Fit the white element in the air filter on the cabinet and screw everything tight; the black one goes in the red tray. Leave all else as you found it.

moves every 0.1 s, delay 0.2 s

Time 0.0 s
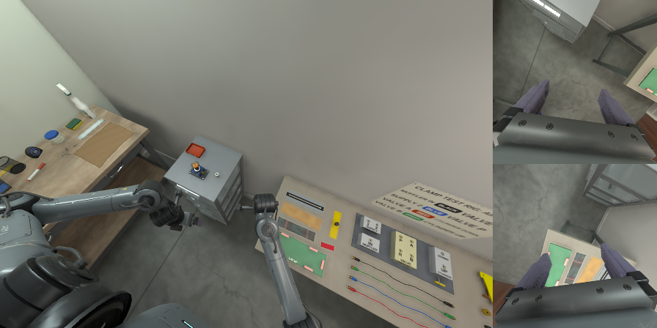C560 R519697289498600502489498599094e542654201 L442695283507600505599494485094e366604269

hold
B500504495
B500514482
B500527465
B501538450
B502546440
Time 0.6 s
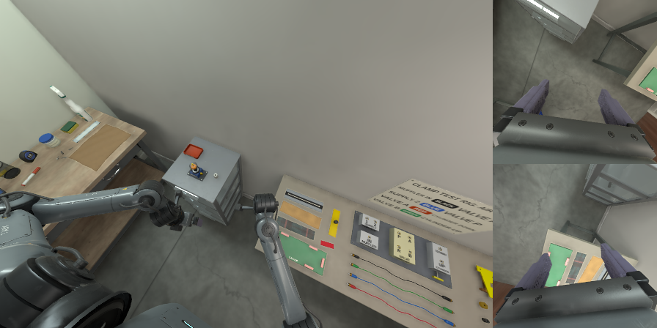C560 R519697289498600501491498600094e542654201 L442695284507600505598493484094e366604269

B502550435
B502550436
B502545442
B502537452
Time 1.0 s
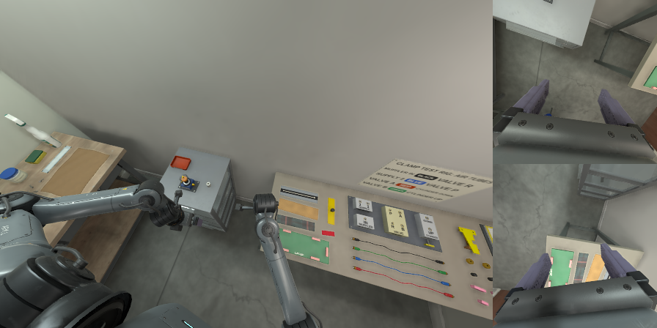C561 R513693291498600502489498599094e537651204 L436692285507600506599494486094e361601271

B501525466
B500512484
hold
hold
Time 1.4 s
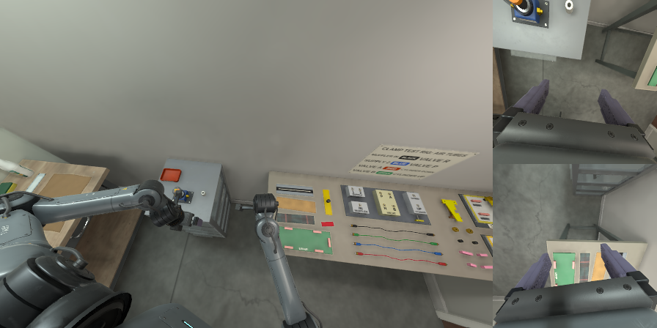C559 R509695292498600502490498599094e532653204 L432694287507600505599494484094e356603273

hold
hold
hold
hold
L500500501
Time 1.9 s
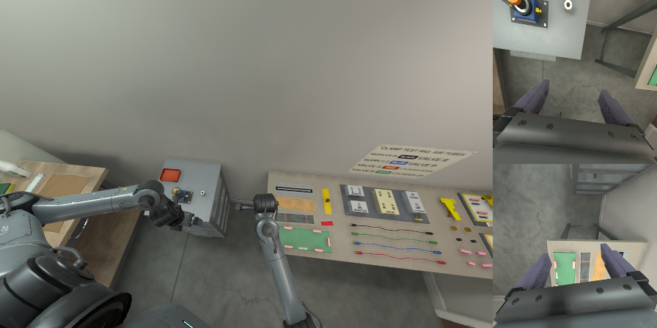C559 R509695292498600501489498599094e532653205 L432694287507600505599494485094e356603273

L501501502501499500500e501498503
L503502505502499500500e500498505
L503502507503499499500e502495506
L502502509503498499500e501492508
L501503511504496500500e502491511
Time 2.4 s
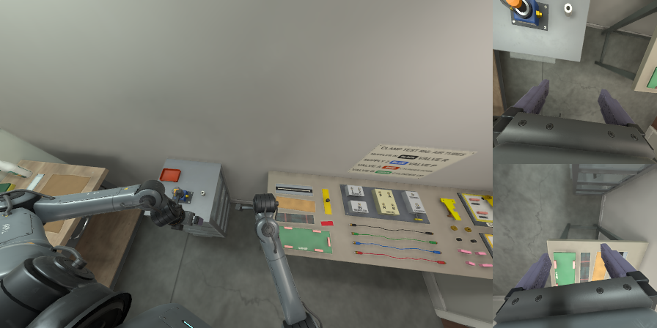C559 R509696292498600501489498599094e532653205 L433694288508599508599494486094e357602274

L500503514505495500500e502490511
L497503516506495500500e500487509
L493503517507494500500e500485508
L489503520508493501500e499483509
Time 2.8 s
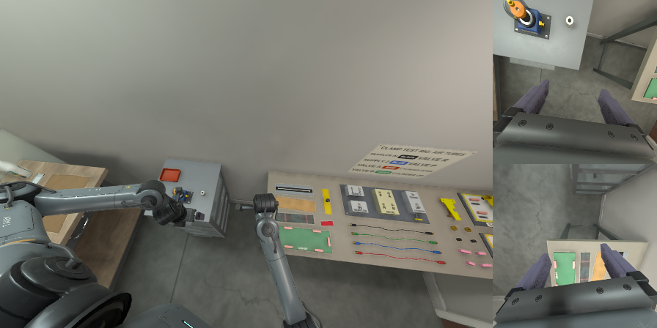C559 R509695292498600502489498599094e532653205 L433696294507599515599494491094e357599278

L485502521508492501500e499482507
L481500523508491501500e497482504
L477499523509490501500e497481502
L474498522509489502500e496482501
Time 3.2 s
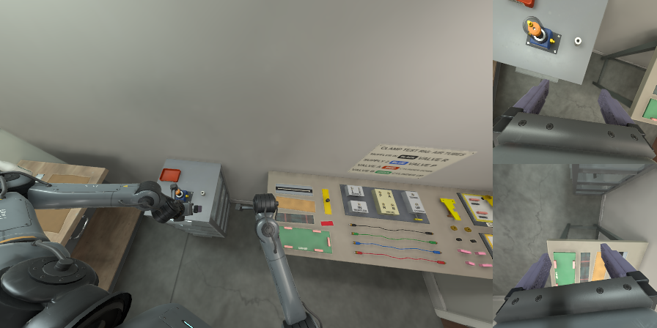C559 R509696292498600502489498599094e532653205 L427697302503596527600496502094e357592282

L472497521509489502500e496484498
L471497519509489502500e494485497
L470496516508489502500e494486496
L471495514508489501500
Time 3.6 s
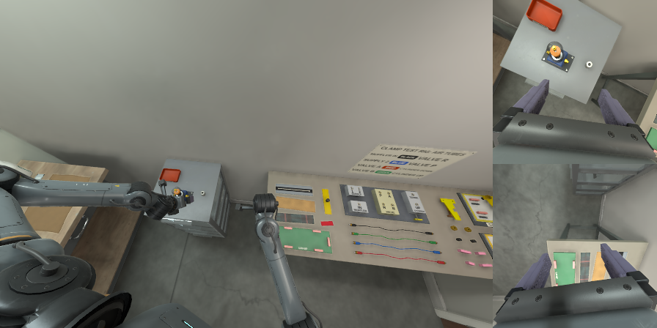C559 R509695292498600502489498599094e532653205 L417696311496592538599497516094e356584282

L473495511507490501500
L475496508506491501500
L480496507505493501500
L484497505504494501500
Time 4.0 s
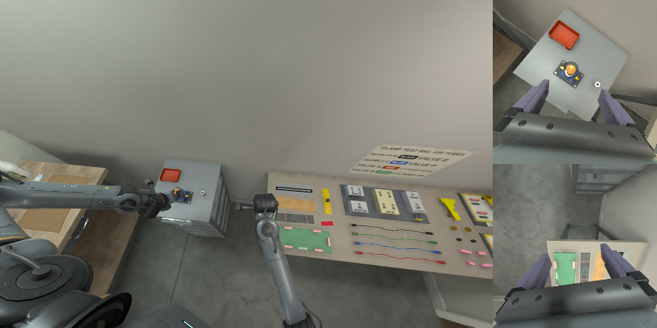C559 R509696292498600502489498599094e532653205 L403694318487586548594496534094e353578279

L489498503503496500500
L494499502501498500500
hold
L501500500
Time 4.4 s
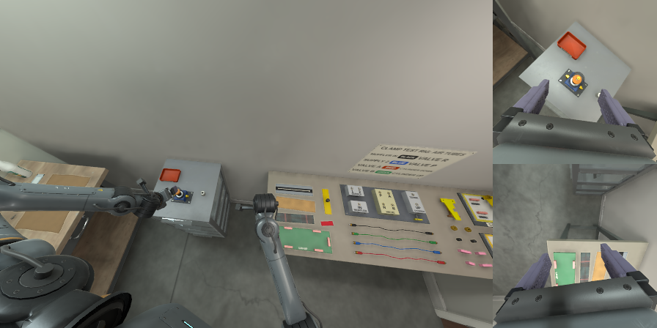C559 R509696292498600502489498599094e532653205 L397693320482584552591495540094e352576278

hold
hold
R500501500 L500501500
R500506500e500506500 L500506500e500506500
R500514500e500515500 L500514500e500515500
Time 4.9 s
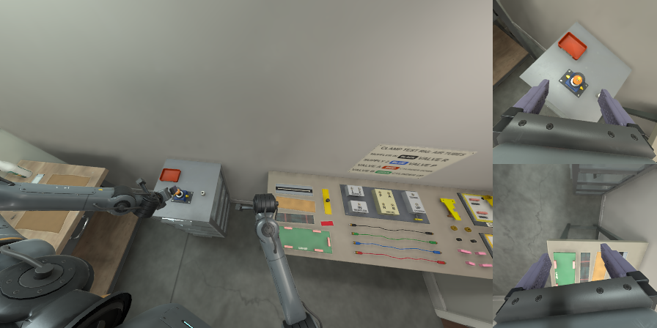C559 R509696292498600502489498599094e532653205 L397693320482584551591495541094e352576278

R500521499e500521500 L500521499e500521500
R500523500e500521500 L500523500e500523500
R500521500e500520500 L500520500e500521500
R500515500e500518500 L500514501e500516500
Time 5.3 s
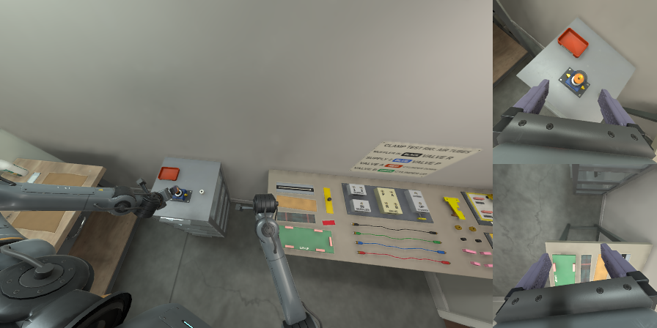C560 R512698289498600501490498599094e535653201 L400695317482584551591495541094e355577275

L499507500
hold
hold
hold
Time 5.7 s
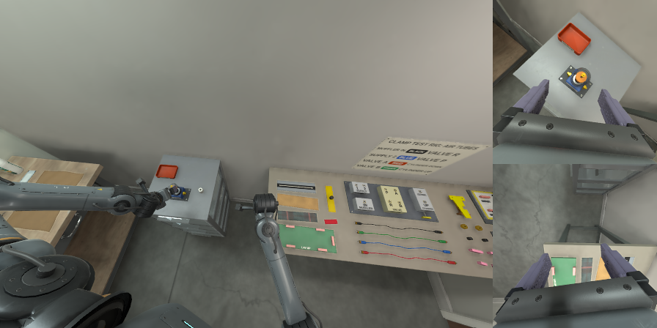C560 R512690291498600502490498600094e535648204 L400687320482584552591495540094e355571278

hold
L500500502497507504476
L500501504492516508500
L500501506488526511500
L500501507485533514500
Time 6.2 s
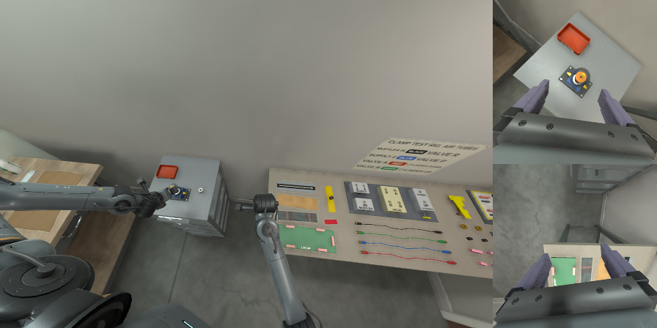C560 R512691291498600502490498600094e535648204 L400688320482584551592496539094e355571278

L500502508484538515500
L501502510484541514500
L500502511484542512500
L499503513484542510500
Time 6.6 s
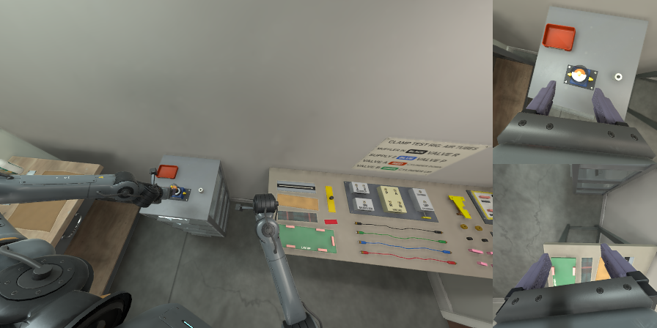C560 R512691291498600502490498600094e535648204 L400688323486590542598518496070e356570279

L499504513485543509500
L500505511486544507500
L501505509486544505500
L501505507487544504500
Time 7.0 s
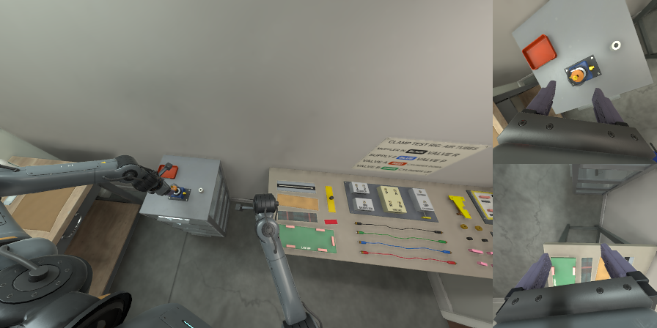C560 R512691291498600502490498600094e535648204 L400690329492597524564524427070e357573282

L501506505489542502500
L500506502490539500500
L500505501492531499500
L500504501495521499500
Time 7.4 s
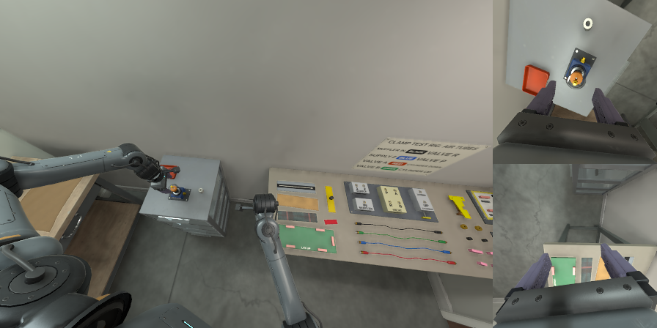C560 R512691291498600502490498600094e535648204 L401692332497600508503509400070e360577285

L501503500498510499500
L500501499499503500500
hold
hold
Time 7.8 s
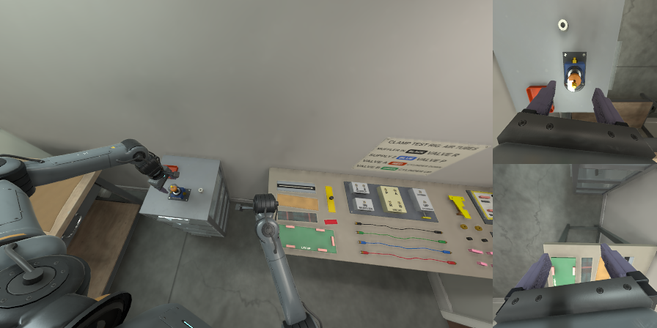C560 R512691291498600502490498600094e535648204 L401694332500600500470500405070e362580287

L500510501e504502505
L500520502
L501526502
L499529500
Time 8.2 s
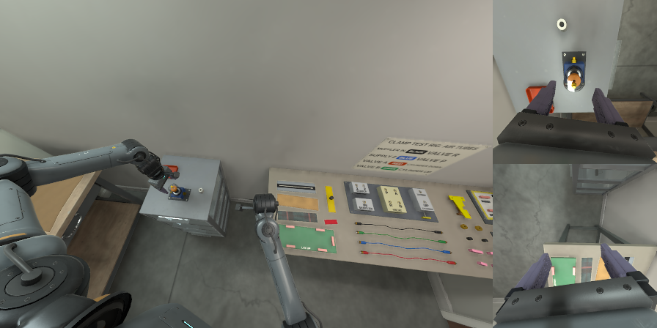C560 R512691291498600502490498600094e535648204 L400696332500600500469500405070e363580288

L500529500
L500527500
L500522499
L500515500
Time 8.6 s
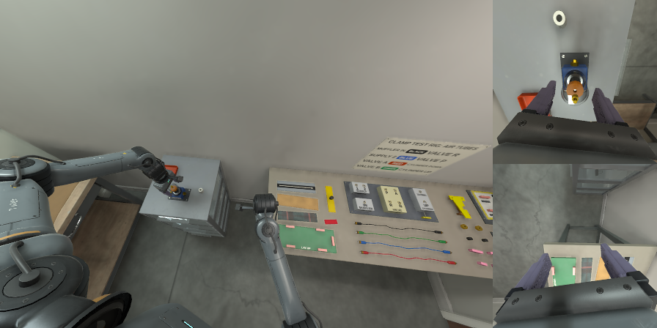C560 R512690291498600502490498600094e535648204 L401708333500600500469500405070e367587291

L500508500
hold
hold
hold
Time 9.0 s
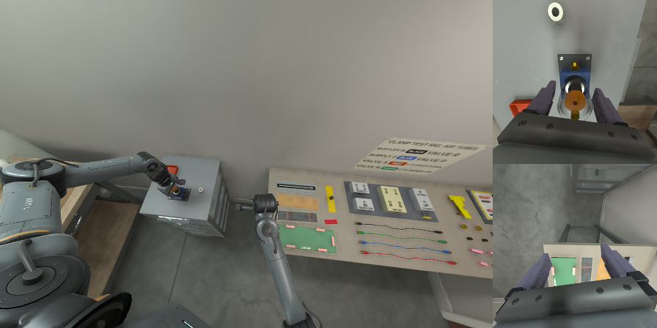C560 R512690291498600502490498600094e535648204 L401715333500600500469500405070e370591292

L501500500500500500460
L500500500500500500460
L500500500500500500460
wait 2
L500500500500500500460
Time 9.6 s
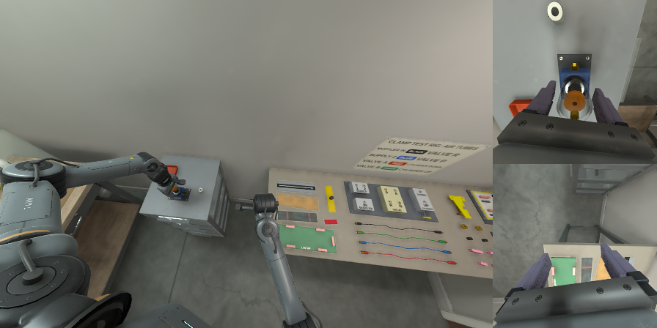C560 R512690291498600502490498600094e535648204 L401715333500600500469500405070e370591292

L500500500500500500490
L500500500500500500490
L500500500500493500490
L500500500500481500500
L500499500500467500500
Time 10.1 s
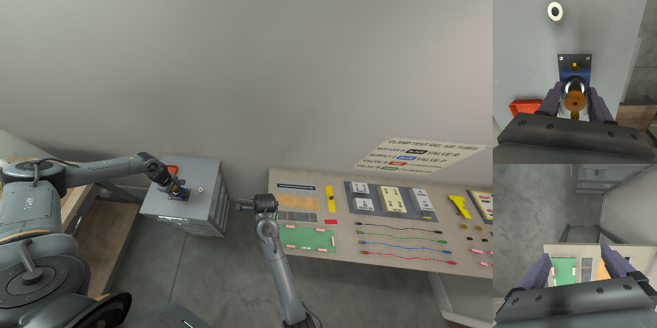C560 R512690291498600502490498600094e535648204 L401715333500600500469500405048e370591292

L501499500501454499500
L501499500501448499500
L501499500501446499500
L501499500501446500500
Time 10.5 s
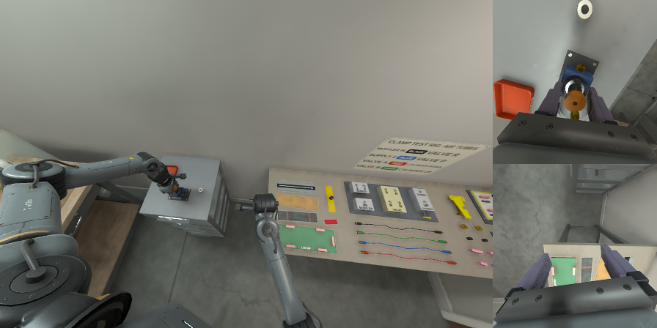C560 R512690291498600502490498600094e535648204 L401715333500600500515500401048e369592291

L501499500501446500500
L501499500501446500500
L501499500501447500500
L501499500501446500500
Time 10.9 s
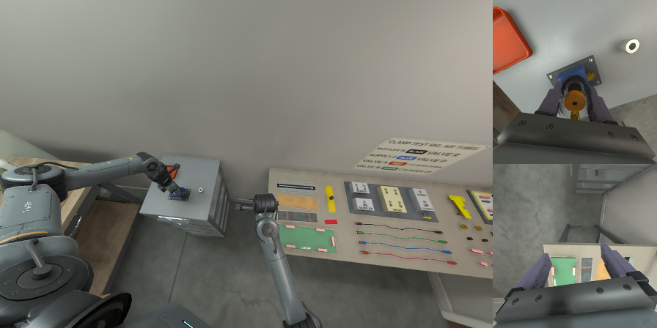C560 R512690291498600502490498600094e535648204 L401715333500600500583500444048e369593290

L501499500501446500500
L501499500500446500500
L500499500500446500500
L500499500501446500500
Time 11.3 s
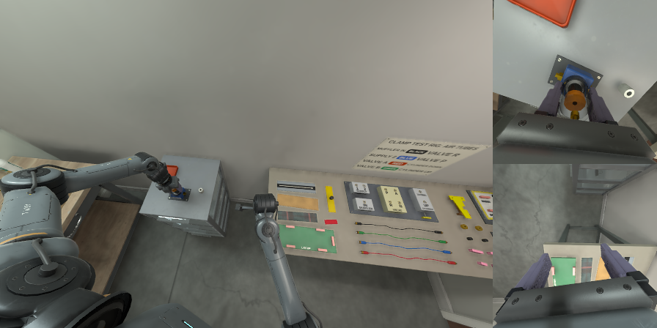C560 R512690291498600502490498600094e535648204 L401715333500600500597500522048e368595289

L500499500500447500500
L500499500500447500500
L501499500500446500500
L500499500500446500500e499501498
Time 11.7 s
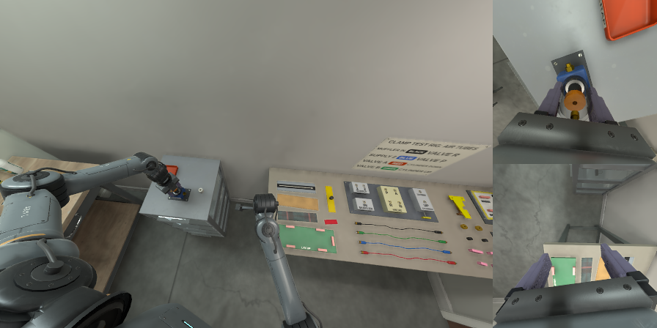C560 R512690291498600502490498600094e535648204 L401715333500600500550500587048e368596287

L500499500500446500500
L500499500500446500500
L500499500500446500500
L500499500500446500500
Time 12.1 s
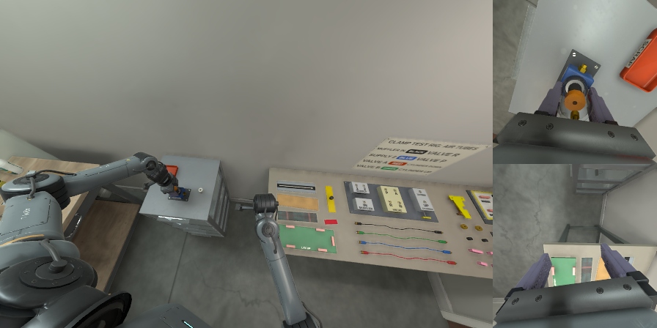C560 R512690291498600502490498600094e535648204 L401715333500600500471500596048e368598286

L500499500500446500500
L500499500500447500500
L501499500500447500500
L501499500500446500500
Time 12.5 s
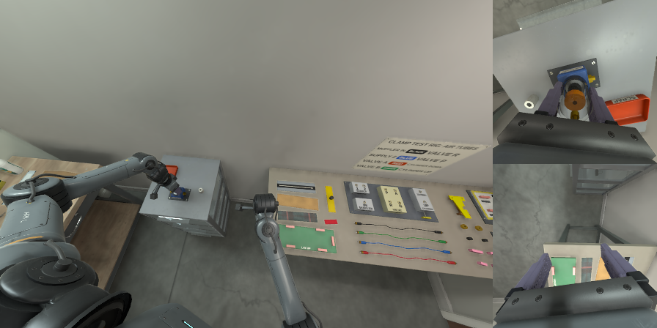C560 R512690291498600502490498600094e535648204 L401714333500600500410500543048e367600284

L501499500500446500500e499503496
L501499500500451500500
L501499500500458500500
L501499500500471500500
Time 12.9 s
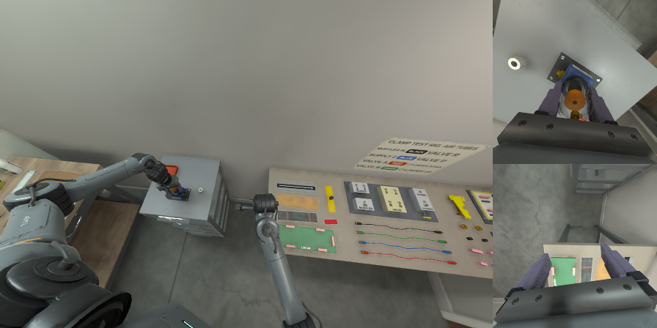C560 R512690291498600502490498600094e535648204 L401714333500600500404500473048e367602282

L500500500500487500500
hold
hold
L501500500500502500512
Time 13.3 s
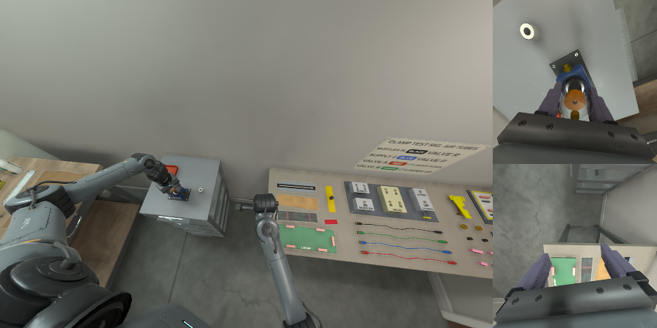C560 R512690291498600502490498600094e535648204 L401714333500600500431500428048e367604281

L501500500500505500500
L501500500500513500500
L501500500500524500500
L499499500500538500500
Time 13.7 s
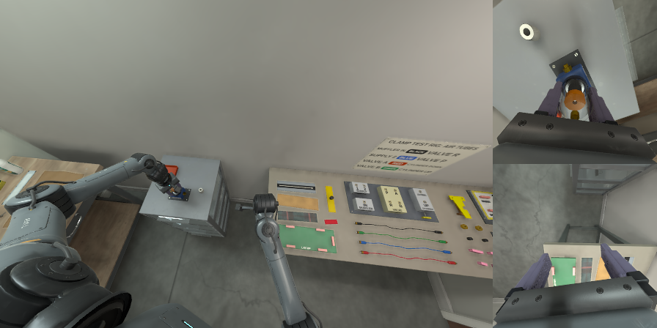C560 R512690291498600502490498600094e535648204 L401714333500600500429500429048e367604281

L499499500500548500500
L500500500500552500500
L500500500500554500500
L500500500500554500500
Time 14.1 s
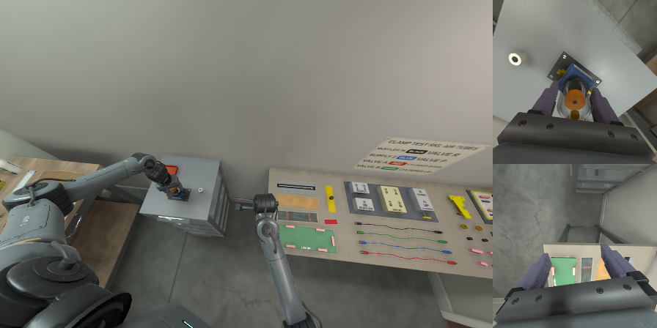C560 R512690291498600502490498600094e535648204 L401714333500600500403500476060e367602282

L500500500500554500500
L500500500501554500500
L499500500501554500500
L499500500500554501500
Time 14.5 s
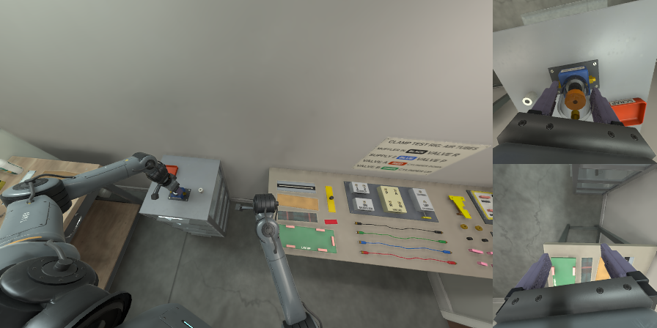C560 R512690291498600502490498600094e535648204 L401714333500600500416500555060e367599284

L501500500500554501500
L501500500500554500500
L500500500500554500500
L499500500500554500500
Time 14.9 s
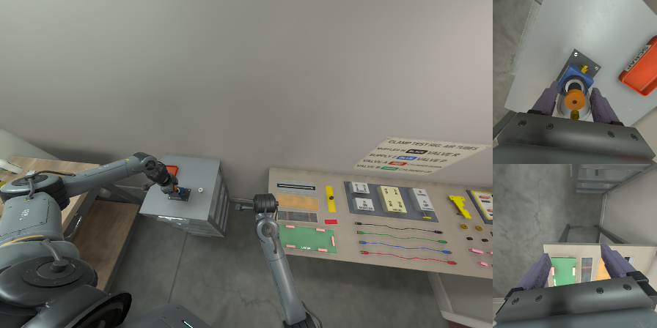C560 R512690291498600502490498600094e535648204 L401714333500600501484499599060e367597286

L500500500500554500500e501493505
L500500500500554500500
L500499500500554500500
L500500500500554501500
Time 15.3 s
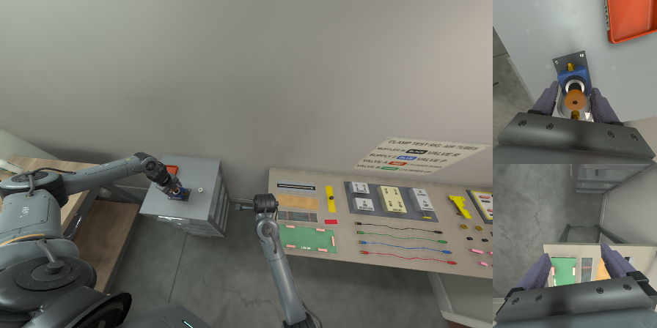C560 R512690291498600502490498600094e535648204 L401714333500600500562500579060e368595288

L500500500501554500500
L501500500500554500500
L500500500500554500500
L500500500500554500500
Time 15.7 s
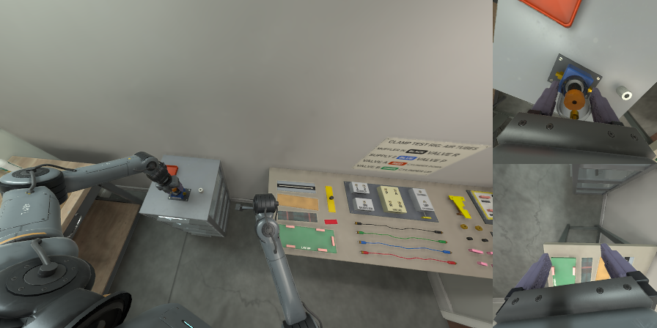C560 R512690291498600502490498600094e535648204 L401714333500600500600500508060e368594289

L500500500500554500500
L500500500500554500500
L500500500500554500500
L500500500500554500500
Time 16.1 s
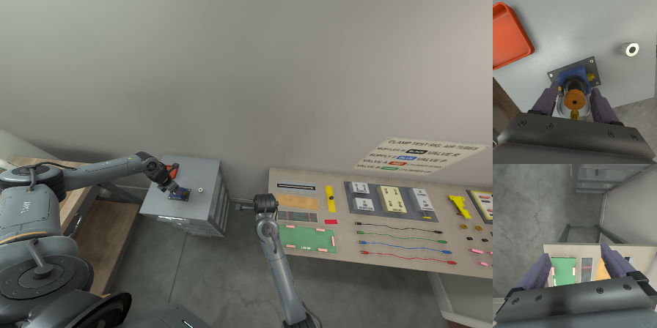C560 R512690291498600502490498600094e535648204 L401714333500600500573500432060e369593290

L500500500500552500500
L500500500500546500500
L500500500500537500500
L499500500500521500500
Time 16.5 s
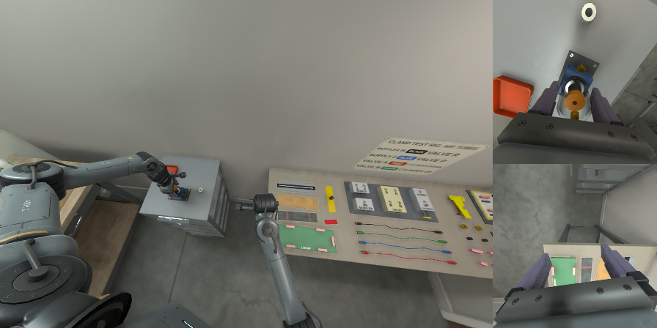C560 R512690291498600502490498600094e535648204 L401714333500600500501500400060e369592291

hold
L500500500
hold
hold
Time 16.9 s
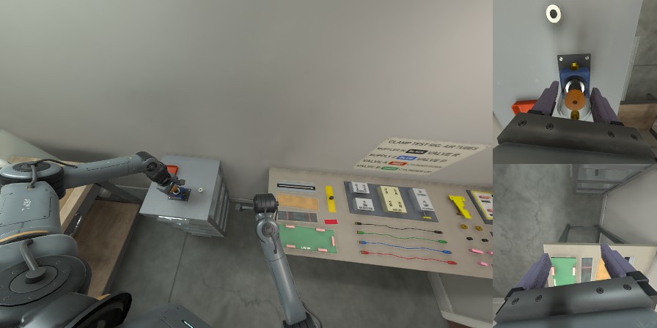C560 R512690291498600502490498600094e535648204 L401714333500600500466500406060e369591291

hold
L500500500500499500460
L500500500500496500460
L500500500500486500460
L500500500500475500500
L500500500500462500500
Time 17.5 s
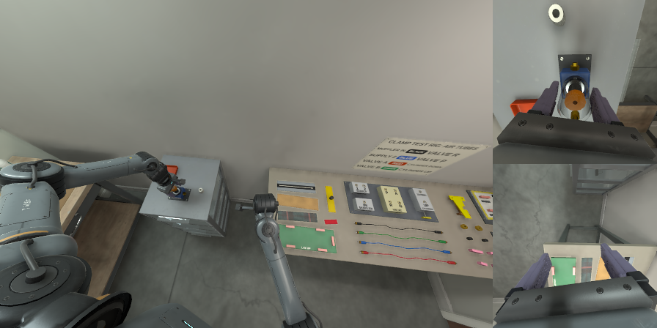C560 R512690291498600502490498600094e535648204 L401714333500600500469500405060e369591291

L500500500500451500490
L500500500500447500490
L500500500500445500490
L500499500500445500500e499500499
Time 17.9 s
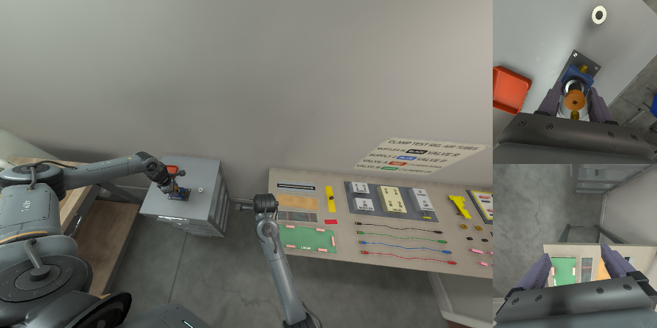C560 R512690291498600502490498600094e535648204 L401714333500600500534500406049e369592291

L500499499500445500500
L500499499500445500500
L500499499500445500500
L500499499500445500500
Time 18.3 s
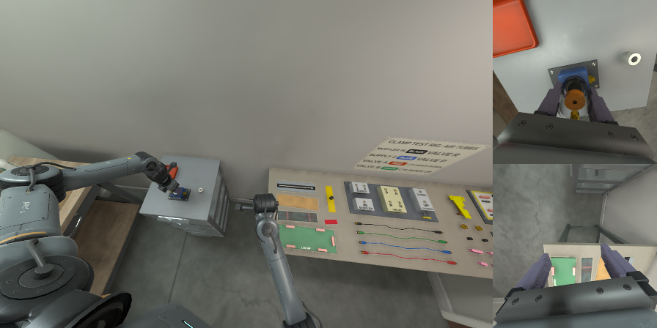C560 R512690291498600502490498600094e535648204 L401714333500600500588500453049e368593290

L500499499500445500500
L501499499500445500500
L501499499500444500500
L501500499500445500500
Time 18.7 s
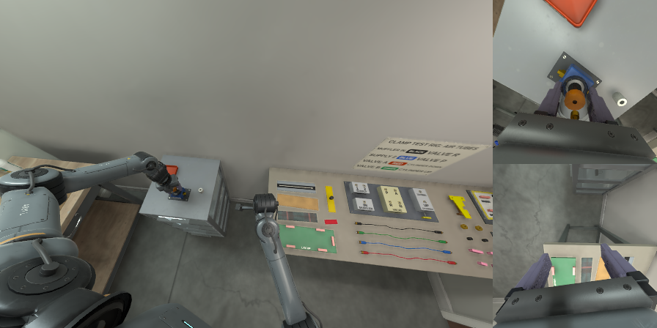C560 R512690291498600502490498600094e535648204 L401714333500600500590500544049e368594289

L501500499500445499500
L501500500500445499500
L501500500500445500500
L501500500501445500500e499501498
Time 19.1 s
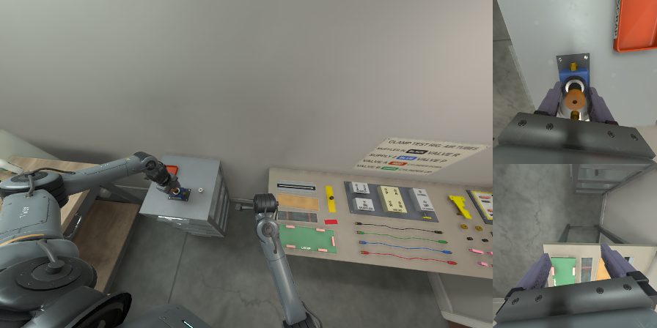C560 R512690291498600502490498600094e535648204 L401714333500600500527500596049e368596287

L501500500501445499500
L501499500501445500500
L501499500501445500500
L501499500501445500500
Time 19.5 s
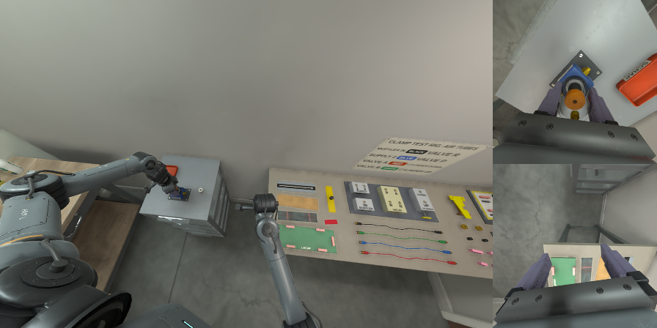C560 R512690291498600502490498600094e535648204 L401714333500600500447500585049e367597286

L501498500501445500500
L501498500501445500500
L500497500501445500500
L500497500501445500500
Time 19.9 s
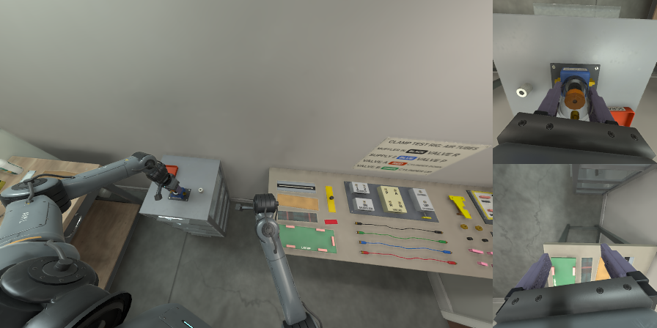C560 R512690291498600502490498600094e535648204 L401713333500600500401500516049e367599284

L500497500501446500500
L500497500501453500500
L500497500500463500500e499500498
L500497500500479500500
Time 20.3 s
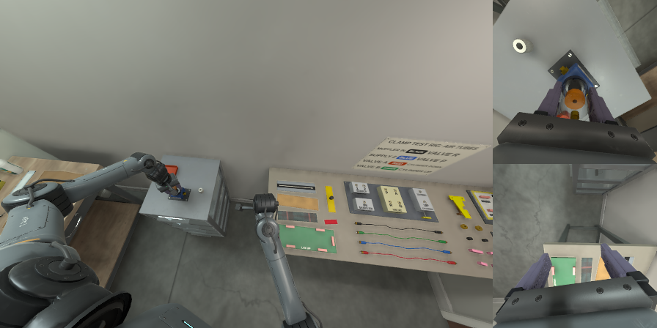C560 R512690291498600502490498600094e535648204 L401713333500600500415500447049e367602282

L500497500501493500500
hold
hold
L500500500500500500500
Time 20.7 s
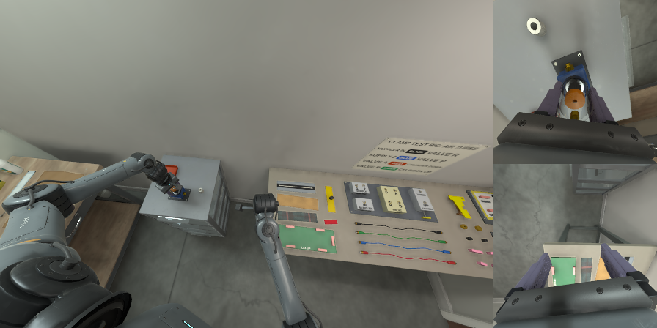C560 R512690291498600502490498600094e534648204 L401713333500600500439500420049e367603281

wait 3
L500498500500502500511
L500497500500505500500
L500497500500514500500
L500497500500524500500
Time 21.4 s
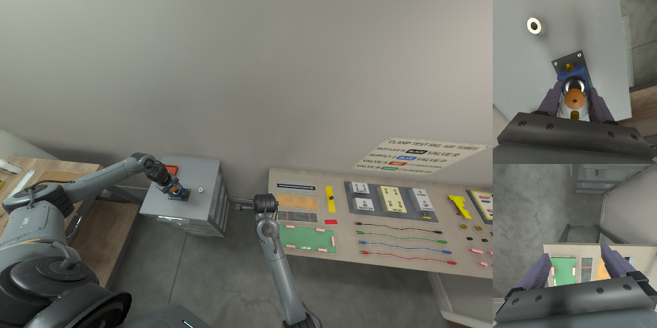C560 R512691291498600502490498600094e535648204 L401713333500600500439500421049e367603281

L500500500500538500500
L500501500500549500500
L500500500500554500500
L500500500500554500500
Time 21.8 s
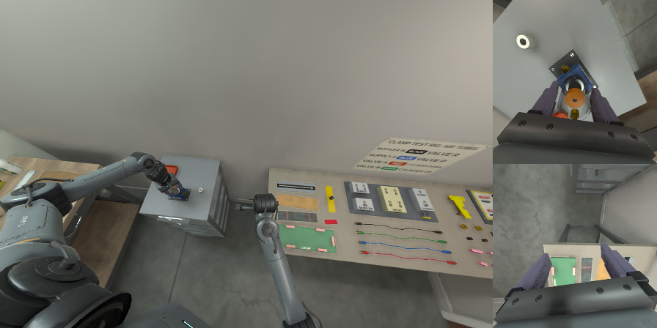C560 R512690291498600502490498600094e535648204 L401713333500600500414500448060e366601282

L500500500500554500500
L500500499500555500500
L500500500500555500500
L500501500500554501500
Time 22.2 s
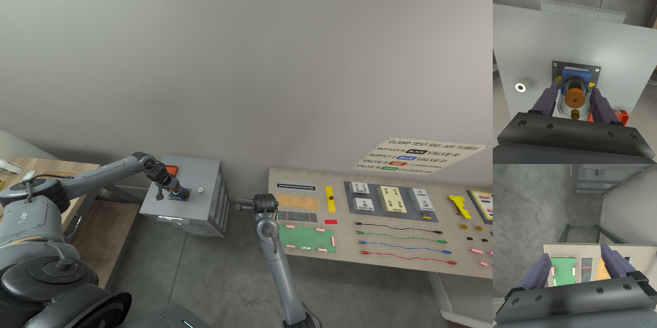C560 R512690291498600502490498600094e535648204 L401713333500600500404500527060e367599284

L500501500501555500500
L500500500500555500500
L500500500500554500500
L501500501500554500500
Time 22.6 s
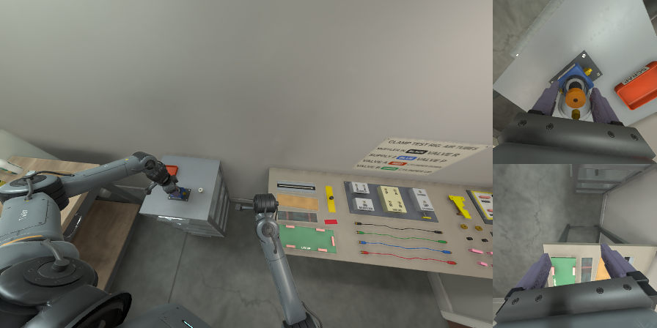C560 R512690291498600502490498600094e535648204 L401713333500600500456500590060e367597285

L499500500500555501500
L499500500500555500500
L500500500500555500500
L500500500500554500500
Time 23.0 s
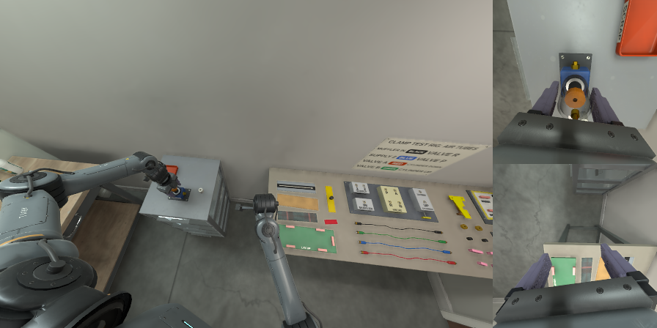C560 R512690291498600502490498600094e535648204 L401713333500600500527500596060e367596287

L501500500500554500500
L500501500500555500500
L500501500500555500500
L500500500500553500500
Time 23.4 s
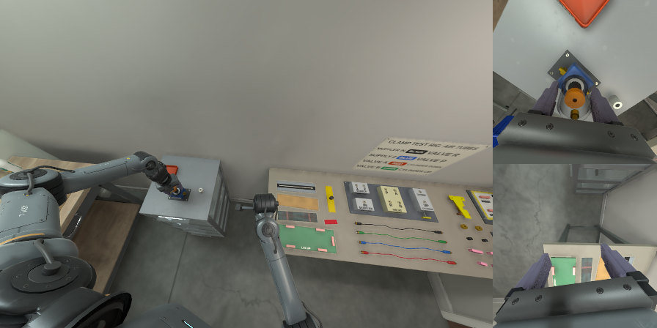C560 R512690291498600502490498600094e535648204 L401713333500600500590500544060e368594288

L500500500501546500500
L500500500501537500500
L500500500500521500500
L500500500500507500500
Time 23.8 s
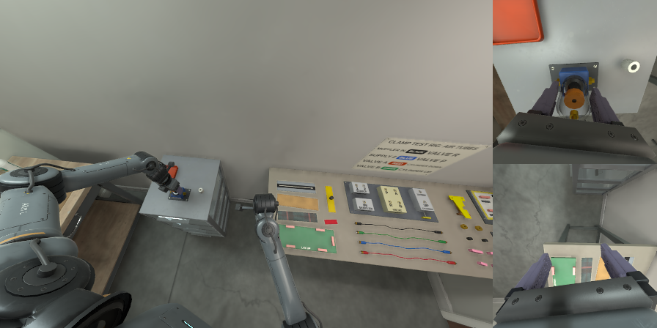C560 R512690291498600502490498600094e535648204 L401713333500600501591500458060e368593289

hold
hold
L500500500500498500460
L500500500500495500460
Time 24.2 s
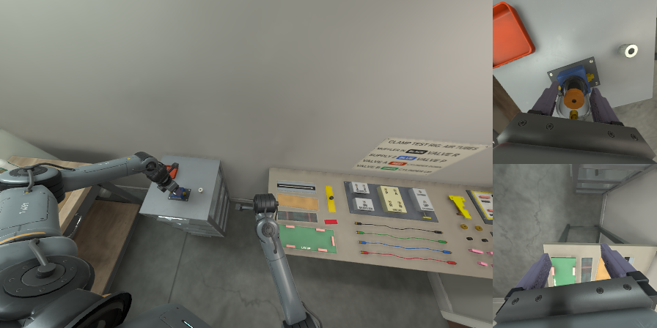C560 R512690291498600502490498600094e535648204 L401713333500600501581500442060e368593289

L500500500500487500460e501498502
L500500500499476500500
L501499500499462500460
L500499500500451500490
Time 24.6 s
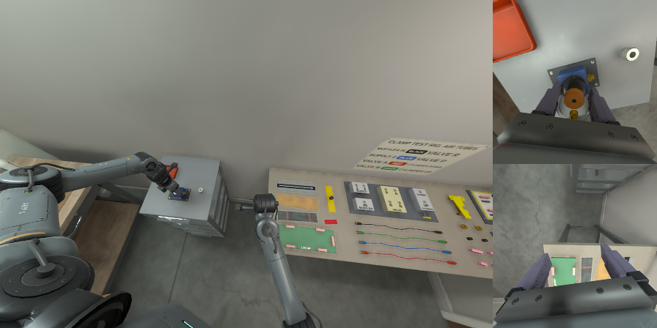C560 R512690291498600502490498600094e535648204 L401714333500600501587501450049e368592289

L500499500500446500490
L500499500499445500490
L500499500500445499500
L500499500500446499500
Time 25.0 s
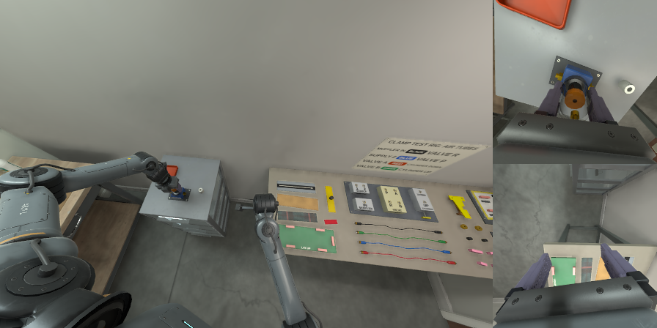C560 R512691291498600502490498600094e534648204 L401714333500600500600500506048e368594289

L500499500500446499500
L500499500500445499500
L500499500500445499500
L500499500500445499500
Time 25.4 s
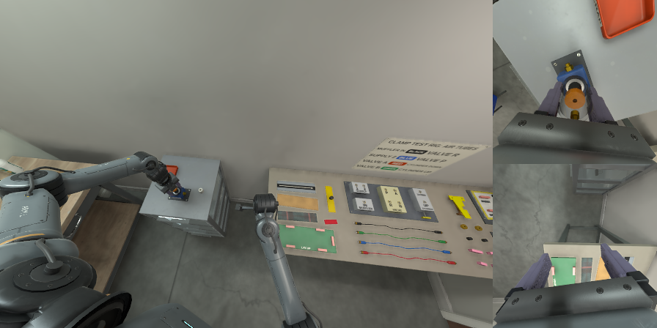C560 R512691291498600502490498600094e534648204 L401713333500600500563500578048e368595287

L500499500500445500500
L500499500500445500500
L500499500501446500500e498500498
L500500500501446500500
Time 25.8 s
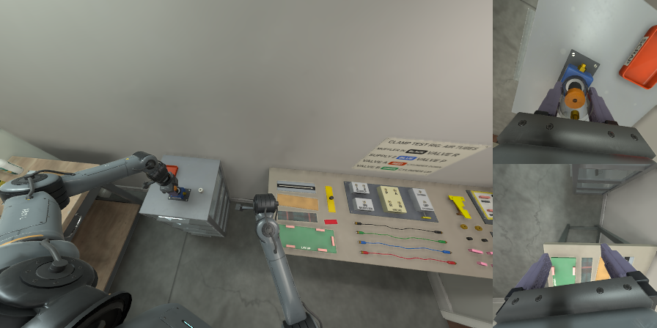C560 R512691291498600502490498600094e534648204 L401713333500600500474500596048e367597286

L500499500500446500500
L500499499500445500500
L500499500500445500500
L500499500500445499500
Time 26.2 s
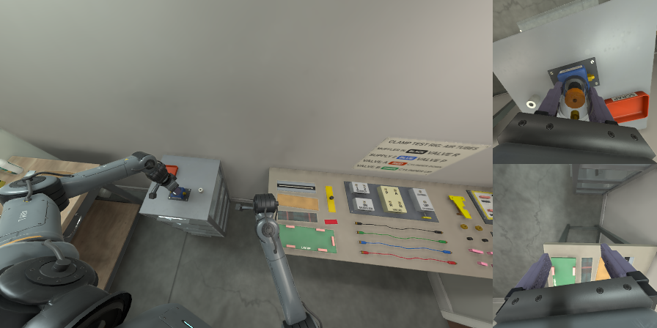C560 R512690291498600502490498600094e535648204 L401713333500600500411500546048e367598285

L500498500500446500500
L500498500500447500500
L500499500500454500500
L500500500500464500500
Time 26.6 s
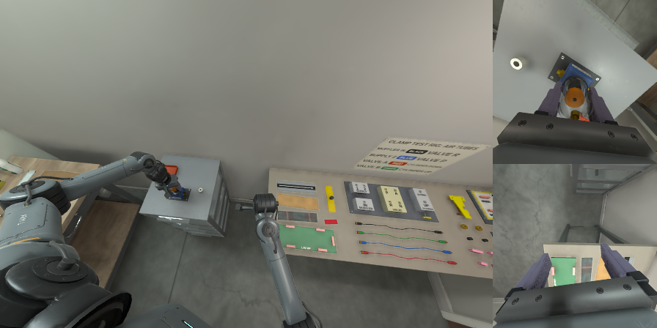C560 R512690291498600502490498600094e535648204 L401712333500600500407500464048e366601282

L500500500500479500500
L500500500
L500500500500499500500
hold
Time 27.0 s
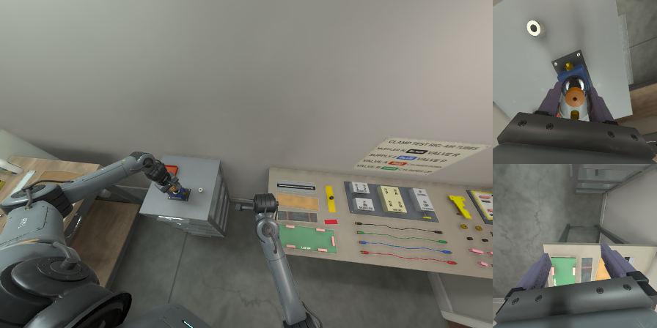C560 R512690291498600502490498600094e535648204 L401712333500600500438500421048e366603281

L500498500
L500488500500503500500
L500477500500508500500
L499471501500522500500
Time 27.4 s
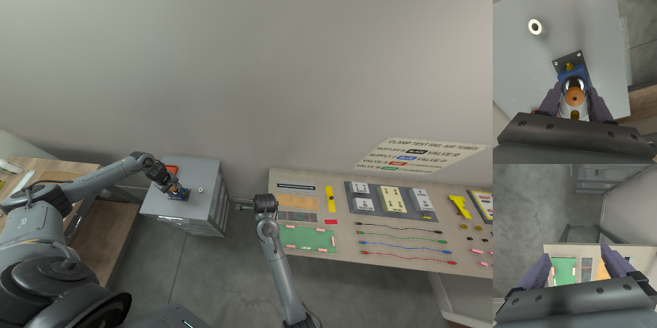C560 R512690291498600502490498600094e535648204 L401711333500600500439500421048e366602281

L500470501500536500500
L503468503500547500500
L505467507499553500500
L509474513499555500500
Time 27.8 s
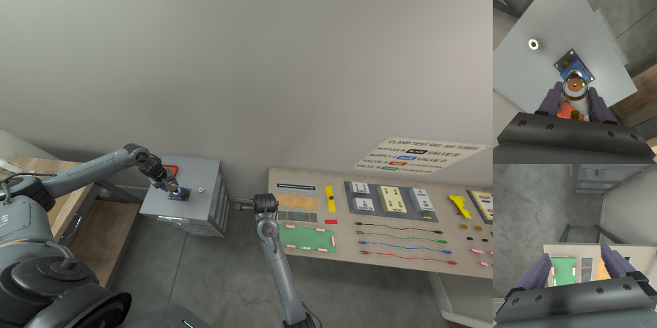C560 R512690291498600502490498600094e535648204 L401698333500600500412500452048e363593282

L513485518500555500500
L518500522500555500500
L520514526500555500500
L521527526500555500500e530525520
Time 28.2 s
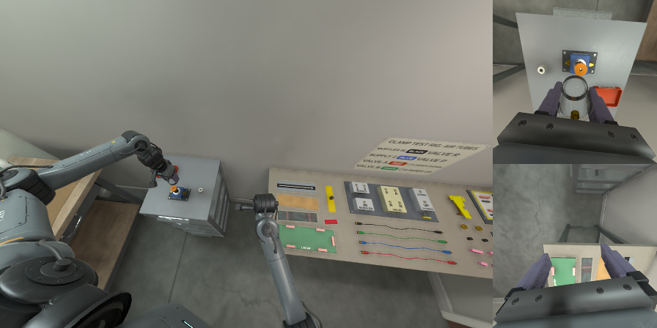C560 R512690291498600502490498600094e535648204 L405689339500600500406500534048e364590285

L518536524501555500500
L515542521501556500500
L511545515501555501500
L508542510501554500500
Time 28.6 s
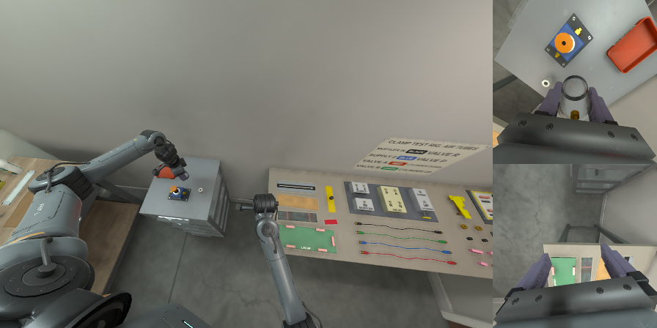C560 R512690291498600502490498600094e535648204 L414702350501600499462501593048e376601293

L504537506501551500500
L500529503501541500500
L500521500501529500500
L500516500500517500500
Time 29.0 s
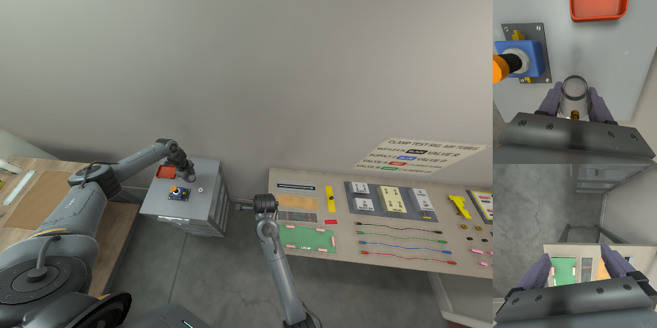C560 R512690291498600502490498600094e535648204 L417718354500600499532500595048e390609299

L499511500
L500506500
hold
hold
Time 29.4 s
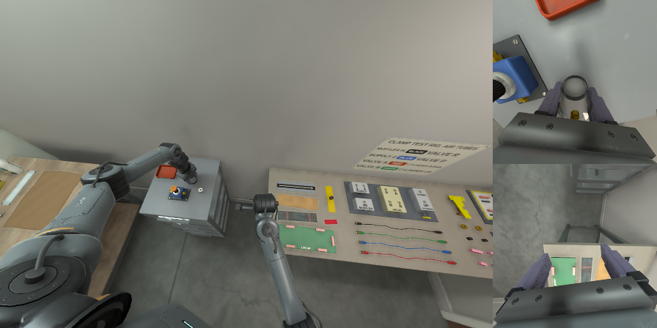C560 R512690291498600502490498600094e535648204 L417725354500600500557500582048e395612300

L500500500500500500500
L500500500500500500512
hold
hold
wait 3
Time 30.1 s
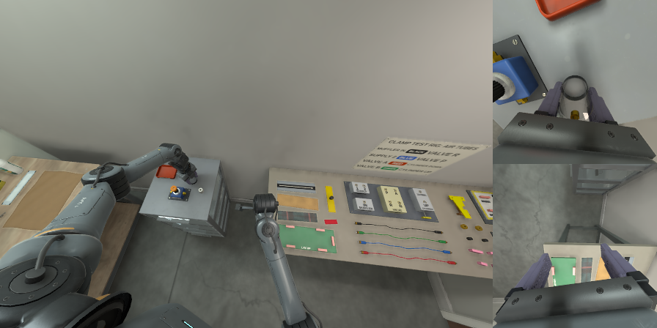C560 R512690291498600502490498600094e535648204 L417726354500600500557500582048e395612300

L500498500500501500500
L500490499500506500500
L500480500500513500500
L499476501500526500500
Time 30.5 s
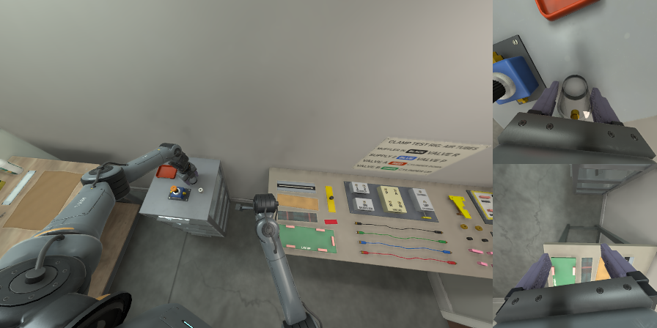C560 R512690291498600502490498600094e535648204 L417726354500600500558500582060e395612300

L500477500500538500500
L500476500500546500500
L499475499500550500500
L496474495500551500500
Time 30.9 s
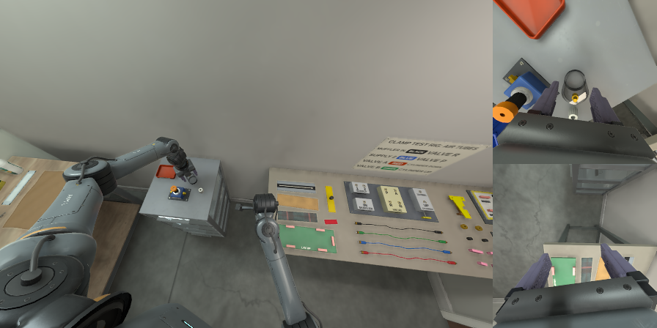C560 R512690291498600502490498600094e535648204 L417716354500600500584500554060e389605300

L492474489500552500500
L486478482500552500500
L481484476499551500500
L478492470499551500500
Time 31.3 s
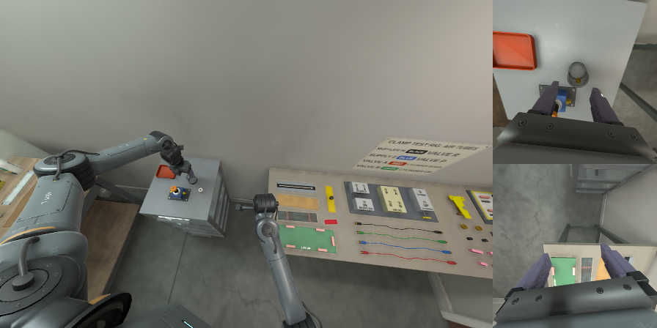C560 R512690291498600502490498600094e534648204 L415705352500600500598500479060e381595300

L477499469500552500500
L479505472500552500500
L484509478499551500500
L490512486499547500500
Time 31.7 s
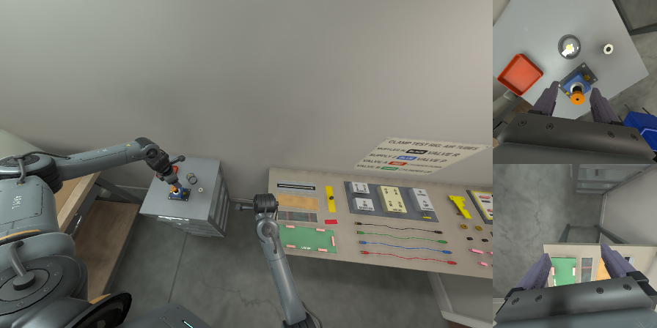C560 R512690291498600501490498600094e534648204 L406700340500600500554501416060e369586293

L495512493500540500500
L498513497500529499500
L499513499500517500500
L499508500500508500500
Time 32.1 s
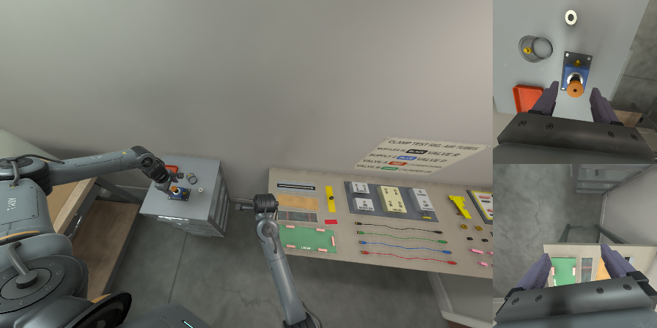C560 R512690291498600501490498600094e535648204 L401706333500600500481500402060e366585291

hold
hold
hold
L501500500500500500460
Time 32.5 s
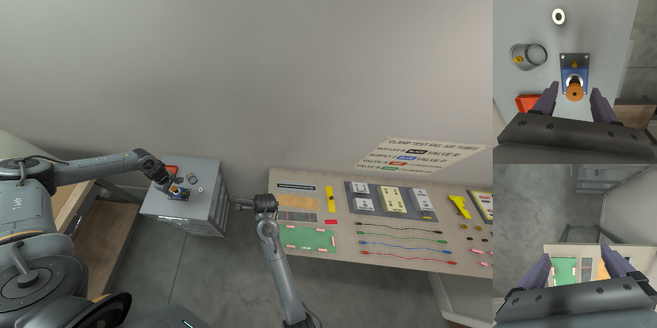C560 R512690291498600502490498600094e535648204 L400709333500600500470500405060e367587291

L501500500500500500460
L500500500500500500460
hold
L500500500500500500460
L500500500500500500468
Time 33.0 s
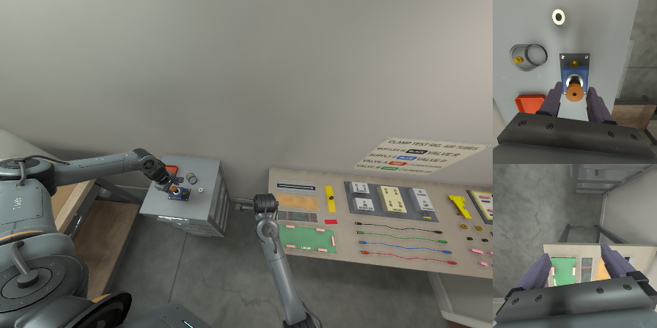C560 R512690291498600502490498600094e535648204 L401709333500600500470500405039e367587291

L500500500500498500500
L500500500500486500500
L500500500500472500500
L500500500500458500500
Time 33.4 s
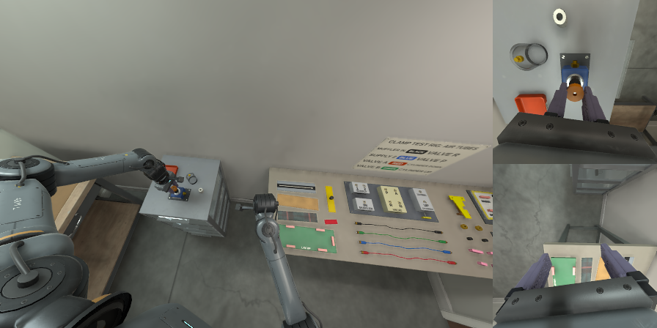C560 R512690291498600502490498600094e535648204 L401709333500600500474500403031e367587291

L500500500500448500500e500500500
L500499500500444500500
L500499500500443500500
L500499500500442500500
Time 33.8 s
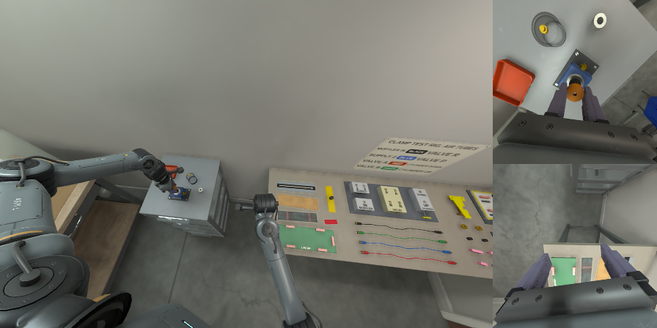C560 R512690291498600502490498600094e535648204 L401709333500600500540500408030e367587291

L500499500500442500500
L500499500500443500500
L500500500500443500500
L500500500500442500500
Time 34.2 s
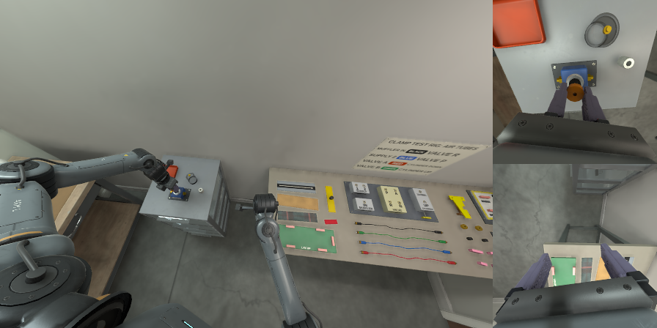C560 R512690291498600502490498600094e535648204 L401709333500600500596500472030e367588290

L500500500500442500500
L500499500500442500500
L500499500500443500500e499499499
L500499500500443500500
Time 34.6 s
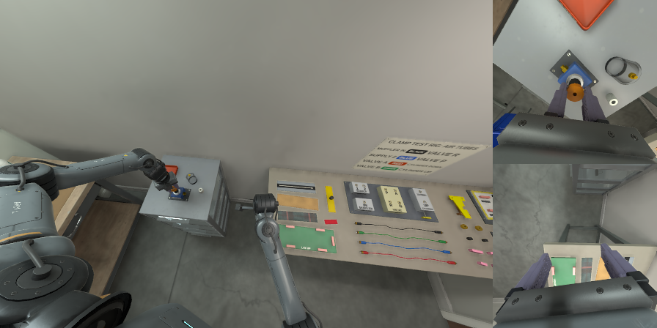C560 R512690291498600502490498600094e535648204 L401709333500600500583500556030e367589289

L500499500500443500500
L500499500500442500500
L500500500500442500500
L500500500500442500500
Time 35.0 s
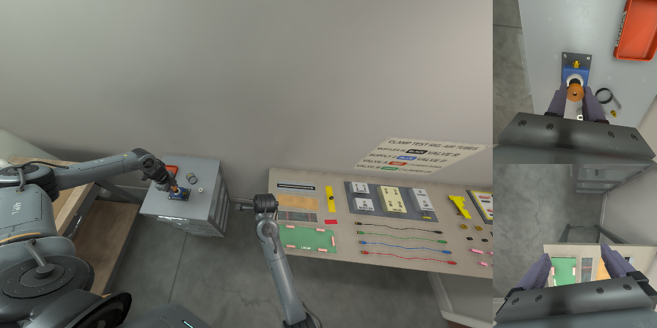C560 R512690291498600502490498600094e535648204 L401708333500600500510500600030e366590289

L500500500500443500500
L500500500500443500500
L500499500500442500500e499499499
L500499500500442500500
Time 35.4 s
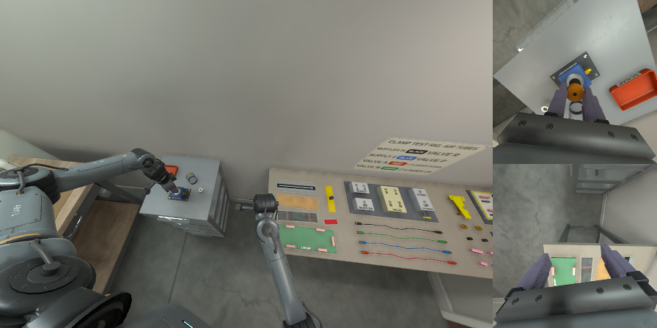C560 R512690291498600502490498600094e535648204 L401708333500600500429500571030e366591288

L500499500500443500500
L500500500500443500500
L500500500500444500500
L500500500500451500500
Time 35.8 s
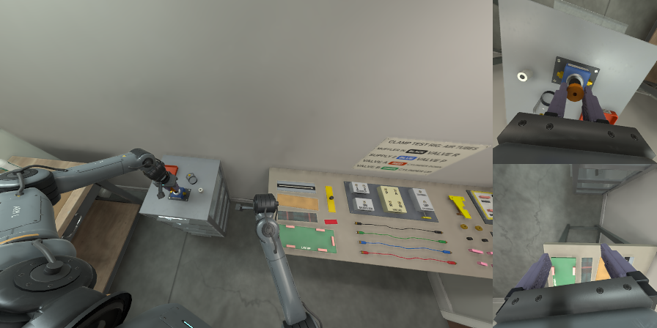C560 R512690291498600502490498600094e535648204 L401708333500600500400500491030e366592287

L500500500500461500500
L500500500500477500500
hold
hold
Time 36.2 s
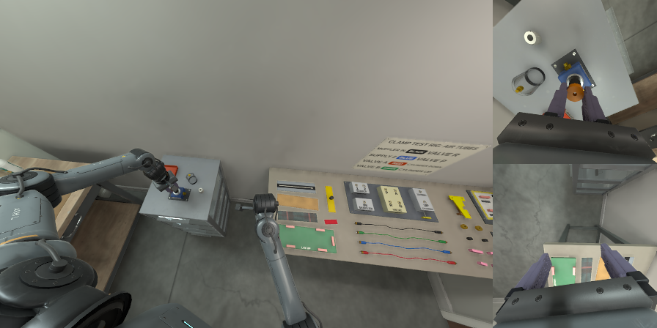C560 R512690291498600502490498600094e535648204 L401708333500600500427500431030e365593286

hold
L500500500500502500512
L500500500500505500500
L500500500500513500500
L500500500500523500500
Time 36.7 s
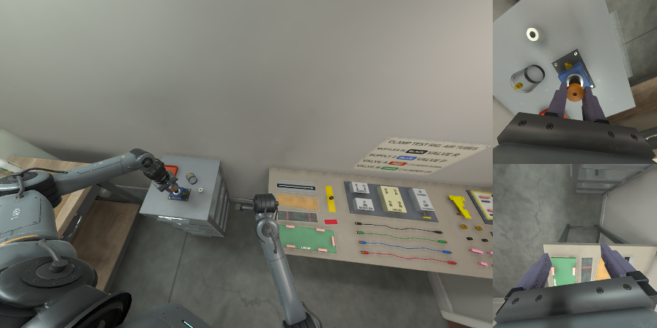C560 R512690291498600502490498600094e535648204 L401708333500600500429500430030e365594286

L500500500500537500500
L500499500500549500500
L500499500500554500500
L500500500500554501500
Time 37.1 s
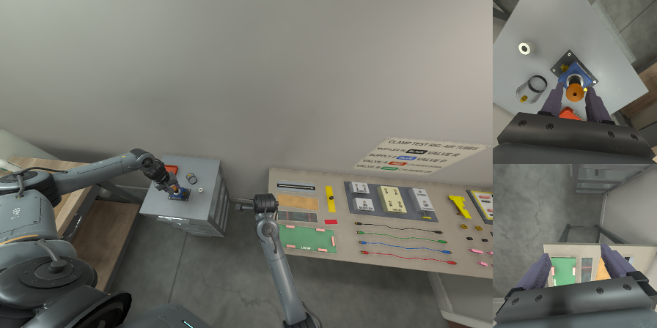C560 R512690291498600502490498600094e535648204 L401708333500600500409500459043e366593286

L501500500500554500500
L501500499500554500500e501495504
L500500500500554500500
L500500501500554500500
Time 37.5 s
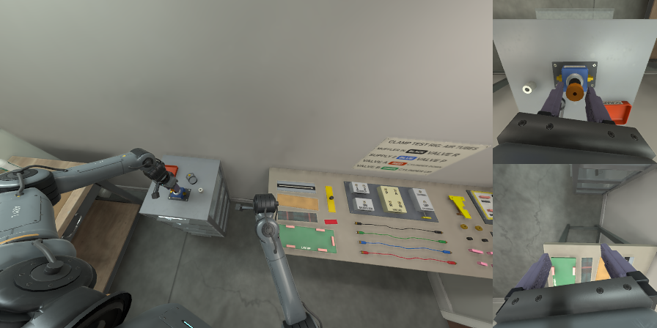C560 R512690291498600502490498600094e535648204 L401708333500600500408500540043e366592287

L500500500500554500500
L499500499500554500500
L500500500500554500500
L500500501500553500500
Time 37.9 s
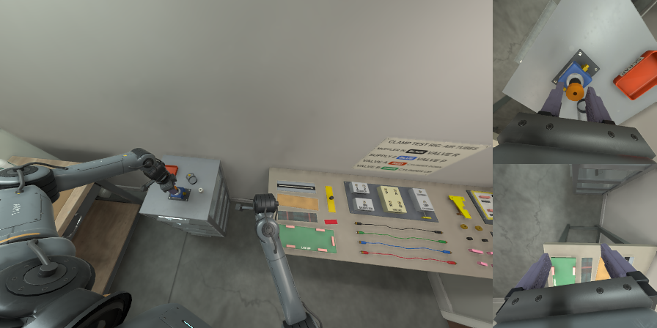C560 R512690291498600502490498600094e535648204 L401708333500600500467500594043e366590288

L500500501500554500500
L500500500500554500500
L500500499500554500500
L500500500500554500500
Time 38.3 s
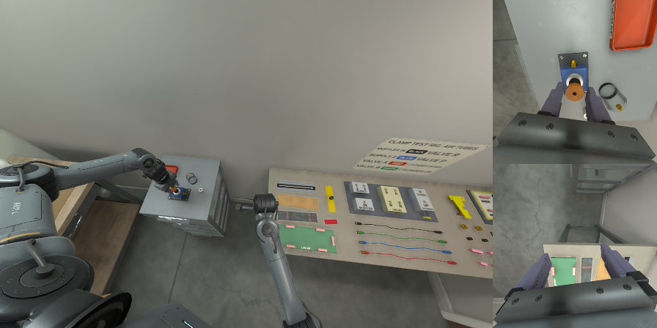C560 R512690291498600502490498600094e535648204 L401708333500600500537500593043e366590289

L500500500500554500500
L500500500500554500500
L500500500500554500500e501495503
L500500500500554500500
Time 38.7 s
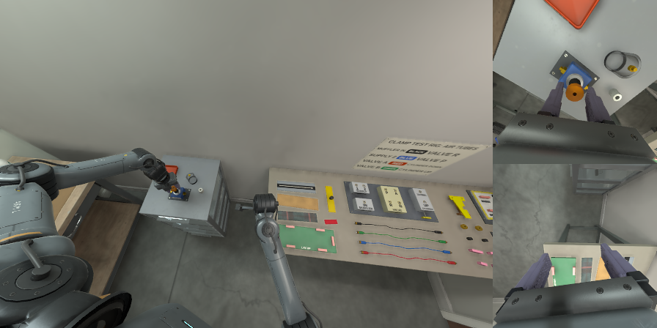C560 R512690291498600502490498600094e535648204 L401708333500600500597500525043e367589290

L500500501500554500500
L500500499500554500500
L500500500500554500500
L499500500500554500500
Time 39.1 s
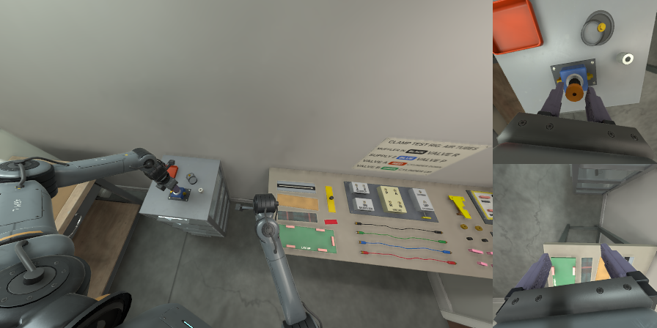C560 R512690291498600502490498600094e535648204 L401708333500600500584500446043e367588291

L500500500500554500500
L500500500500553500500
L501500500500546500500
L500500500500536500500
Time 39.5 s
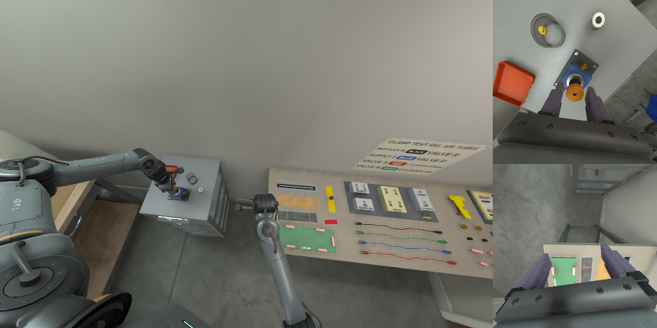C560 R512690291498600502490498600094e535648204 L401708333500600500517500402043e367587291

L500500500500521500500
hold
hold
hold
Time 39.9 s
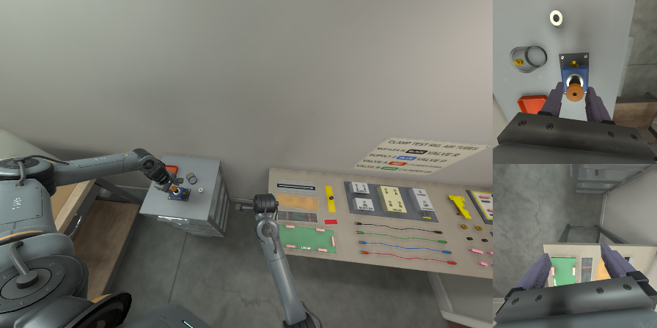C560 R512690291498600502490498600094e535648204 L401708333500600500464500407042e367586291

L500500500500498500460
L500500500500495500460
L500500500500487500460
L500500500500477500500
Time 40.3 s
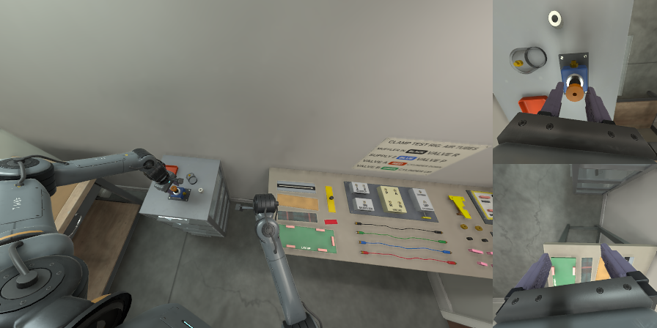C560 R512690291498600502490498600094e535648204 L401708333500600500464500407042e367586291

L500500500500463500500
L500500500500451500469
L500500500500447500500
L500500500500446500500e500500500
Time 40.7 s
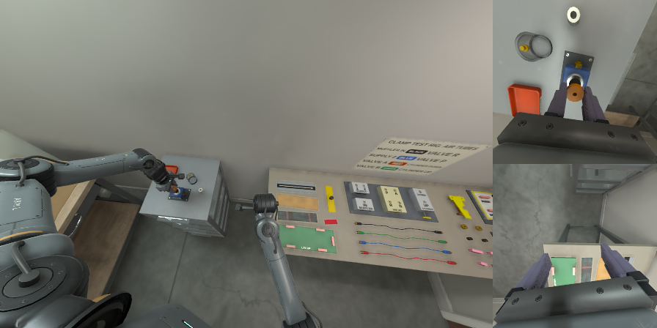C560 R512690291498600502490498600094e535648204 L401708333500600500500500400030e367587291

L500500500500446500500
L500500500500446500500
L500500500500446499500
L500500500500446500500
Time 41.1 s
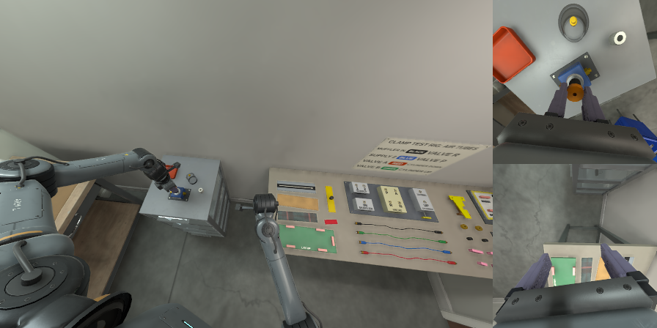C560 R512690291498600502490498600094e535648204 L401708333499600500573500432030e367587291

L500500500500445500500
L500500500500445500500
L500500499500446500500
L500500500500446500500
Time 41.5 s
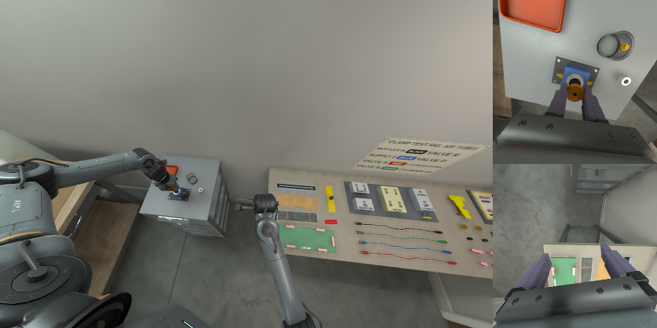C560 R512690291498600502490498600094e535648204 L401708333500600500600500508030e367588290

L501500500500446500500
L501500500500446500500e500499500
L501500500500446500500
L501500500500446500500
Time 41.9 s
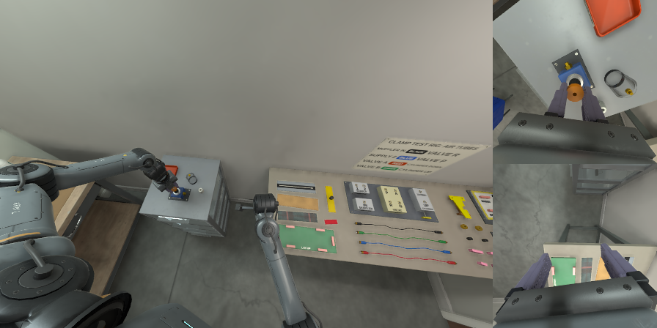C560 R512690291498600502490498600094e535648204 L401708333500600500562500578030e366590289

L501500500500446500500
L501500500500446500500
L501500500500446500500
L501500500500446500500
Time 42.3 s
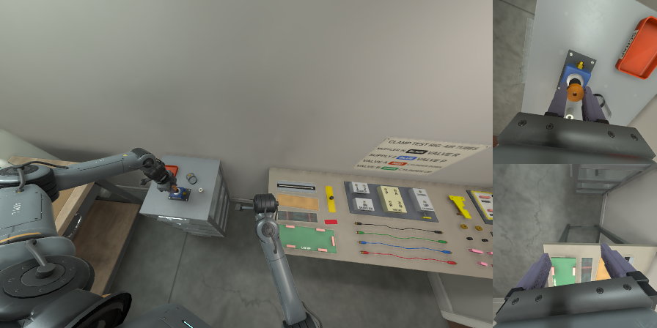C560 R512691291498600502490498600094e535648204 L401708333500600500484500599030e366590289

L501500500500446500500
L501500500500446500500
L500500500500446501500
L500500500500446501500
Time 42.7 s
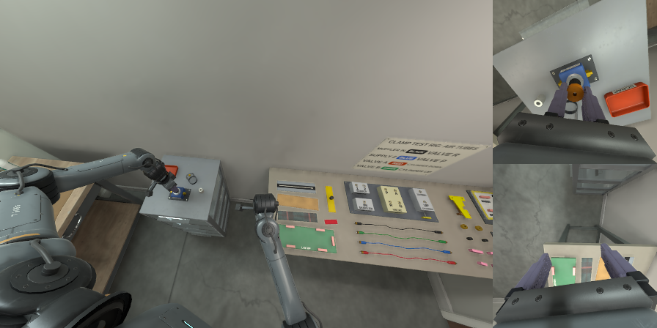C560 R512691291498600502490498600094e535648204 L401708333500600500417500555030e366591287

L500500500500446500500e500501500
L500500500500447500500
L500500500500453500500
L500500500500463500500
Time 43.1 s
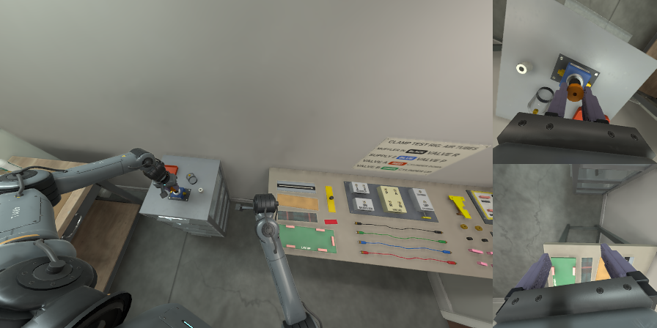C560 R512691291498600502490498600094e535648204 L401708333500600500401500486030e366592287

L500500500500479500500
hold
hold
L500500500500501500513
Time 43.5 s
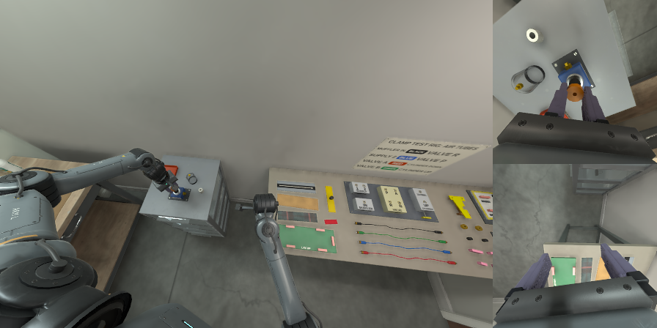C560 R512690291498600502490498600094e535648204 L401708333500600500429500429030e365593286

L500500500500504500500
L500500500500514500500
L500500500500525500500
L500500500500538500500
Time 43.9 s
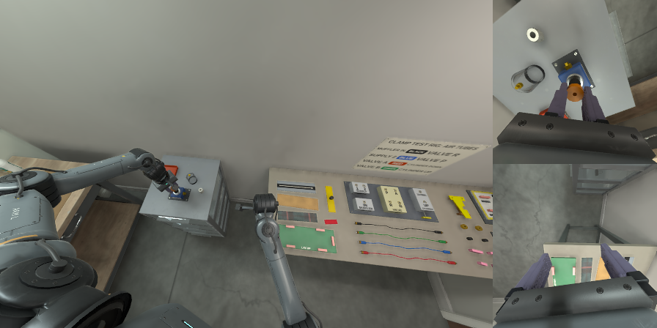C560 R512690291498600502490498600094e535648204 L401708333500600500428500431030e365593286

L500500500500548500500
L500500500500553500500
L500500500500554500500
L500500500500554500500
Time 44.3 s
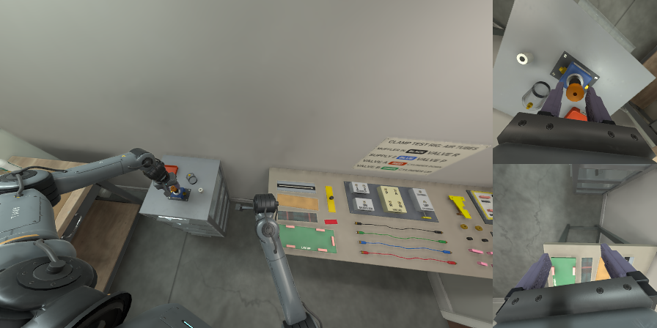C560 R512690291498600502490498600094e535648204 L401708333500600500402500478043e366592286

L500500500500554500500
L500500500500554500500
L500500500500554500500
L500500500500554500500e502495505
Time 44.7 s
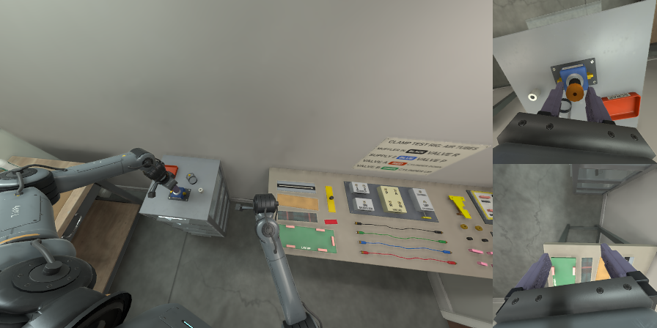C560 R512690291498600502490498600094e535648204 L401708333500600500418500557043e366591287

L500500500500554500500
L500499501500554500500
L500500500500554500500
L500500500500554500500
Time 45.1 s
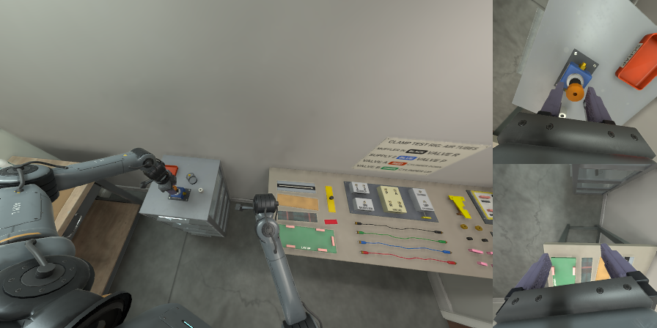C560 R512690291498600502490498600094e535648204 L401708333500600500486500599043e366590289

L500500500500554500500
L500500500500555500500
L500500499500555500500
L500500500500554499500
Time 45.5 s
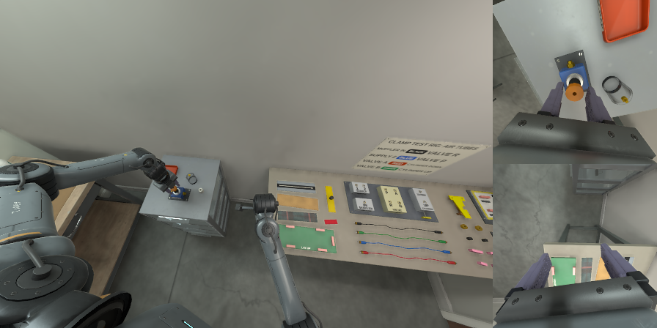C560 R512690291498600502490498600094e535648204 L401708333500600500555500583043e367589290

L499500500500554500500
L500500500500554500500
L500500500500554500500
L500500500500554500500
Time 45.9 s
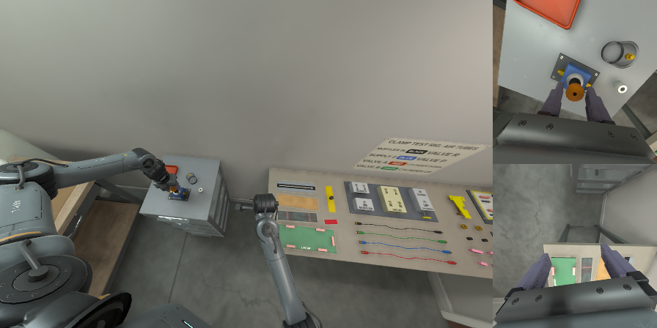C560 R512690291498600502490498600094e535648204 L401708333500600500600500505043e367588290

L500500500500554500500
L501500501500554499500
L500500500500554500500
L500500500500554500500
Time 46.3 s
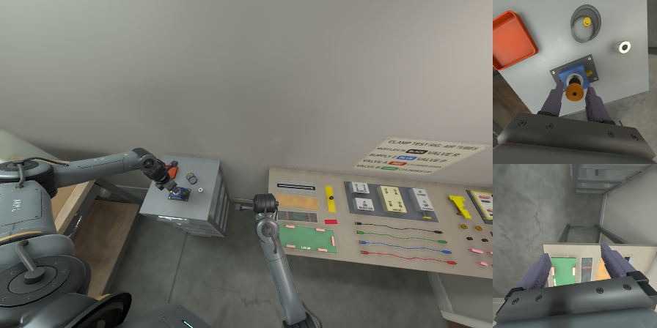C560 R512690291498600502490498600094e535648204 L401708333500600500578500438043e367588291

L500500499500553500500e502495504
L500500500500546500500
L500499501500536500500
L500500500500521500500
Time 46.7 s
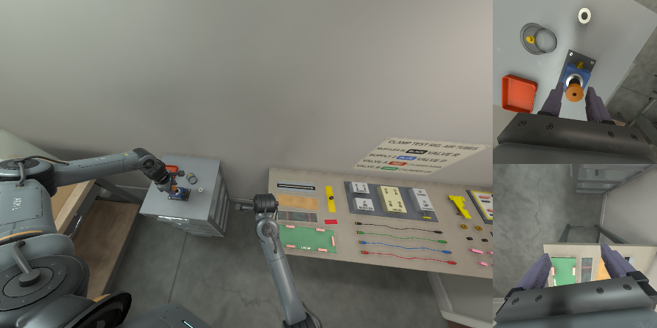C560 R512690291498600502490498600094e535648204 L401708333500600500497500400043e368586292

hold
hold
hold
L500500500499499500460
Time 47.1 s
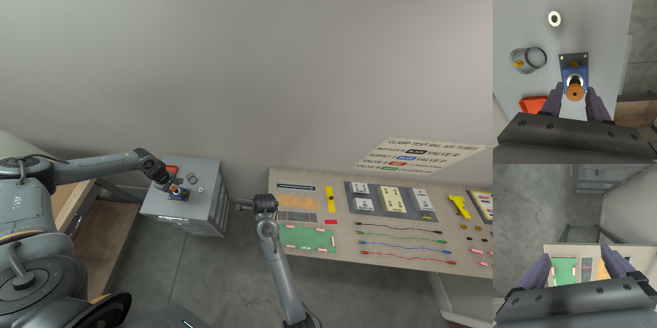C560 R512691291498600502490498600094e534648204 L401708333500600500463500407043e368586292

L500500500499496500460
L500500500500487500460
L500500499500476500500
L500500500500462500460
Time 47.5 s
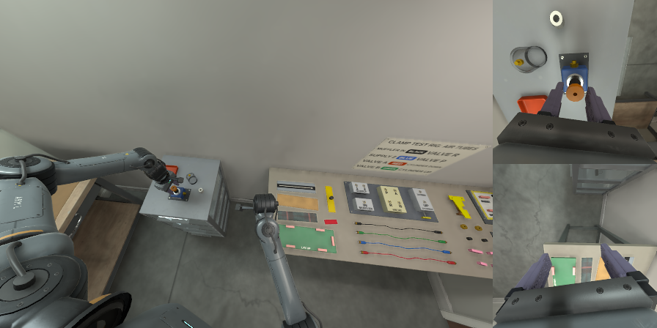C560 R512691291498600502490498600094e534648204 L401708333500600499468499405043e368586292

L500500500500451500500
L500500500500447500500
L500500500500446500500
L500500500500446500500
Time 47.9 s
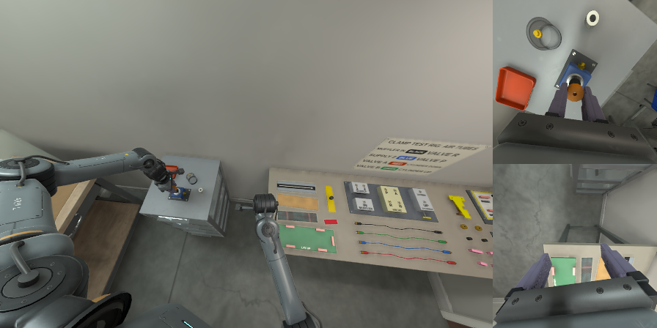C560 R512691291498600502490498600094e535648204 L401708333500600499519499402029e368587291

L500500500500446500500
L500500500500446500500
L500500499500446501500
L500500499500446501500
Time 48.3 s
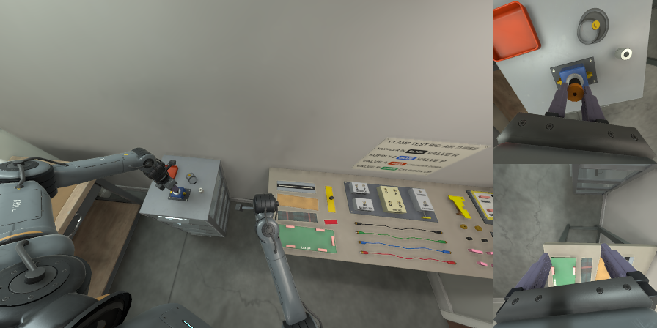C560 R512691291498600502490498600094e534648204 L401708333500600500590499457029e367588290

L500500499500446500500
L500500499500446500500
L500500499499446500500
L501500500499446500500e500500500
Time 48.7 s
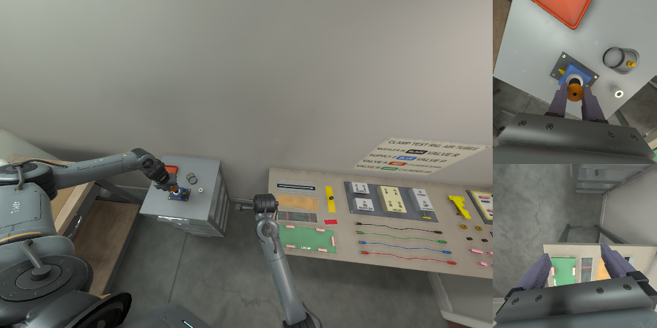C560 R512691291498600502490498600094e534648203 L401708333500600500593500537029e366589289

L501500500500446500500
L501500499499446500500
L500500499499445500500
L501500500499446500500
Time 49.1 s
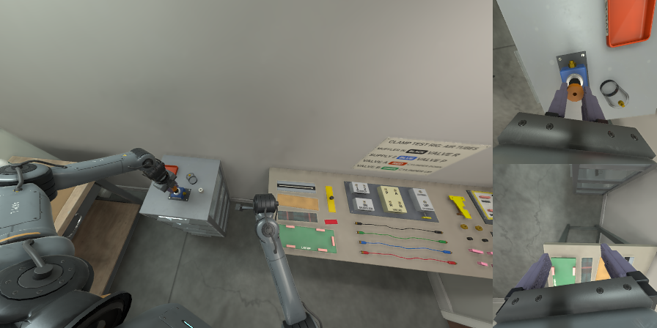C560 R512690291498600502490498600094e535648204 L401708333500600500545500589029e366589289

L501500500499446500500
L501500500500446500500
L501500500500446500500
L501499500499446500500
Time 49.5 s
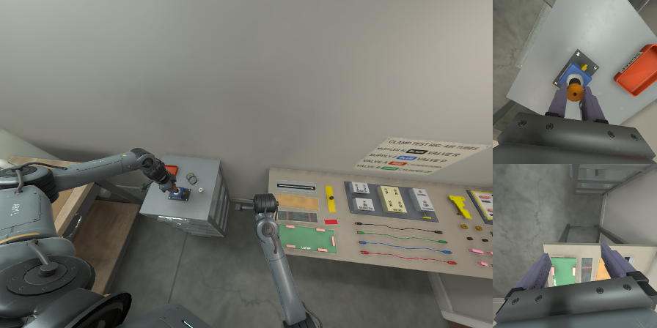C560 R512690291498600502490498600094e535648204 L401708333500600500455500589029e366590288

L501499500500446500500e500500500
L500498500500445500500
L500498500500445500500
L500498500500446500500
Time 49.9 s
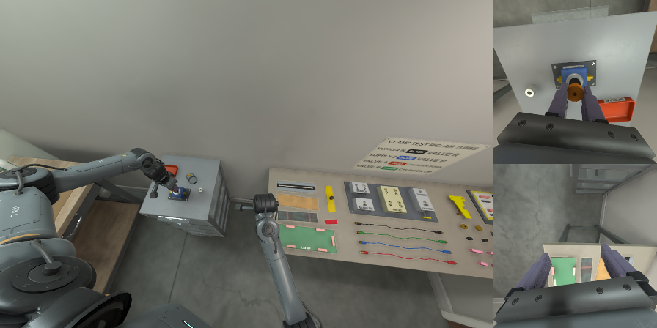C560 R512690291498600502490498600094e535648204 L401708333500600500404500528029e366591287

L500497500500448500500
L500497500500454500500
L500497500500463500500
L500497500500479500500
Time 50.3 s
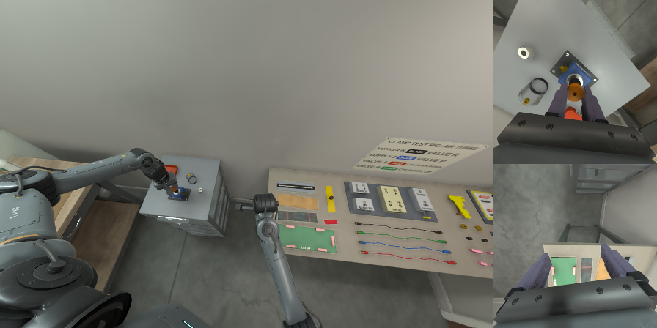C560 R512690291498600501490498600094e534648204 L401708333500600500409500458029e365592286

hold
hold
L500500500500500500500
hold
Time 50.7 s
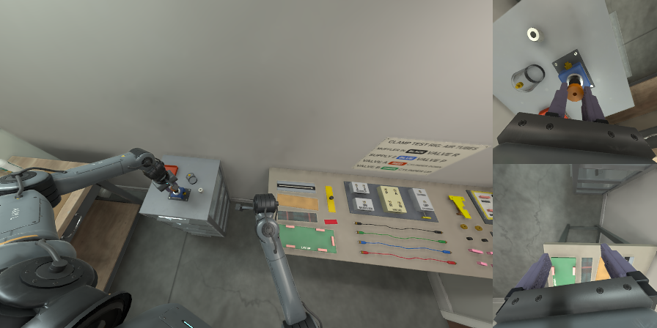C560 R512690291498600502490498600094e535648204 L401708333500600500430500429029e365593286

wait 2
L500499500500502500514
L500497500500505500500
L500497500500513500500
L500497500500524500500
L500497500500538500500
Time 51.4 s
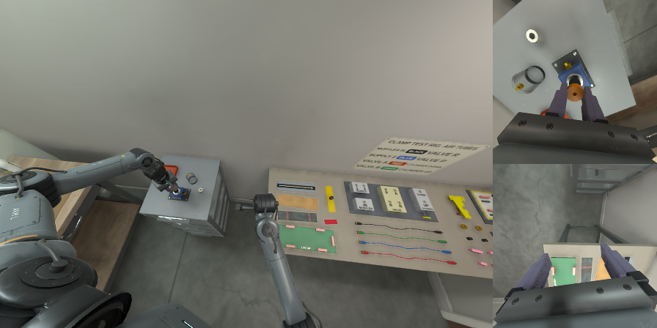C560 R512690291498600501490498600094e535648204 L401708333500600500427500431029e365593286

L500500500500549500500
L500501500500553500500
L500501500500554500500
L500500500500554500500
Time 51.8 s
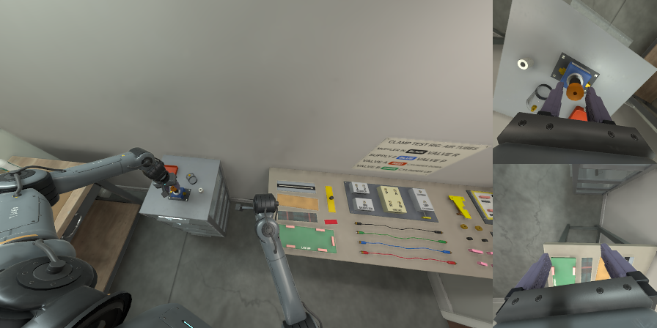C560 R512691291498600502490498600094e535648204 L401707333500600500401500489043e365592286

L500500500500554500500
L500500500500554500500
L499500500500554500500
L500500500500554500500
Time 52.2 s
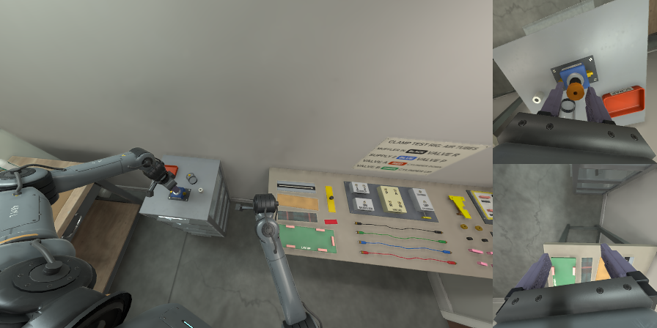C560 R512691291498600502490498600094e535648204 L401707333500600500418500557043e365591287

L500500500500554500500
L500500500500555500500
L500500500500554500500
L500501500500554500500
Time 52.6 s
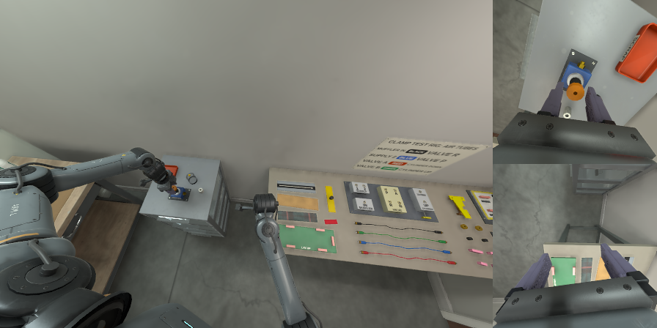C560 R512690291498600502490498600094e535648204 L401707333500600500497500600043e366590288

L500501500500554500500e501495503
L500500500500554500500
L500499501500554500500
L500500500500554500500
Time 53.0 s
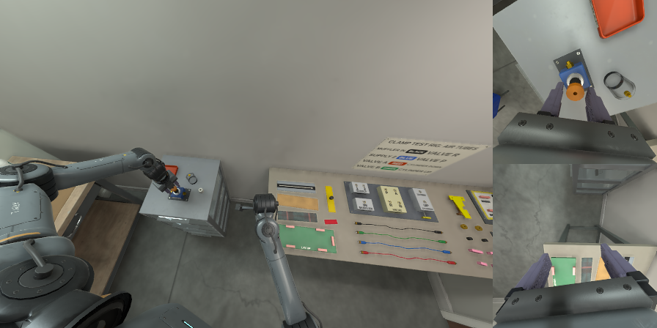C560 R512690291498600502490498600094e535648204 L401708333500600500572500570043e366589289

L500500500500554499500
L500501500500554499500
L500501500500554500500
L500500500500554500500
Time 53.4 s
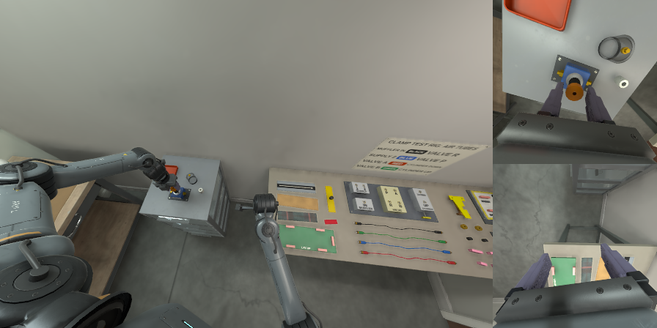C560 R512691291498600502490498600094e535648204 L401708333500600500600500504043e367588290

L500500500500554500500
L500500500500554500500
L500500500500554500500
L500500500500554499500
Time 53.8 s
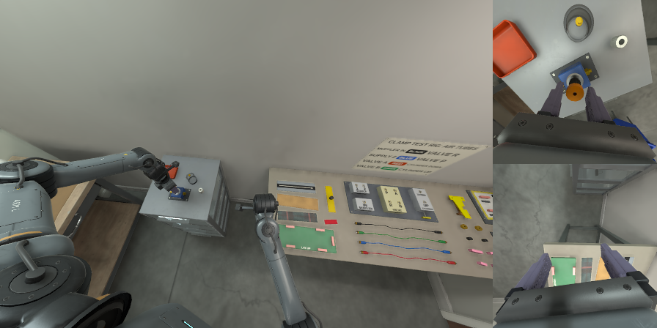C560 R512691291498600502490498600094e535648204 L401708333500600499563500423043e367588290

L500500500500553499500
L500500500500546500500
L500500500500536500500
L501500500500521500500
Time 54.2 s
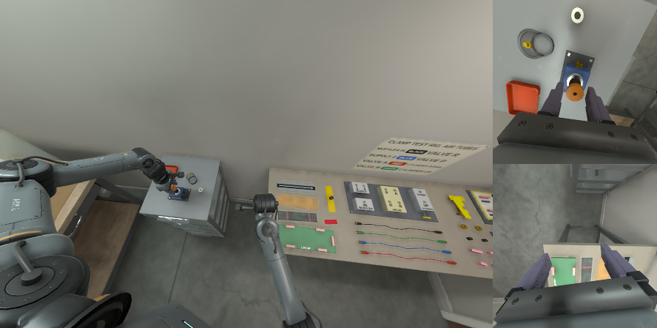C560 R512691291498600502490498600094e535648204 L401708333500600500488500401043e367587291

L500500499500507500500
hold
hold
L500500500500499500460
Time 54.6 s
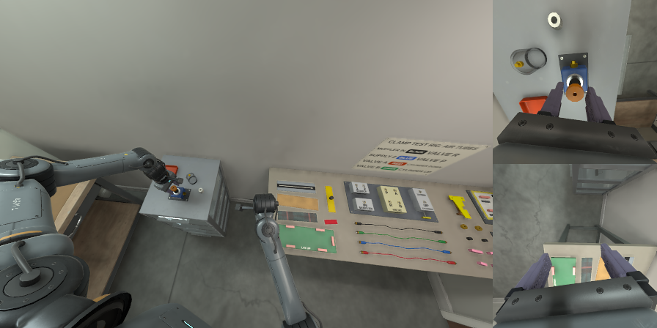C560 R512691291498600502490498600094e535648204 L401708333500600500463500407043e367587291

L500500500500496500460
L500500500500486500460
L500500500500476500500
L500500500500463500469e501499502
L499500500500451500500
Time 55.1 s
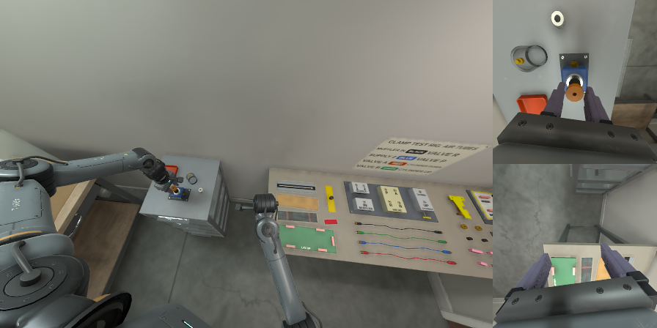C560 R512691291498600502490498600094e535648204 L401708333500600500472500404031e367587291

L499500500500447500500
L499500500500446500500
L499500499500445501500
L500500499500445501500
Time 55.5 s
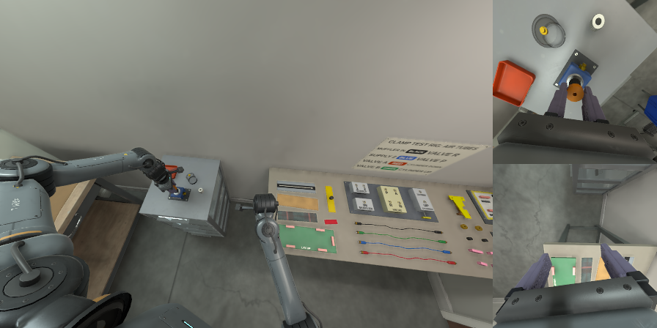C560 R512690291498600502490498600094e535648204 L401708333500600500538500408030e367587291

L500500499500446500500
L500500499500446500500
L500500499500446500500
L500500499500446500500
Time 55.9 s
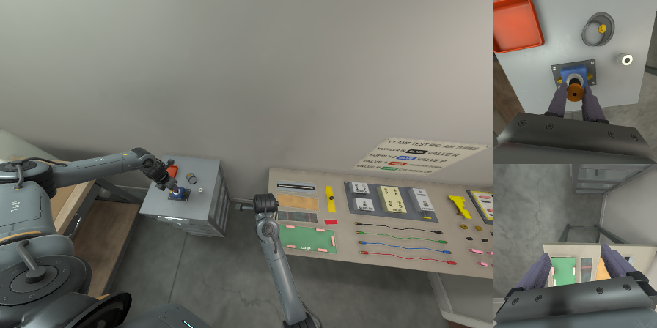C560 R512690291498600502490498600094e535648204 L401708333500600500594500466030e367588290

L500500499499446500500
L500500499499446500500
L500500499500446500500
L501500499500446500500
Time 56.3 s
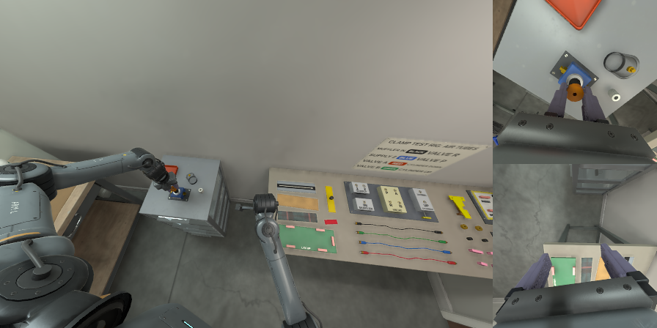C560 R512690291498600502490498600094e535648204 L401708333500600500589500546030e366589289

L501500499499446500500
L501500499500446500500e501501501
L501500499500445500500
L501500500499445500500
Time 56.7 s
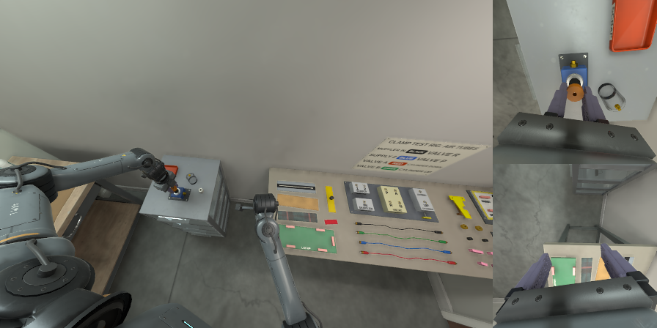C560 R512690291498600502490498600094e535648204 L400708333500600500526500597030e366590288

L501500500499446500500
L501500500500446500500
L501500500500446500500
L501499500500446499500
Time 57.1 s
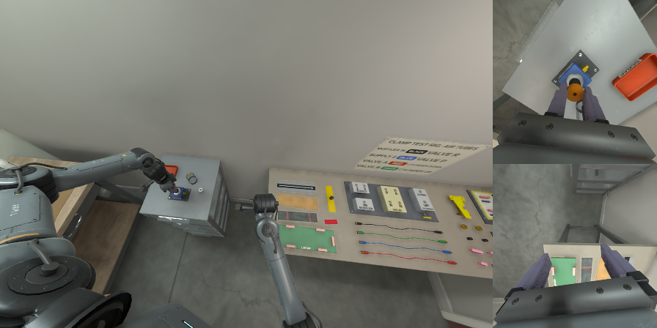C560 R512690291498600502490498600094e535648204 L401708333500600500446500584030e366591288

L500499500500446500500
L500498500500446500500
L500498500500445500500
L500498501500447500500e499499499
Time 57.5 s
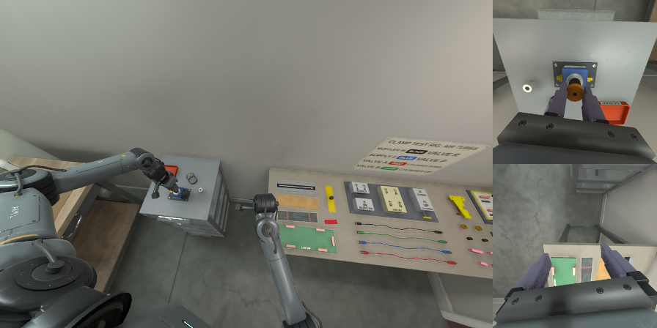C560 R512690291498600501490498600094e535648204 L401707333500600500402500518030e365592287

L500497501500454500500
L500497500500463500500
L500498500500479500500
L500498500500493500500
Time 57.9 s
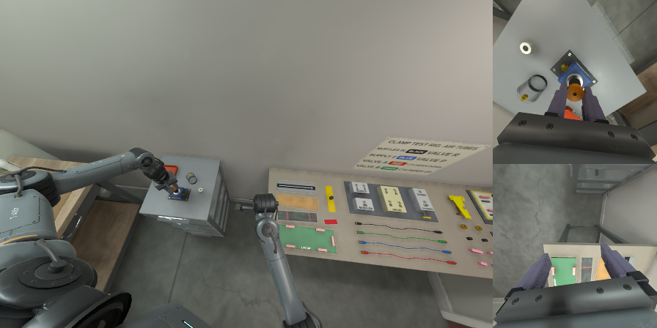C560 R512690291498600501490498600094e535648204 L401707333500600500418500443030e365593286

hold
hold
L500500500
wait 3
L500499500500501500513
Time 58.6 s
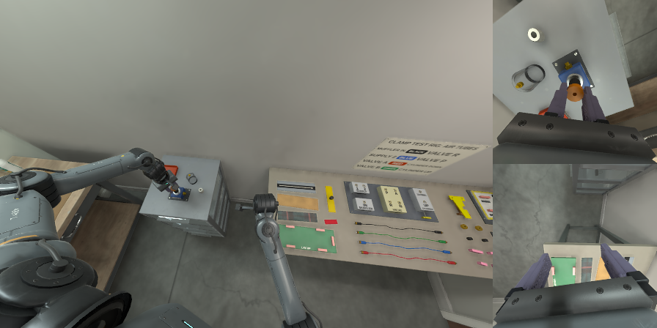C560 R512690291498600502490498600094e535648204 L401707333500600500430500429030e365593286

L500498500500505500500
L500498500500514500500
L500498500500524500500
L499498500500537500500
L500500500500549500500
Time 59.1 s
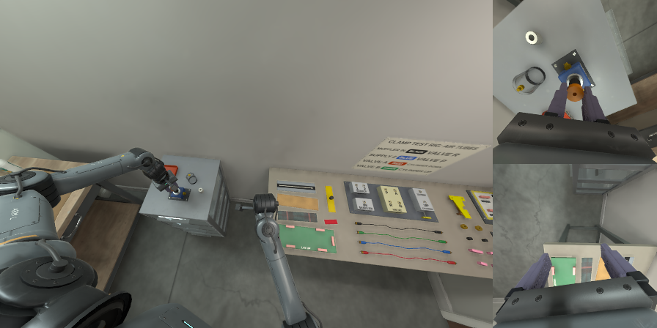C560 R512690291498600501490498600094e535648204 L401707333500600500426500433030e365593286

L500501501500554500500
L500501500500554500500
L500501500500554500500
L500500500500554500500
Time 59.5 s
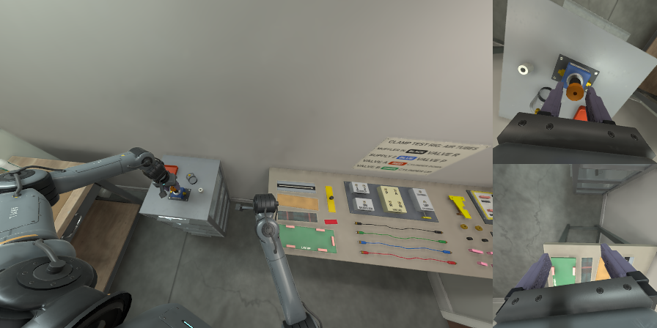C560 R512690291498600502490498600094e535648204 L401707333500600500400500499043e365592286

L500500500500555500500
L500500500500555500500
L500501500500554500500
L500500500500554500500
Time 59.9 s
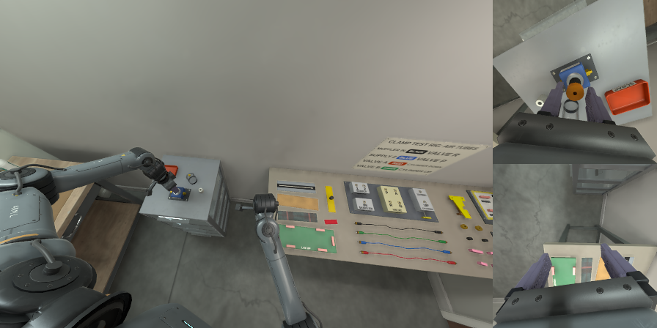C560 R512690291498600502490498600094e535648204 L401707333500600500432500574043e366591287

L499500500500555500500
L499500500500553500500
L500500500500546500500
L500501500500537500500
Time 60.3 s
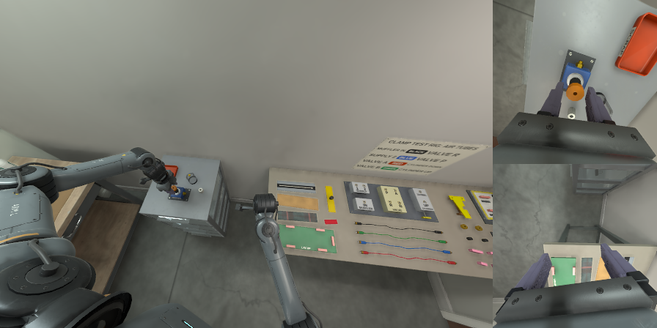C560 R512690291498600502490498600094e535648204 L401707333500600500509500600043e366590288

L500500500500521500500
L500500500500507500500
hold
hold
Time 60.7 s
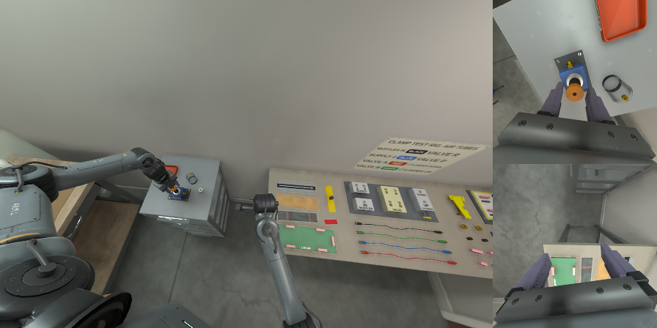C560 R512690291498600502490498600094e535648204 L401707333500600500559500581043e366590288

L500500500500498500460
L500500500500495500460
L500500499500487500460e500498501
L500500499500476500500
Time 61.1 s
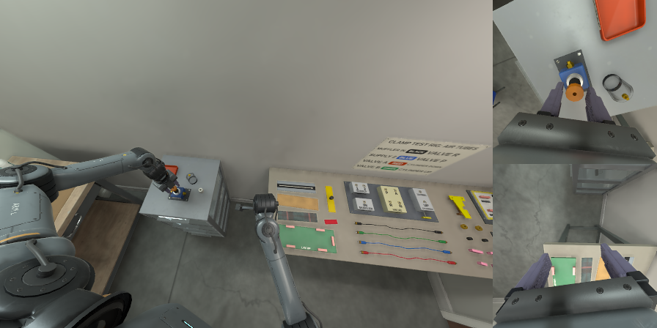C560 R512690291498600502490498600094e535648204 L401707333500600500559500581043e366590288

L500500500500462500469
L500500500500451500500
L500500500500447500500
L500500500500446500500
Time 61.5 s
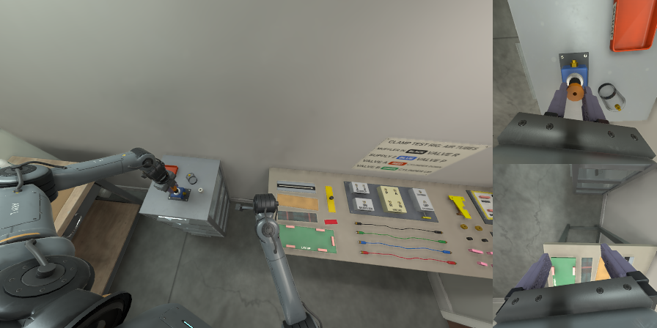C560 R512690291498600502490498600094e535648204 L401708333500600500526500597030e366590288

L500500500500446500500
L500500500500445500500
L500499500500445500500
L500499500500446500500e499499499
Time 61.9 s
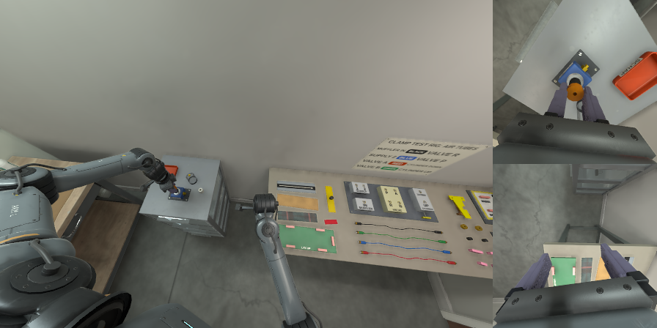C560 R512690291498600502490498600094e535648204 L401708333500600500447500585030e366591287

L500499500500446500500
L500498500500445500500
L500499499500445500500
L500499500500447500500
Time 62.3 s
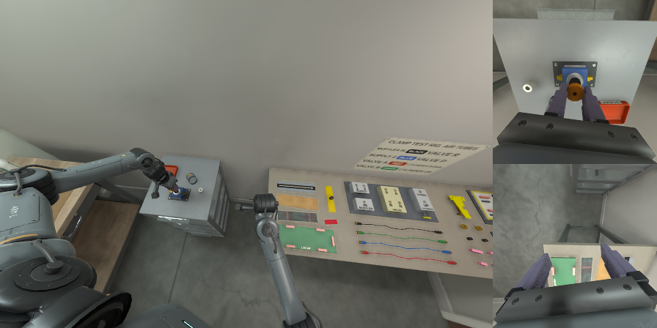C560 R512690291498600502490498600094e535648204 L401707333500600500402500518030e365592287

L500499500500454500500
L500500500500463499500
L500500499500479499500
L500500500500493500500
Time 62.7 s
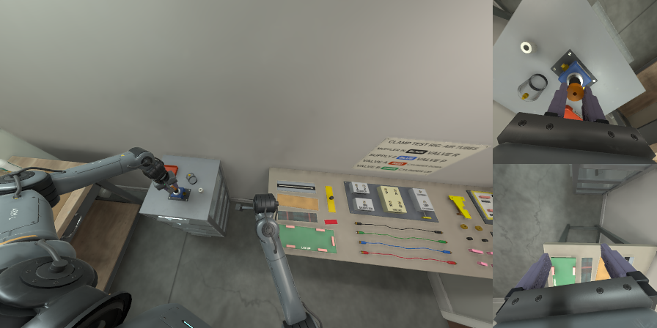C560 R512690291498600502490498600094e535648204 L401707333500600500418500443030e365593286

hold
hold
L497491500500503500500
L492483501500507500500
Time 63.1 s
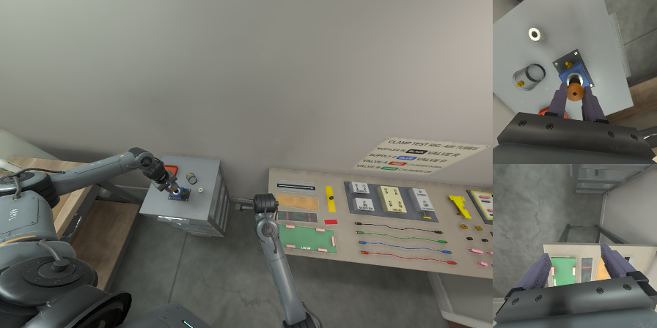C560 R512690291498600502490498600094e535648204 L401707333500600500430500429030e365593285

L483484502500519500500
L475490503500532500500
L465500503500542500500
L459509504500548500500
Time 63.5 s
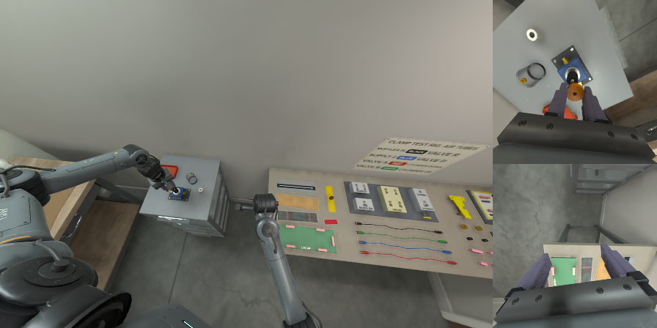C560 R512690291498600502490498600094e535648204 L397701333500600500420500440030e362588285

L460520504500551500500
L465528504500551500500
L474535503500551500500
L481538503501551500500e514524507
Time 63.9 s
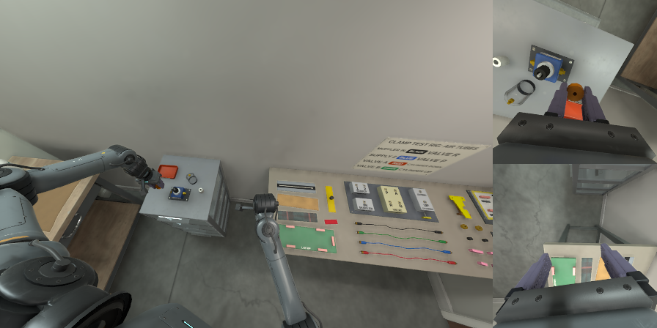C560 R512690291498600502490498600094e535648204 L382704335500600500400500496030e361586284

L489535501501549500500
L495528501501544501500
L498520500501535501500
L500514500500524500500
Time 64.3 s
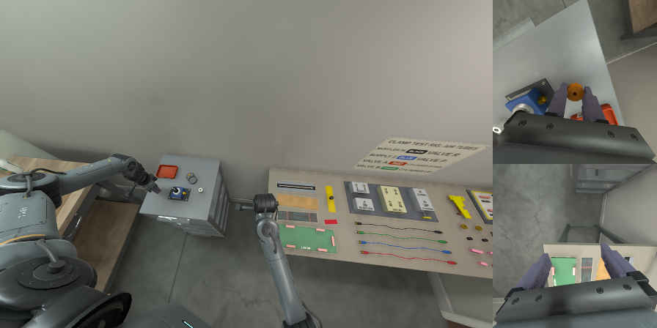C560 R512690291498600501490498600094e535648204 L372719336501600499425501567030e367596286

L500510500500513500500
L501509500
hold
L500502500
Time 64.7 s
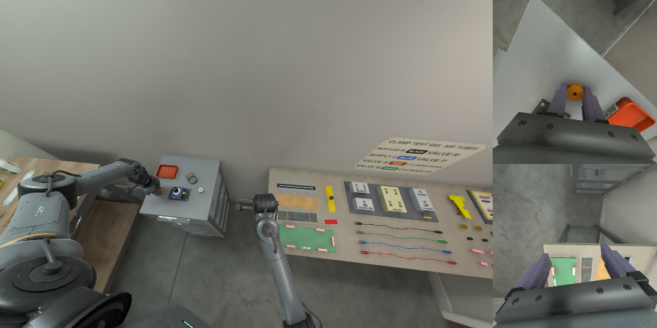C560 R512690291498600502490498600094e535648204 L371728336500600500464500593030e371601288

L500501500
hold
L500501500500500500512
hold
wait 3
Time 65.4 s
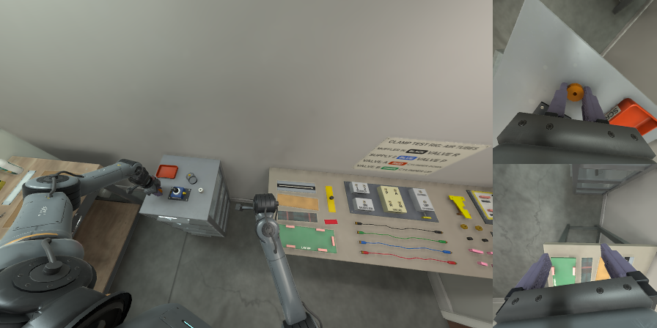C560 R512690291498600502490498600094e535648204 L371729336500600500465500594030e372602288

hold
L500498500500501500500
L500488500500505500500
L501476500502512501500
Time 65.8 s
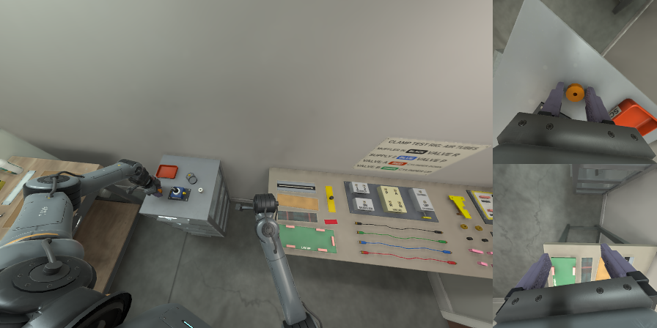C560 R512690291498600502490498600094e535648204 L371729336500600500465500594042e372602288

L503466501506524503500
L508461501509535505500
L517460500511539508500
L525462499513539510500
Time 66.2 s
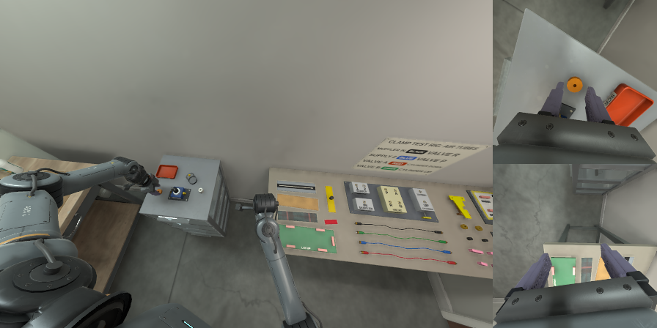C560 R512690291498600502490498600094e535648204 L372720336498600504485495599042e365593286

L533467497512539512500
L538474496511539515500
L540485497511539517500
L537496496510537519500
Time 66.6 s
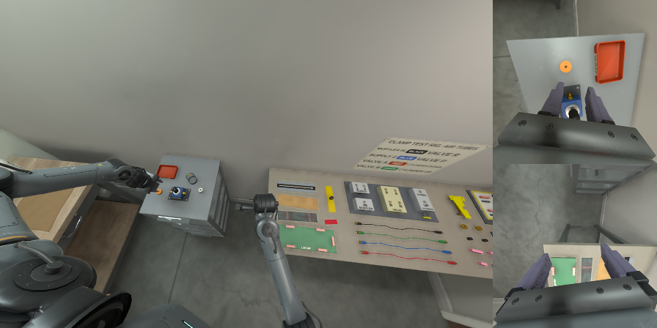C560 R512690291498600501490498600094e535648204 L381703336492596525545481587042e358576282

L529506497509532519500
L520515499507527518500
L511524500505519513500
L505530499503510507500
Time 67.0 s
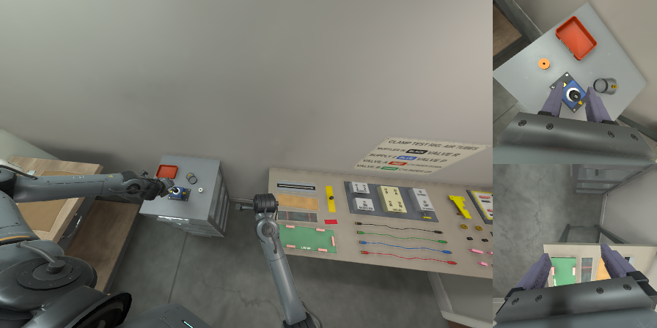C560 R512690291498600501490498600094e535648204 L397700334486588546588490547042e358580282

L502526500502504503500
L501518500
L500509500
hold
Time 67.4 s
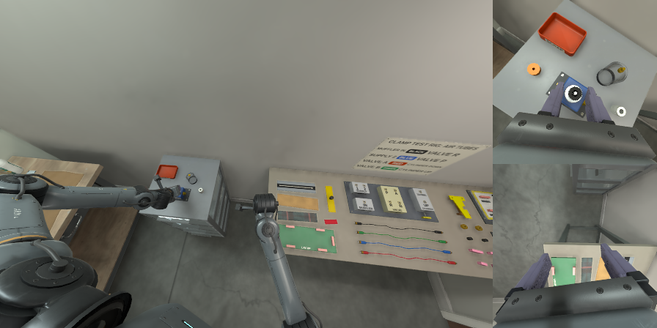C560 R512690291498600501490498600094e535648204 L400711334483583553596500529042e362591283

hold
hold
L500500501500500500471
hold
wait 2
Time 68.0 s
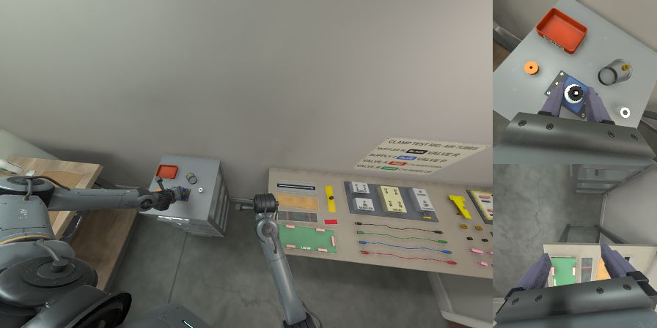C560 R512690291498600502490498600094e535648204 L400714334484583554596500529042e363593283

hold
hold
hold
hold
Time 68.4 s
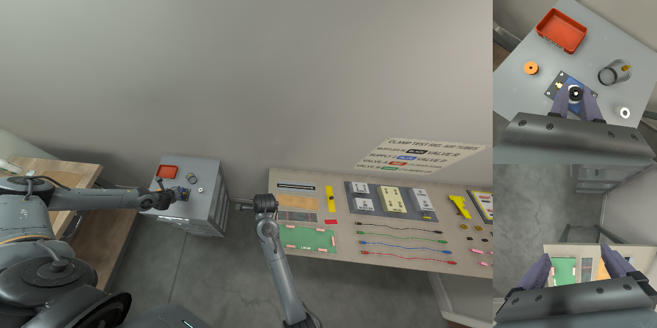C560 R512690291498600502490498600094e535648204 L400714334484583554596500529024e363593283

L500495500
L500487500
L500481500
L500478500
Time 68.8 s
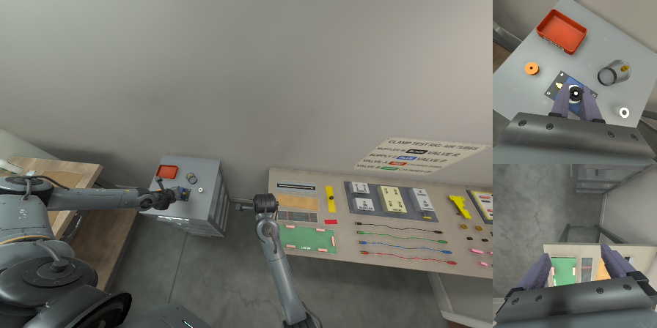C560 R512690291498600501490498600094e535648204 L400712334484583554596500529023e363593283

L500478500
L499479501
L494481508
L486484520
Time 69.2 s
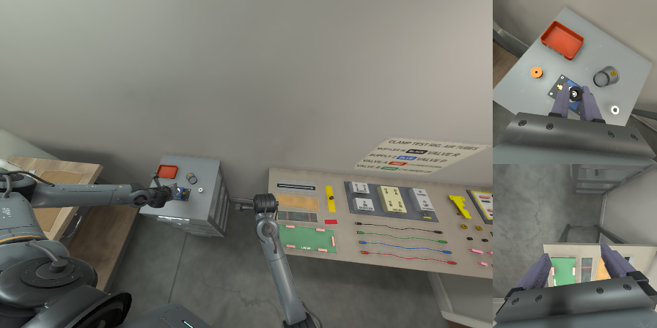C560 R512690291498600502490498600094e535648204 L400704334484583554596500529023e360586282

L477492532500501500500
L471502541
L468512545
L469519544
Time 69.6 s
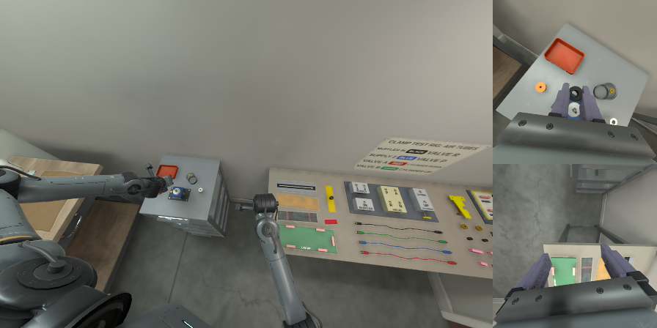C560 R512690291498600502490498600094e535648204 L393698345484583554596500528023e359580282

L472526540e515524511
L476533533
L484532523
L492528511
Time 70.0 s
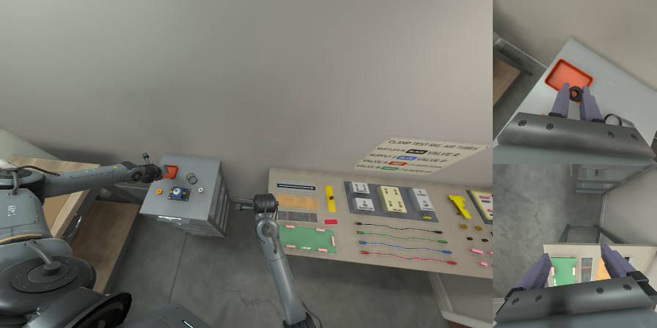C560 R512690291498600502490498600094e535648204 L381706362484583553596500528023e363588285

L497519504
hold
hold
L500500499
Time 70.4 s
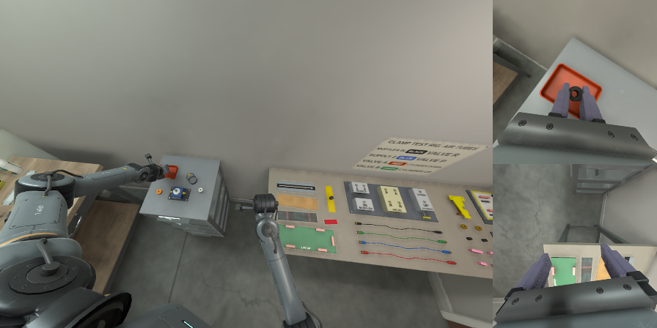C560 R512691291498600502490498600094e535648204 L376718369484583554596500528023e370599288

hold
hold
L498507502
L497513504
L499515502
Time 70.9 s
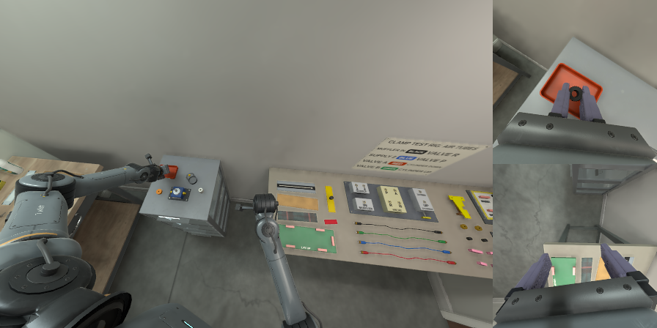C560 R512691291498600502490498600094e534648204 L376718368484583554596500528023e370599288

L499513501
L499510500
L500508500
L499505500
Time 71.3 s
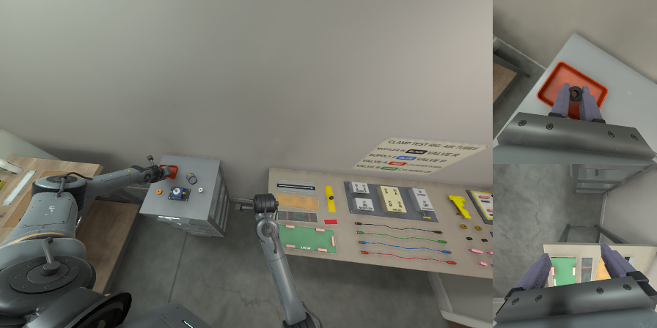C560 R512691291498600502490498600094e535648204 L375724369484583554596500528023e374605289

hold
hold
L500501499499501500519
hold
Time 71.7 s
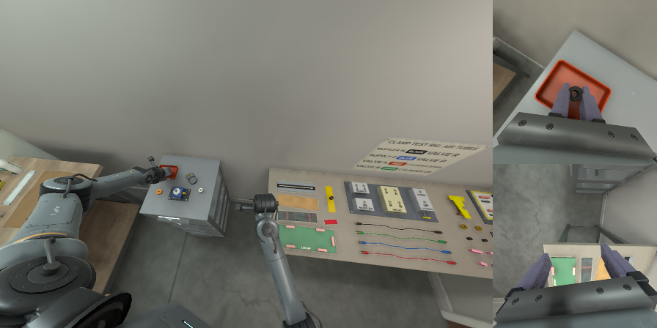C560 R512691291498600502490498600094e535648204 L375726370484583554596500528023e375607289

L500501499500500500500
hold
hold
L501500500
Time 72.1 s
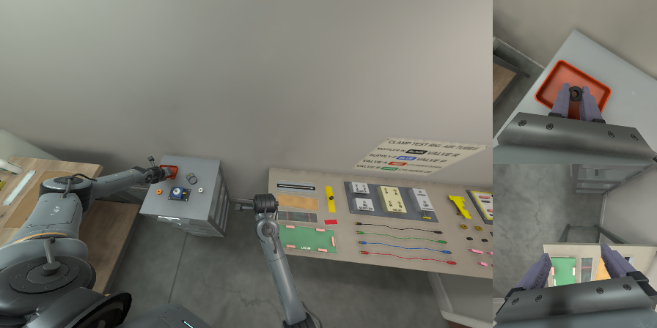C560 R512691291498600502490498600094e535648203 L375726370484583554596500528023e375607289

hold
hold
L500494500
L500483500
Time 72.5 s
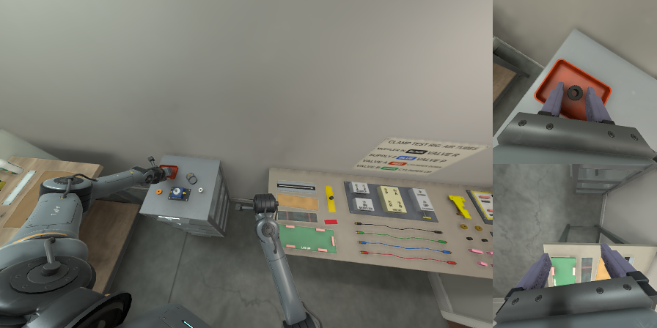C560 R512691291498600502490498600094e535648204 L375726369484583554596500528042e375607289

L502474499
L506469497500501500500
L518469491499503500500
L533472483499506500500
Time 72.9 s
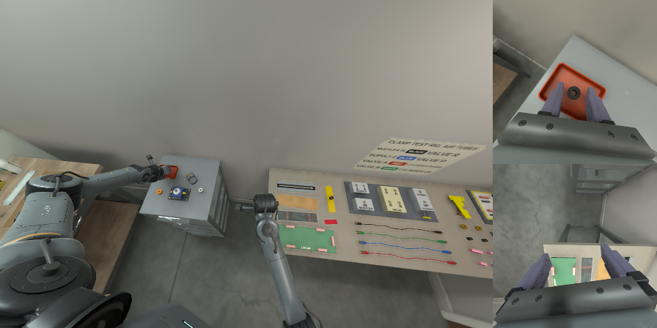C560 R512691291498600502490498600094e534648204 L375721369484583554596500528042e371601288

L544479476499507499500
L549487473498507499500
L552493472498507500500
L552498472499507500500
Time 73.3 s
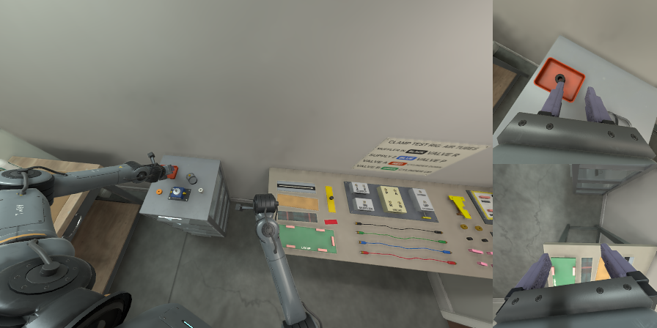C560 R512691291498600502490498600094e535648204 L389707362489583554598500521042e364590286

L552503471500507500500
L551508471500507500500
L548515473499507499500
L543521476499507499500e516523506
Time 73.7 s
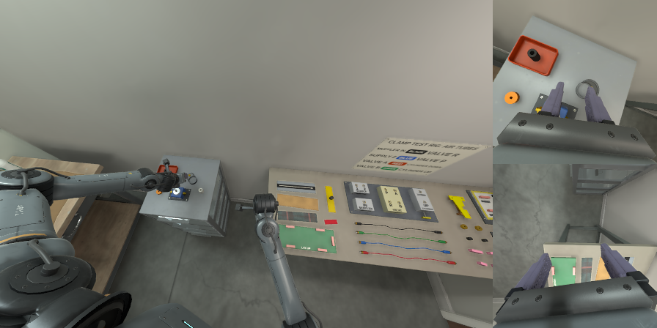C560 R512691291498600501490498600094e534648204 L411706349494584554599500510042e365592286

L533523482500506500500
L519522491500505500500
L507517496
L501507499
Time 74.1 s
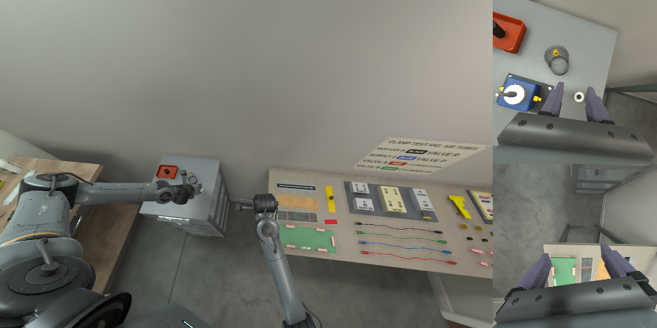C560 R512690291498600501490498600094e535648204 L430714339500585553600500500042e372601288

hold
hold
hold
L501510500
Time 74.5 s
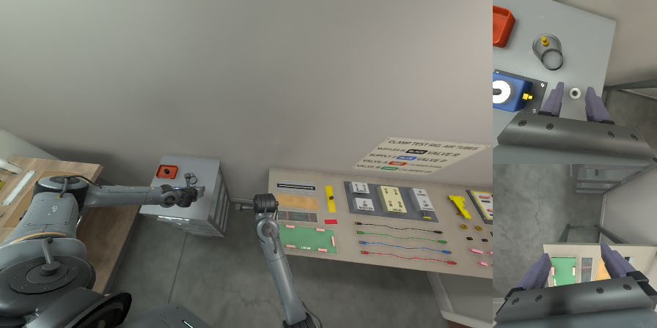C560 R512690291498600502490498600094e535648204 L432718337501585553600500498042e374605288

L502520501
L503520500
L501515499
L499508500
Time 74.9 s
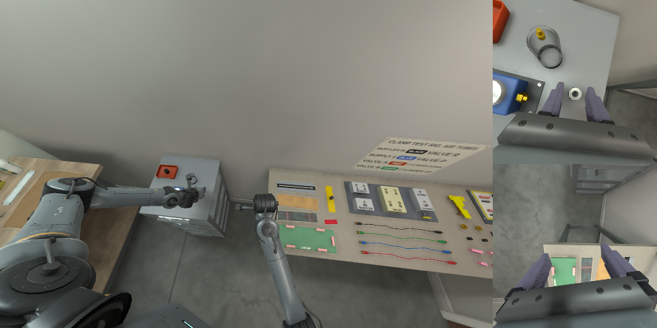C560 R512690291498600501490498600094e535648204 L433724338501585553600500498042e376608288

L499503500
hold
hold
L501500500500501500479
hold
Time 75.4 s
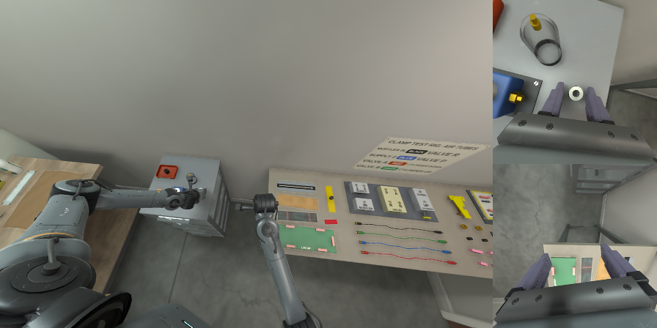C560 R512690291498600502490498600094e535648204 L432727338501585553600500498042e378610288

hold
hold
hold
hold
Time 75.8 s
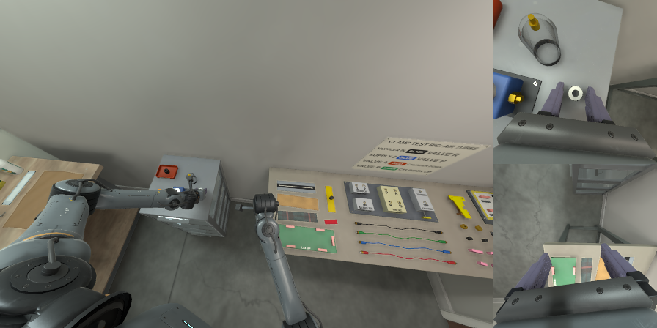C560 R512690291498600502490498600094e535648204 L433727338502585553600500497042e378610288

hold
hold
L500498500500499500496
L499489500
L498477500500499500500
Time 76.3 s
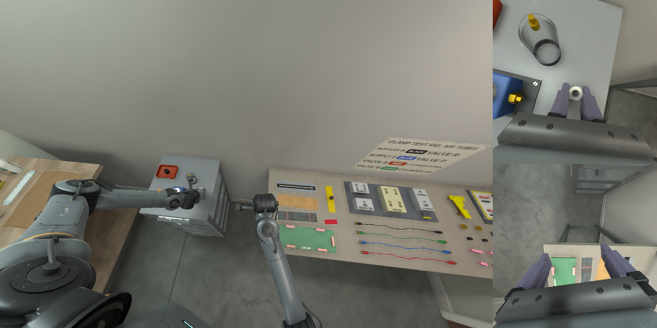C560 R512690291498600502490498600094e535648204 L433727338502585553600500497024e378610288

L493464500500496500500
L488456499499493500500
L478454498499492500500
L468457497500492500500
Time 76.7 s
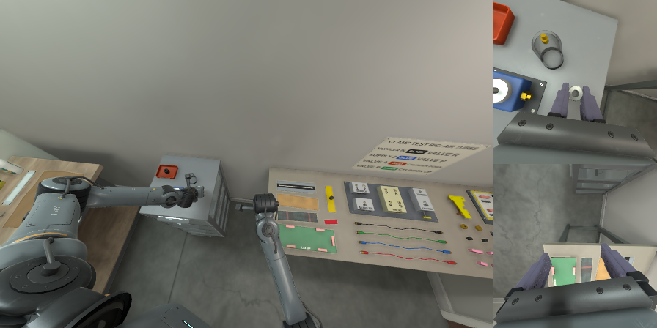C560 R512690291498600502490498600094e534648204 L431717337500585553600500500024e373604288

L457468495500491500500
L453480494500491500500
L457492495500491501500
L464501495500491501500
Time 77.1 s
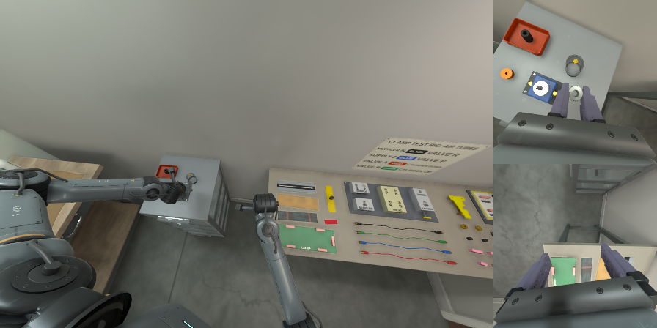C560 R512690291498600502490498600094e534648204 L418699336494585552599500513024e363588285

L475507497500493500500
L485509498500495500500
L494506500500497500500
hold
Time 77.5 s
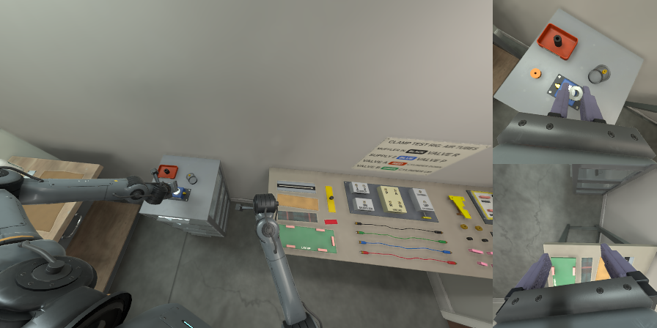C560 R512690291498600502490498600094e535648204 L402698334487585551597500525024e359581282

hold
L500500500
L500501500
L500505500
L500509499
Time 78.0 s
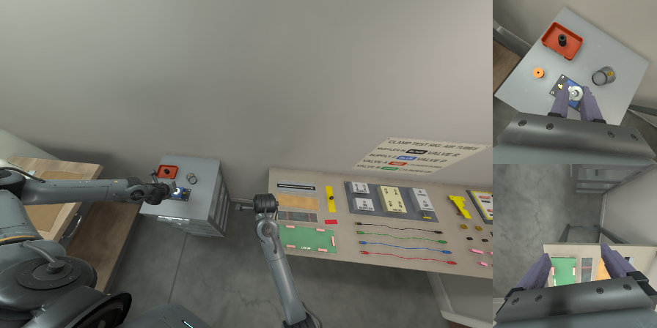C560 R512690291498600502490498600094e535648204 L400700334485585550596500528024e359581282

L500509499
L500507500
L500506500
L500506500
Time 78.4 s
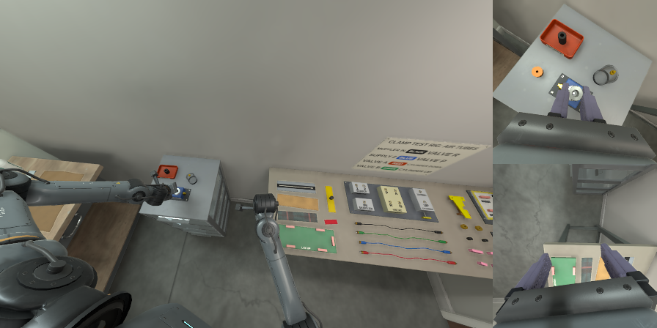C560 R512690291498600502490498600094e535648204 L400702334485585550596500528024e360584282

L500509499
L500513499
L500516500
L501516501
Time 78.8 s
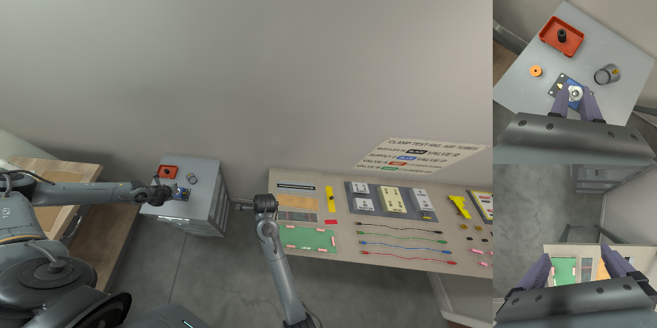C560 R512690291498600502490498600094e535648204 L400706334485585550596500528024e361586283

L500514500
L500511500
L500506500
hold
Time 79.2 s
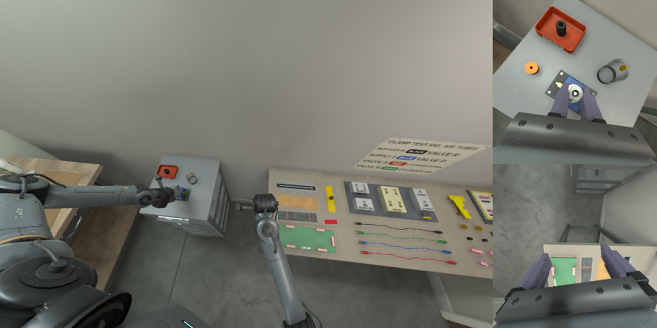C560 R512690291498600502490498600094e535648204 L400713334485585550596500528024e363592283

hold
L500500500
hold
R500500500
hold
L500500500500500500522
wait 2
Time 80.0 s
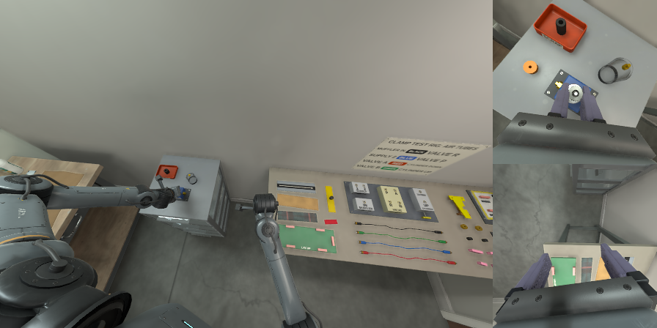C560 R512690291498600502490498600094e535648204 L400714334485585551596500528024e363592283

hold
hold
L500491500
L500480500500499500500
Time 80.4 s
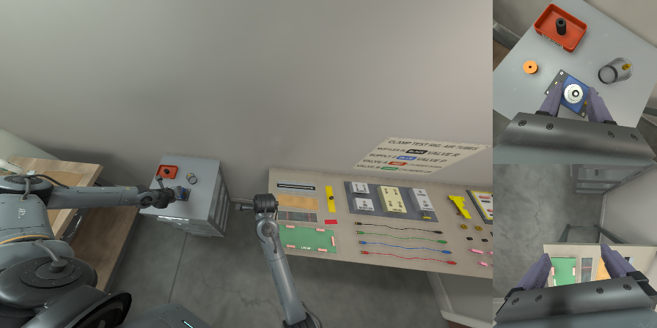C560 R512690291498600502490498600094e535648204 L400714334485585551596500528046e363592283

L497476500500495497500
L494479500499490493500
L488486501497480487500
L481493503495470482500
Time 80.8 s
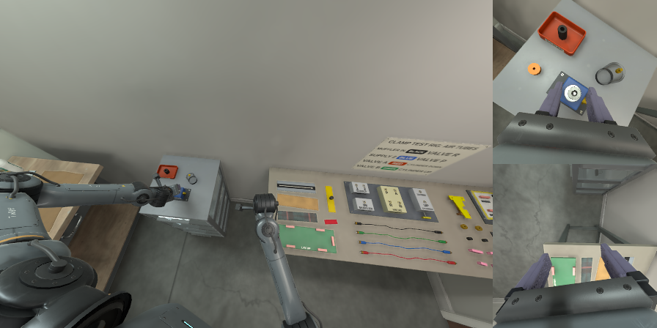C560 R512690291498600502490498600094e535648204 L400707334485585550595498531046e361587283

L472500504494462480500
L466507504493458480500
L464514503492457481500
L465519503491456483500
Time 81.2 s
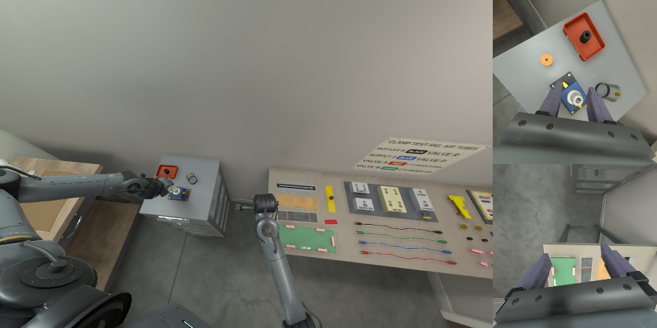C560 R512690291498600502490498600094e534648204 L392704335488591539571481568046e358580282

L469524503491455485500
L474527502491455487500
L482527500490457490500
L490523499490459493500
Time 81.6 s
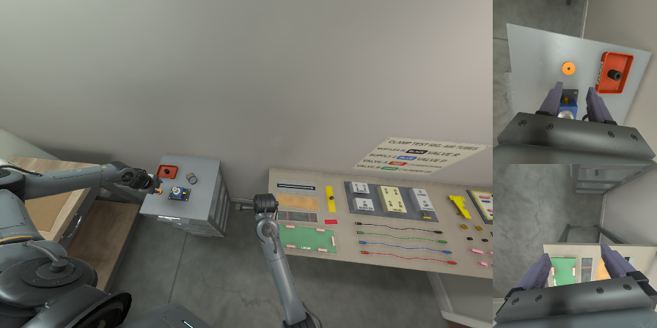C560 R512690291498600502490498600094e535648204 L376712337494598520507481598046e360583283

L496518499492467495500
L498513499494477497500
L499507499497487499500
hold
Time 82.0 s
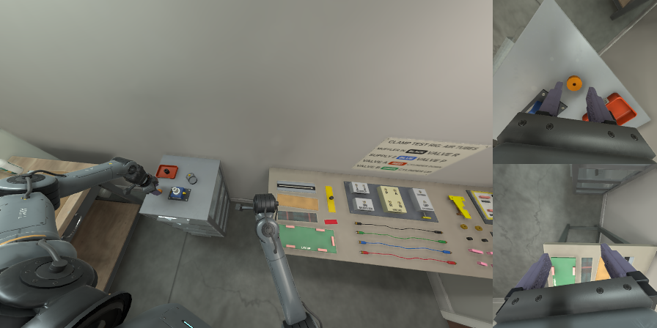C560 R512690291498600502490498600094e535648204 L371721337499600505453495588046e366596285

hold
hold
L499506501
L499512500
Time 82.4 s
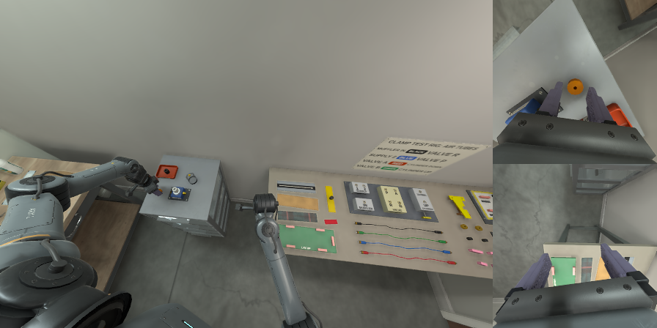C560 R512690291498600502490498600094e535648204 L371724336500600500439500579046e368599286

L500512500
L500510500
hold
L500502500
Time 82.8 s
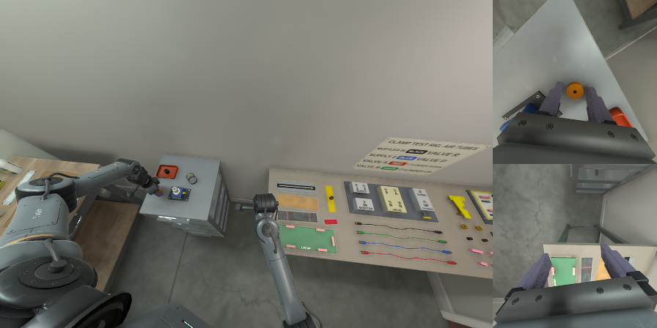C560 R512690291498600502490498600094e534648204 L371727336500600500439500579046e370602286

hold
hold
L500500500499500500460
L500500500499500500460
L500500500500500500460
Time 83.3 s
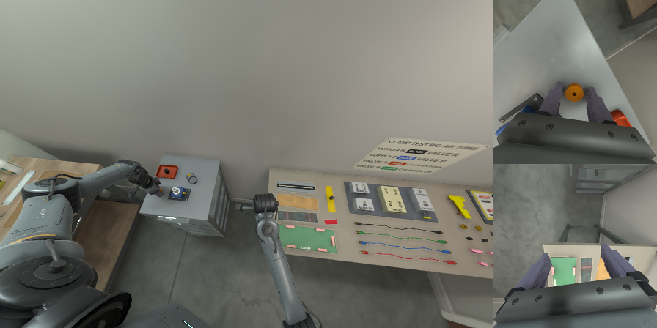C560 R512690291498600502490498600094e535648204 L371729336500600501439500579046e371603286

hold
hold
hold
hold
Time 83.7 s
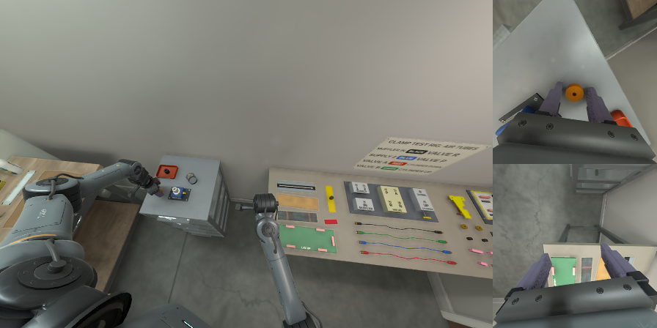C560 R512690291498600502490498600094e535648204 L371729336500600500439500579046e371604287

L500500500500500500468
L500498500500499500500
L500488500500495500500
L501477500500488500500
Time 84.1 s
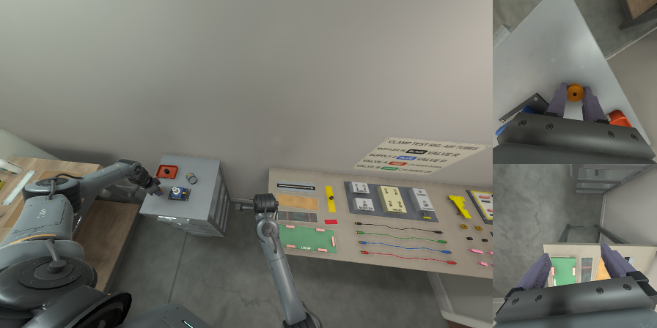C560 R512690291498600502490498600094e535648204 L371729336500600500439500579031e371604287

L505465500500474500500e482471496
L513458499500461500500e482466497
L525457498500455500500
L536461496499452499500
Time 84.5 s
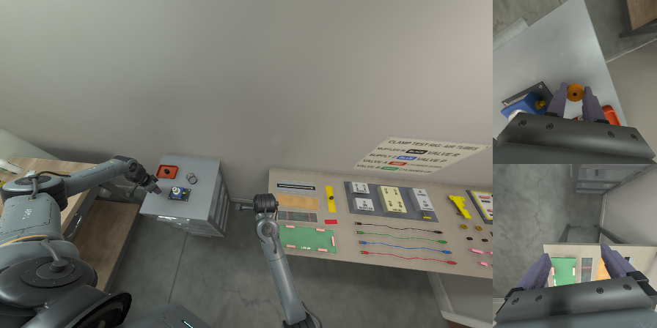C560 R512690291498600502490498600094e535648204 L372720336500600500423500564031e366596285

L545473495499451499500
L547486495500451500500
L541497495500453500500
L529504496500456500500
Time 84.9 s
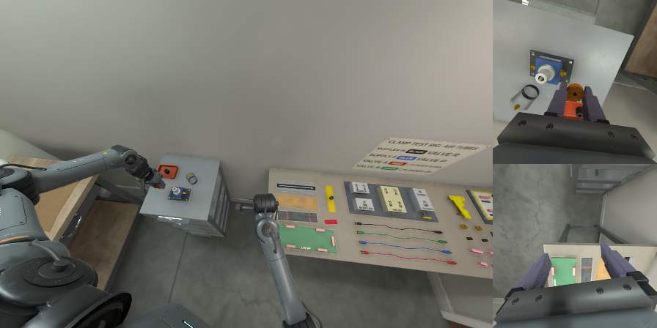C560 R512691291498600502490498600094e535648204 L386703335500600500400500498031e361585284

L517507498500466500500
L509508500500477499500
L504506500500488499500
L501502500
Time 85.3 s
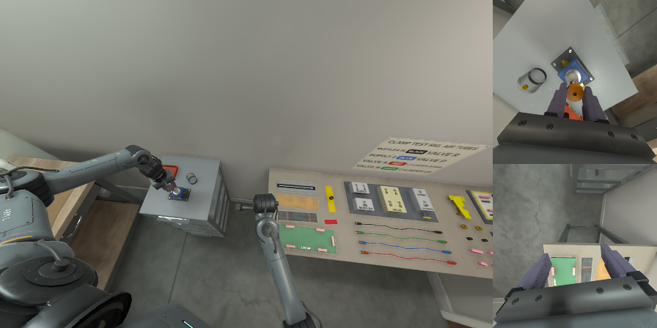C560 R512691291498600501490498600094e535648204 L400704333499600500421499439031e364591285

hold
hold
L500502500
L500503500
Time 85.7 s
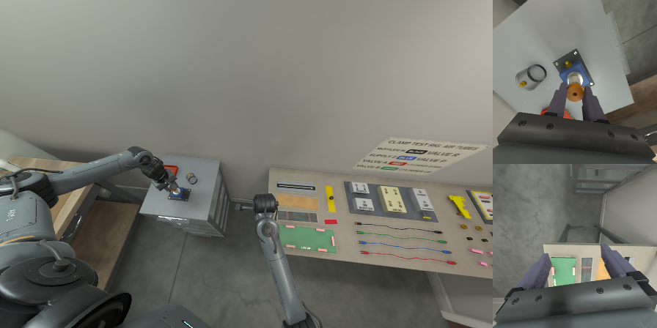C560 R512691291498600502490498600094e535648204 L401705333500600500428500431031e364593285

L500504500
L500504500
L500505500
L500504500
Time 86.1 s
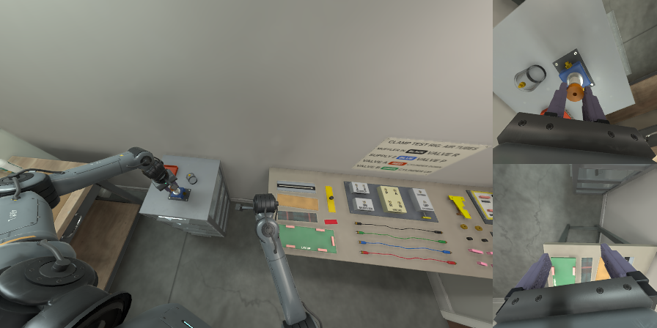C560 R512691291498600502490498600094e535648204 L401706333500600500427500431031e365593285

L500502500
hold
hold
L500500500500513500500
L500500500500527500500
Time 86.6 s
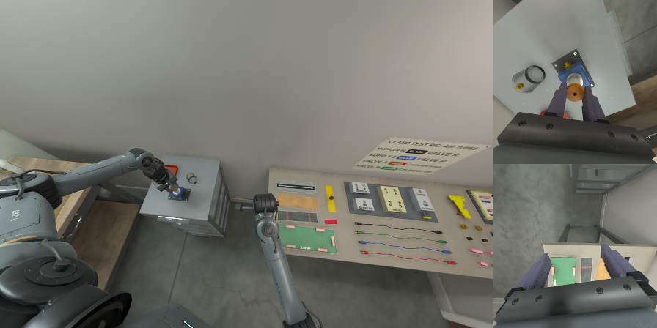C560 R512691291498600502490498600094e535648204 L401708333500600500427500431031e365594285

L500501500500539500500
L500501500500548500500
L500501500500553500500
L500501500500554500500
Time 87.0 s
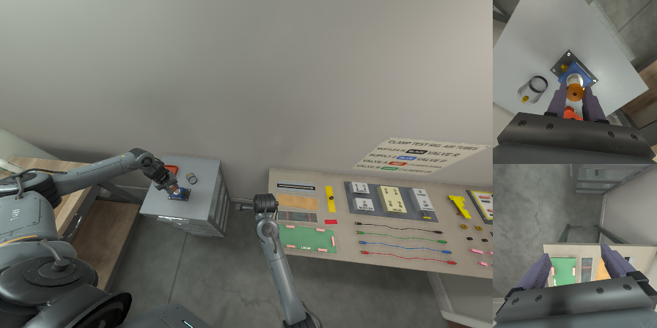C560 R512691291498600502490498600094e535648204 L401708333500600500408500462031e365594285

L500501500500554500500
L500501500500553500500
L500501500500553500500
L500501500500554500500
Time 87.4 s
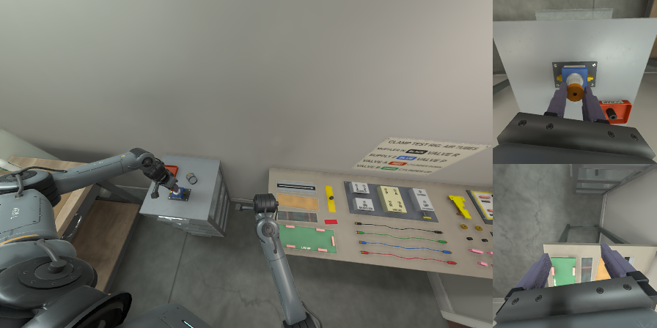C560 R512691291498600502490498600094e535648204 L401708333500600500409500541031e365593286

L500501500500554500500e502495505
L500501500500554500500
L500501500500554500500
L500501500500553500500
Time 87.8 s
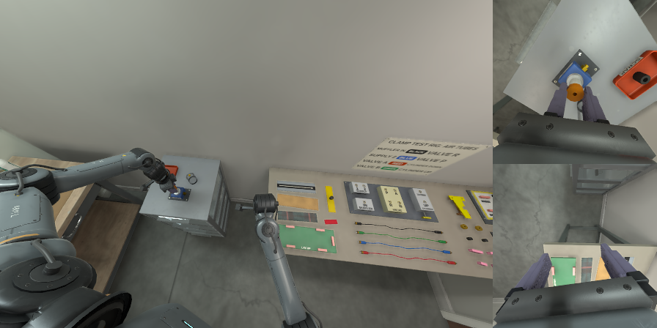C560 R512691291498600502490498600094e535648204 L401708333500600500467500595031e366591288

L500501500500553500500
L500501500500554500500
L500501500500554500500
L500501500500554500500
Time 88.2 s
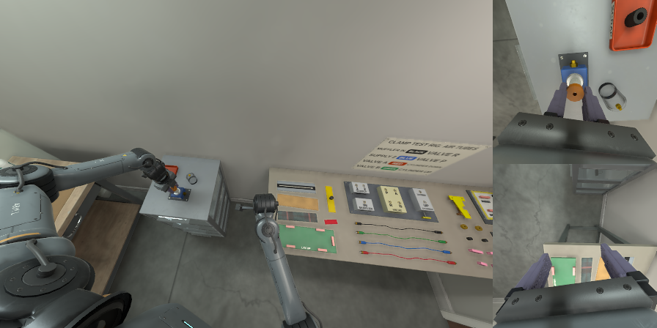C560 R512691291498600502490498600094e535648204 L401708333500600500546500589031e366590289

L500501500500554500500
L500501500500553500500
L500501500500553500500
L500501500500554500500
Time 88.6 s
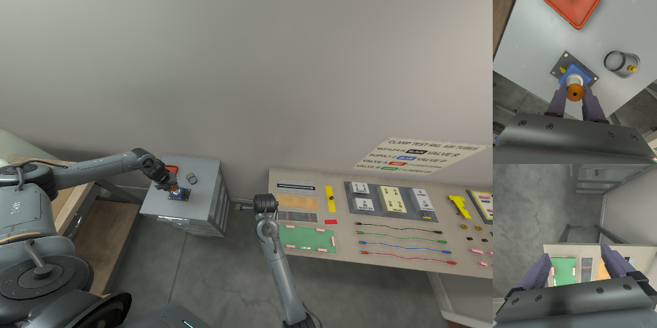C560 R512691291498600502490498600094e535648204 L401708333500600500597500526031e366589289

L500501500500554500500
L500501500500554500500
L500501500500554500500
L500501500500554500500
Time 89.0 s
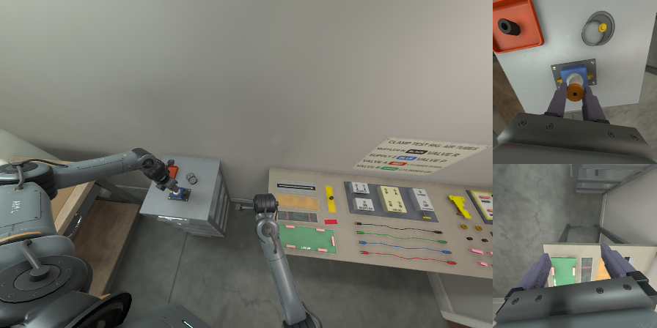C560 R512691291498600502490498600094e534648204 L401708333500600500585500447031e367588290

L500501500500553500500
L500501500500552500500
L500501500500546500500
L500501500500536500500
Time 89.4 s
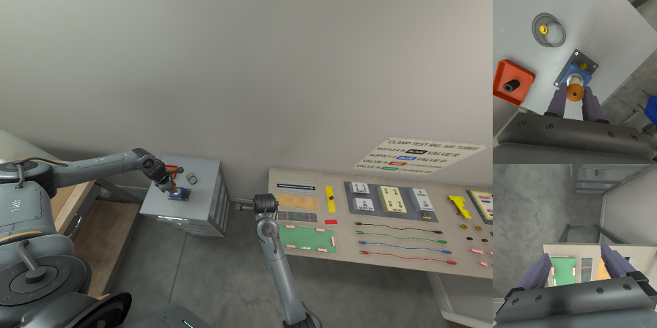C560 R512691291498600502490498600094e535648204 L401708333500600500519500402031e367588290

L500501500500520500500
L500500500500507500500
hold
hold
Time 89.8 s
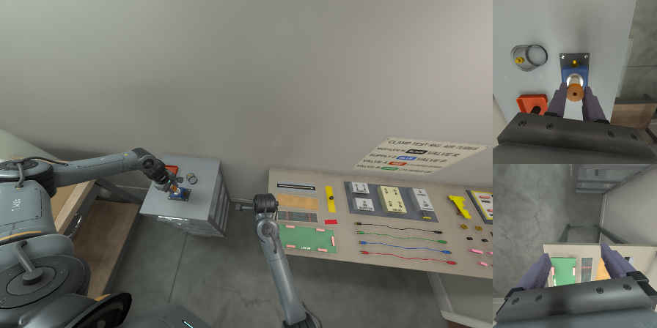C560 R512691291498600502490498600094e535648204 L401708333500600500467500406031e367587291

L500501500500499500512
L500501500500496500500
L500501500500486500500
L500501500500475500500e501499502
L500500500500462500500
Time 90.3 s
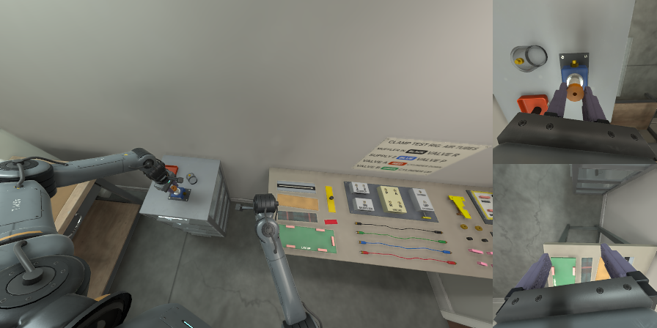C560 R512691291498600502490498600094e535648204 L401708333500600500468500405031e367587291

L500499501500452500500
L500500500500447500500
L501500500500446500500
L500500500500446500500
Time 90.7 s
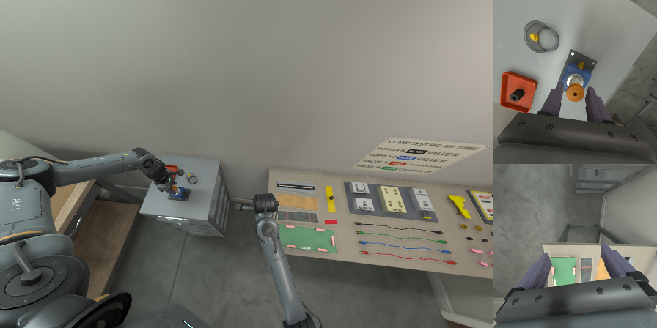C560 R512690291498600502490498600094e535648204 L400708333500600500522500402043e367587291

L500500500500446501500
L500500500500446501500
L500500500500446500500
L499500500500446500500
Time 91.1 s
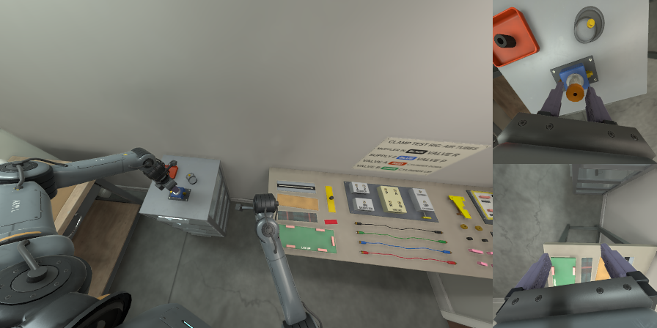C560 R512690291498600502490498600094e535648204 L401708333500600500587500450043e367588290

L500500500500446500500
L501500500501446500500
L500500500500446500500
L499500500500446500500
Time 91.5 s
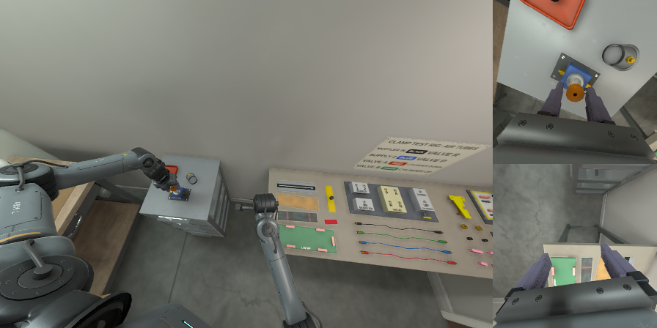C560 R512690291498600502490498600094e535648204 L400708333500600499598500520043e366589289

L500500500500446500500
L500500499500446500500e500500500
L500500500500446501500
L500500501500446500500
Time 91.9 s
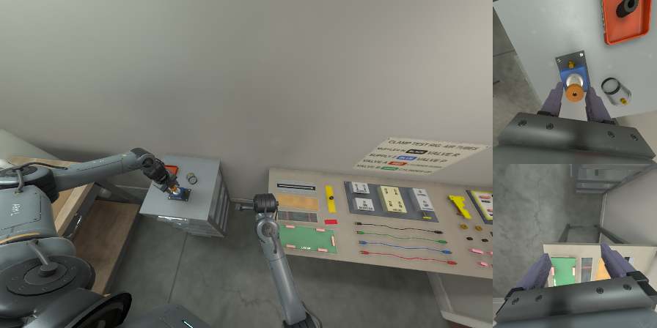C560 R512690291498600502490498600094e535648204 L401708333500600500543500590043e366591288

L500501500500446500500
L500500500500446500500
L501500500500446500500
L500500500500447500500
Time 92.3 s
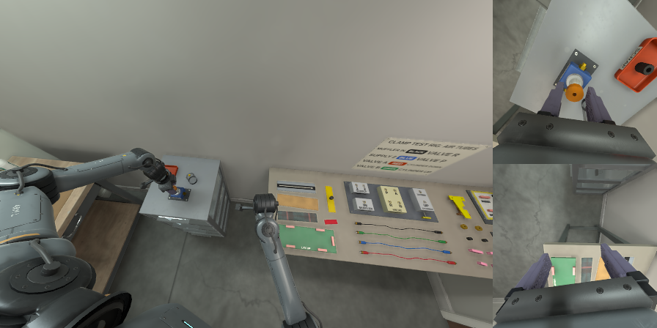C560 R512691291498600502490498600094e534648204 L400708333500600500462500593043e366591288

L500500500500446500500
L500500500500446500500
L500500500500446500500
L500500500500446500500e500501499
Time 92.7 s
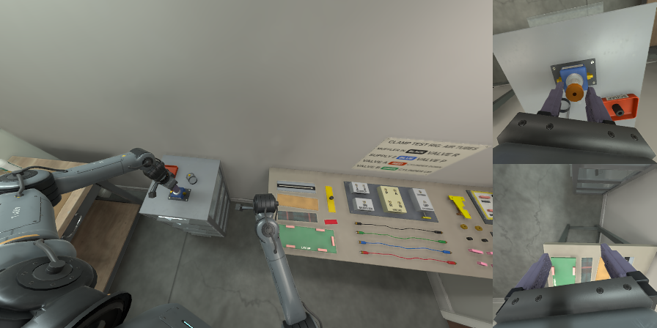C560 R512691291498600502490498600094e534648204 L401708333500600500406500535043e366593286

L500500500500447500500
L500500500500454500500
L500500499500464500500
L500500500500479500500
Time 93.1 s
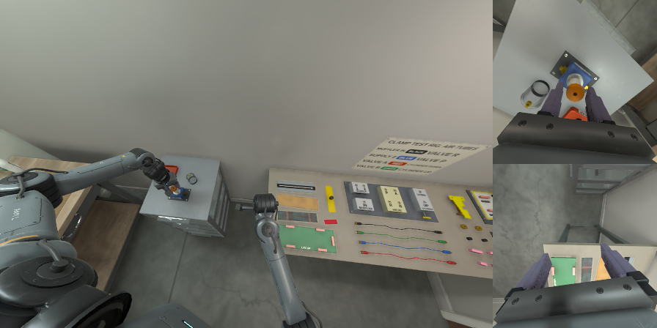C560 R512691291498600502490498600094e534648204 L401708333500600500406500465043e366594286

hold
L500500500
hold
L500500500500500500460
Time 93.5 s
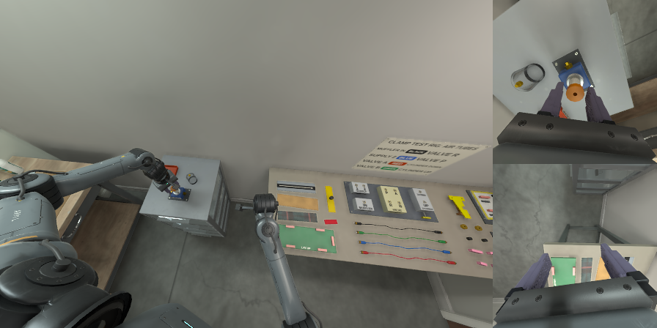C560 R512691291498600502490498600094e534648204 L401708333500600500431500428043e365595285

L500500500500501500460
L500500500500505500460
L500500500500514500500
L500500500500524500500
L500500500500537500469
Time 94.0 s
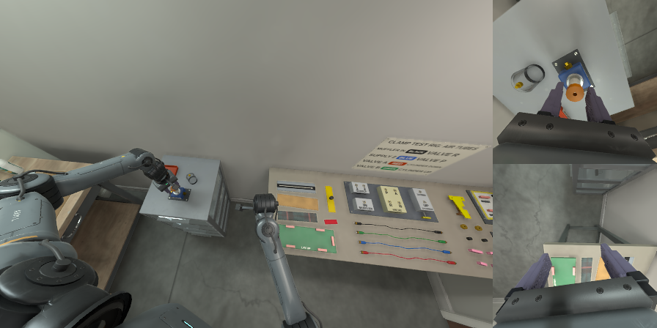C560 R512691291498600502490498600094e534648204 L401708333500600500429500430043e365595285

L500500500500548500500
L500500500500553500500
L500500500500554500500
L500500500500555500500
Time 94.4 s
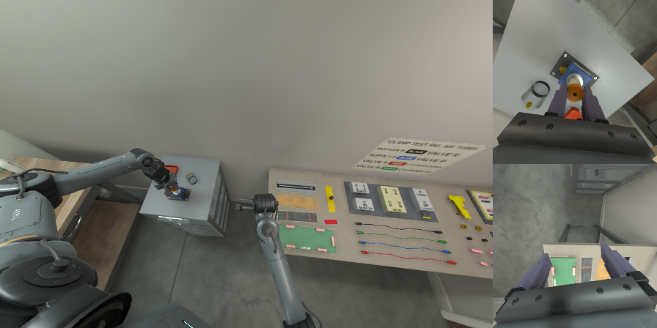C560 R512691291498600502490498600094e534648204 L401708333500600500403500476030e365594286

L500500500500554500500
L500500500500554500500
L500500500500554500500
L500500500500554500500
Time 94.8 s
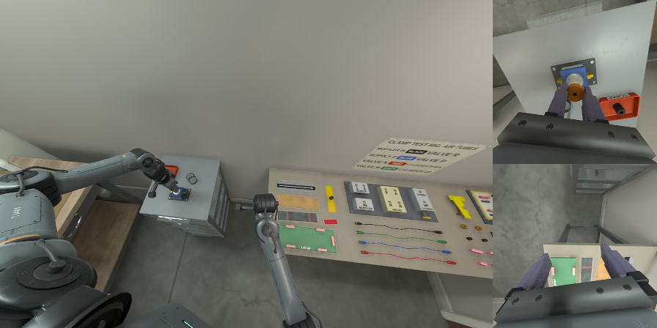C560 R512691291498600502490498600094e534648204 L401708333500600500417500556030e366593287

L500500500500555500500
L500500500499555500500e502495505
L500500500499554500500
L500500500500554500500
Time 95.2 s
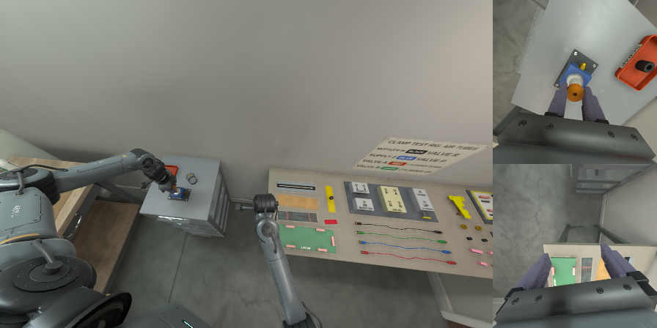C560 R512691291498600502490498600094e534648204 L401708333500600500485500599030e366592287

L500500500500554500500
L500500500500554500500
L500500500500554500500
L500500500500554500500
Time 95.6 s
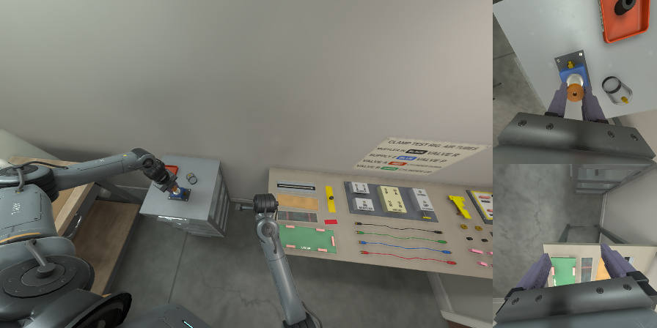C560 R512691291498600502490498600094e535648204 L401708333500600500563500578030e366590289

L500500500500554500500
L500500500500555500500
L500500500500555500500
L500500500500554500500
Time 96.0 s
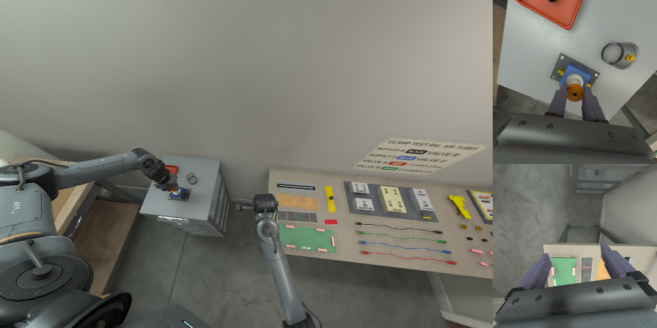C560 R512691291498600502490498600094e535648204 L401708333500600500599500517030e367589289

L500500500500554500500
L500500500500554500500
L500500500500554500500
L500500500500554500500
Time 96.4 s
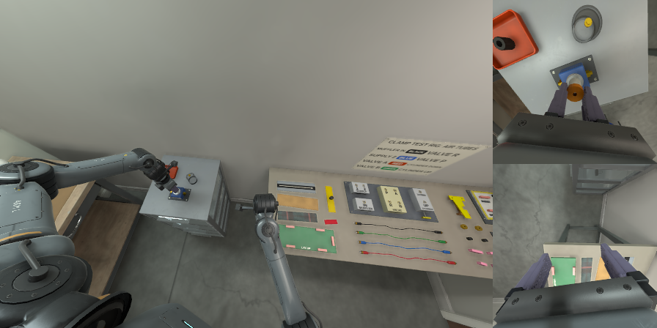C560 R512691291498600502490498600094e535648204 L401708333500600500579500439030e367588290

L500500500500553500500
L500500500500547500500
L500500500500537500500
L500500500500521500500
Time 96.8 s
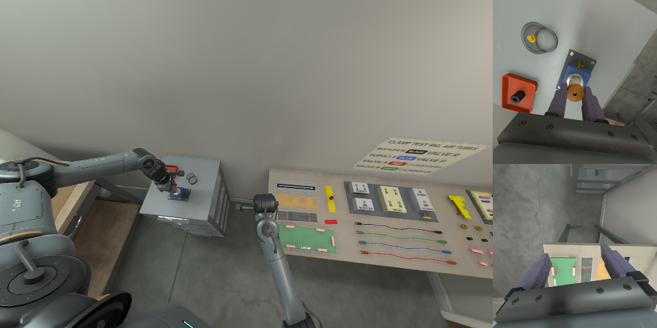C560 R512691291498600502490498600094e535648204 L401708333500600500499500400030e367588291

hold
hold
L500500500500498500513
L500500500500495500500
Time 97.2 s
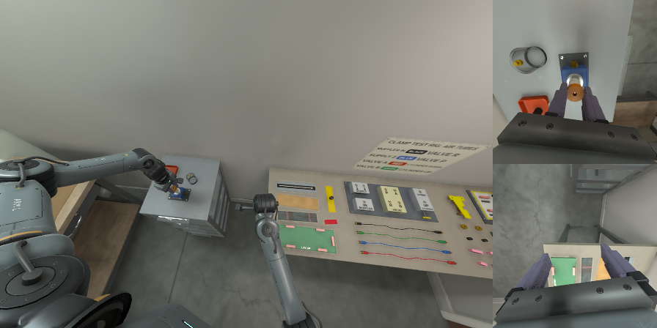C560 R512691291498600502490498600094e535648204 L401708333500600500464500407030e367587291

L500500500500487500500
L500500500500476500500
L500500500500463500500e501499502
L500500500500452500500
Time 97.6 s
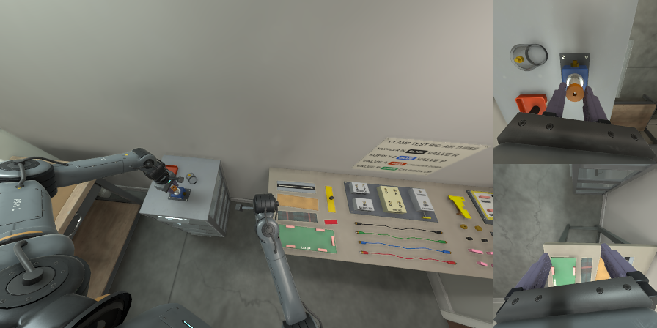C560 R512691291498600502490498600094e534648204 L401708333500600500474500404041e367587291

L500500500500446500500
L499500499500446500500
L500500500500446500500
L500500501500445500500
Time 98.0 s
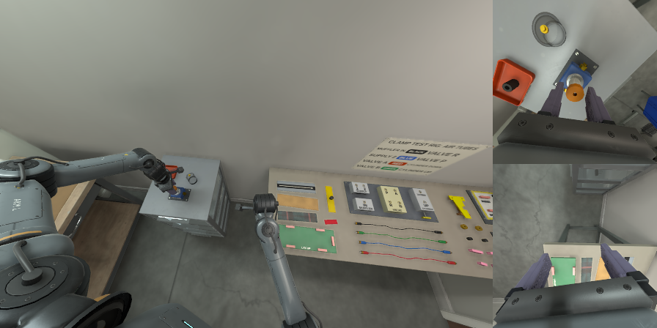C560 R512690291498600502490498600094e535648204 L401708333500600500530500405043e367587291

L500500500500446500500
L500500500500446501500
L500500500500446501500
L501500500501446500500
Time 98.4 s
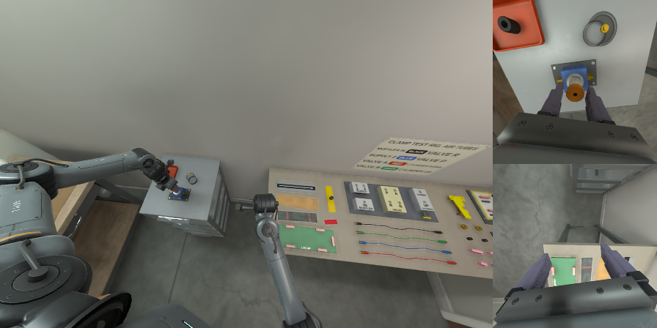C560 R512690291498600502490498600094e535648204 L401708333500600500595500468043e367588290

L500500500501446500500
L499500500500446500500
L500500500500445500500
L500500500500445500500
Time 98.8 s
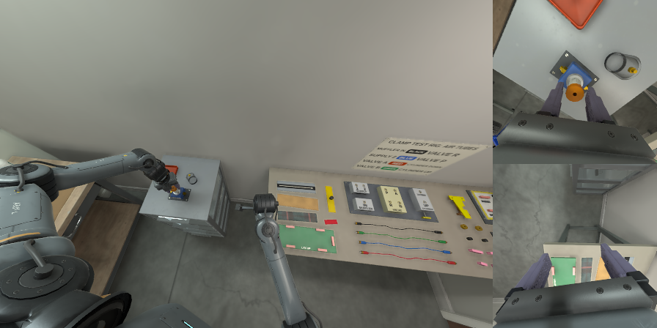C560 R512691291498600502490498600094e535648204 L401708333500600500592500538043e366590289

L500500500500446500500
L500500500500446500500e500500500
L501500500500446500500
L500499500500446500500
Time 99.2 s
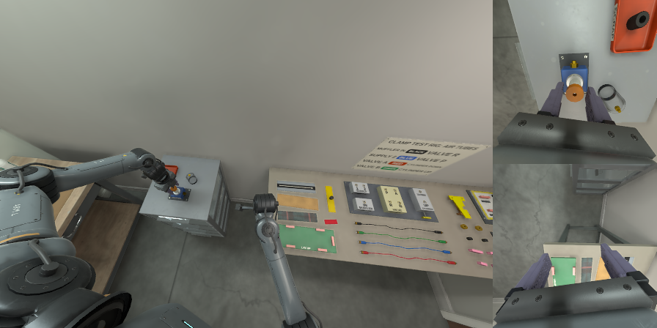C560 R512691291498600502490498600094e535648204 L400708333500600500524500597043e366591288

L500500499500446500500
L500500500500446500500
L501500500500446500500
L500500500500446500500
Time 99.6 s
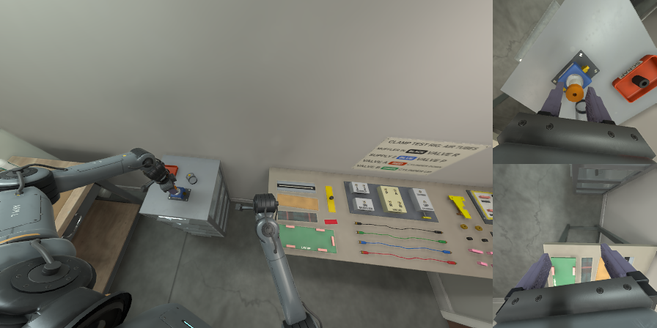C560 R512690291498600502490498600094e535648204 L400708333500600500445500583043e366592287

L500501500500446500500
L500500500500446500500
L500500500500446500500
L500500500501447500500e500502499
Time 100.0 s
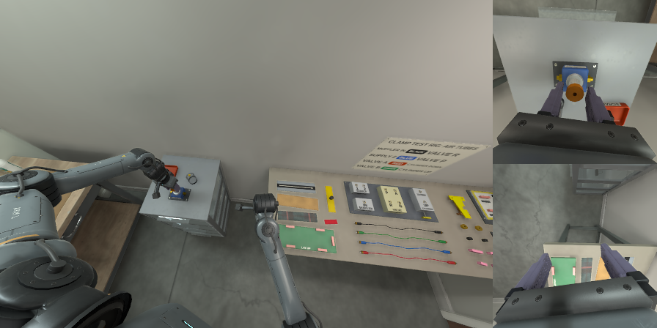C560 R512690291498600502490498600094e535648204 L401708333500600500403500526043e366593286

L500500500500454500500
L499500500500463500500
L500500500500479500500
hold
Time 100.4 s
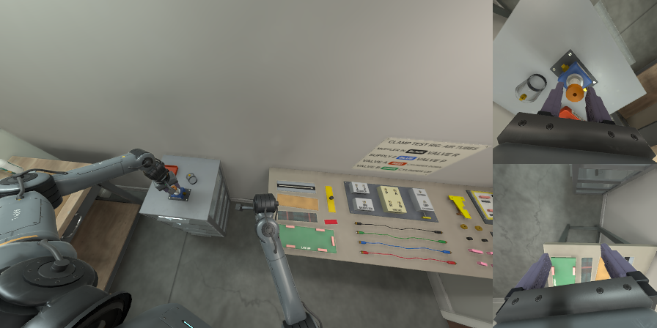C560 R512691291498600502490498600094e535648204 L401708333500600500419500442043e365594285

L500500500500499500500
hold
hold
L500500500500502500460
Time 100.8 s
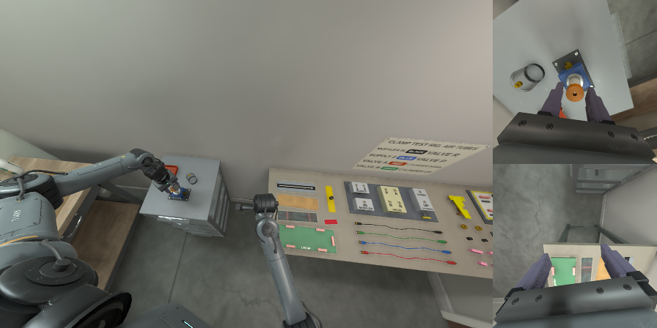C560 R512691291498600502490498600094e535648204 L401708333500600500431500427043e365595285

L500500500500505500460
L500500500500513500460
L500500500500524500500
L500500500500538500469
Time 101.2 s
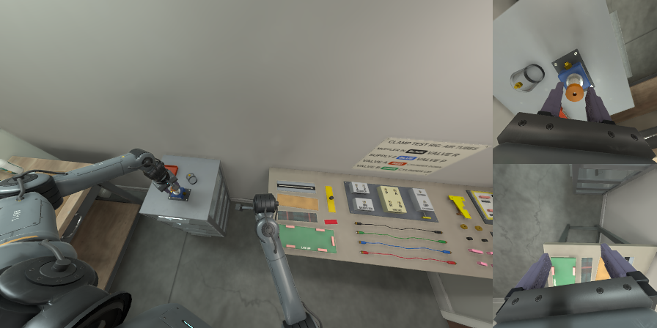C560 R512691291498600502490498600094e535648204 L401708333500600500429500430043e365595285

L500500500500549500500
L500500500500553500500
L500500500500554500500
L500500500500554500500
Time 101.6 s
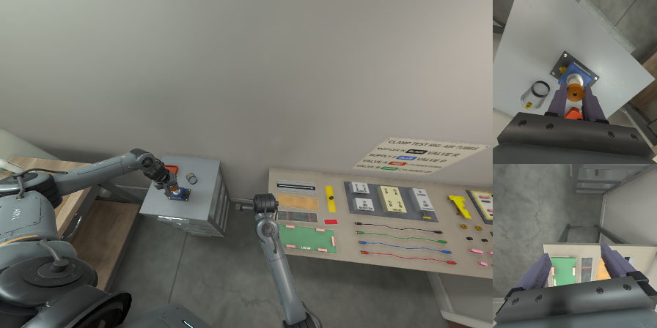C560 R512691291498600502490498600094e535648204 L401708333500600500403500477030e365594286

L500500500500554500500
L500500500500555500500
L500500500500555500500
L500500500500554500500e502494506
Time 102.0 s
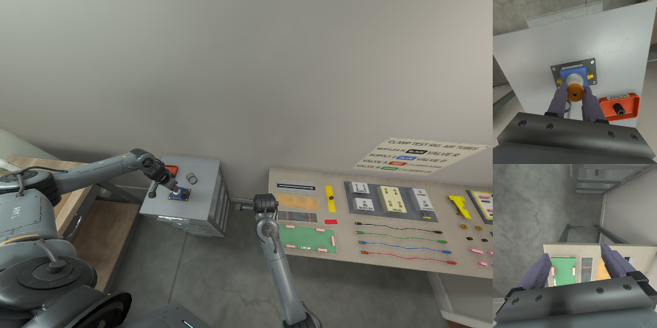C560 R512691291498600502490498600094e535648204 L401708333500600500417500555030e366593286

L500500500500554500500
L500500500500554500500
L500500500500554501500
L500500500500554501500
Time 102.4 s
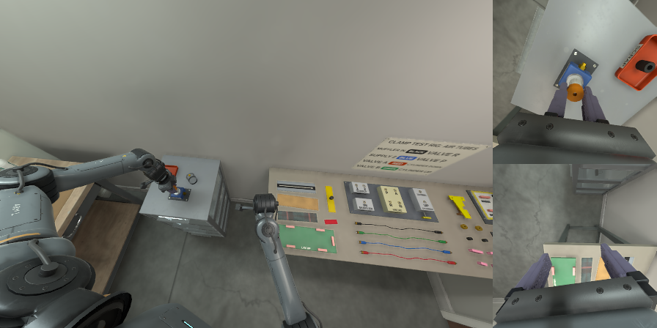C560 R512691291498600502490498600094e535648204 L401708333500600500485500599030e366590288

L500500500499555500500
L500500500499555500500
L500500500500554500500
L500500500500554500500
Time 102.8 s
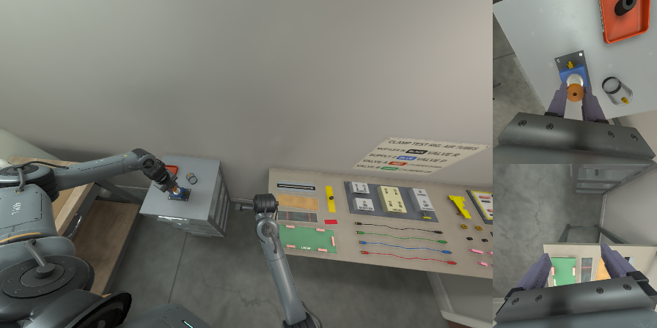C560 R512691291498600502490498600094e535648204 L401708333500600500563500578030e366590289

L500500500500554500500
L500500500500554500500
L500500500500555500500
L500500500500555500500
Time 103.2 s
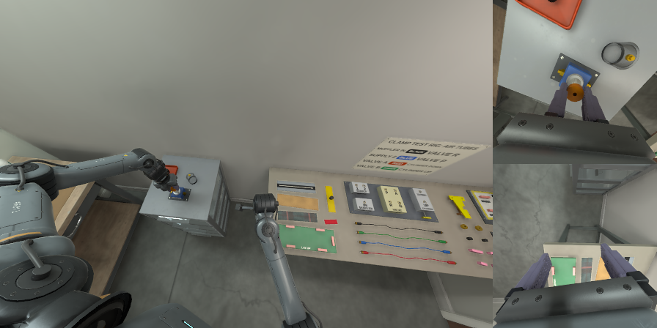C560 R512691291498600502490498600094e535648204 L401708333500600500600500507030e367589290

L500500500500554500500
L500500500500554500500
L500500500500554500500
L500500500500554501500
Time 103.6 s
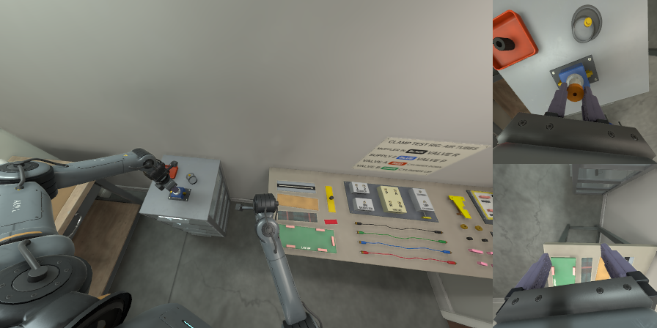C560 R512691291498600502490498600094e535648204 L401709333500600500572500431030e367588290

L500500500500553501500
L500500500500547500500
L500500500500537500500
L500500500500521500500
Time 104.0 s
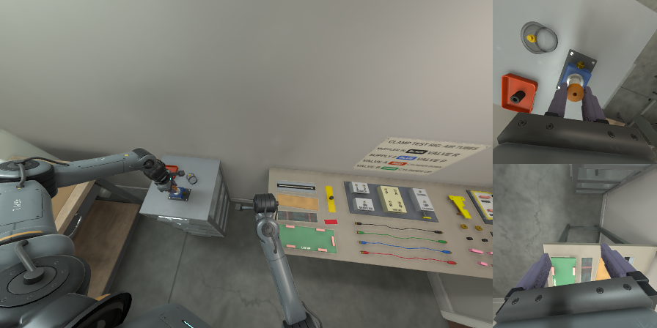C560 R512691291498600502490498600094e535648204 L401709333499600500499500400030e367588291

hold
hold
hold
L500500500500498500514
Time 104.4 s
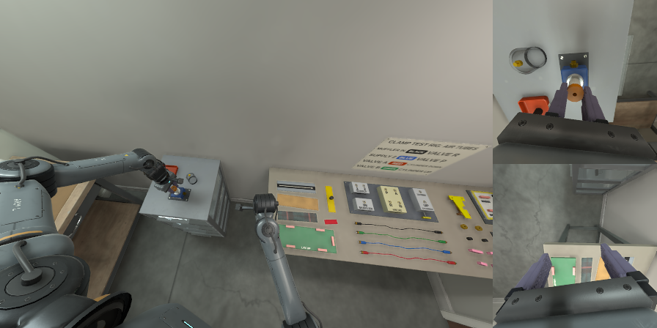C560 R512691291498600502490498600094e535648204 L401709333500600500464500407029e367587291

L500500500500495500500
L500500500500487500500
L500500500500476500500
L500500500500462500500
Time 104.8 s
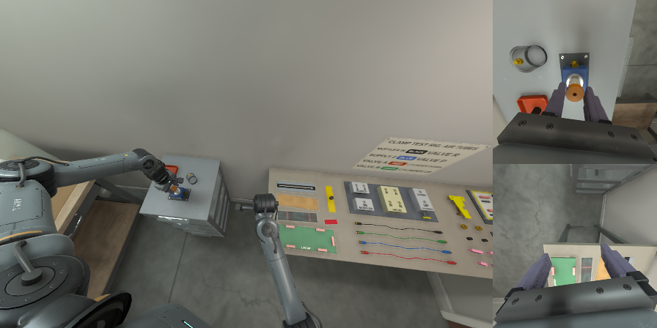C560 R512691291498600502490498600094e535648204 L401709333500600500469500405042e367587291

L499500500500452500500e501498502
L500500500500447500500
L500499501500446500500
L500500499500446500500
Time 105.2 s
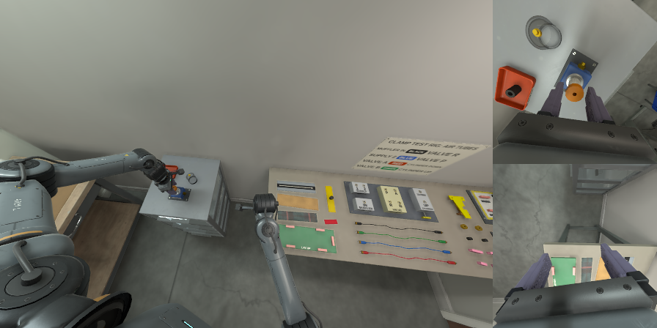C560 R512691291498600502490498600094e535648204 L400709333500600500530500405043e367587291

L500500500500445500500
L500500500500446500500
L500500500500446500500
L500500500501446500500
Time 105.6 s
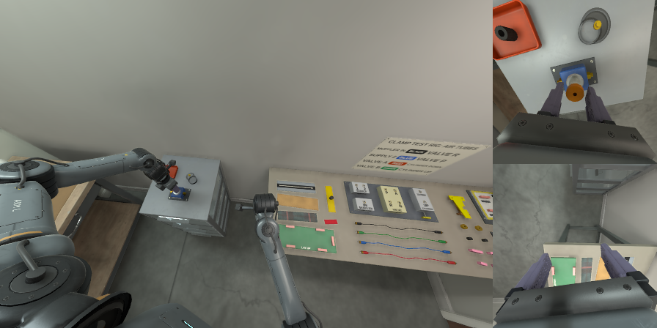C560 R512691291498600502490498600094e535648204 L401708333500600500591500458043e367588290

L500500500500446500500
L500500500500445500500
L500500500500446500500
L500500499500446500500
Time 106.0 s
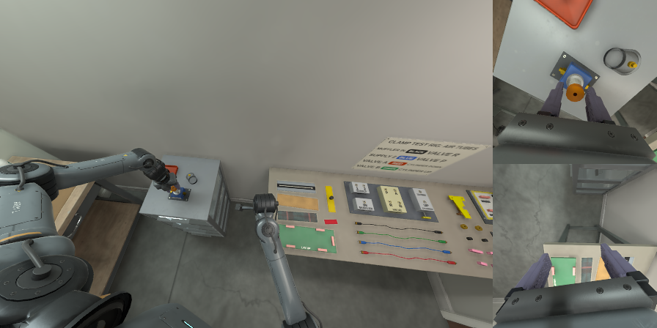C560 R512691291498600502490498600094e535648204 L401708333500600500592500538043e367589289

L500500500500446500500
L500500500500446500500
L500500500500445500500
L500500500500445500500
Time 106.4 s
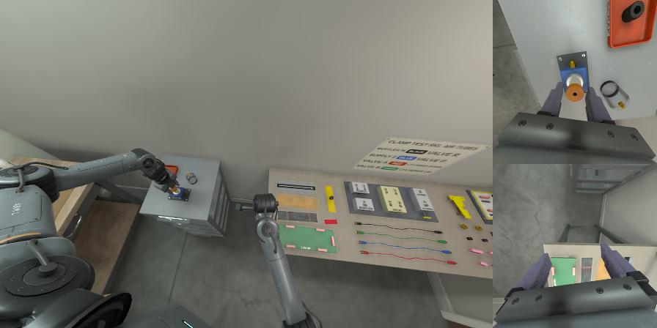C560 R512691291498600502490498600094e535648204 L401708333500600500534500594043e366590288

L500500500500446500500
L500500500500446500500
L501500500500446500500
L500501500500446500500e500501500
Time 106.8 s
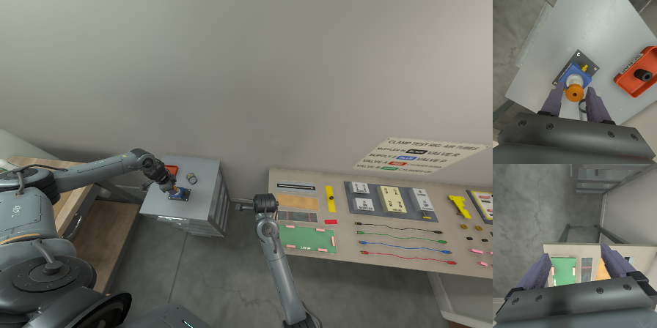C560 R512691291498600502490498600094e535648204 L400708333500600500454500589043e366592287

L500501500500446500500
L500499500500446500500
L500500499500446500500
L500500500500445500500
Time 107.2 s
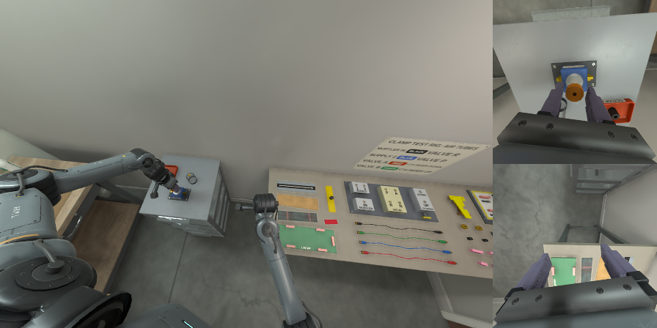C560 R512690291498600502490498600094e535648204 L401708333500600500403500526043e366592287

L500500500500447500500
L500500501500454500500
L500500500500463500500
L500500500500479500500
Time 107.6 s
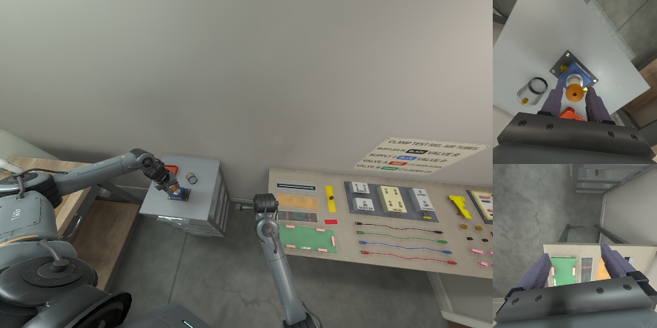C560 R512690291498600502490498600094e535648204 L401708333500600500414500448043e365594285

L500500500
hold
hold
L500500500500501500460
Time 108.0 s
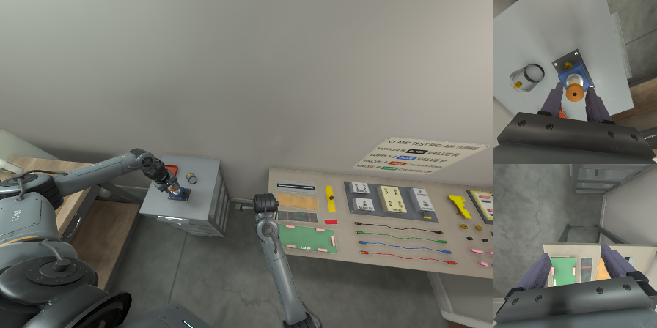C560 R512690291498600502490498600094e535648204 L401708333500600500431500428043e365595285

L500500500500504500460
L500500500500513500460
L500500500500524500500
L500500500500538500468
L500500500500549500500
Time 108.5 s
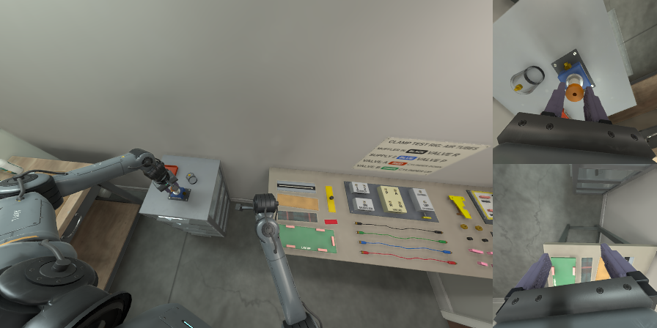C560 R512690291498600502490498600094e535648204 L401708333500600500424500435032e365595285

L500500500500553500500
L500500500500554500500
L500500500500554500500e501494504
L500500500500554500500
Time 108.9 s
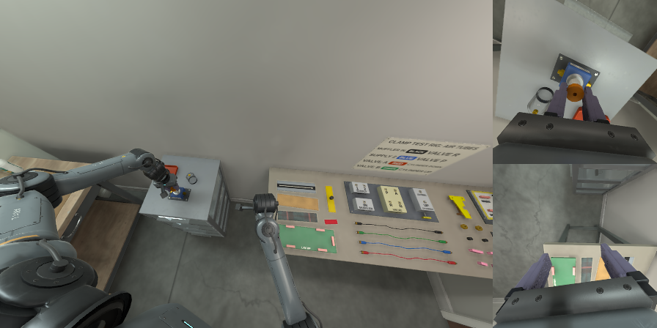C560 R512690291498600502490498600094e535648204 L401708333500600500400500497031e366594286

L500500500500554500500
L500500500500555500500
L500500500500555500500
L500500500500554500500
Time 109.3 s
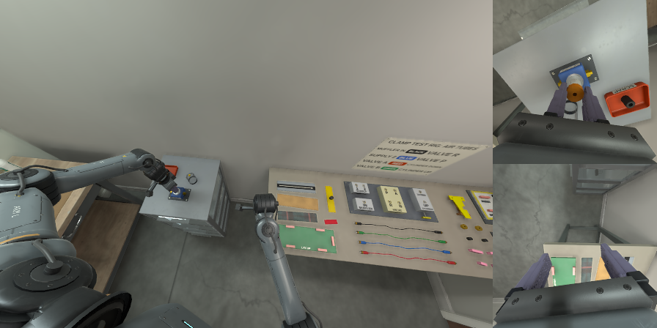C560 R512691291498600502490498600094e535648204 L401709333500600500423500564031e366592287

L500500500500554500500
L500500500500554500500
L500500500500555500500
L500500500500555500500
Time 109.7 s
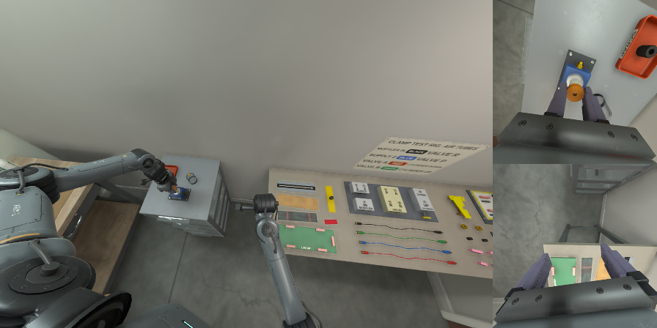C560 R512691291498600502490498600094e535648204 L401709333500600500505500600031e366591288

L500500500500554501500
L500500500500554501500
L500500500500554500500
L500500500500554500500
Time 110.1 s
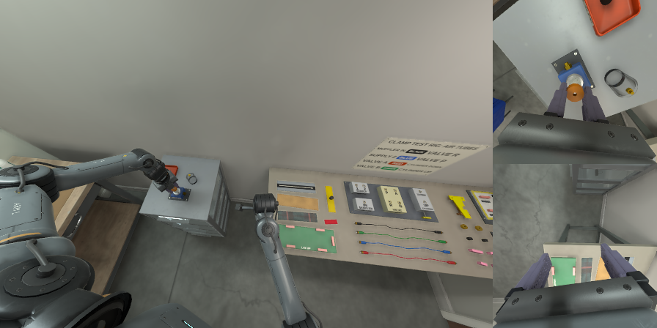C560 R512691291498600502490498600094e535648204 L401709333500600500578500563031e366590289

L500500500500554500500
L500500500500554501500e502496504
L500500500500554501500
L500500500500555501500
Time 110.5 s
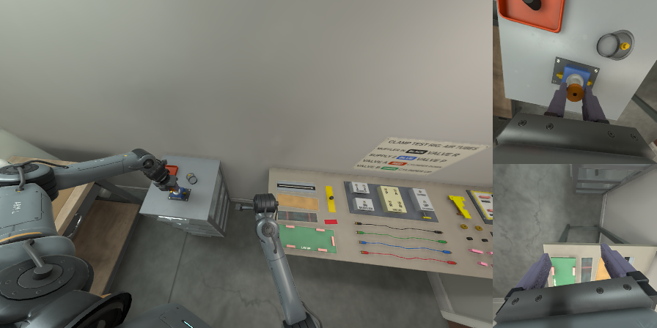C560 R512691291498600502490498600094e535648204 L401709333500600500599500486031e367589289

L500500500500555501500
L500500500500554501500
L500500500500554501500
L500500500500553500500
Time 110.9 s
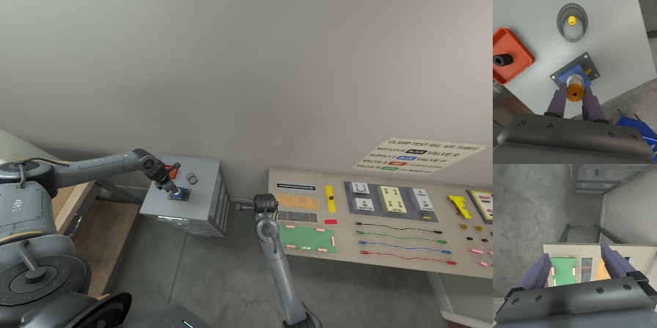C560 R512691291498600502490498600094e535648204 L401709333500600500556500417031e367588290

L500500500500546500500
L500500500500537500500
L500500500500522500500
hold
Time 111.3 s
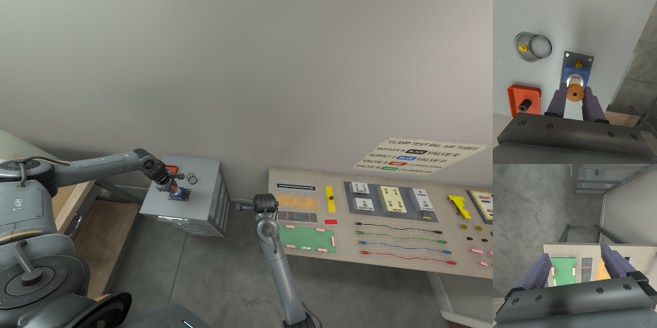C560 R512691291498600502490498600094e535648204 L401709333500600500490500401031e367587291

hold
L500500500500498500513
L500500500500495500500
L500500500500486500500
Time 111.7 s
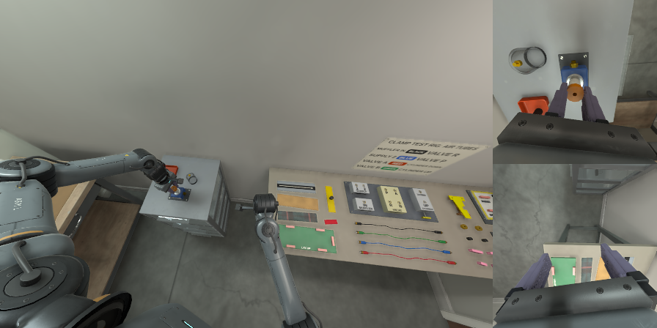C560 R512691291498600502490498600094e535648204 L401709333500600500464500407029e367587291

L500500500500474500500
L500500500500459500500
L500500500500448500500
L500500500500444500500
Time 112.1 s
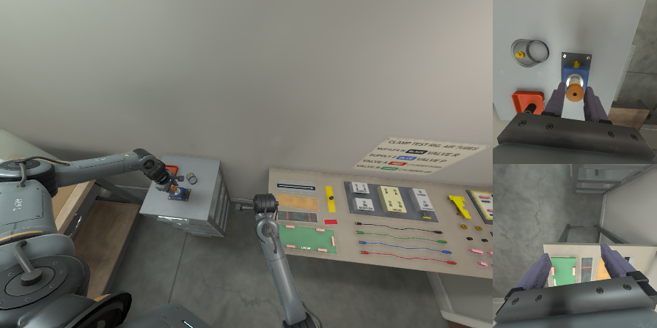C560 R512691291498600502490498600094e535648204 L401709333500600500484500401043e367587291

L500500500500443500500
L500500500500443500500e499499499
L500500500500443500500
L500500501500443500500
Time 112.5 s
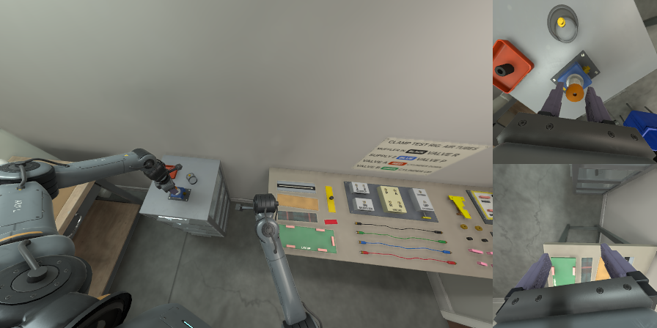C560 R512691291498600502490498600094e535648204 L401709333500600500562500422042e367589290

L500500499500443500500
L500500499500443500500
L499500500500442500500
L500500501500443500500
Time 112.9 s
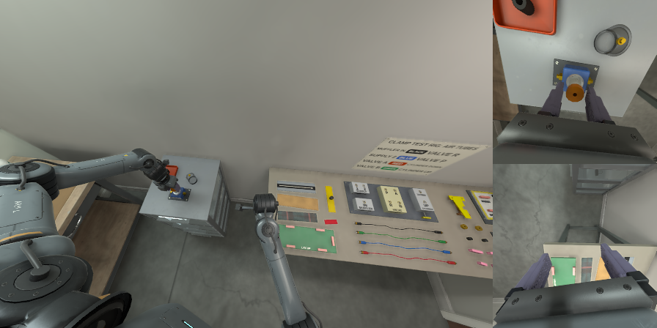C560 R512691291498600502490498600094e535648204 L401709333500600500600500497042e367589290

L501500500500443500500
L500500500500443500500
L500500500500443500500
L500500500500443500500
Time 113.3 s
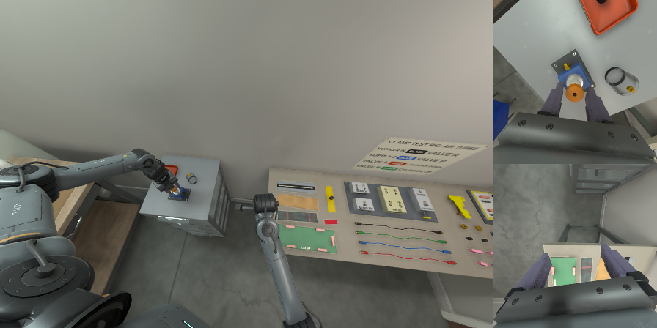C560 R512691291498600502490498600094e535648204 L401709333500600500566500575042e366590289

L500500499500443500500e500500500
L500500500500443500500
L500500501500444500500
L500500499500451500500
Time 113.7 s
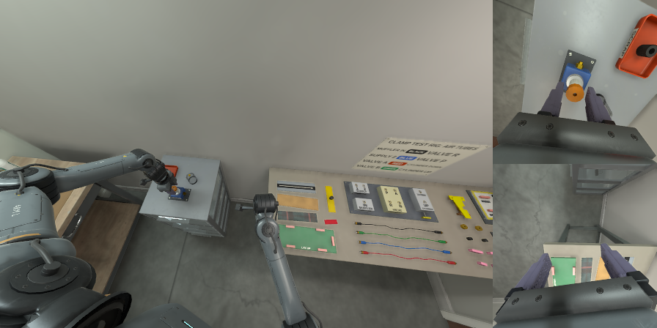C560 R512691291498600502490498600094e535648204 L401709333500600500485500599042e366591288

L500500499500461500500
L500500500500478500500
hold
hold
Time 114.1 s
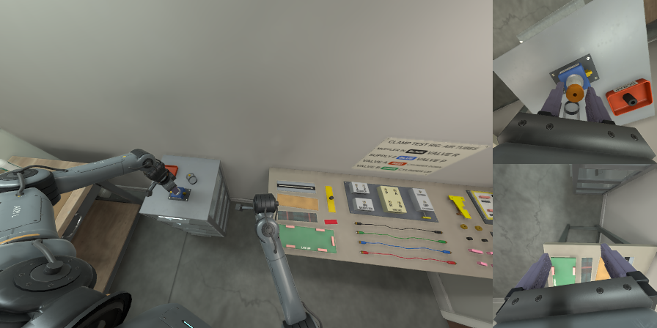C560 R512691291498600501490498600094e535648204 L400709333500600500423500563042e366592287

hold
L500500500500502500460
L500500500500503500460
L500500500500507500460
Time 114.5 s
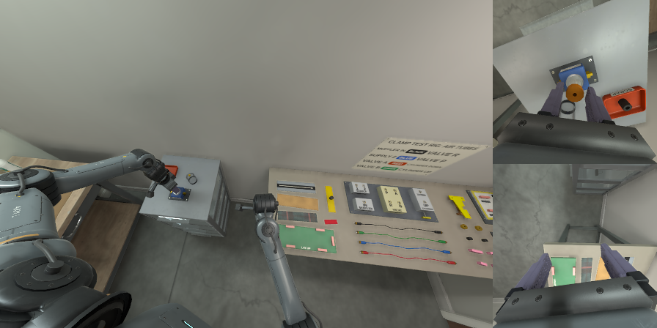C560 R512691291498600502490498600094e535648204 L401709333500600500419500558042e366592287

L500500500500511500500
L500500500500514500490
L500500500500518500490
L500500500500528500490
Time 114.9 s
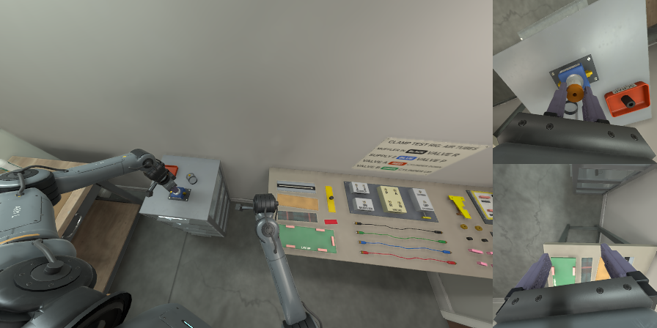C560 R512691291498600502490498600094e535648204 L401709333500600500424500565031e366592287

L500500500500535500500
L500500500500529500500
L500500500500519500500
L500500500500515500500
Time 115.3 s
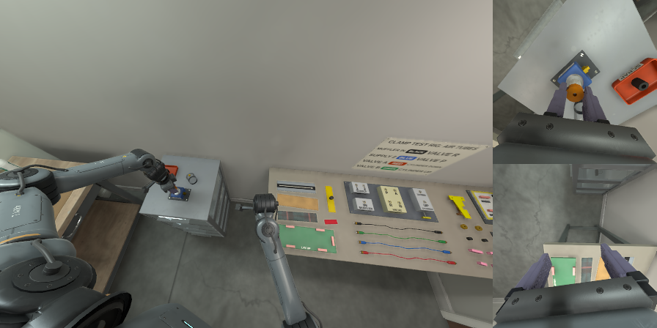C560 R512691291498600502490498600094e535648204 L401709333500600500456500590031e366592287

L500500500500513500500
L500500500500514500500
L500500500500515500500
L500500500500515500500
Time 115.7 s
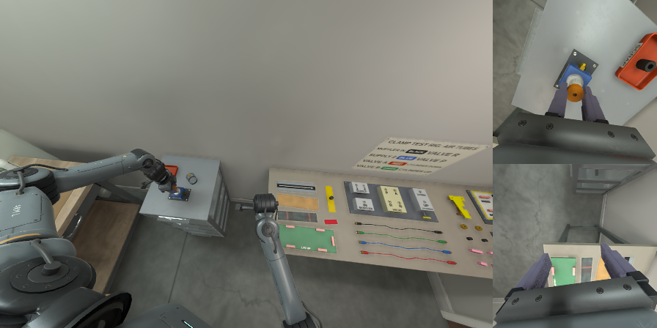C560 R512691291498600502490498600094e535648204 L401709333500600500477500597029e366591288

L500500500500497500500
hold
hold
hold
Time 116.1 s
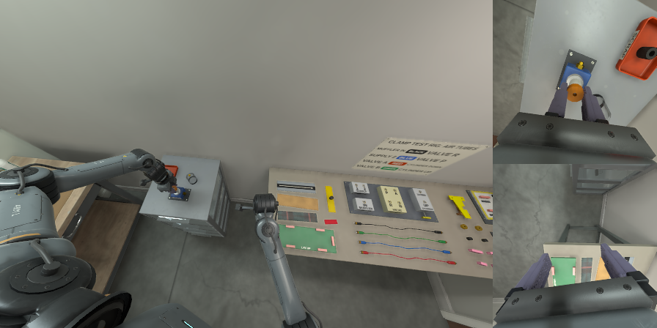C560 R512691291498600502490498600094e535648204 L401709333500600500490500599029e366591288

L500500500500498500490
L500500500500500500500
L500500500500509500500
L500500500500519500500
L500500500500524500500
L500500500500523500500
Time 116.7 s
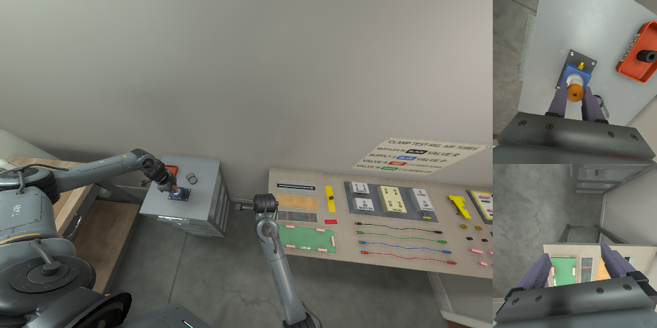C560 R512691291498600502490498600094e534648204 L401709333500600500492500600029e366591288

L500500500500515500500
hold
hold
L500500500500503500537
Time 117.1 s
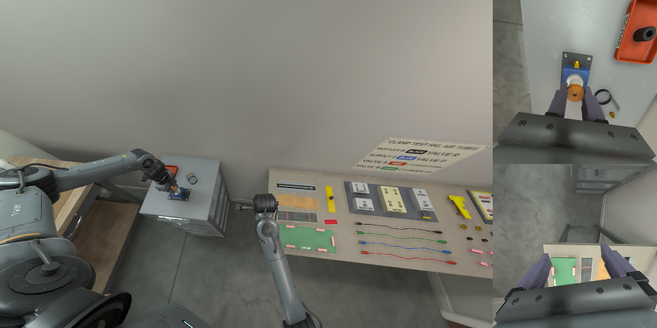C560 R512691291498600502490498600094e535648204 L401709333500600500518500598029e366591288

hold
hold
hold
hold
hold
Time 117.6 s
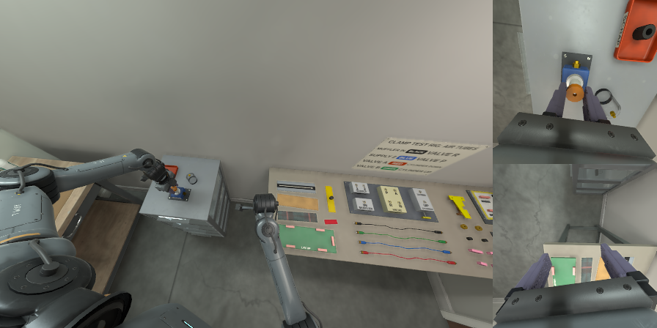C560 R512691291498600502490498600094e535648204 L401709333500600500519500598040e366591288

hold
hold
L500498500500499500500
L500490500500494500500
L502483502500485500500
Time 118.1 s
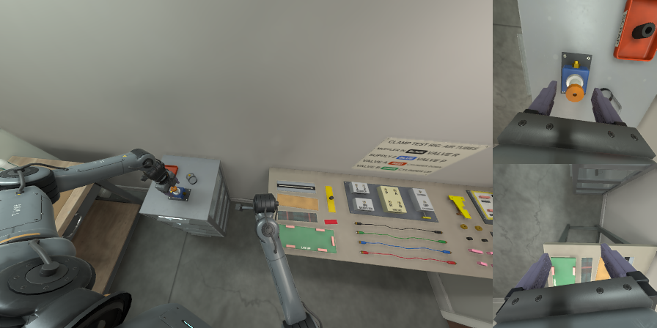C560 R512691291498600502490498600094e535648204 L400709333500600500521500598066e366591288

L506484510500471500500
L514490519500459500500
L523496531500451500500
L529500539500447500500
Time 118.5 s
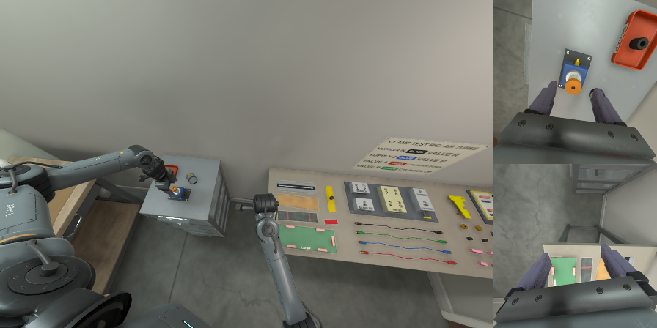C560 R512691291498600502490498600094e535648204 L402703335500600500496500600066e365589288

L528506537500447500500
L522511530500452500500
L513512518500463500500
L506510509500475500500
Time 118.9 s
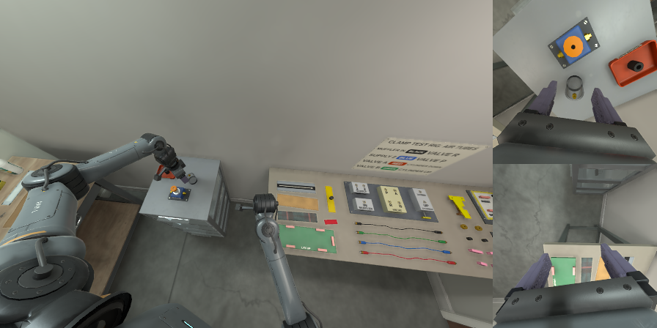C560 R512691291498600502490498600094e535648204 L413703350500600500427500568066e377600295

L501506503500488501500
hold
L500500500500500500500
hold
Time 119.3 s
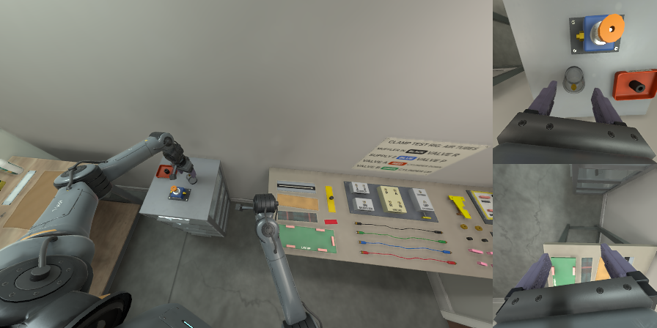C560 R512691291498600502490498600094e535648204 L417708355500600500406500534066e385606297

L500502499
L501510499
L501518499
L501523499
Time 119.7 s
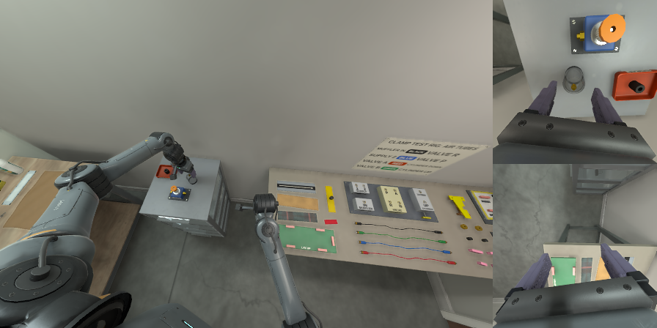C560 R512691291498600502490498600094e535648204 L417708355500600500406500534066e385606297

L500525500
L500525500
L500522500
L500518501
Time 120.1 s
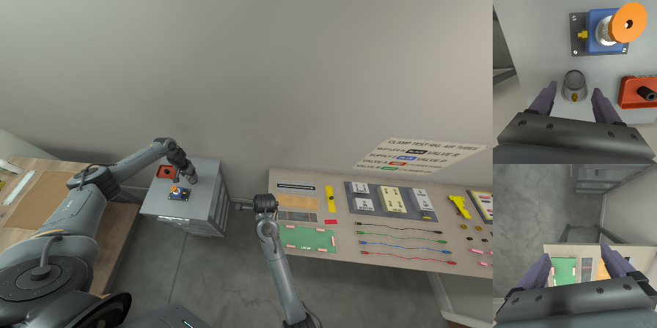C560 R512691291498600502490498600094e535648204 L417717354500600500406500534066e390611297

L500513501
L500506500
hold
hold
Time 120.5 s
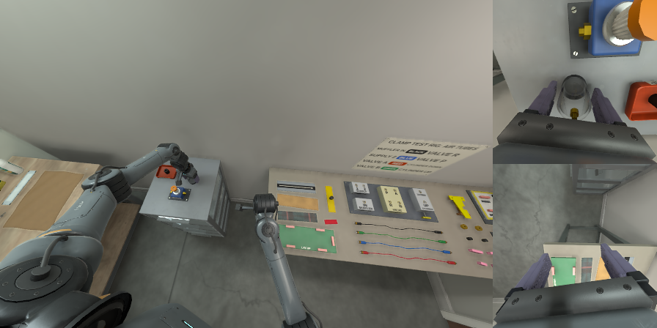C560 R512691291498600502490498600094e535648204 L417725354500600500406500534066e395614298

hold
L500500500500500500460
L500500500500500500460
L500500500500500500460
hold
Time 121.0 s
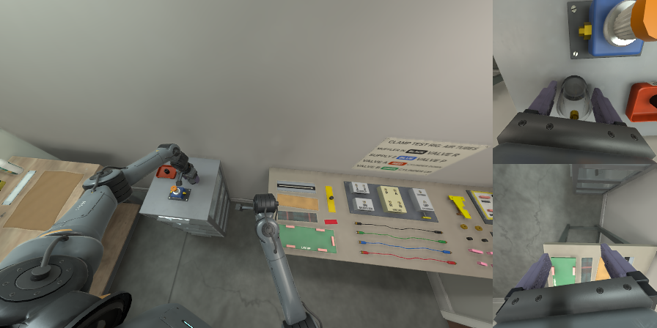C560 R512691291498600502490498600094e535648204 L417726354500600500406500534066e395615298

L500500500500500500460
L500500500500500500460
L500497500500500500490
L500489500500497500490e491492501
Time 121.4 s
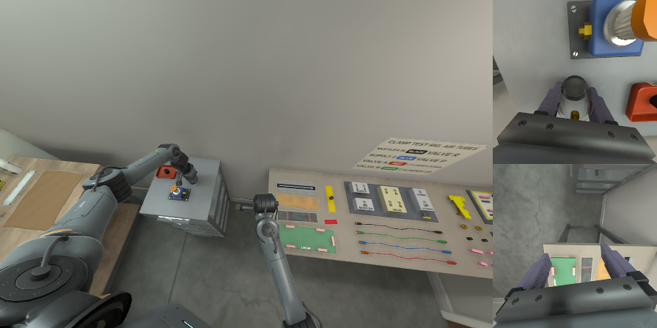C560 R512691291498600502490498600094e535648204 L417726354500600500406500534049e395615298

L499478500500493500490
L498465498500485499500
L495457493500477499500
L489454487500473500500
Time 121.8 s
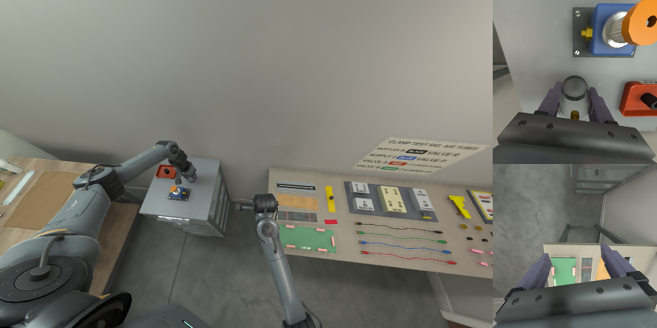C560 R512690291498600502490498600094e534648204 L417719354500600500403500526049e391611298

L484456480499472500500
L478464471499472500500
L475475466499471499500
L476489467500470499500
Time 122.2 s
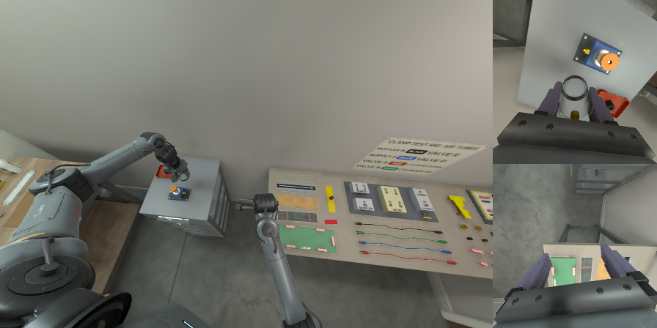C560 R512690291498600502490498600094e534648204 L411699347500600501401500485049e376602292

L480500473500471500500
L487506482499477500500
L493508491499484499500
L497505496500492500500
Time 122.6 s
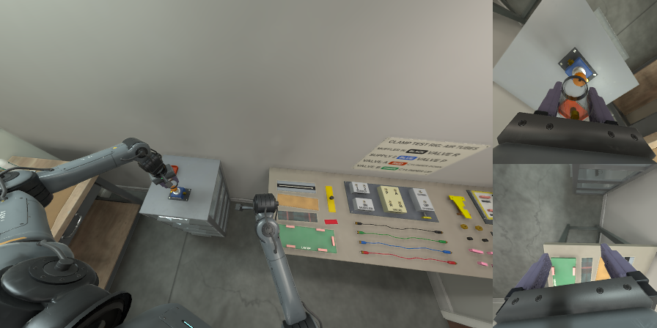C560 R512690291498600501490498600094e535648204 L401695334500600500416500445049e363590284

hold
L500500500
hold
L500502500
L500507500
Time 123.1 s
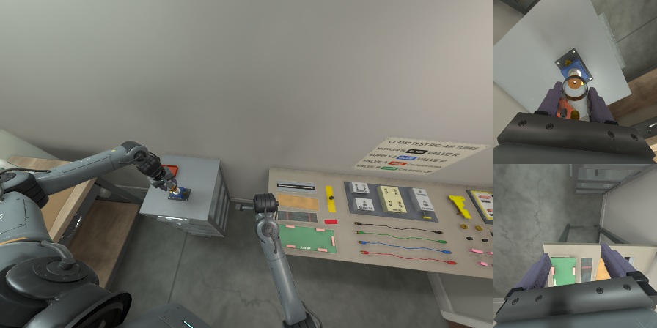C560 R512690291498600502490498600094e535648204 L400697333500600500423500437049e362589283

L500511501
L500514501
L500515500
L500519500
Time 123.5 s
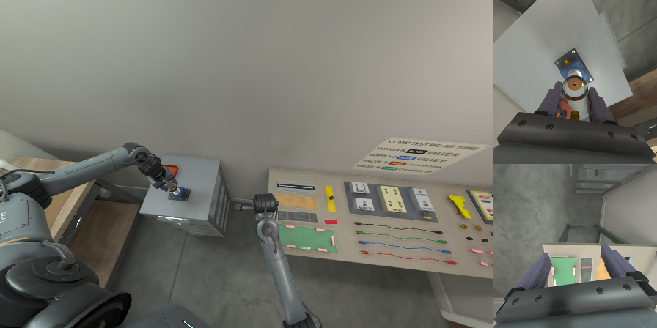C560 R512690291498600502490498600094e535648204 L400700333500600500423500437049e363591283

L500522500
L500519500
L500514500
L500510500
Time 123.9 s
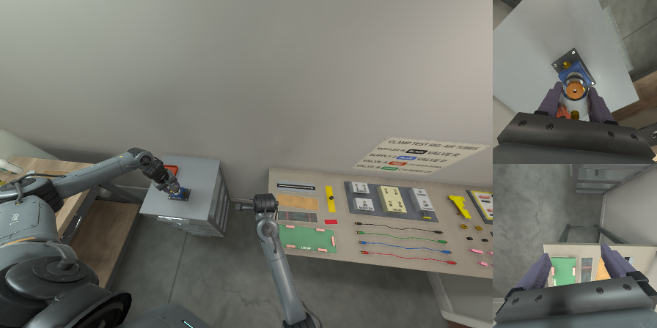C560 R512690291498600502490498600094e535648204 L400708333500600500422500437049e365597283

L500507500
L500504500
hold
hold
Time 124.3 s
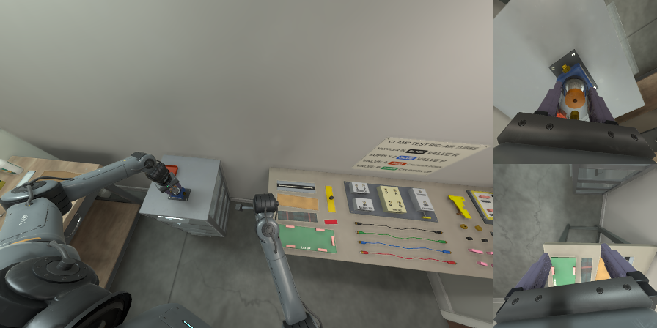C560 R512690291498600501490498600094e535648204 L401713333500600500422500437049e367601283

L499502501500513500500e501497503
L499502501500528500500
L499502501500541500500
L499502501500551500500
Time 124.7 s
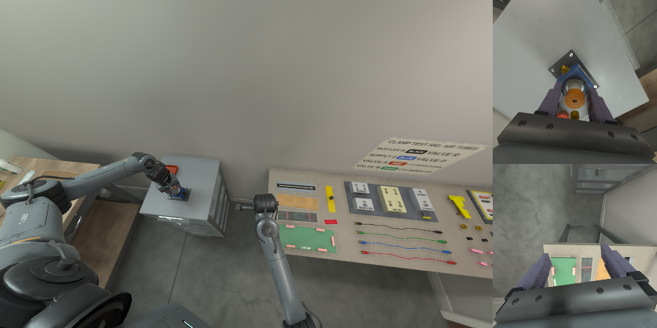C560 R512691291498600502490498600094e535648204 L401713333500600500414500448048e367600283

L500502501500556500500
L500502500500557500500
L500502500500556500500
L500502500500556500500
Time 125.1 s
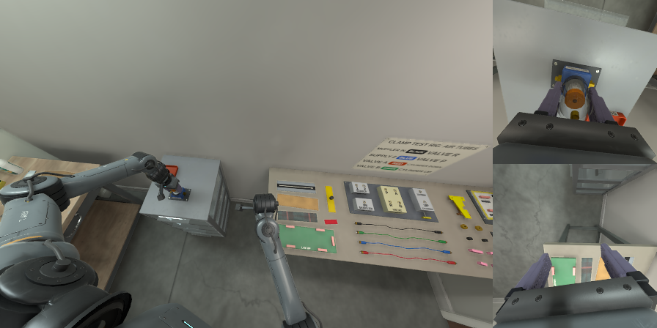C560 R512691291498600502490498600094e535648204 L401713333500600500401500512048e367598285

L500502500500557500500
L500502500500557500500
L500502500500557500500
L500502500500557500500
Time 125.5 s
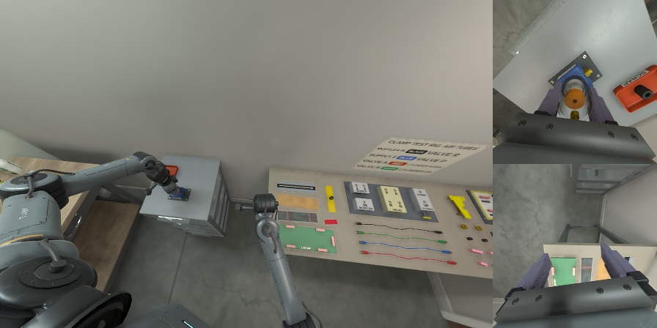C560 R512691291498600502490498600094e535648204 L401713333500600500453500588048e367597286

L500502500500557500500
L500502500500557500500
L500502500501556500500
L500502500501557500500
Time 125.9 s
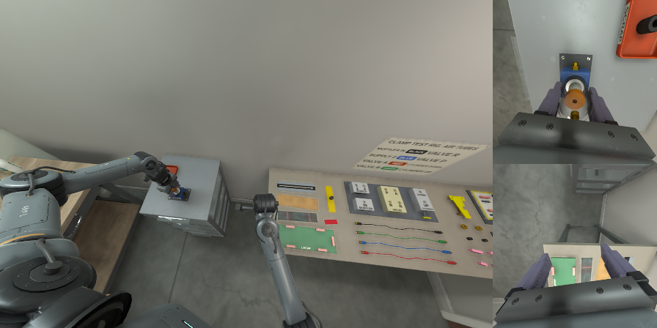C560 R512691291498600502490498600094e535648204 L401714333500600500526500597048e368595288

L500502500500557500500e502495505
L500502500500557500500
L500502500500557500500
L500502500500557500500
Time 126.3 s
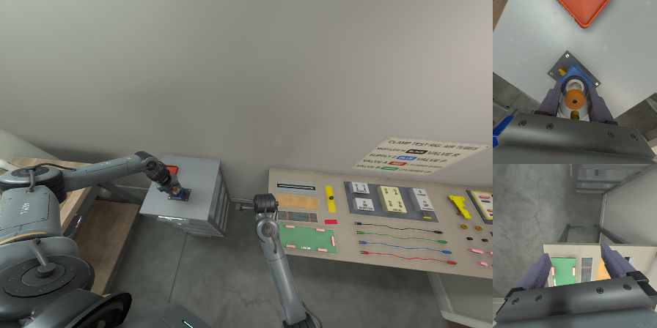C560 R512691291498600502490498600094e535648204 L401714333500600500594500534048e368593289

L500502500500556500500
L500502500500556500500
L500502500500557500500
L500502500500557500500
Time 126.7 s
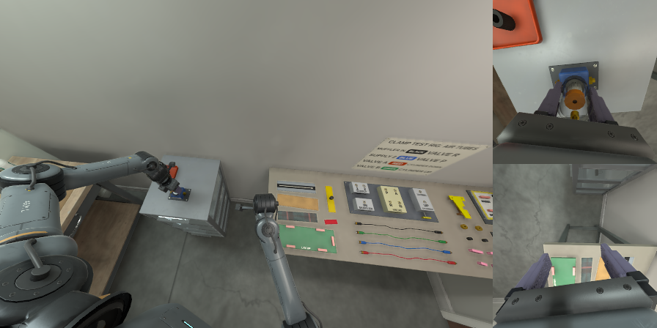C560 R512691291498600502490498600094e535648204 L401714333500600500587500451048e369592291

L500502500500557500500
L500502500500555500500
L500502500500548500500
L500502500500539500500
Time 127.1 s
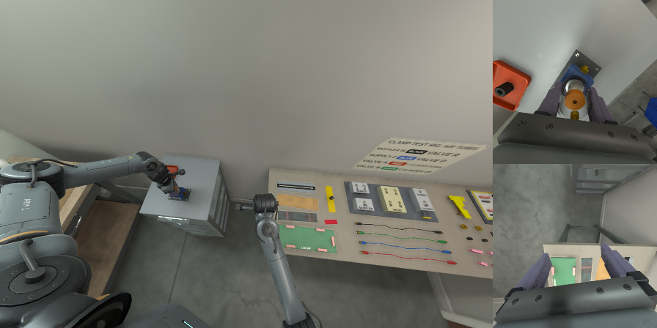C560 R512691291498600502490498600094e535648204 L401714333500600500520500402048e369591292

L500502500500522500500
L500502500500508500500
hold
hold
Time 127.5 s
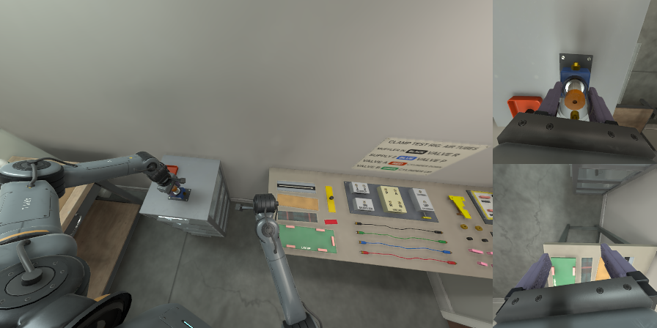C560 R512691291498600502490498600094e535648204 L401714333500600500475500403048e369590292

L500500500
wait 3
L500501500500498500512
L500502500500495500500
L500502500500487500500
L500502500500476500500
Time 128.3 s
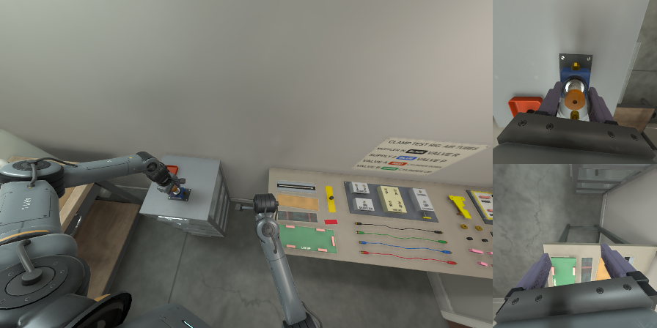C560 R512690291498600502490498600094e535648204 L401714333500600500475500403048e369590292

L500501500500462500500
L500500500500452500500
L500500500500447500500
L500500500500446500500
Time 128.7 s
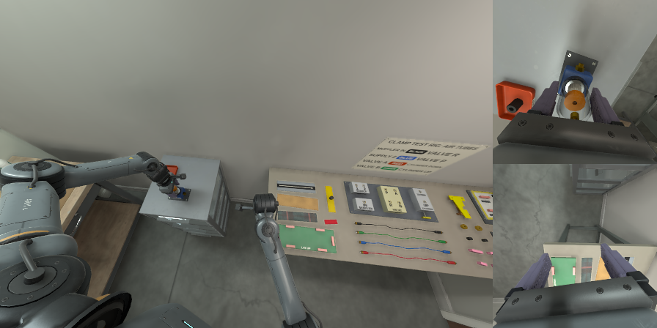C560 R512691291498600502490498600094e534648204 L401714333500600500511500401060e369591292

L500500499500446500500
L500500500500446500500
L500500500500446500500
L500500500500446500500
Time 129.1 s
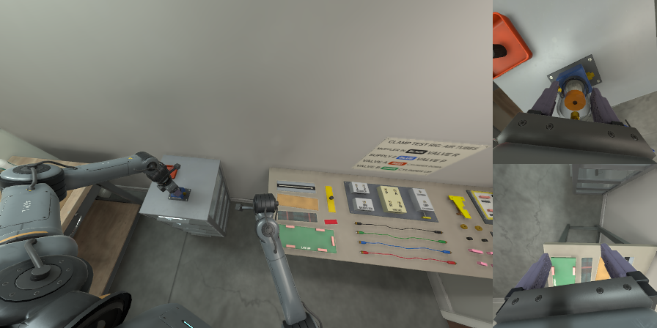C560 R512691291498600502490498600094e535648204 L401714333500600500573500432060e369592290

L500500499500447500500
L500500500500446500500
L500500500500446500500
L500500500500446500500
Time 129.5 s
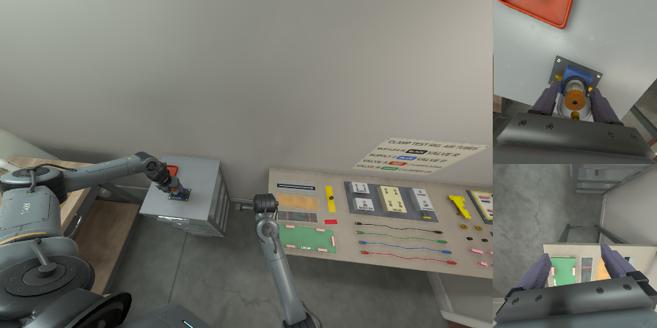C560 R512691291498600502490498600094e535648204 L401714333500600500598500518060e368594289

L500500500500446500500
L500500500500446500500e500501499
L500500500500446500500
L500500501500446500500
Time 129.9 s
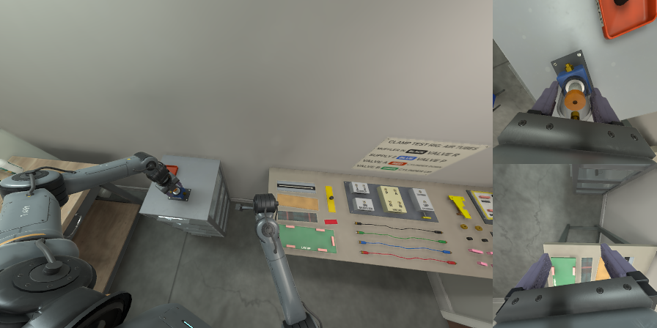C560 R512691291498600502490498600094e535648204 L401714333500600500553500585060e368596287

L500501500500446500500
L500500500500446500500
L500500500500446500500
L500500500500446500500
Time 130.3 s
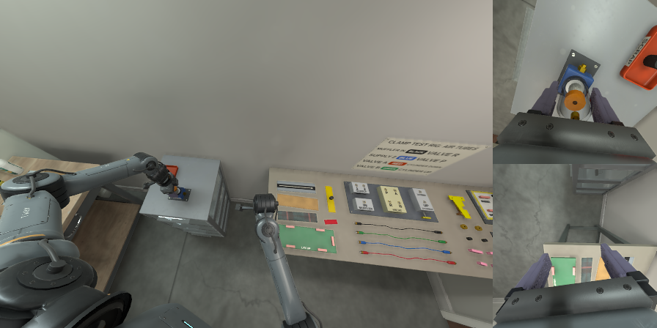C560 R512691291498600501490498600094e534648204 L401715333500600500474500596060e368597286

L500500500500446500500
L500500500500446500500
L500500500500446499500
L500500500500446499500e499503498
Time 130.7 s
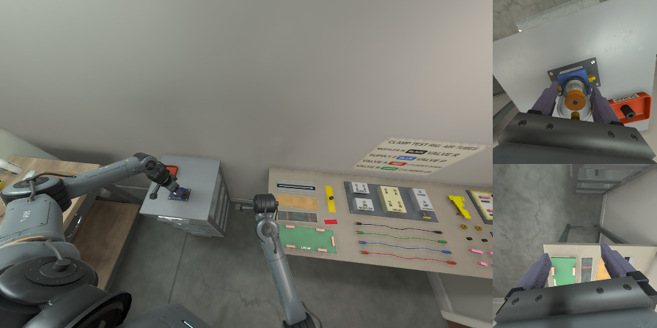C560 R512691291498600501490498600094e534648204 L401715333500600500411500546060e367599285

L500500500500447500500
L500500500500448500500
L500501499499454500500
L500500500499464500500
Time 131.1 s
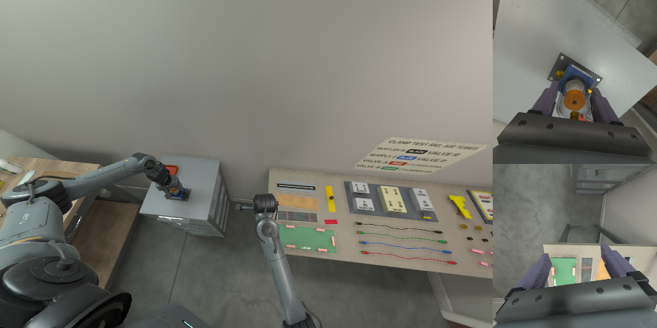C560 R512690291498600502490498600094e535648204 L401714333500600500406500466060e367601283

L501499501500479500500
hold
hold
hold
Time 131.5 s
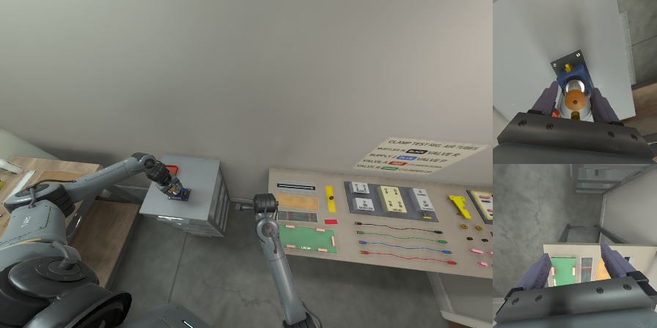C560 R512690291498600502490498600094e535648204 L401714333500600500437500422060e367603282

L500500500500502500460
L500500500500504500460
L500500500500513500460
L500500500500524500500
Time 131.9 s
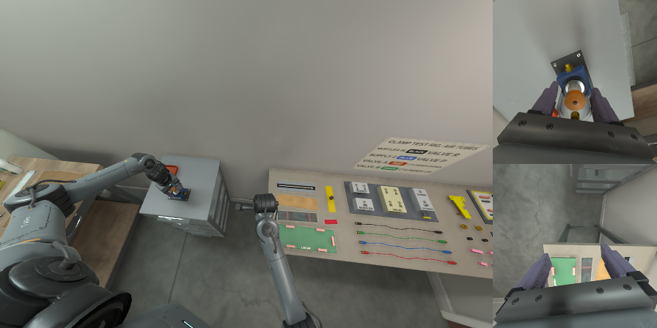C560 R512690291498600502490498600094e535648204 L401714333500600500436500423060e367603282

L500500500500538500460
L500500500500549500490
L500501500500554500490
L500501500500555500490
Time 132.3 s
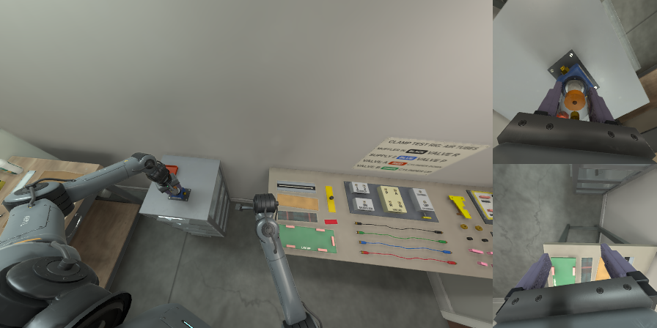C560 R512690291498600502490498600094e535648204 L401714333500600500413500451049e367602283

L500501500500555500500
L500501500500555500500
L500501500500555500500
L500501500500555500500
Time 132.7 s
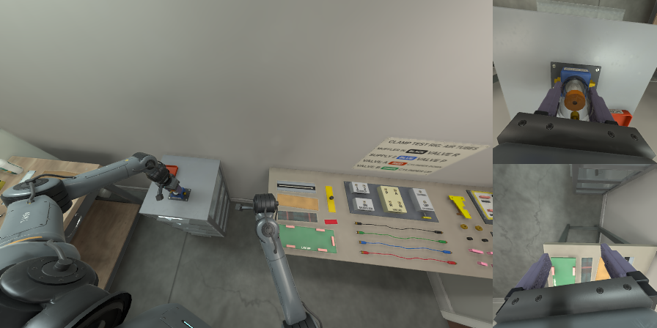C560 R512690291498600502490498600094e535648204 L401714333500600500402500521048e367600284

L500501500500555500500
L500501500500555500500
L500501500500555500500e501493505
L500501500500554500500
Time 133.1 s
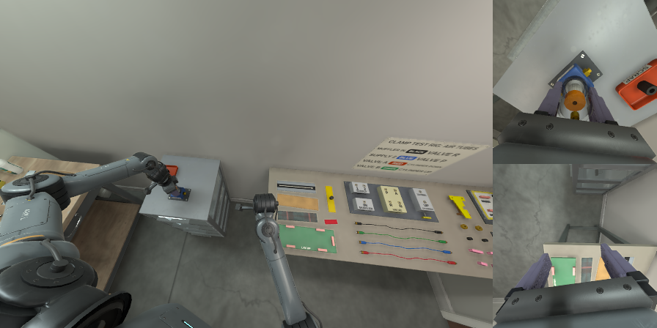C560 R512690291498600502490498600094e535648204 L401714333500600500460500591048e368598286

L500501500500554500500
L500501500500555500500
L500501500500555500500
L500501500500555500500
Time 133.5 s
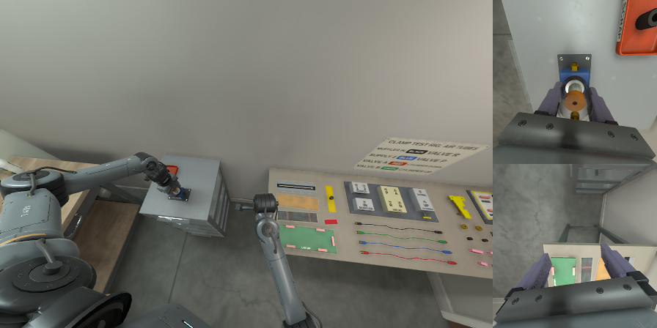C560 R512690291498600502490498600094e535648204 L401715333500600500541500591048e368595288

L500500500500555500500
L500500500500555500500
L500501500500555500500
L500501500500555500500
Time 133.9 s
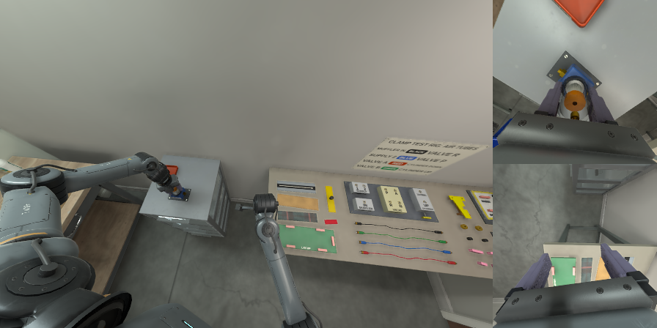C560 R512690291498600502490498600094e535648204 L401715333500600500595500530048e368594289

L500501500500555500500
L500501500500554500500
L500501500500555500500
L500501500500555500500
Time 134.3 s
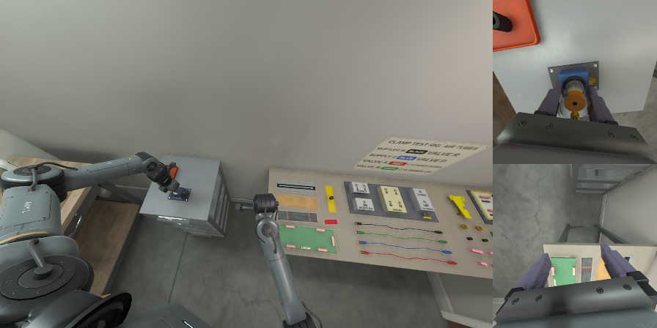C560 R512690291498600502490498600094e535648204 L401715333500600500586500449048e369593290

L500501500500555500500
L500501500500553500500
L500500500500547500500
L500500500500537500500
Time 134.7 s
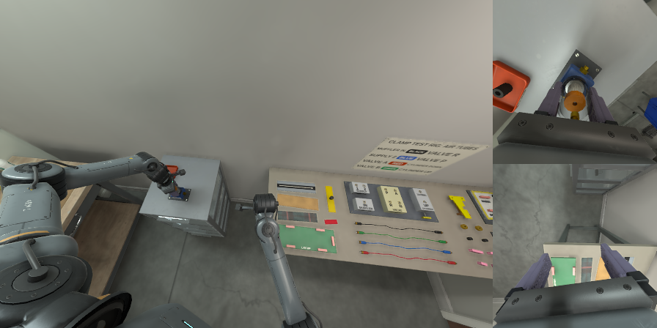C560 R512690291498600502490498600094e535648204 L401715333500600500530500405048e369592291

L500500500500521500500
hold
hold
hold
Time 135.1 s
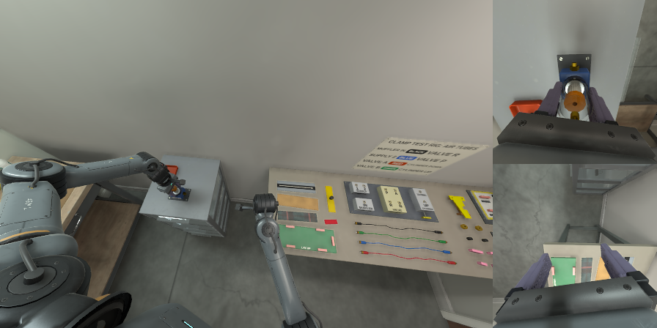C560 R512690291498600502490498600094e535648204 L401715333500600500466500406048e370591292

L500500500500499500512
L500500500500496500500
L500500500500487500500
L500500500500476500500
L500500500500463500500e500499500
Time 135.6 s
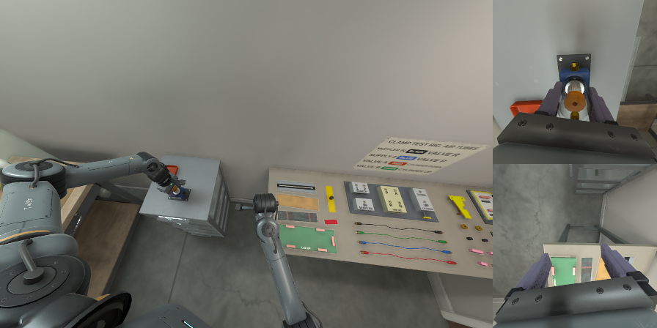C560 R512690291498600502490498600094e535648204 L401715333500600500467500406048e370591292

L500500500500452500500
L500500500501447500500
L500501499500446500500
L500500500500446500500
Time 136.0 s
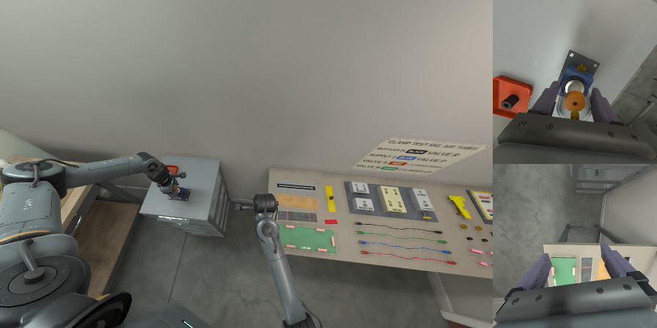C560 R512691291498600502490498600094e535648204 L401715333500600500521500402060e370591292

L500500501500447500500
L500500500500447500500
L500500500500446500500
L500500500500446500500
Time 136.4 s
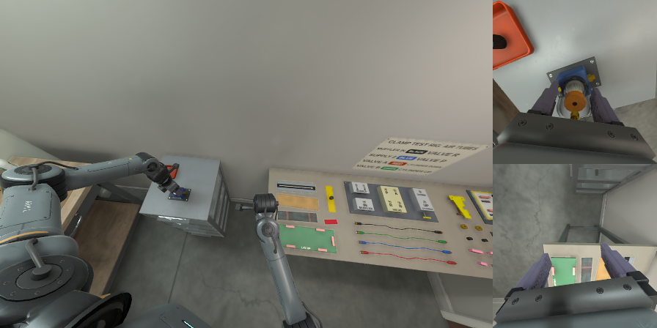C560 R512691291498600502490498600094e535648204 L401715333500600500586500449060e369593290

L500500500500447500500
L500500499500447500500
L499500500500446500500
L499500500500446500500
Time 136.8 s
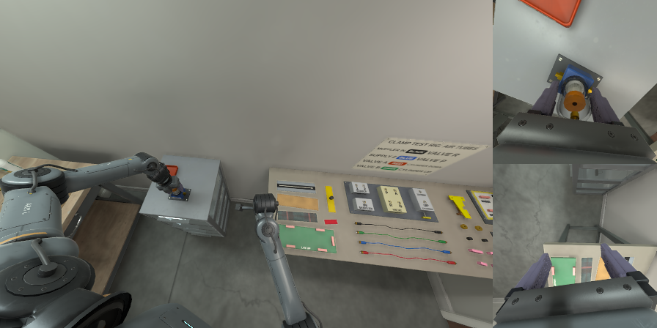C560 R512691291498600502490498600094e535648204 L401715333500600500596500528060e368595289

L500500500500447500500
L500500500500447500500e500501499
L500500500500446500500
L500500501500446500500
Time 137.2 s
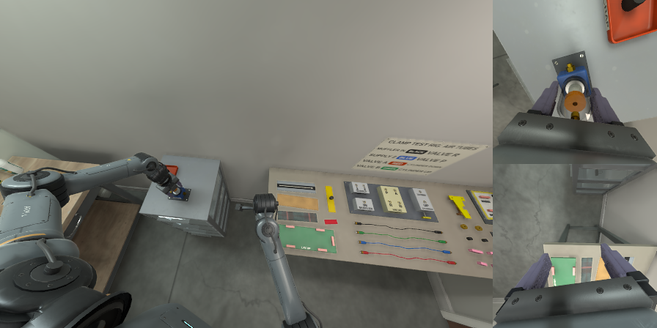C560 R512691291498600502490498600094e535648204 L401715333500600500545500589060e368596287

L500501499500447499500
L500500500500447499500
L500500500500446500500
L501500500500446500500
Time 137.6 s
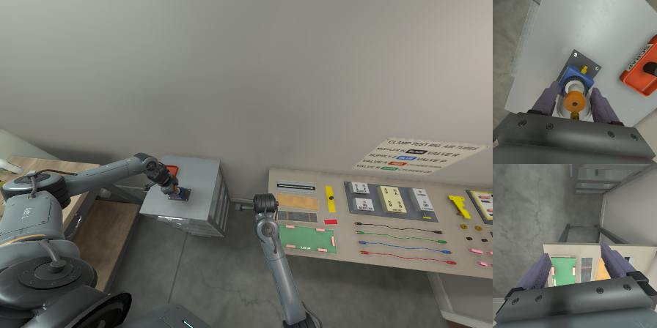C560 R512691291498600502490498600094e534648204 L401715333500600500466500594060e368598286

L500500500499447500500
L499500500500447500500
L500500500500447500500
L501500499500454499500e500503499
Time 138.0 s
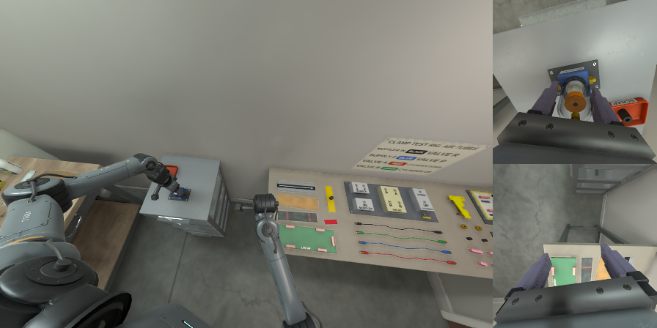C560 R512691291498600501490498600094e534648204 L401715333500600500408500539060e368600284

L500500500500464500500
L499500501500480500500
L500500500500493500500
hold
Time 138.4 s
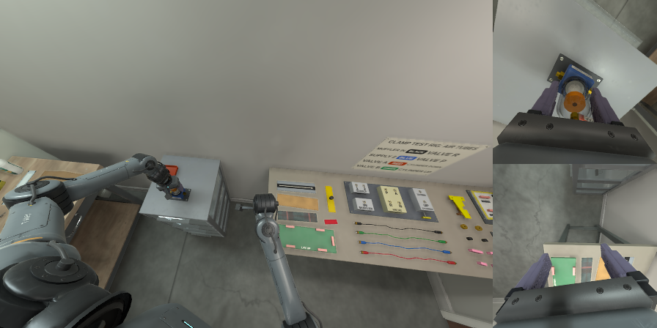C560 R512691291498600502490498600094e534648204 L401715333500600500404500471060e367601283

hold
L500500500500502500483
L500500500500505500500
L500500500500515500500
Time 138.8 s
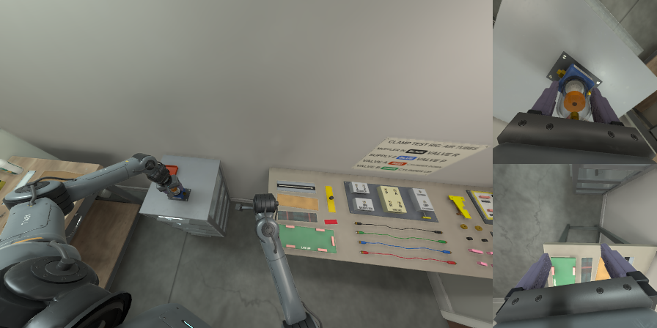C560 R512691291498600502490498600094e535648204 L401715333500600500406500465060e367602283

L500500500500525500500
L500500500500530500500
L500500500500532500500
L500500500500536500500
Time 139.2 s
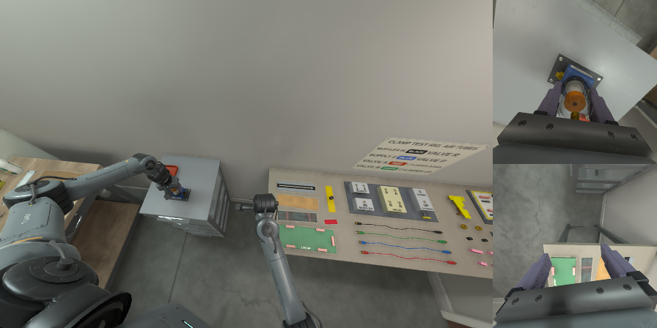C560 R512691291498600502490498600094e535648204 L401715333500600500401500487049e367601284

L500500500500539500494
L500500500500541500500
L500500500500541500500
L500500500500541500500
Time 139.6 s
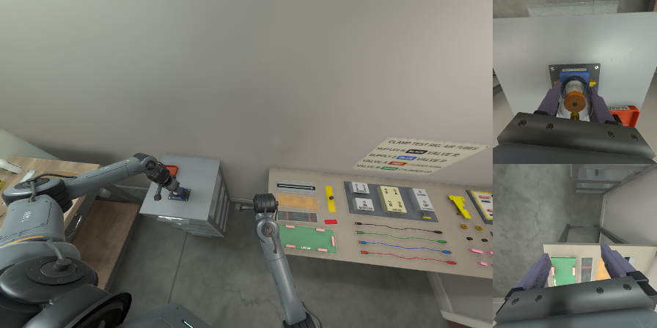C560 R512691291498600502490498600094e535648204 L401715333500600500406500533049e368600285

L500500500500541500500
L500500500500541500500
L500500500500539500500
L500500500500529500500
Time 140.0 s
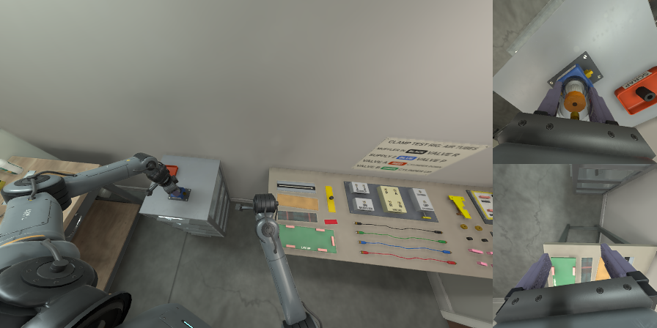C560 R512691291498600502490498600094e535648204 L401715333500600500443500582049e368598286

L500500500500519500500
L500500500500515500500
L500500500500514500500
L500500500500513500500
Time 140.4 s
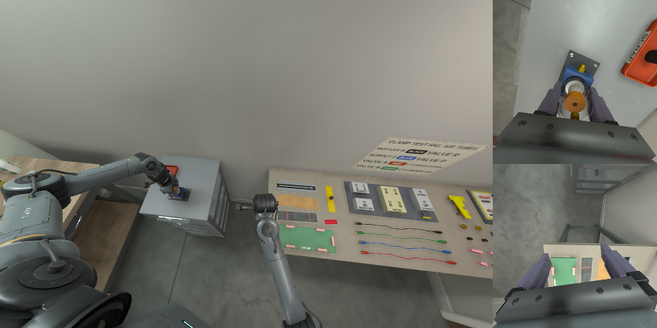C560 R512691291498600502490498600094e535648204 L401715333500600500493500600049e368597287

L500500500500515500500
L500500500500525500500
L500500500500536500500
L500500500501540500500
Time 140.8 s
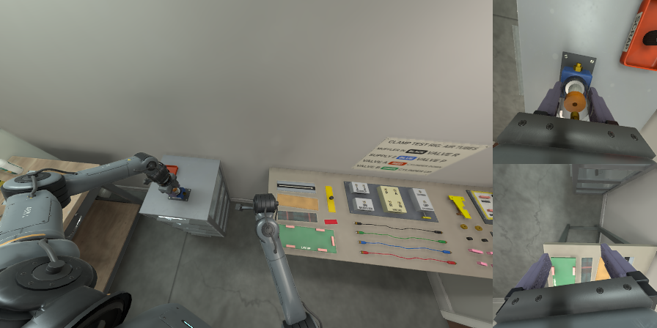C560 R512691291498600502490498600094e535648204 L401715333500600500515500599049e368597287

L500500500501541500500
L500500500500541500500
L500500500500540500500
L500500500501531500500
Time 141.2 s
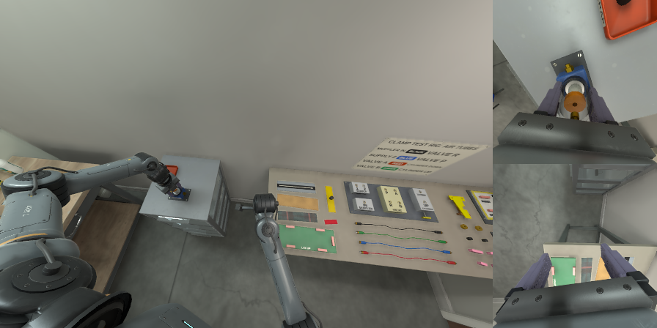C560 R512691291498600502490498600094e535648204 L401715333500600500567500575049e368596288

L500500500500521500505
L500500500500495500500
L500500500500488500500
hold
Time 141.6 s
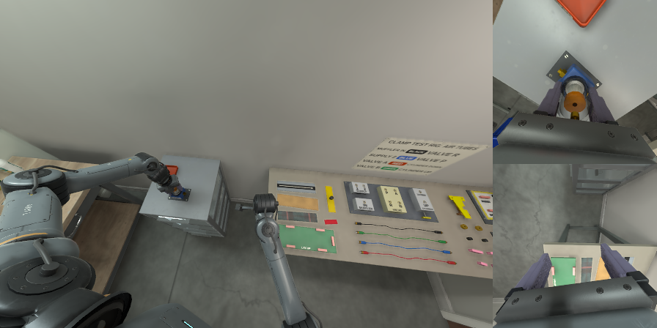C560 R512691291498600502490498600094e535648204 L401715333500600500591500542049e369595289

hold
hold
L500500500500504500490
L500500500500509500500
L500500500500512500500
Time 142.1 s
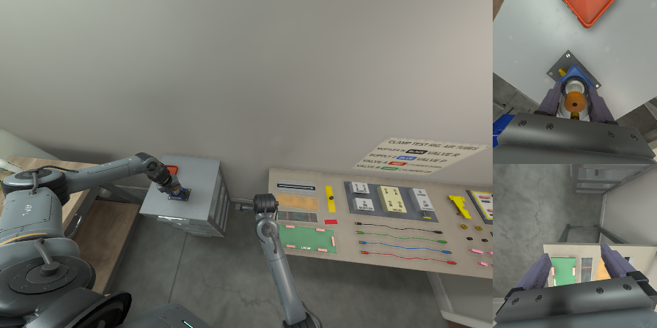C560 R512691291498600502490498600094e535648204 L401715333500600500588500548049e369595289

L500500500500512500500
L500500500500513500500
L500500500500499500500
hold
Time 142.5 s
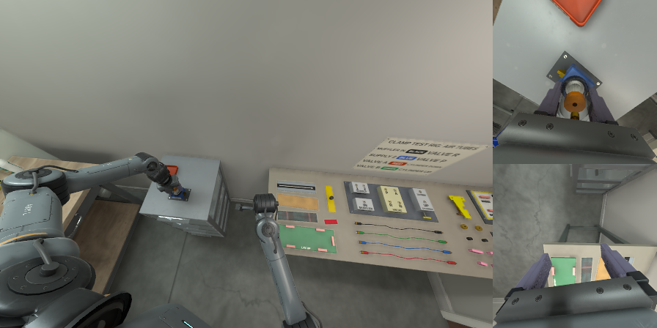C560 R512691291498600502490498600094e535648204 L401715333500600500593500537049e369595289

hold
hold
hold
L500500500500505500500
L500500500500510500500
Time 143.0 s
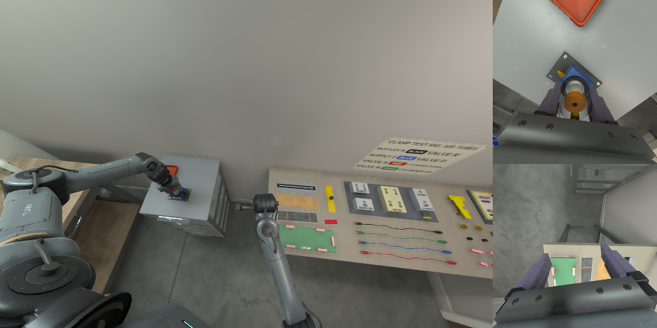C560 R512691291498600502490498600094e535648204 L401715333500600500593500538049e369595289

L500500500500508500500
hold
hold
L500500500500505500517
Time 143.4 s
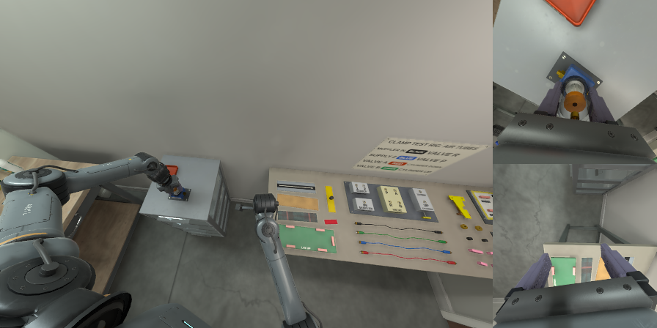C560 R512691291498600502490498600094e535648204 L401715333500600500595500533049e369595289

hold
hold
hold
hold
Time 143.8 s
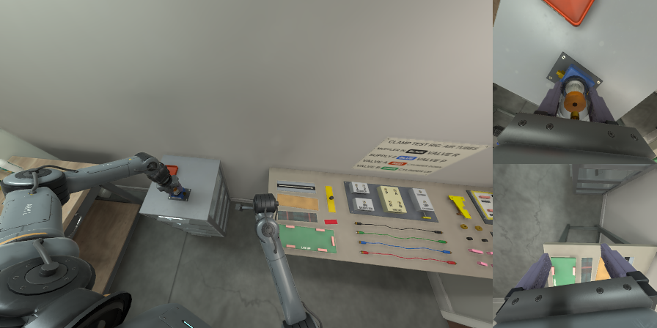C560 R512691291498600502490498600094e535648204 L401715333500600500595500531049e369595289

hold
L500498500
L500489500
L500479500
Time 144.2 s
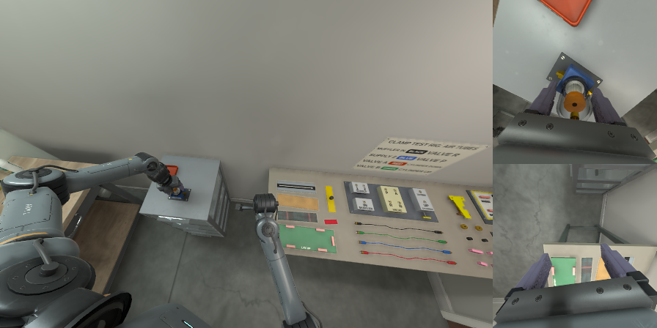C560 R512691291498600502490498600094e535648204 L401715333500600500596500529066e369595289

L500472500
L500468500500499500500
L500465500503495501500
L500462499507489502500
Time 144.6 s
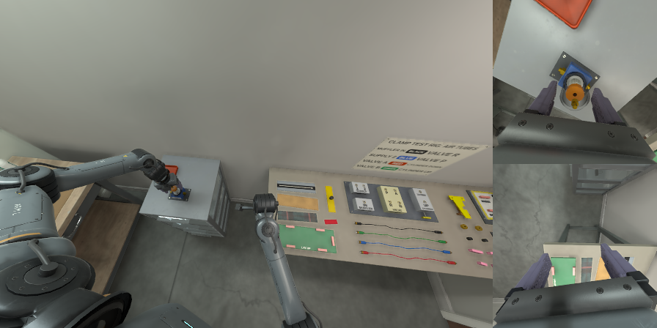C560 R512691291498600502490498600094e535648204 L401707333500600500596500528066e366590288

L501457494512482502500
L504455487517476501500
L507462477520474500500
L510471469521474499500
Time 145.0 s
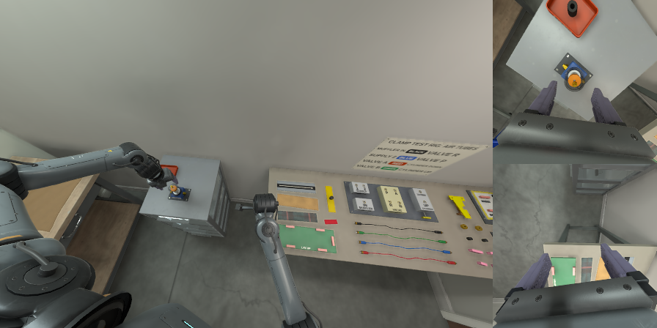C560 R512691291498600502490498600094e534648204 L401690332497599511590498544066e359576284

L511485468520475497500
L509497474518478495500
L506504483514484496500
L502506491510489497500
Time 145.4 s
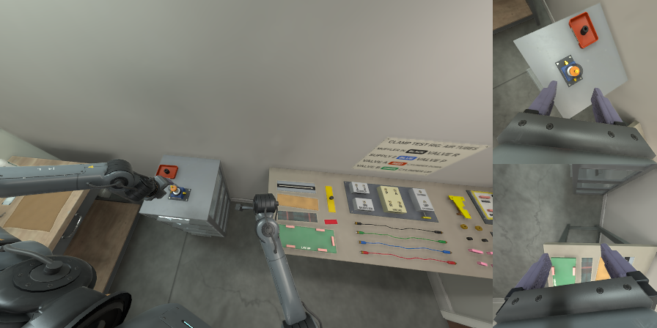C560 R512691291498600501490498600094e534648204 L404677320489592538567479571066e355563278

L501504496505494498500
L500502499
hold
hold
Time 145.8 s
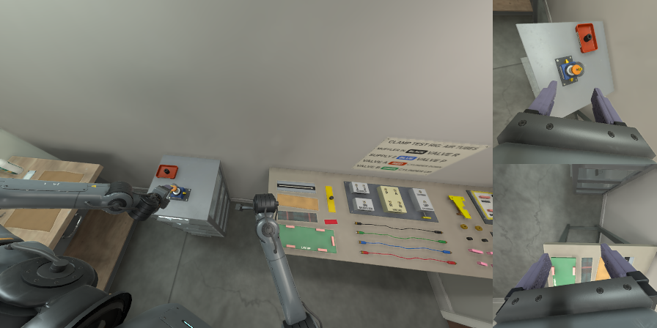C560 R512691291498600501490498600094e534648204 L406679315485585550551464578066e355565278

hold
hold
hold
hold
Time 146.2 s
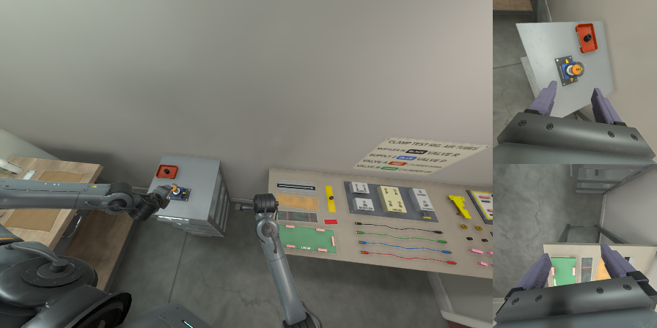C560 R512691291498600502490498600094e535648204 L406679315485585550551464578066e355565278

hold
hold
hold
hold
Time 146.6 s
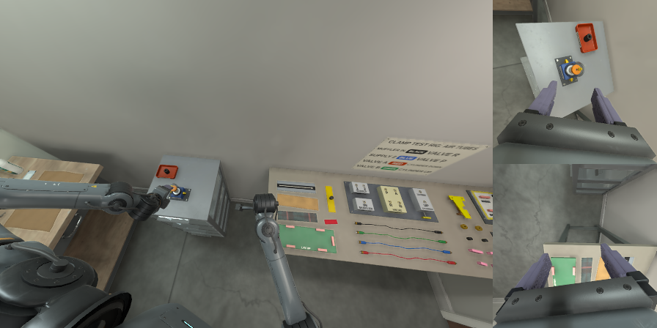C560 R512691291498600502490498600094e535648204 L406679315485585550551464578066e355565278

done
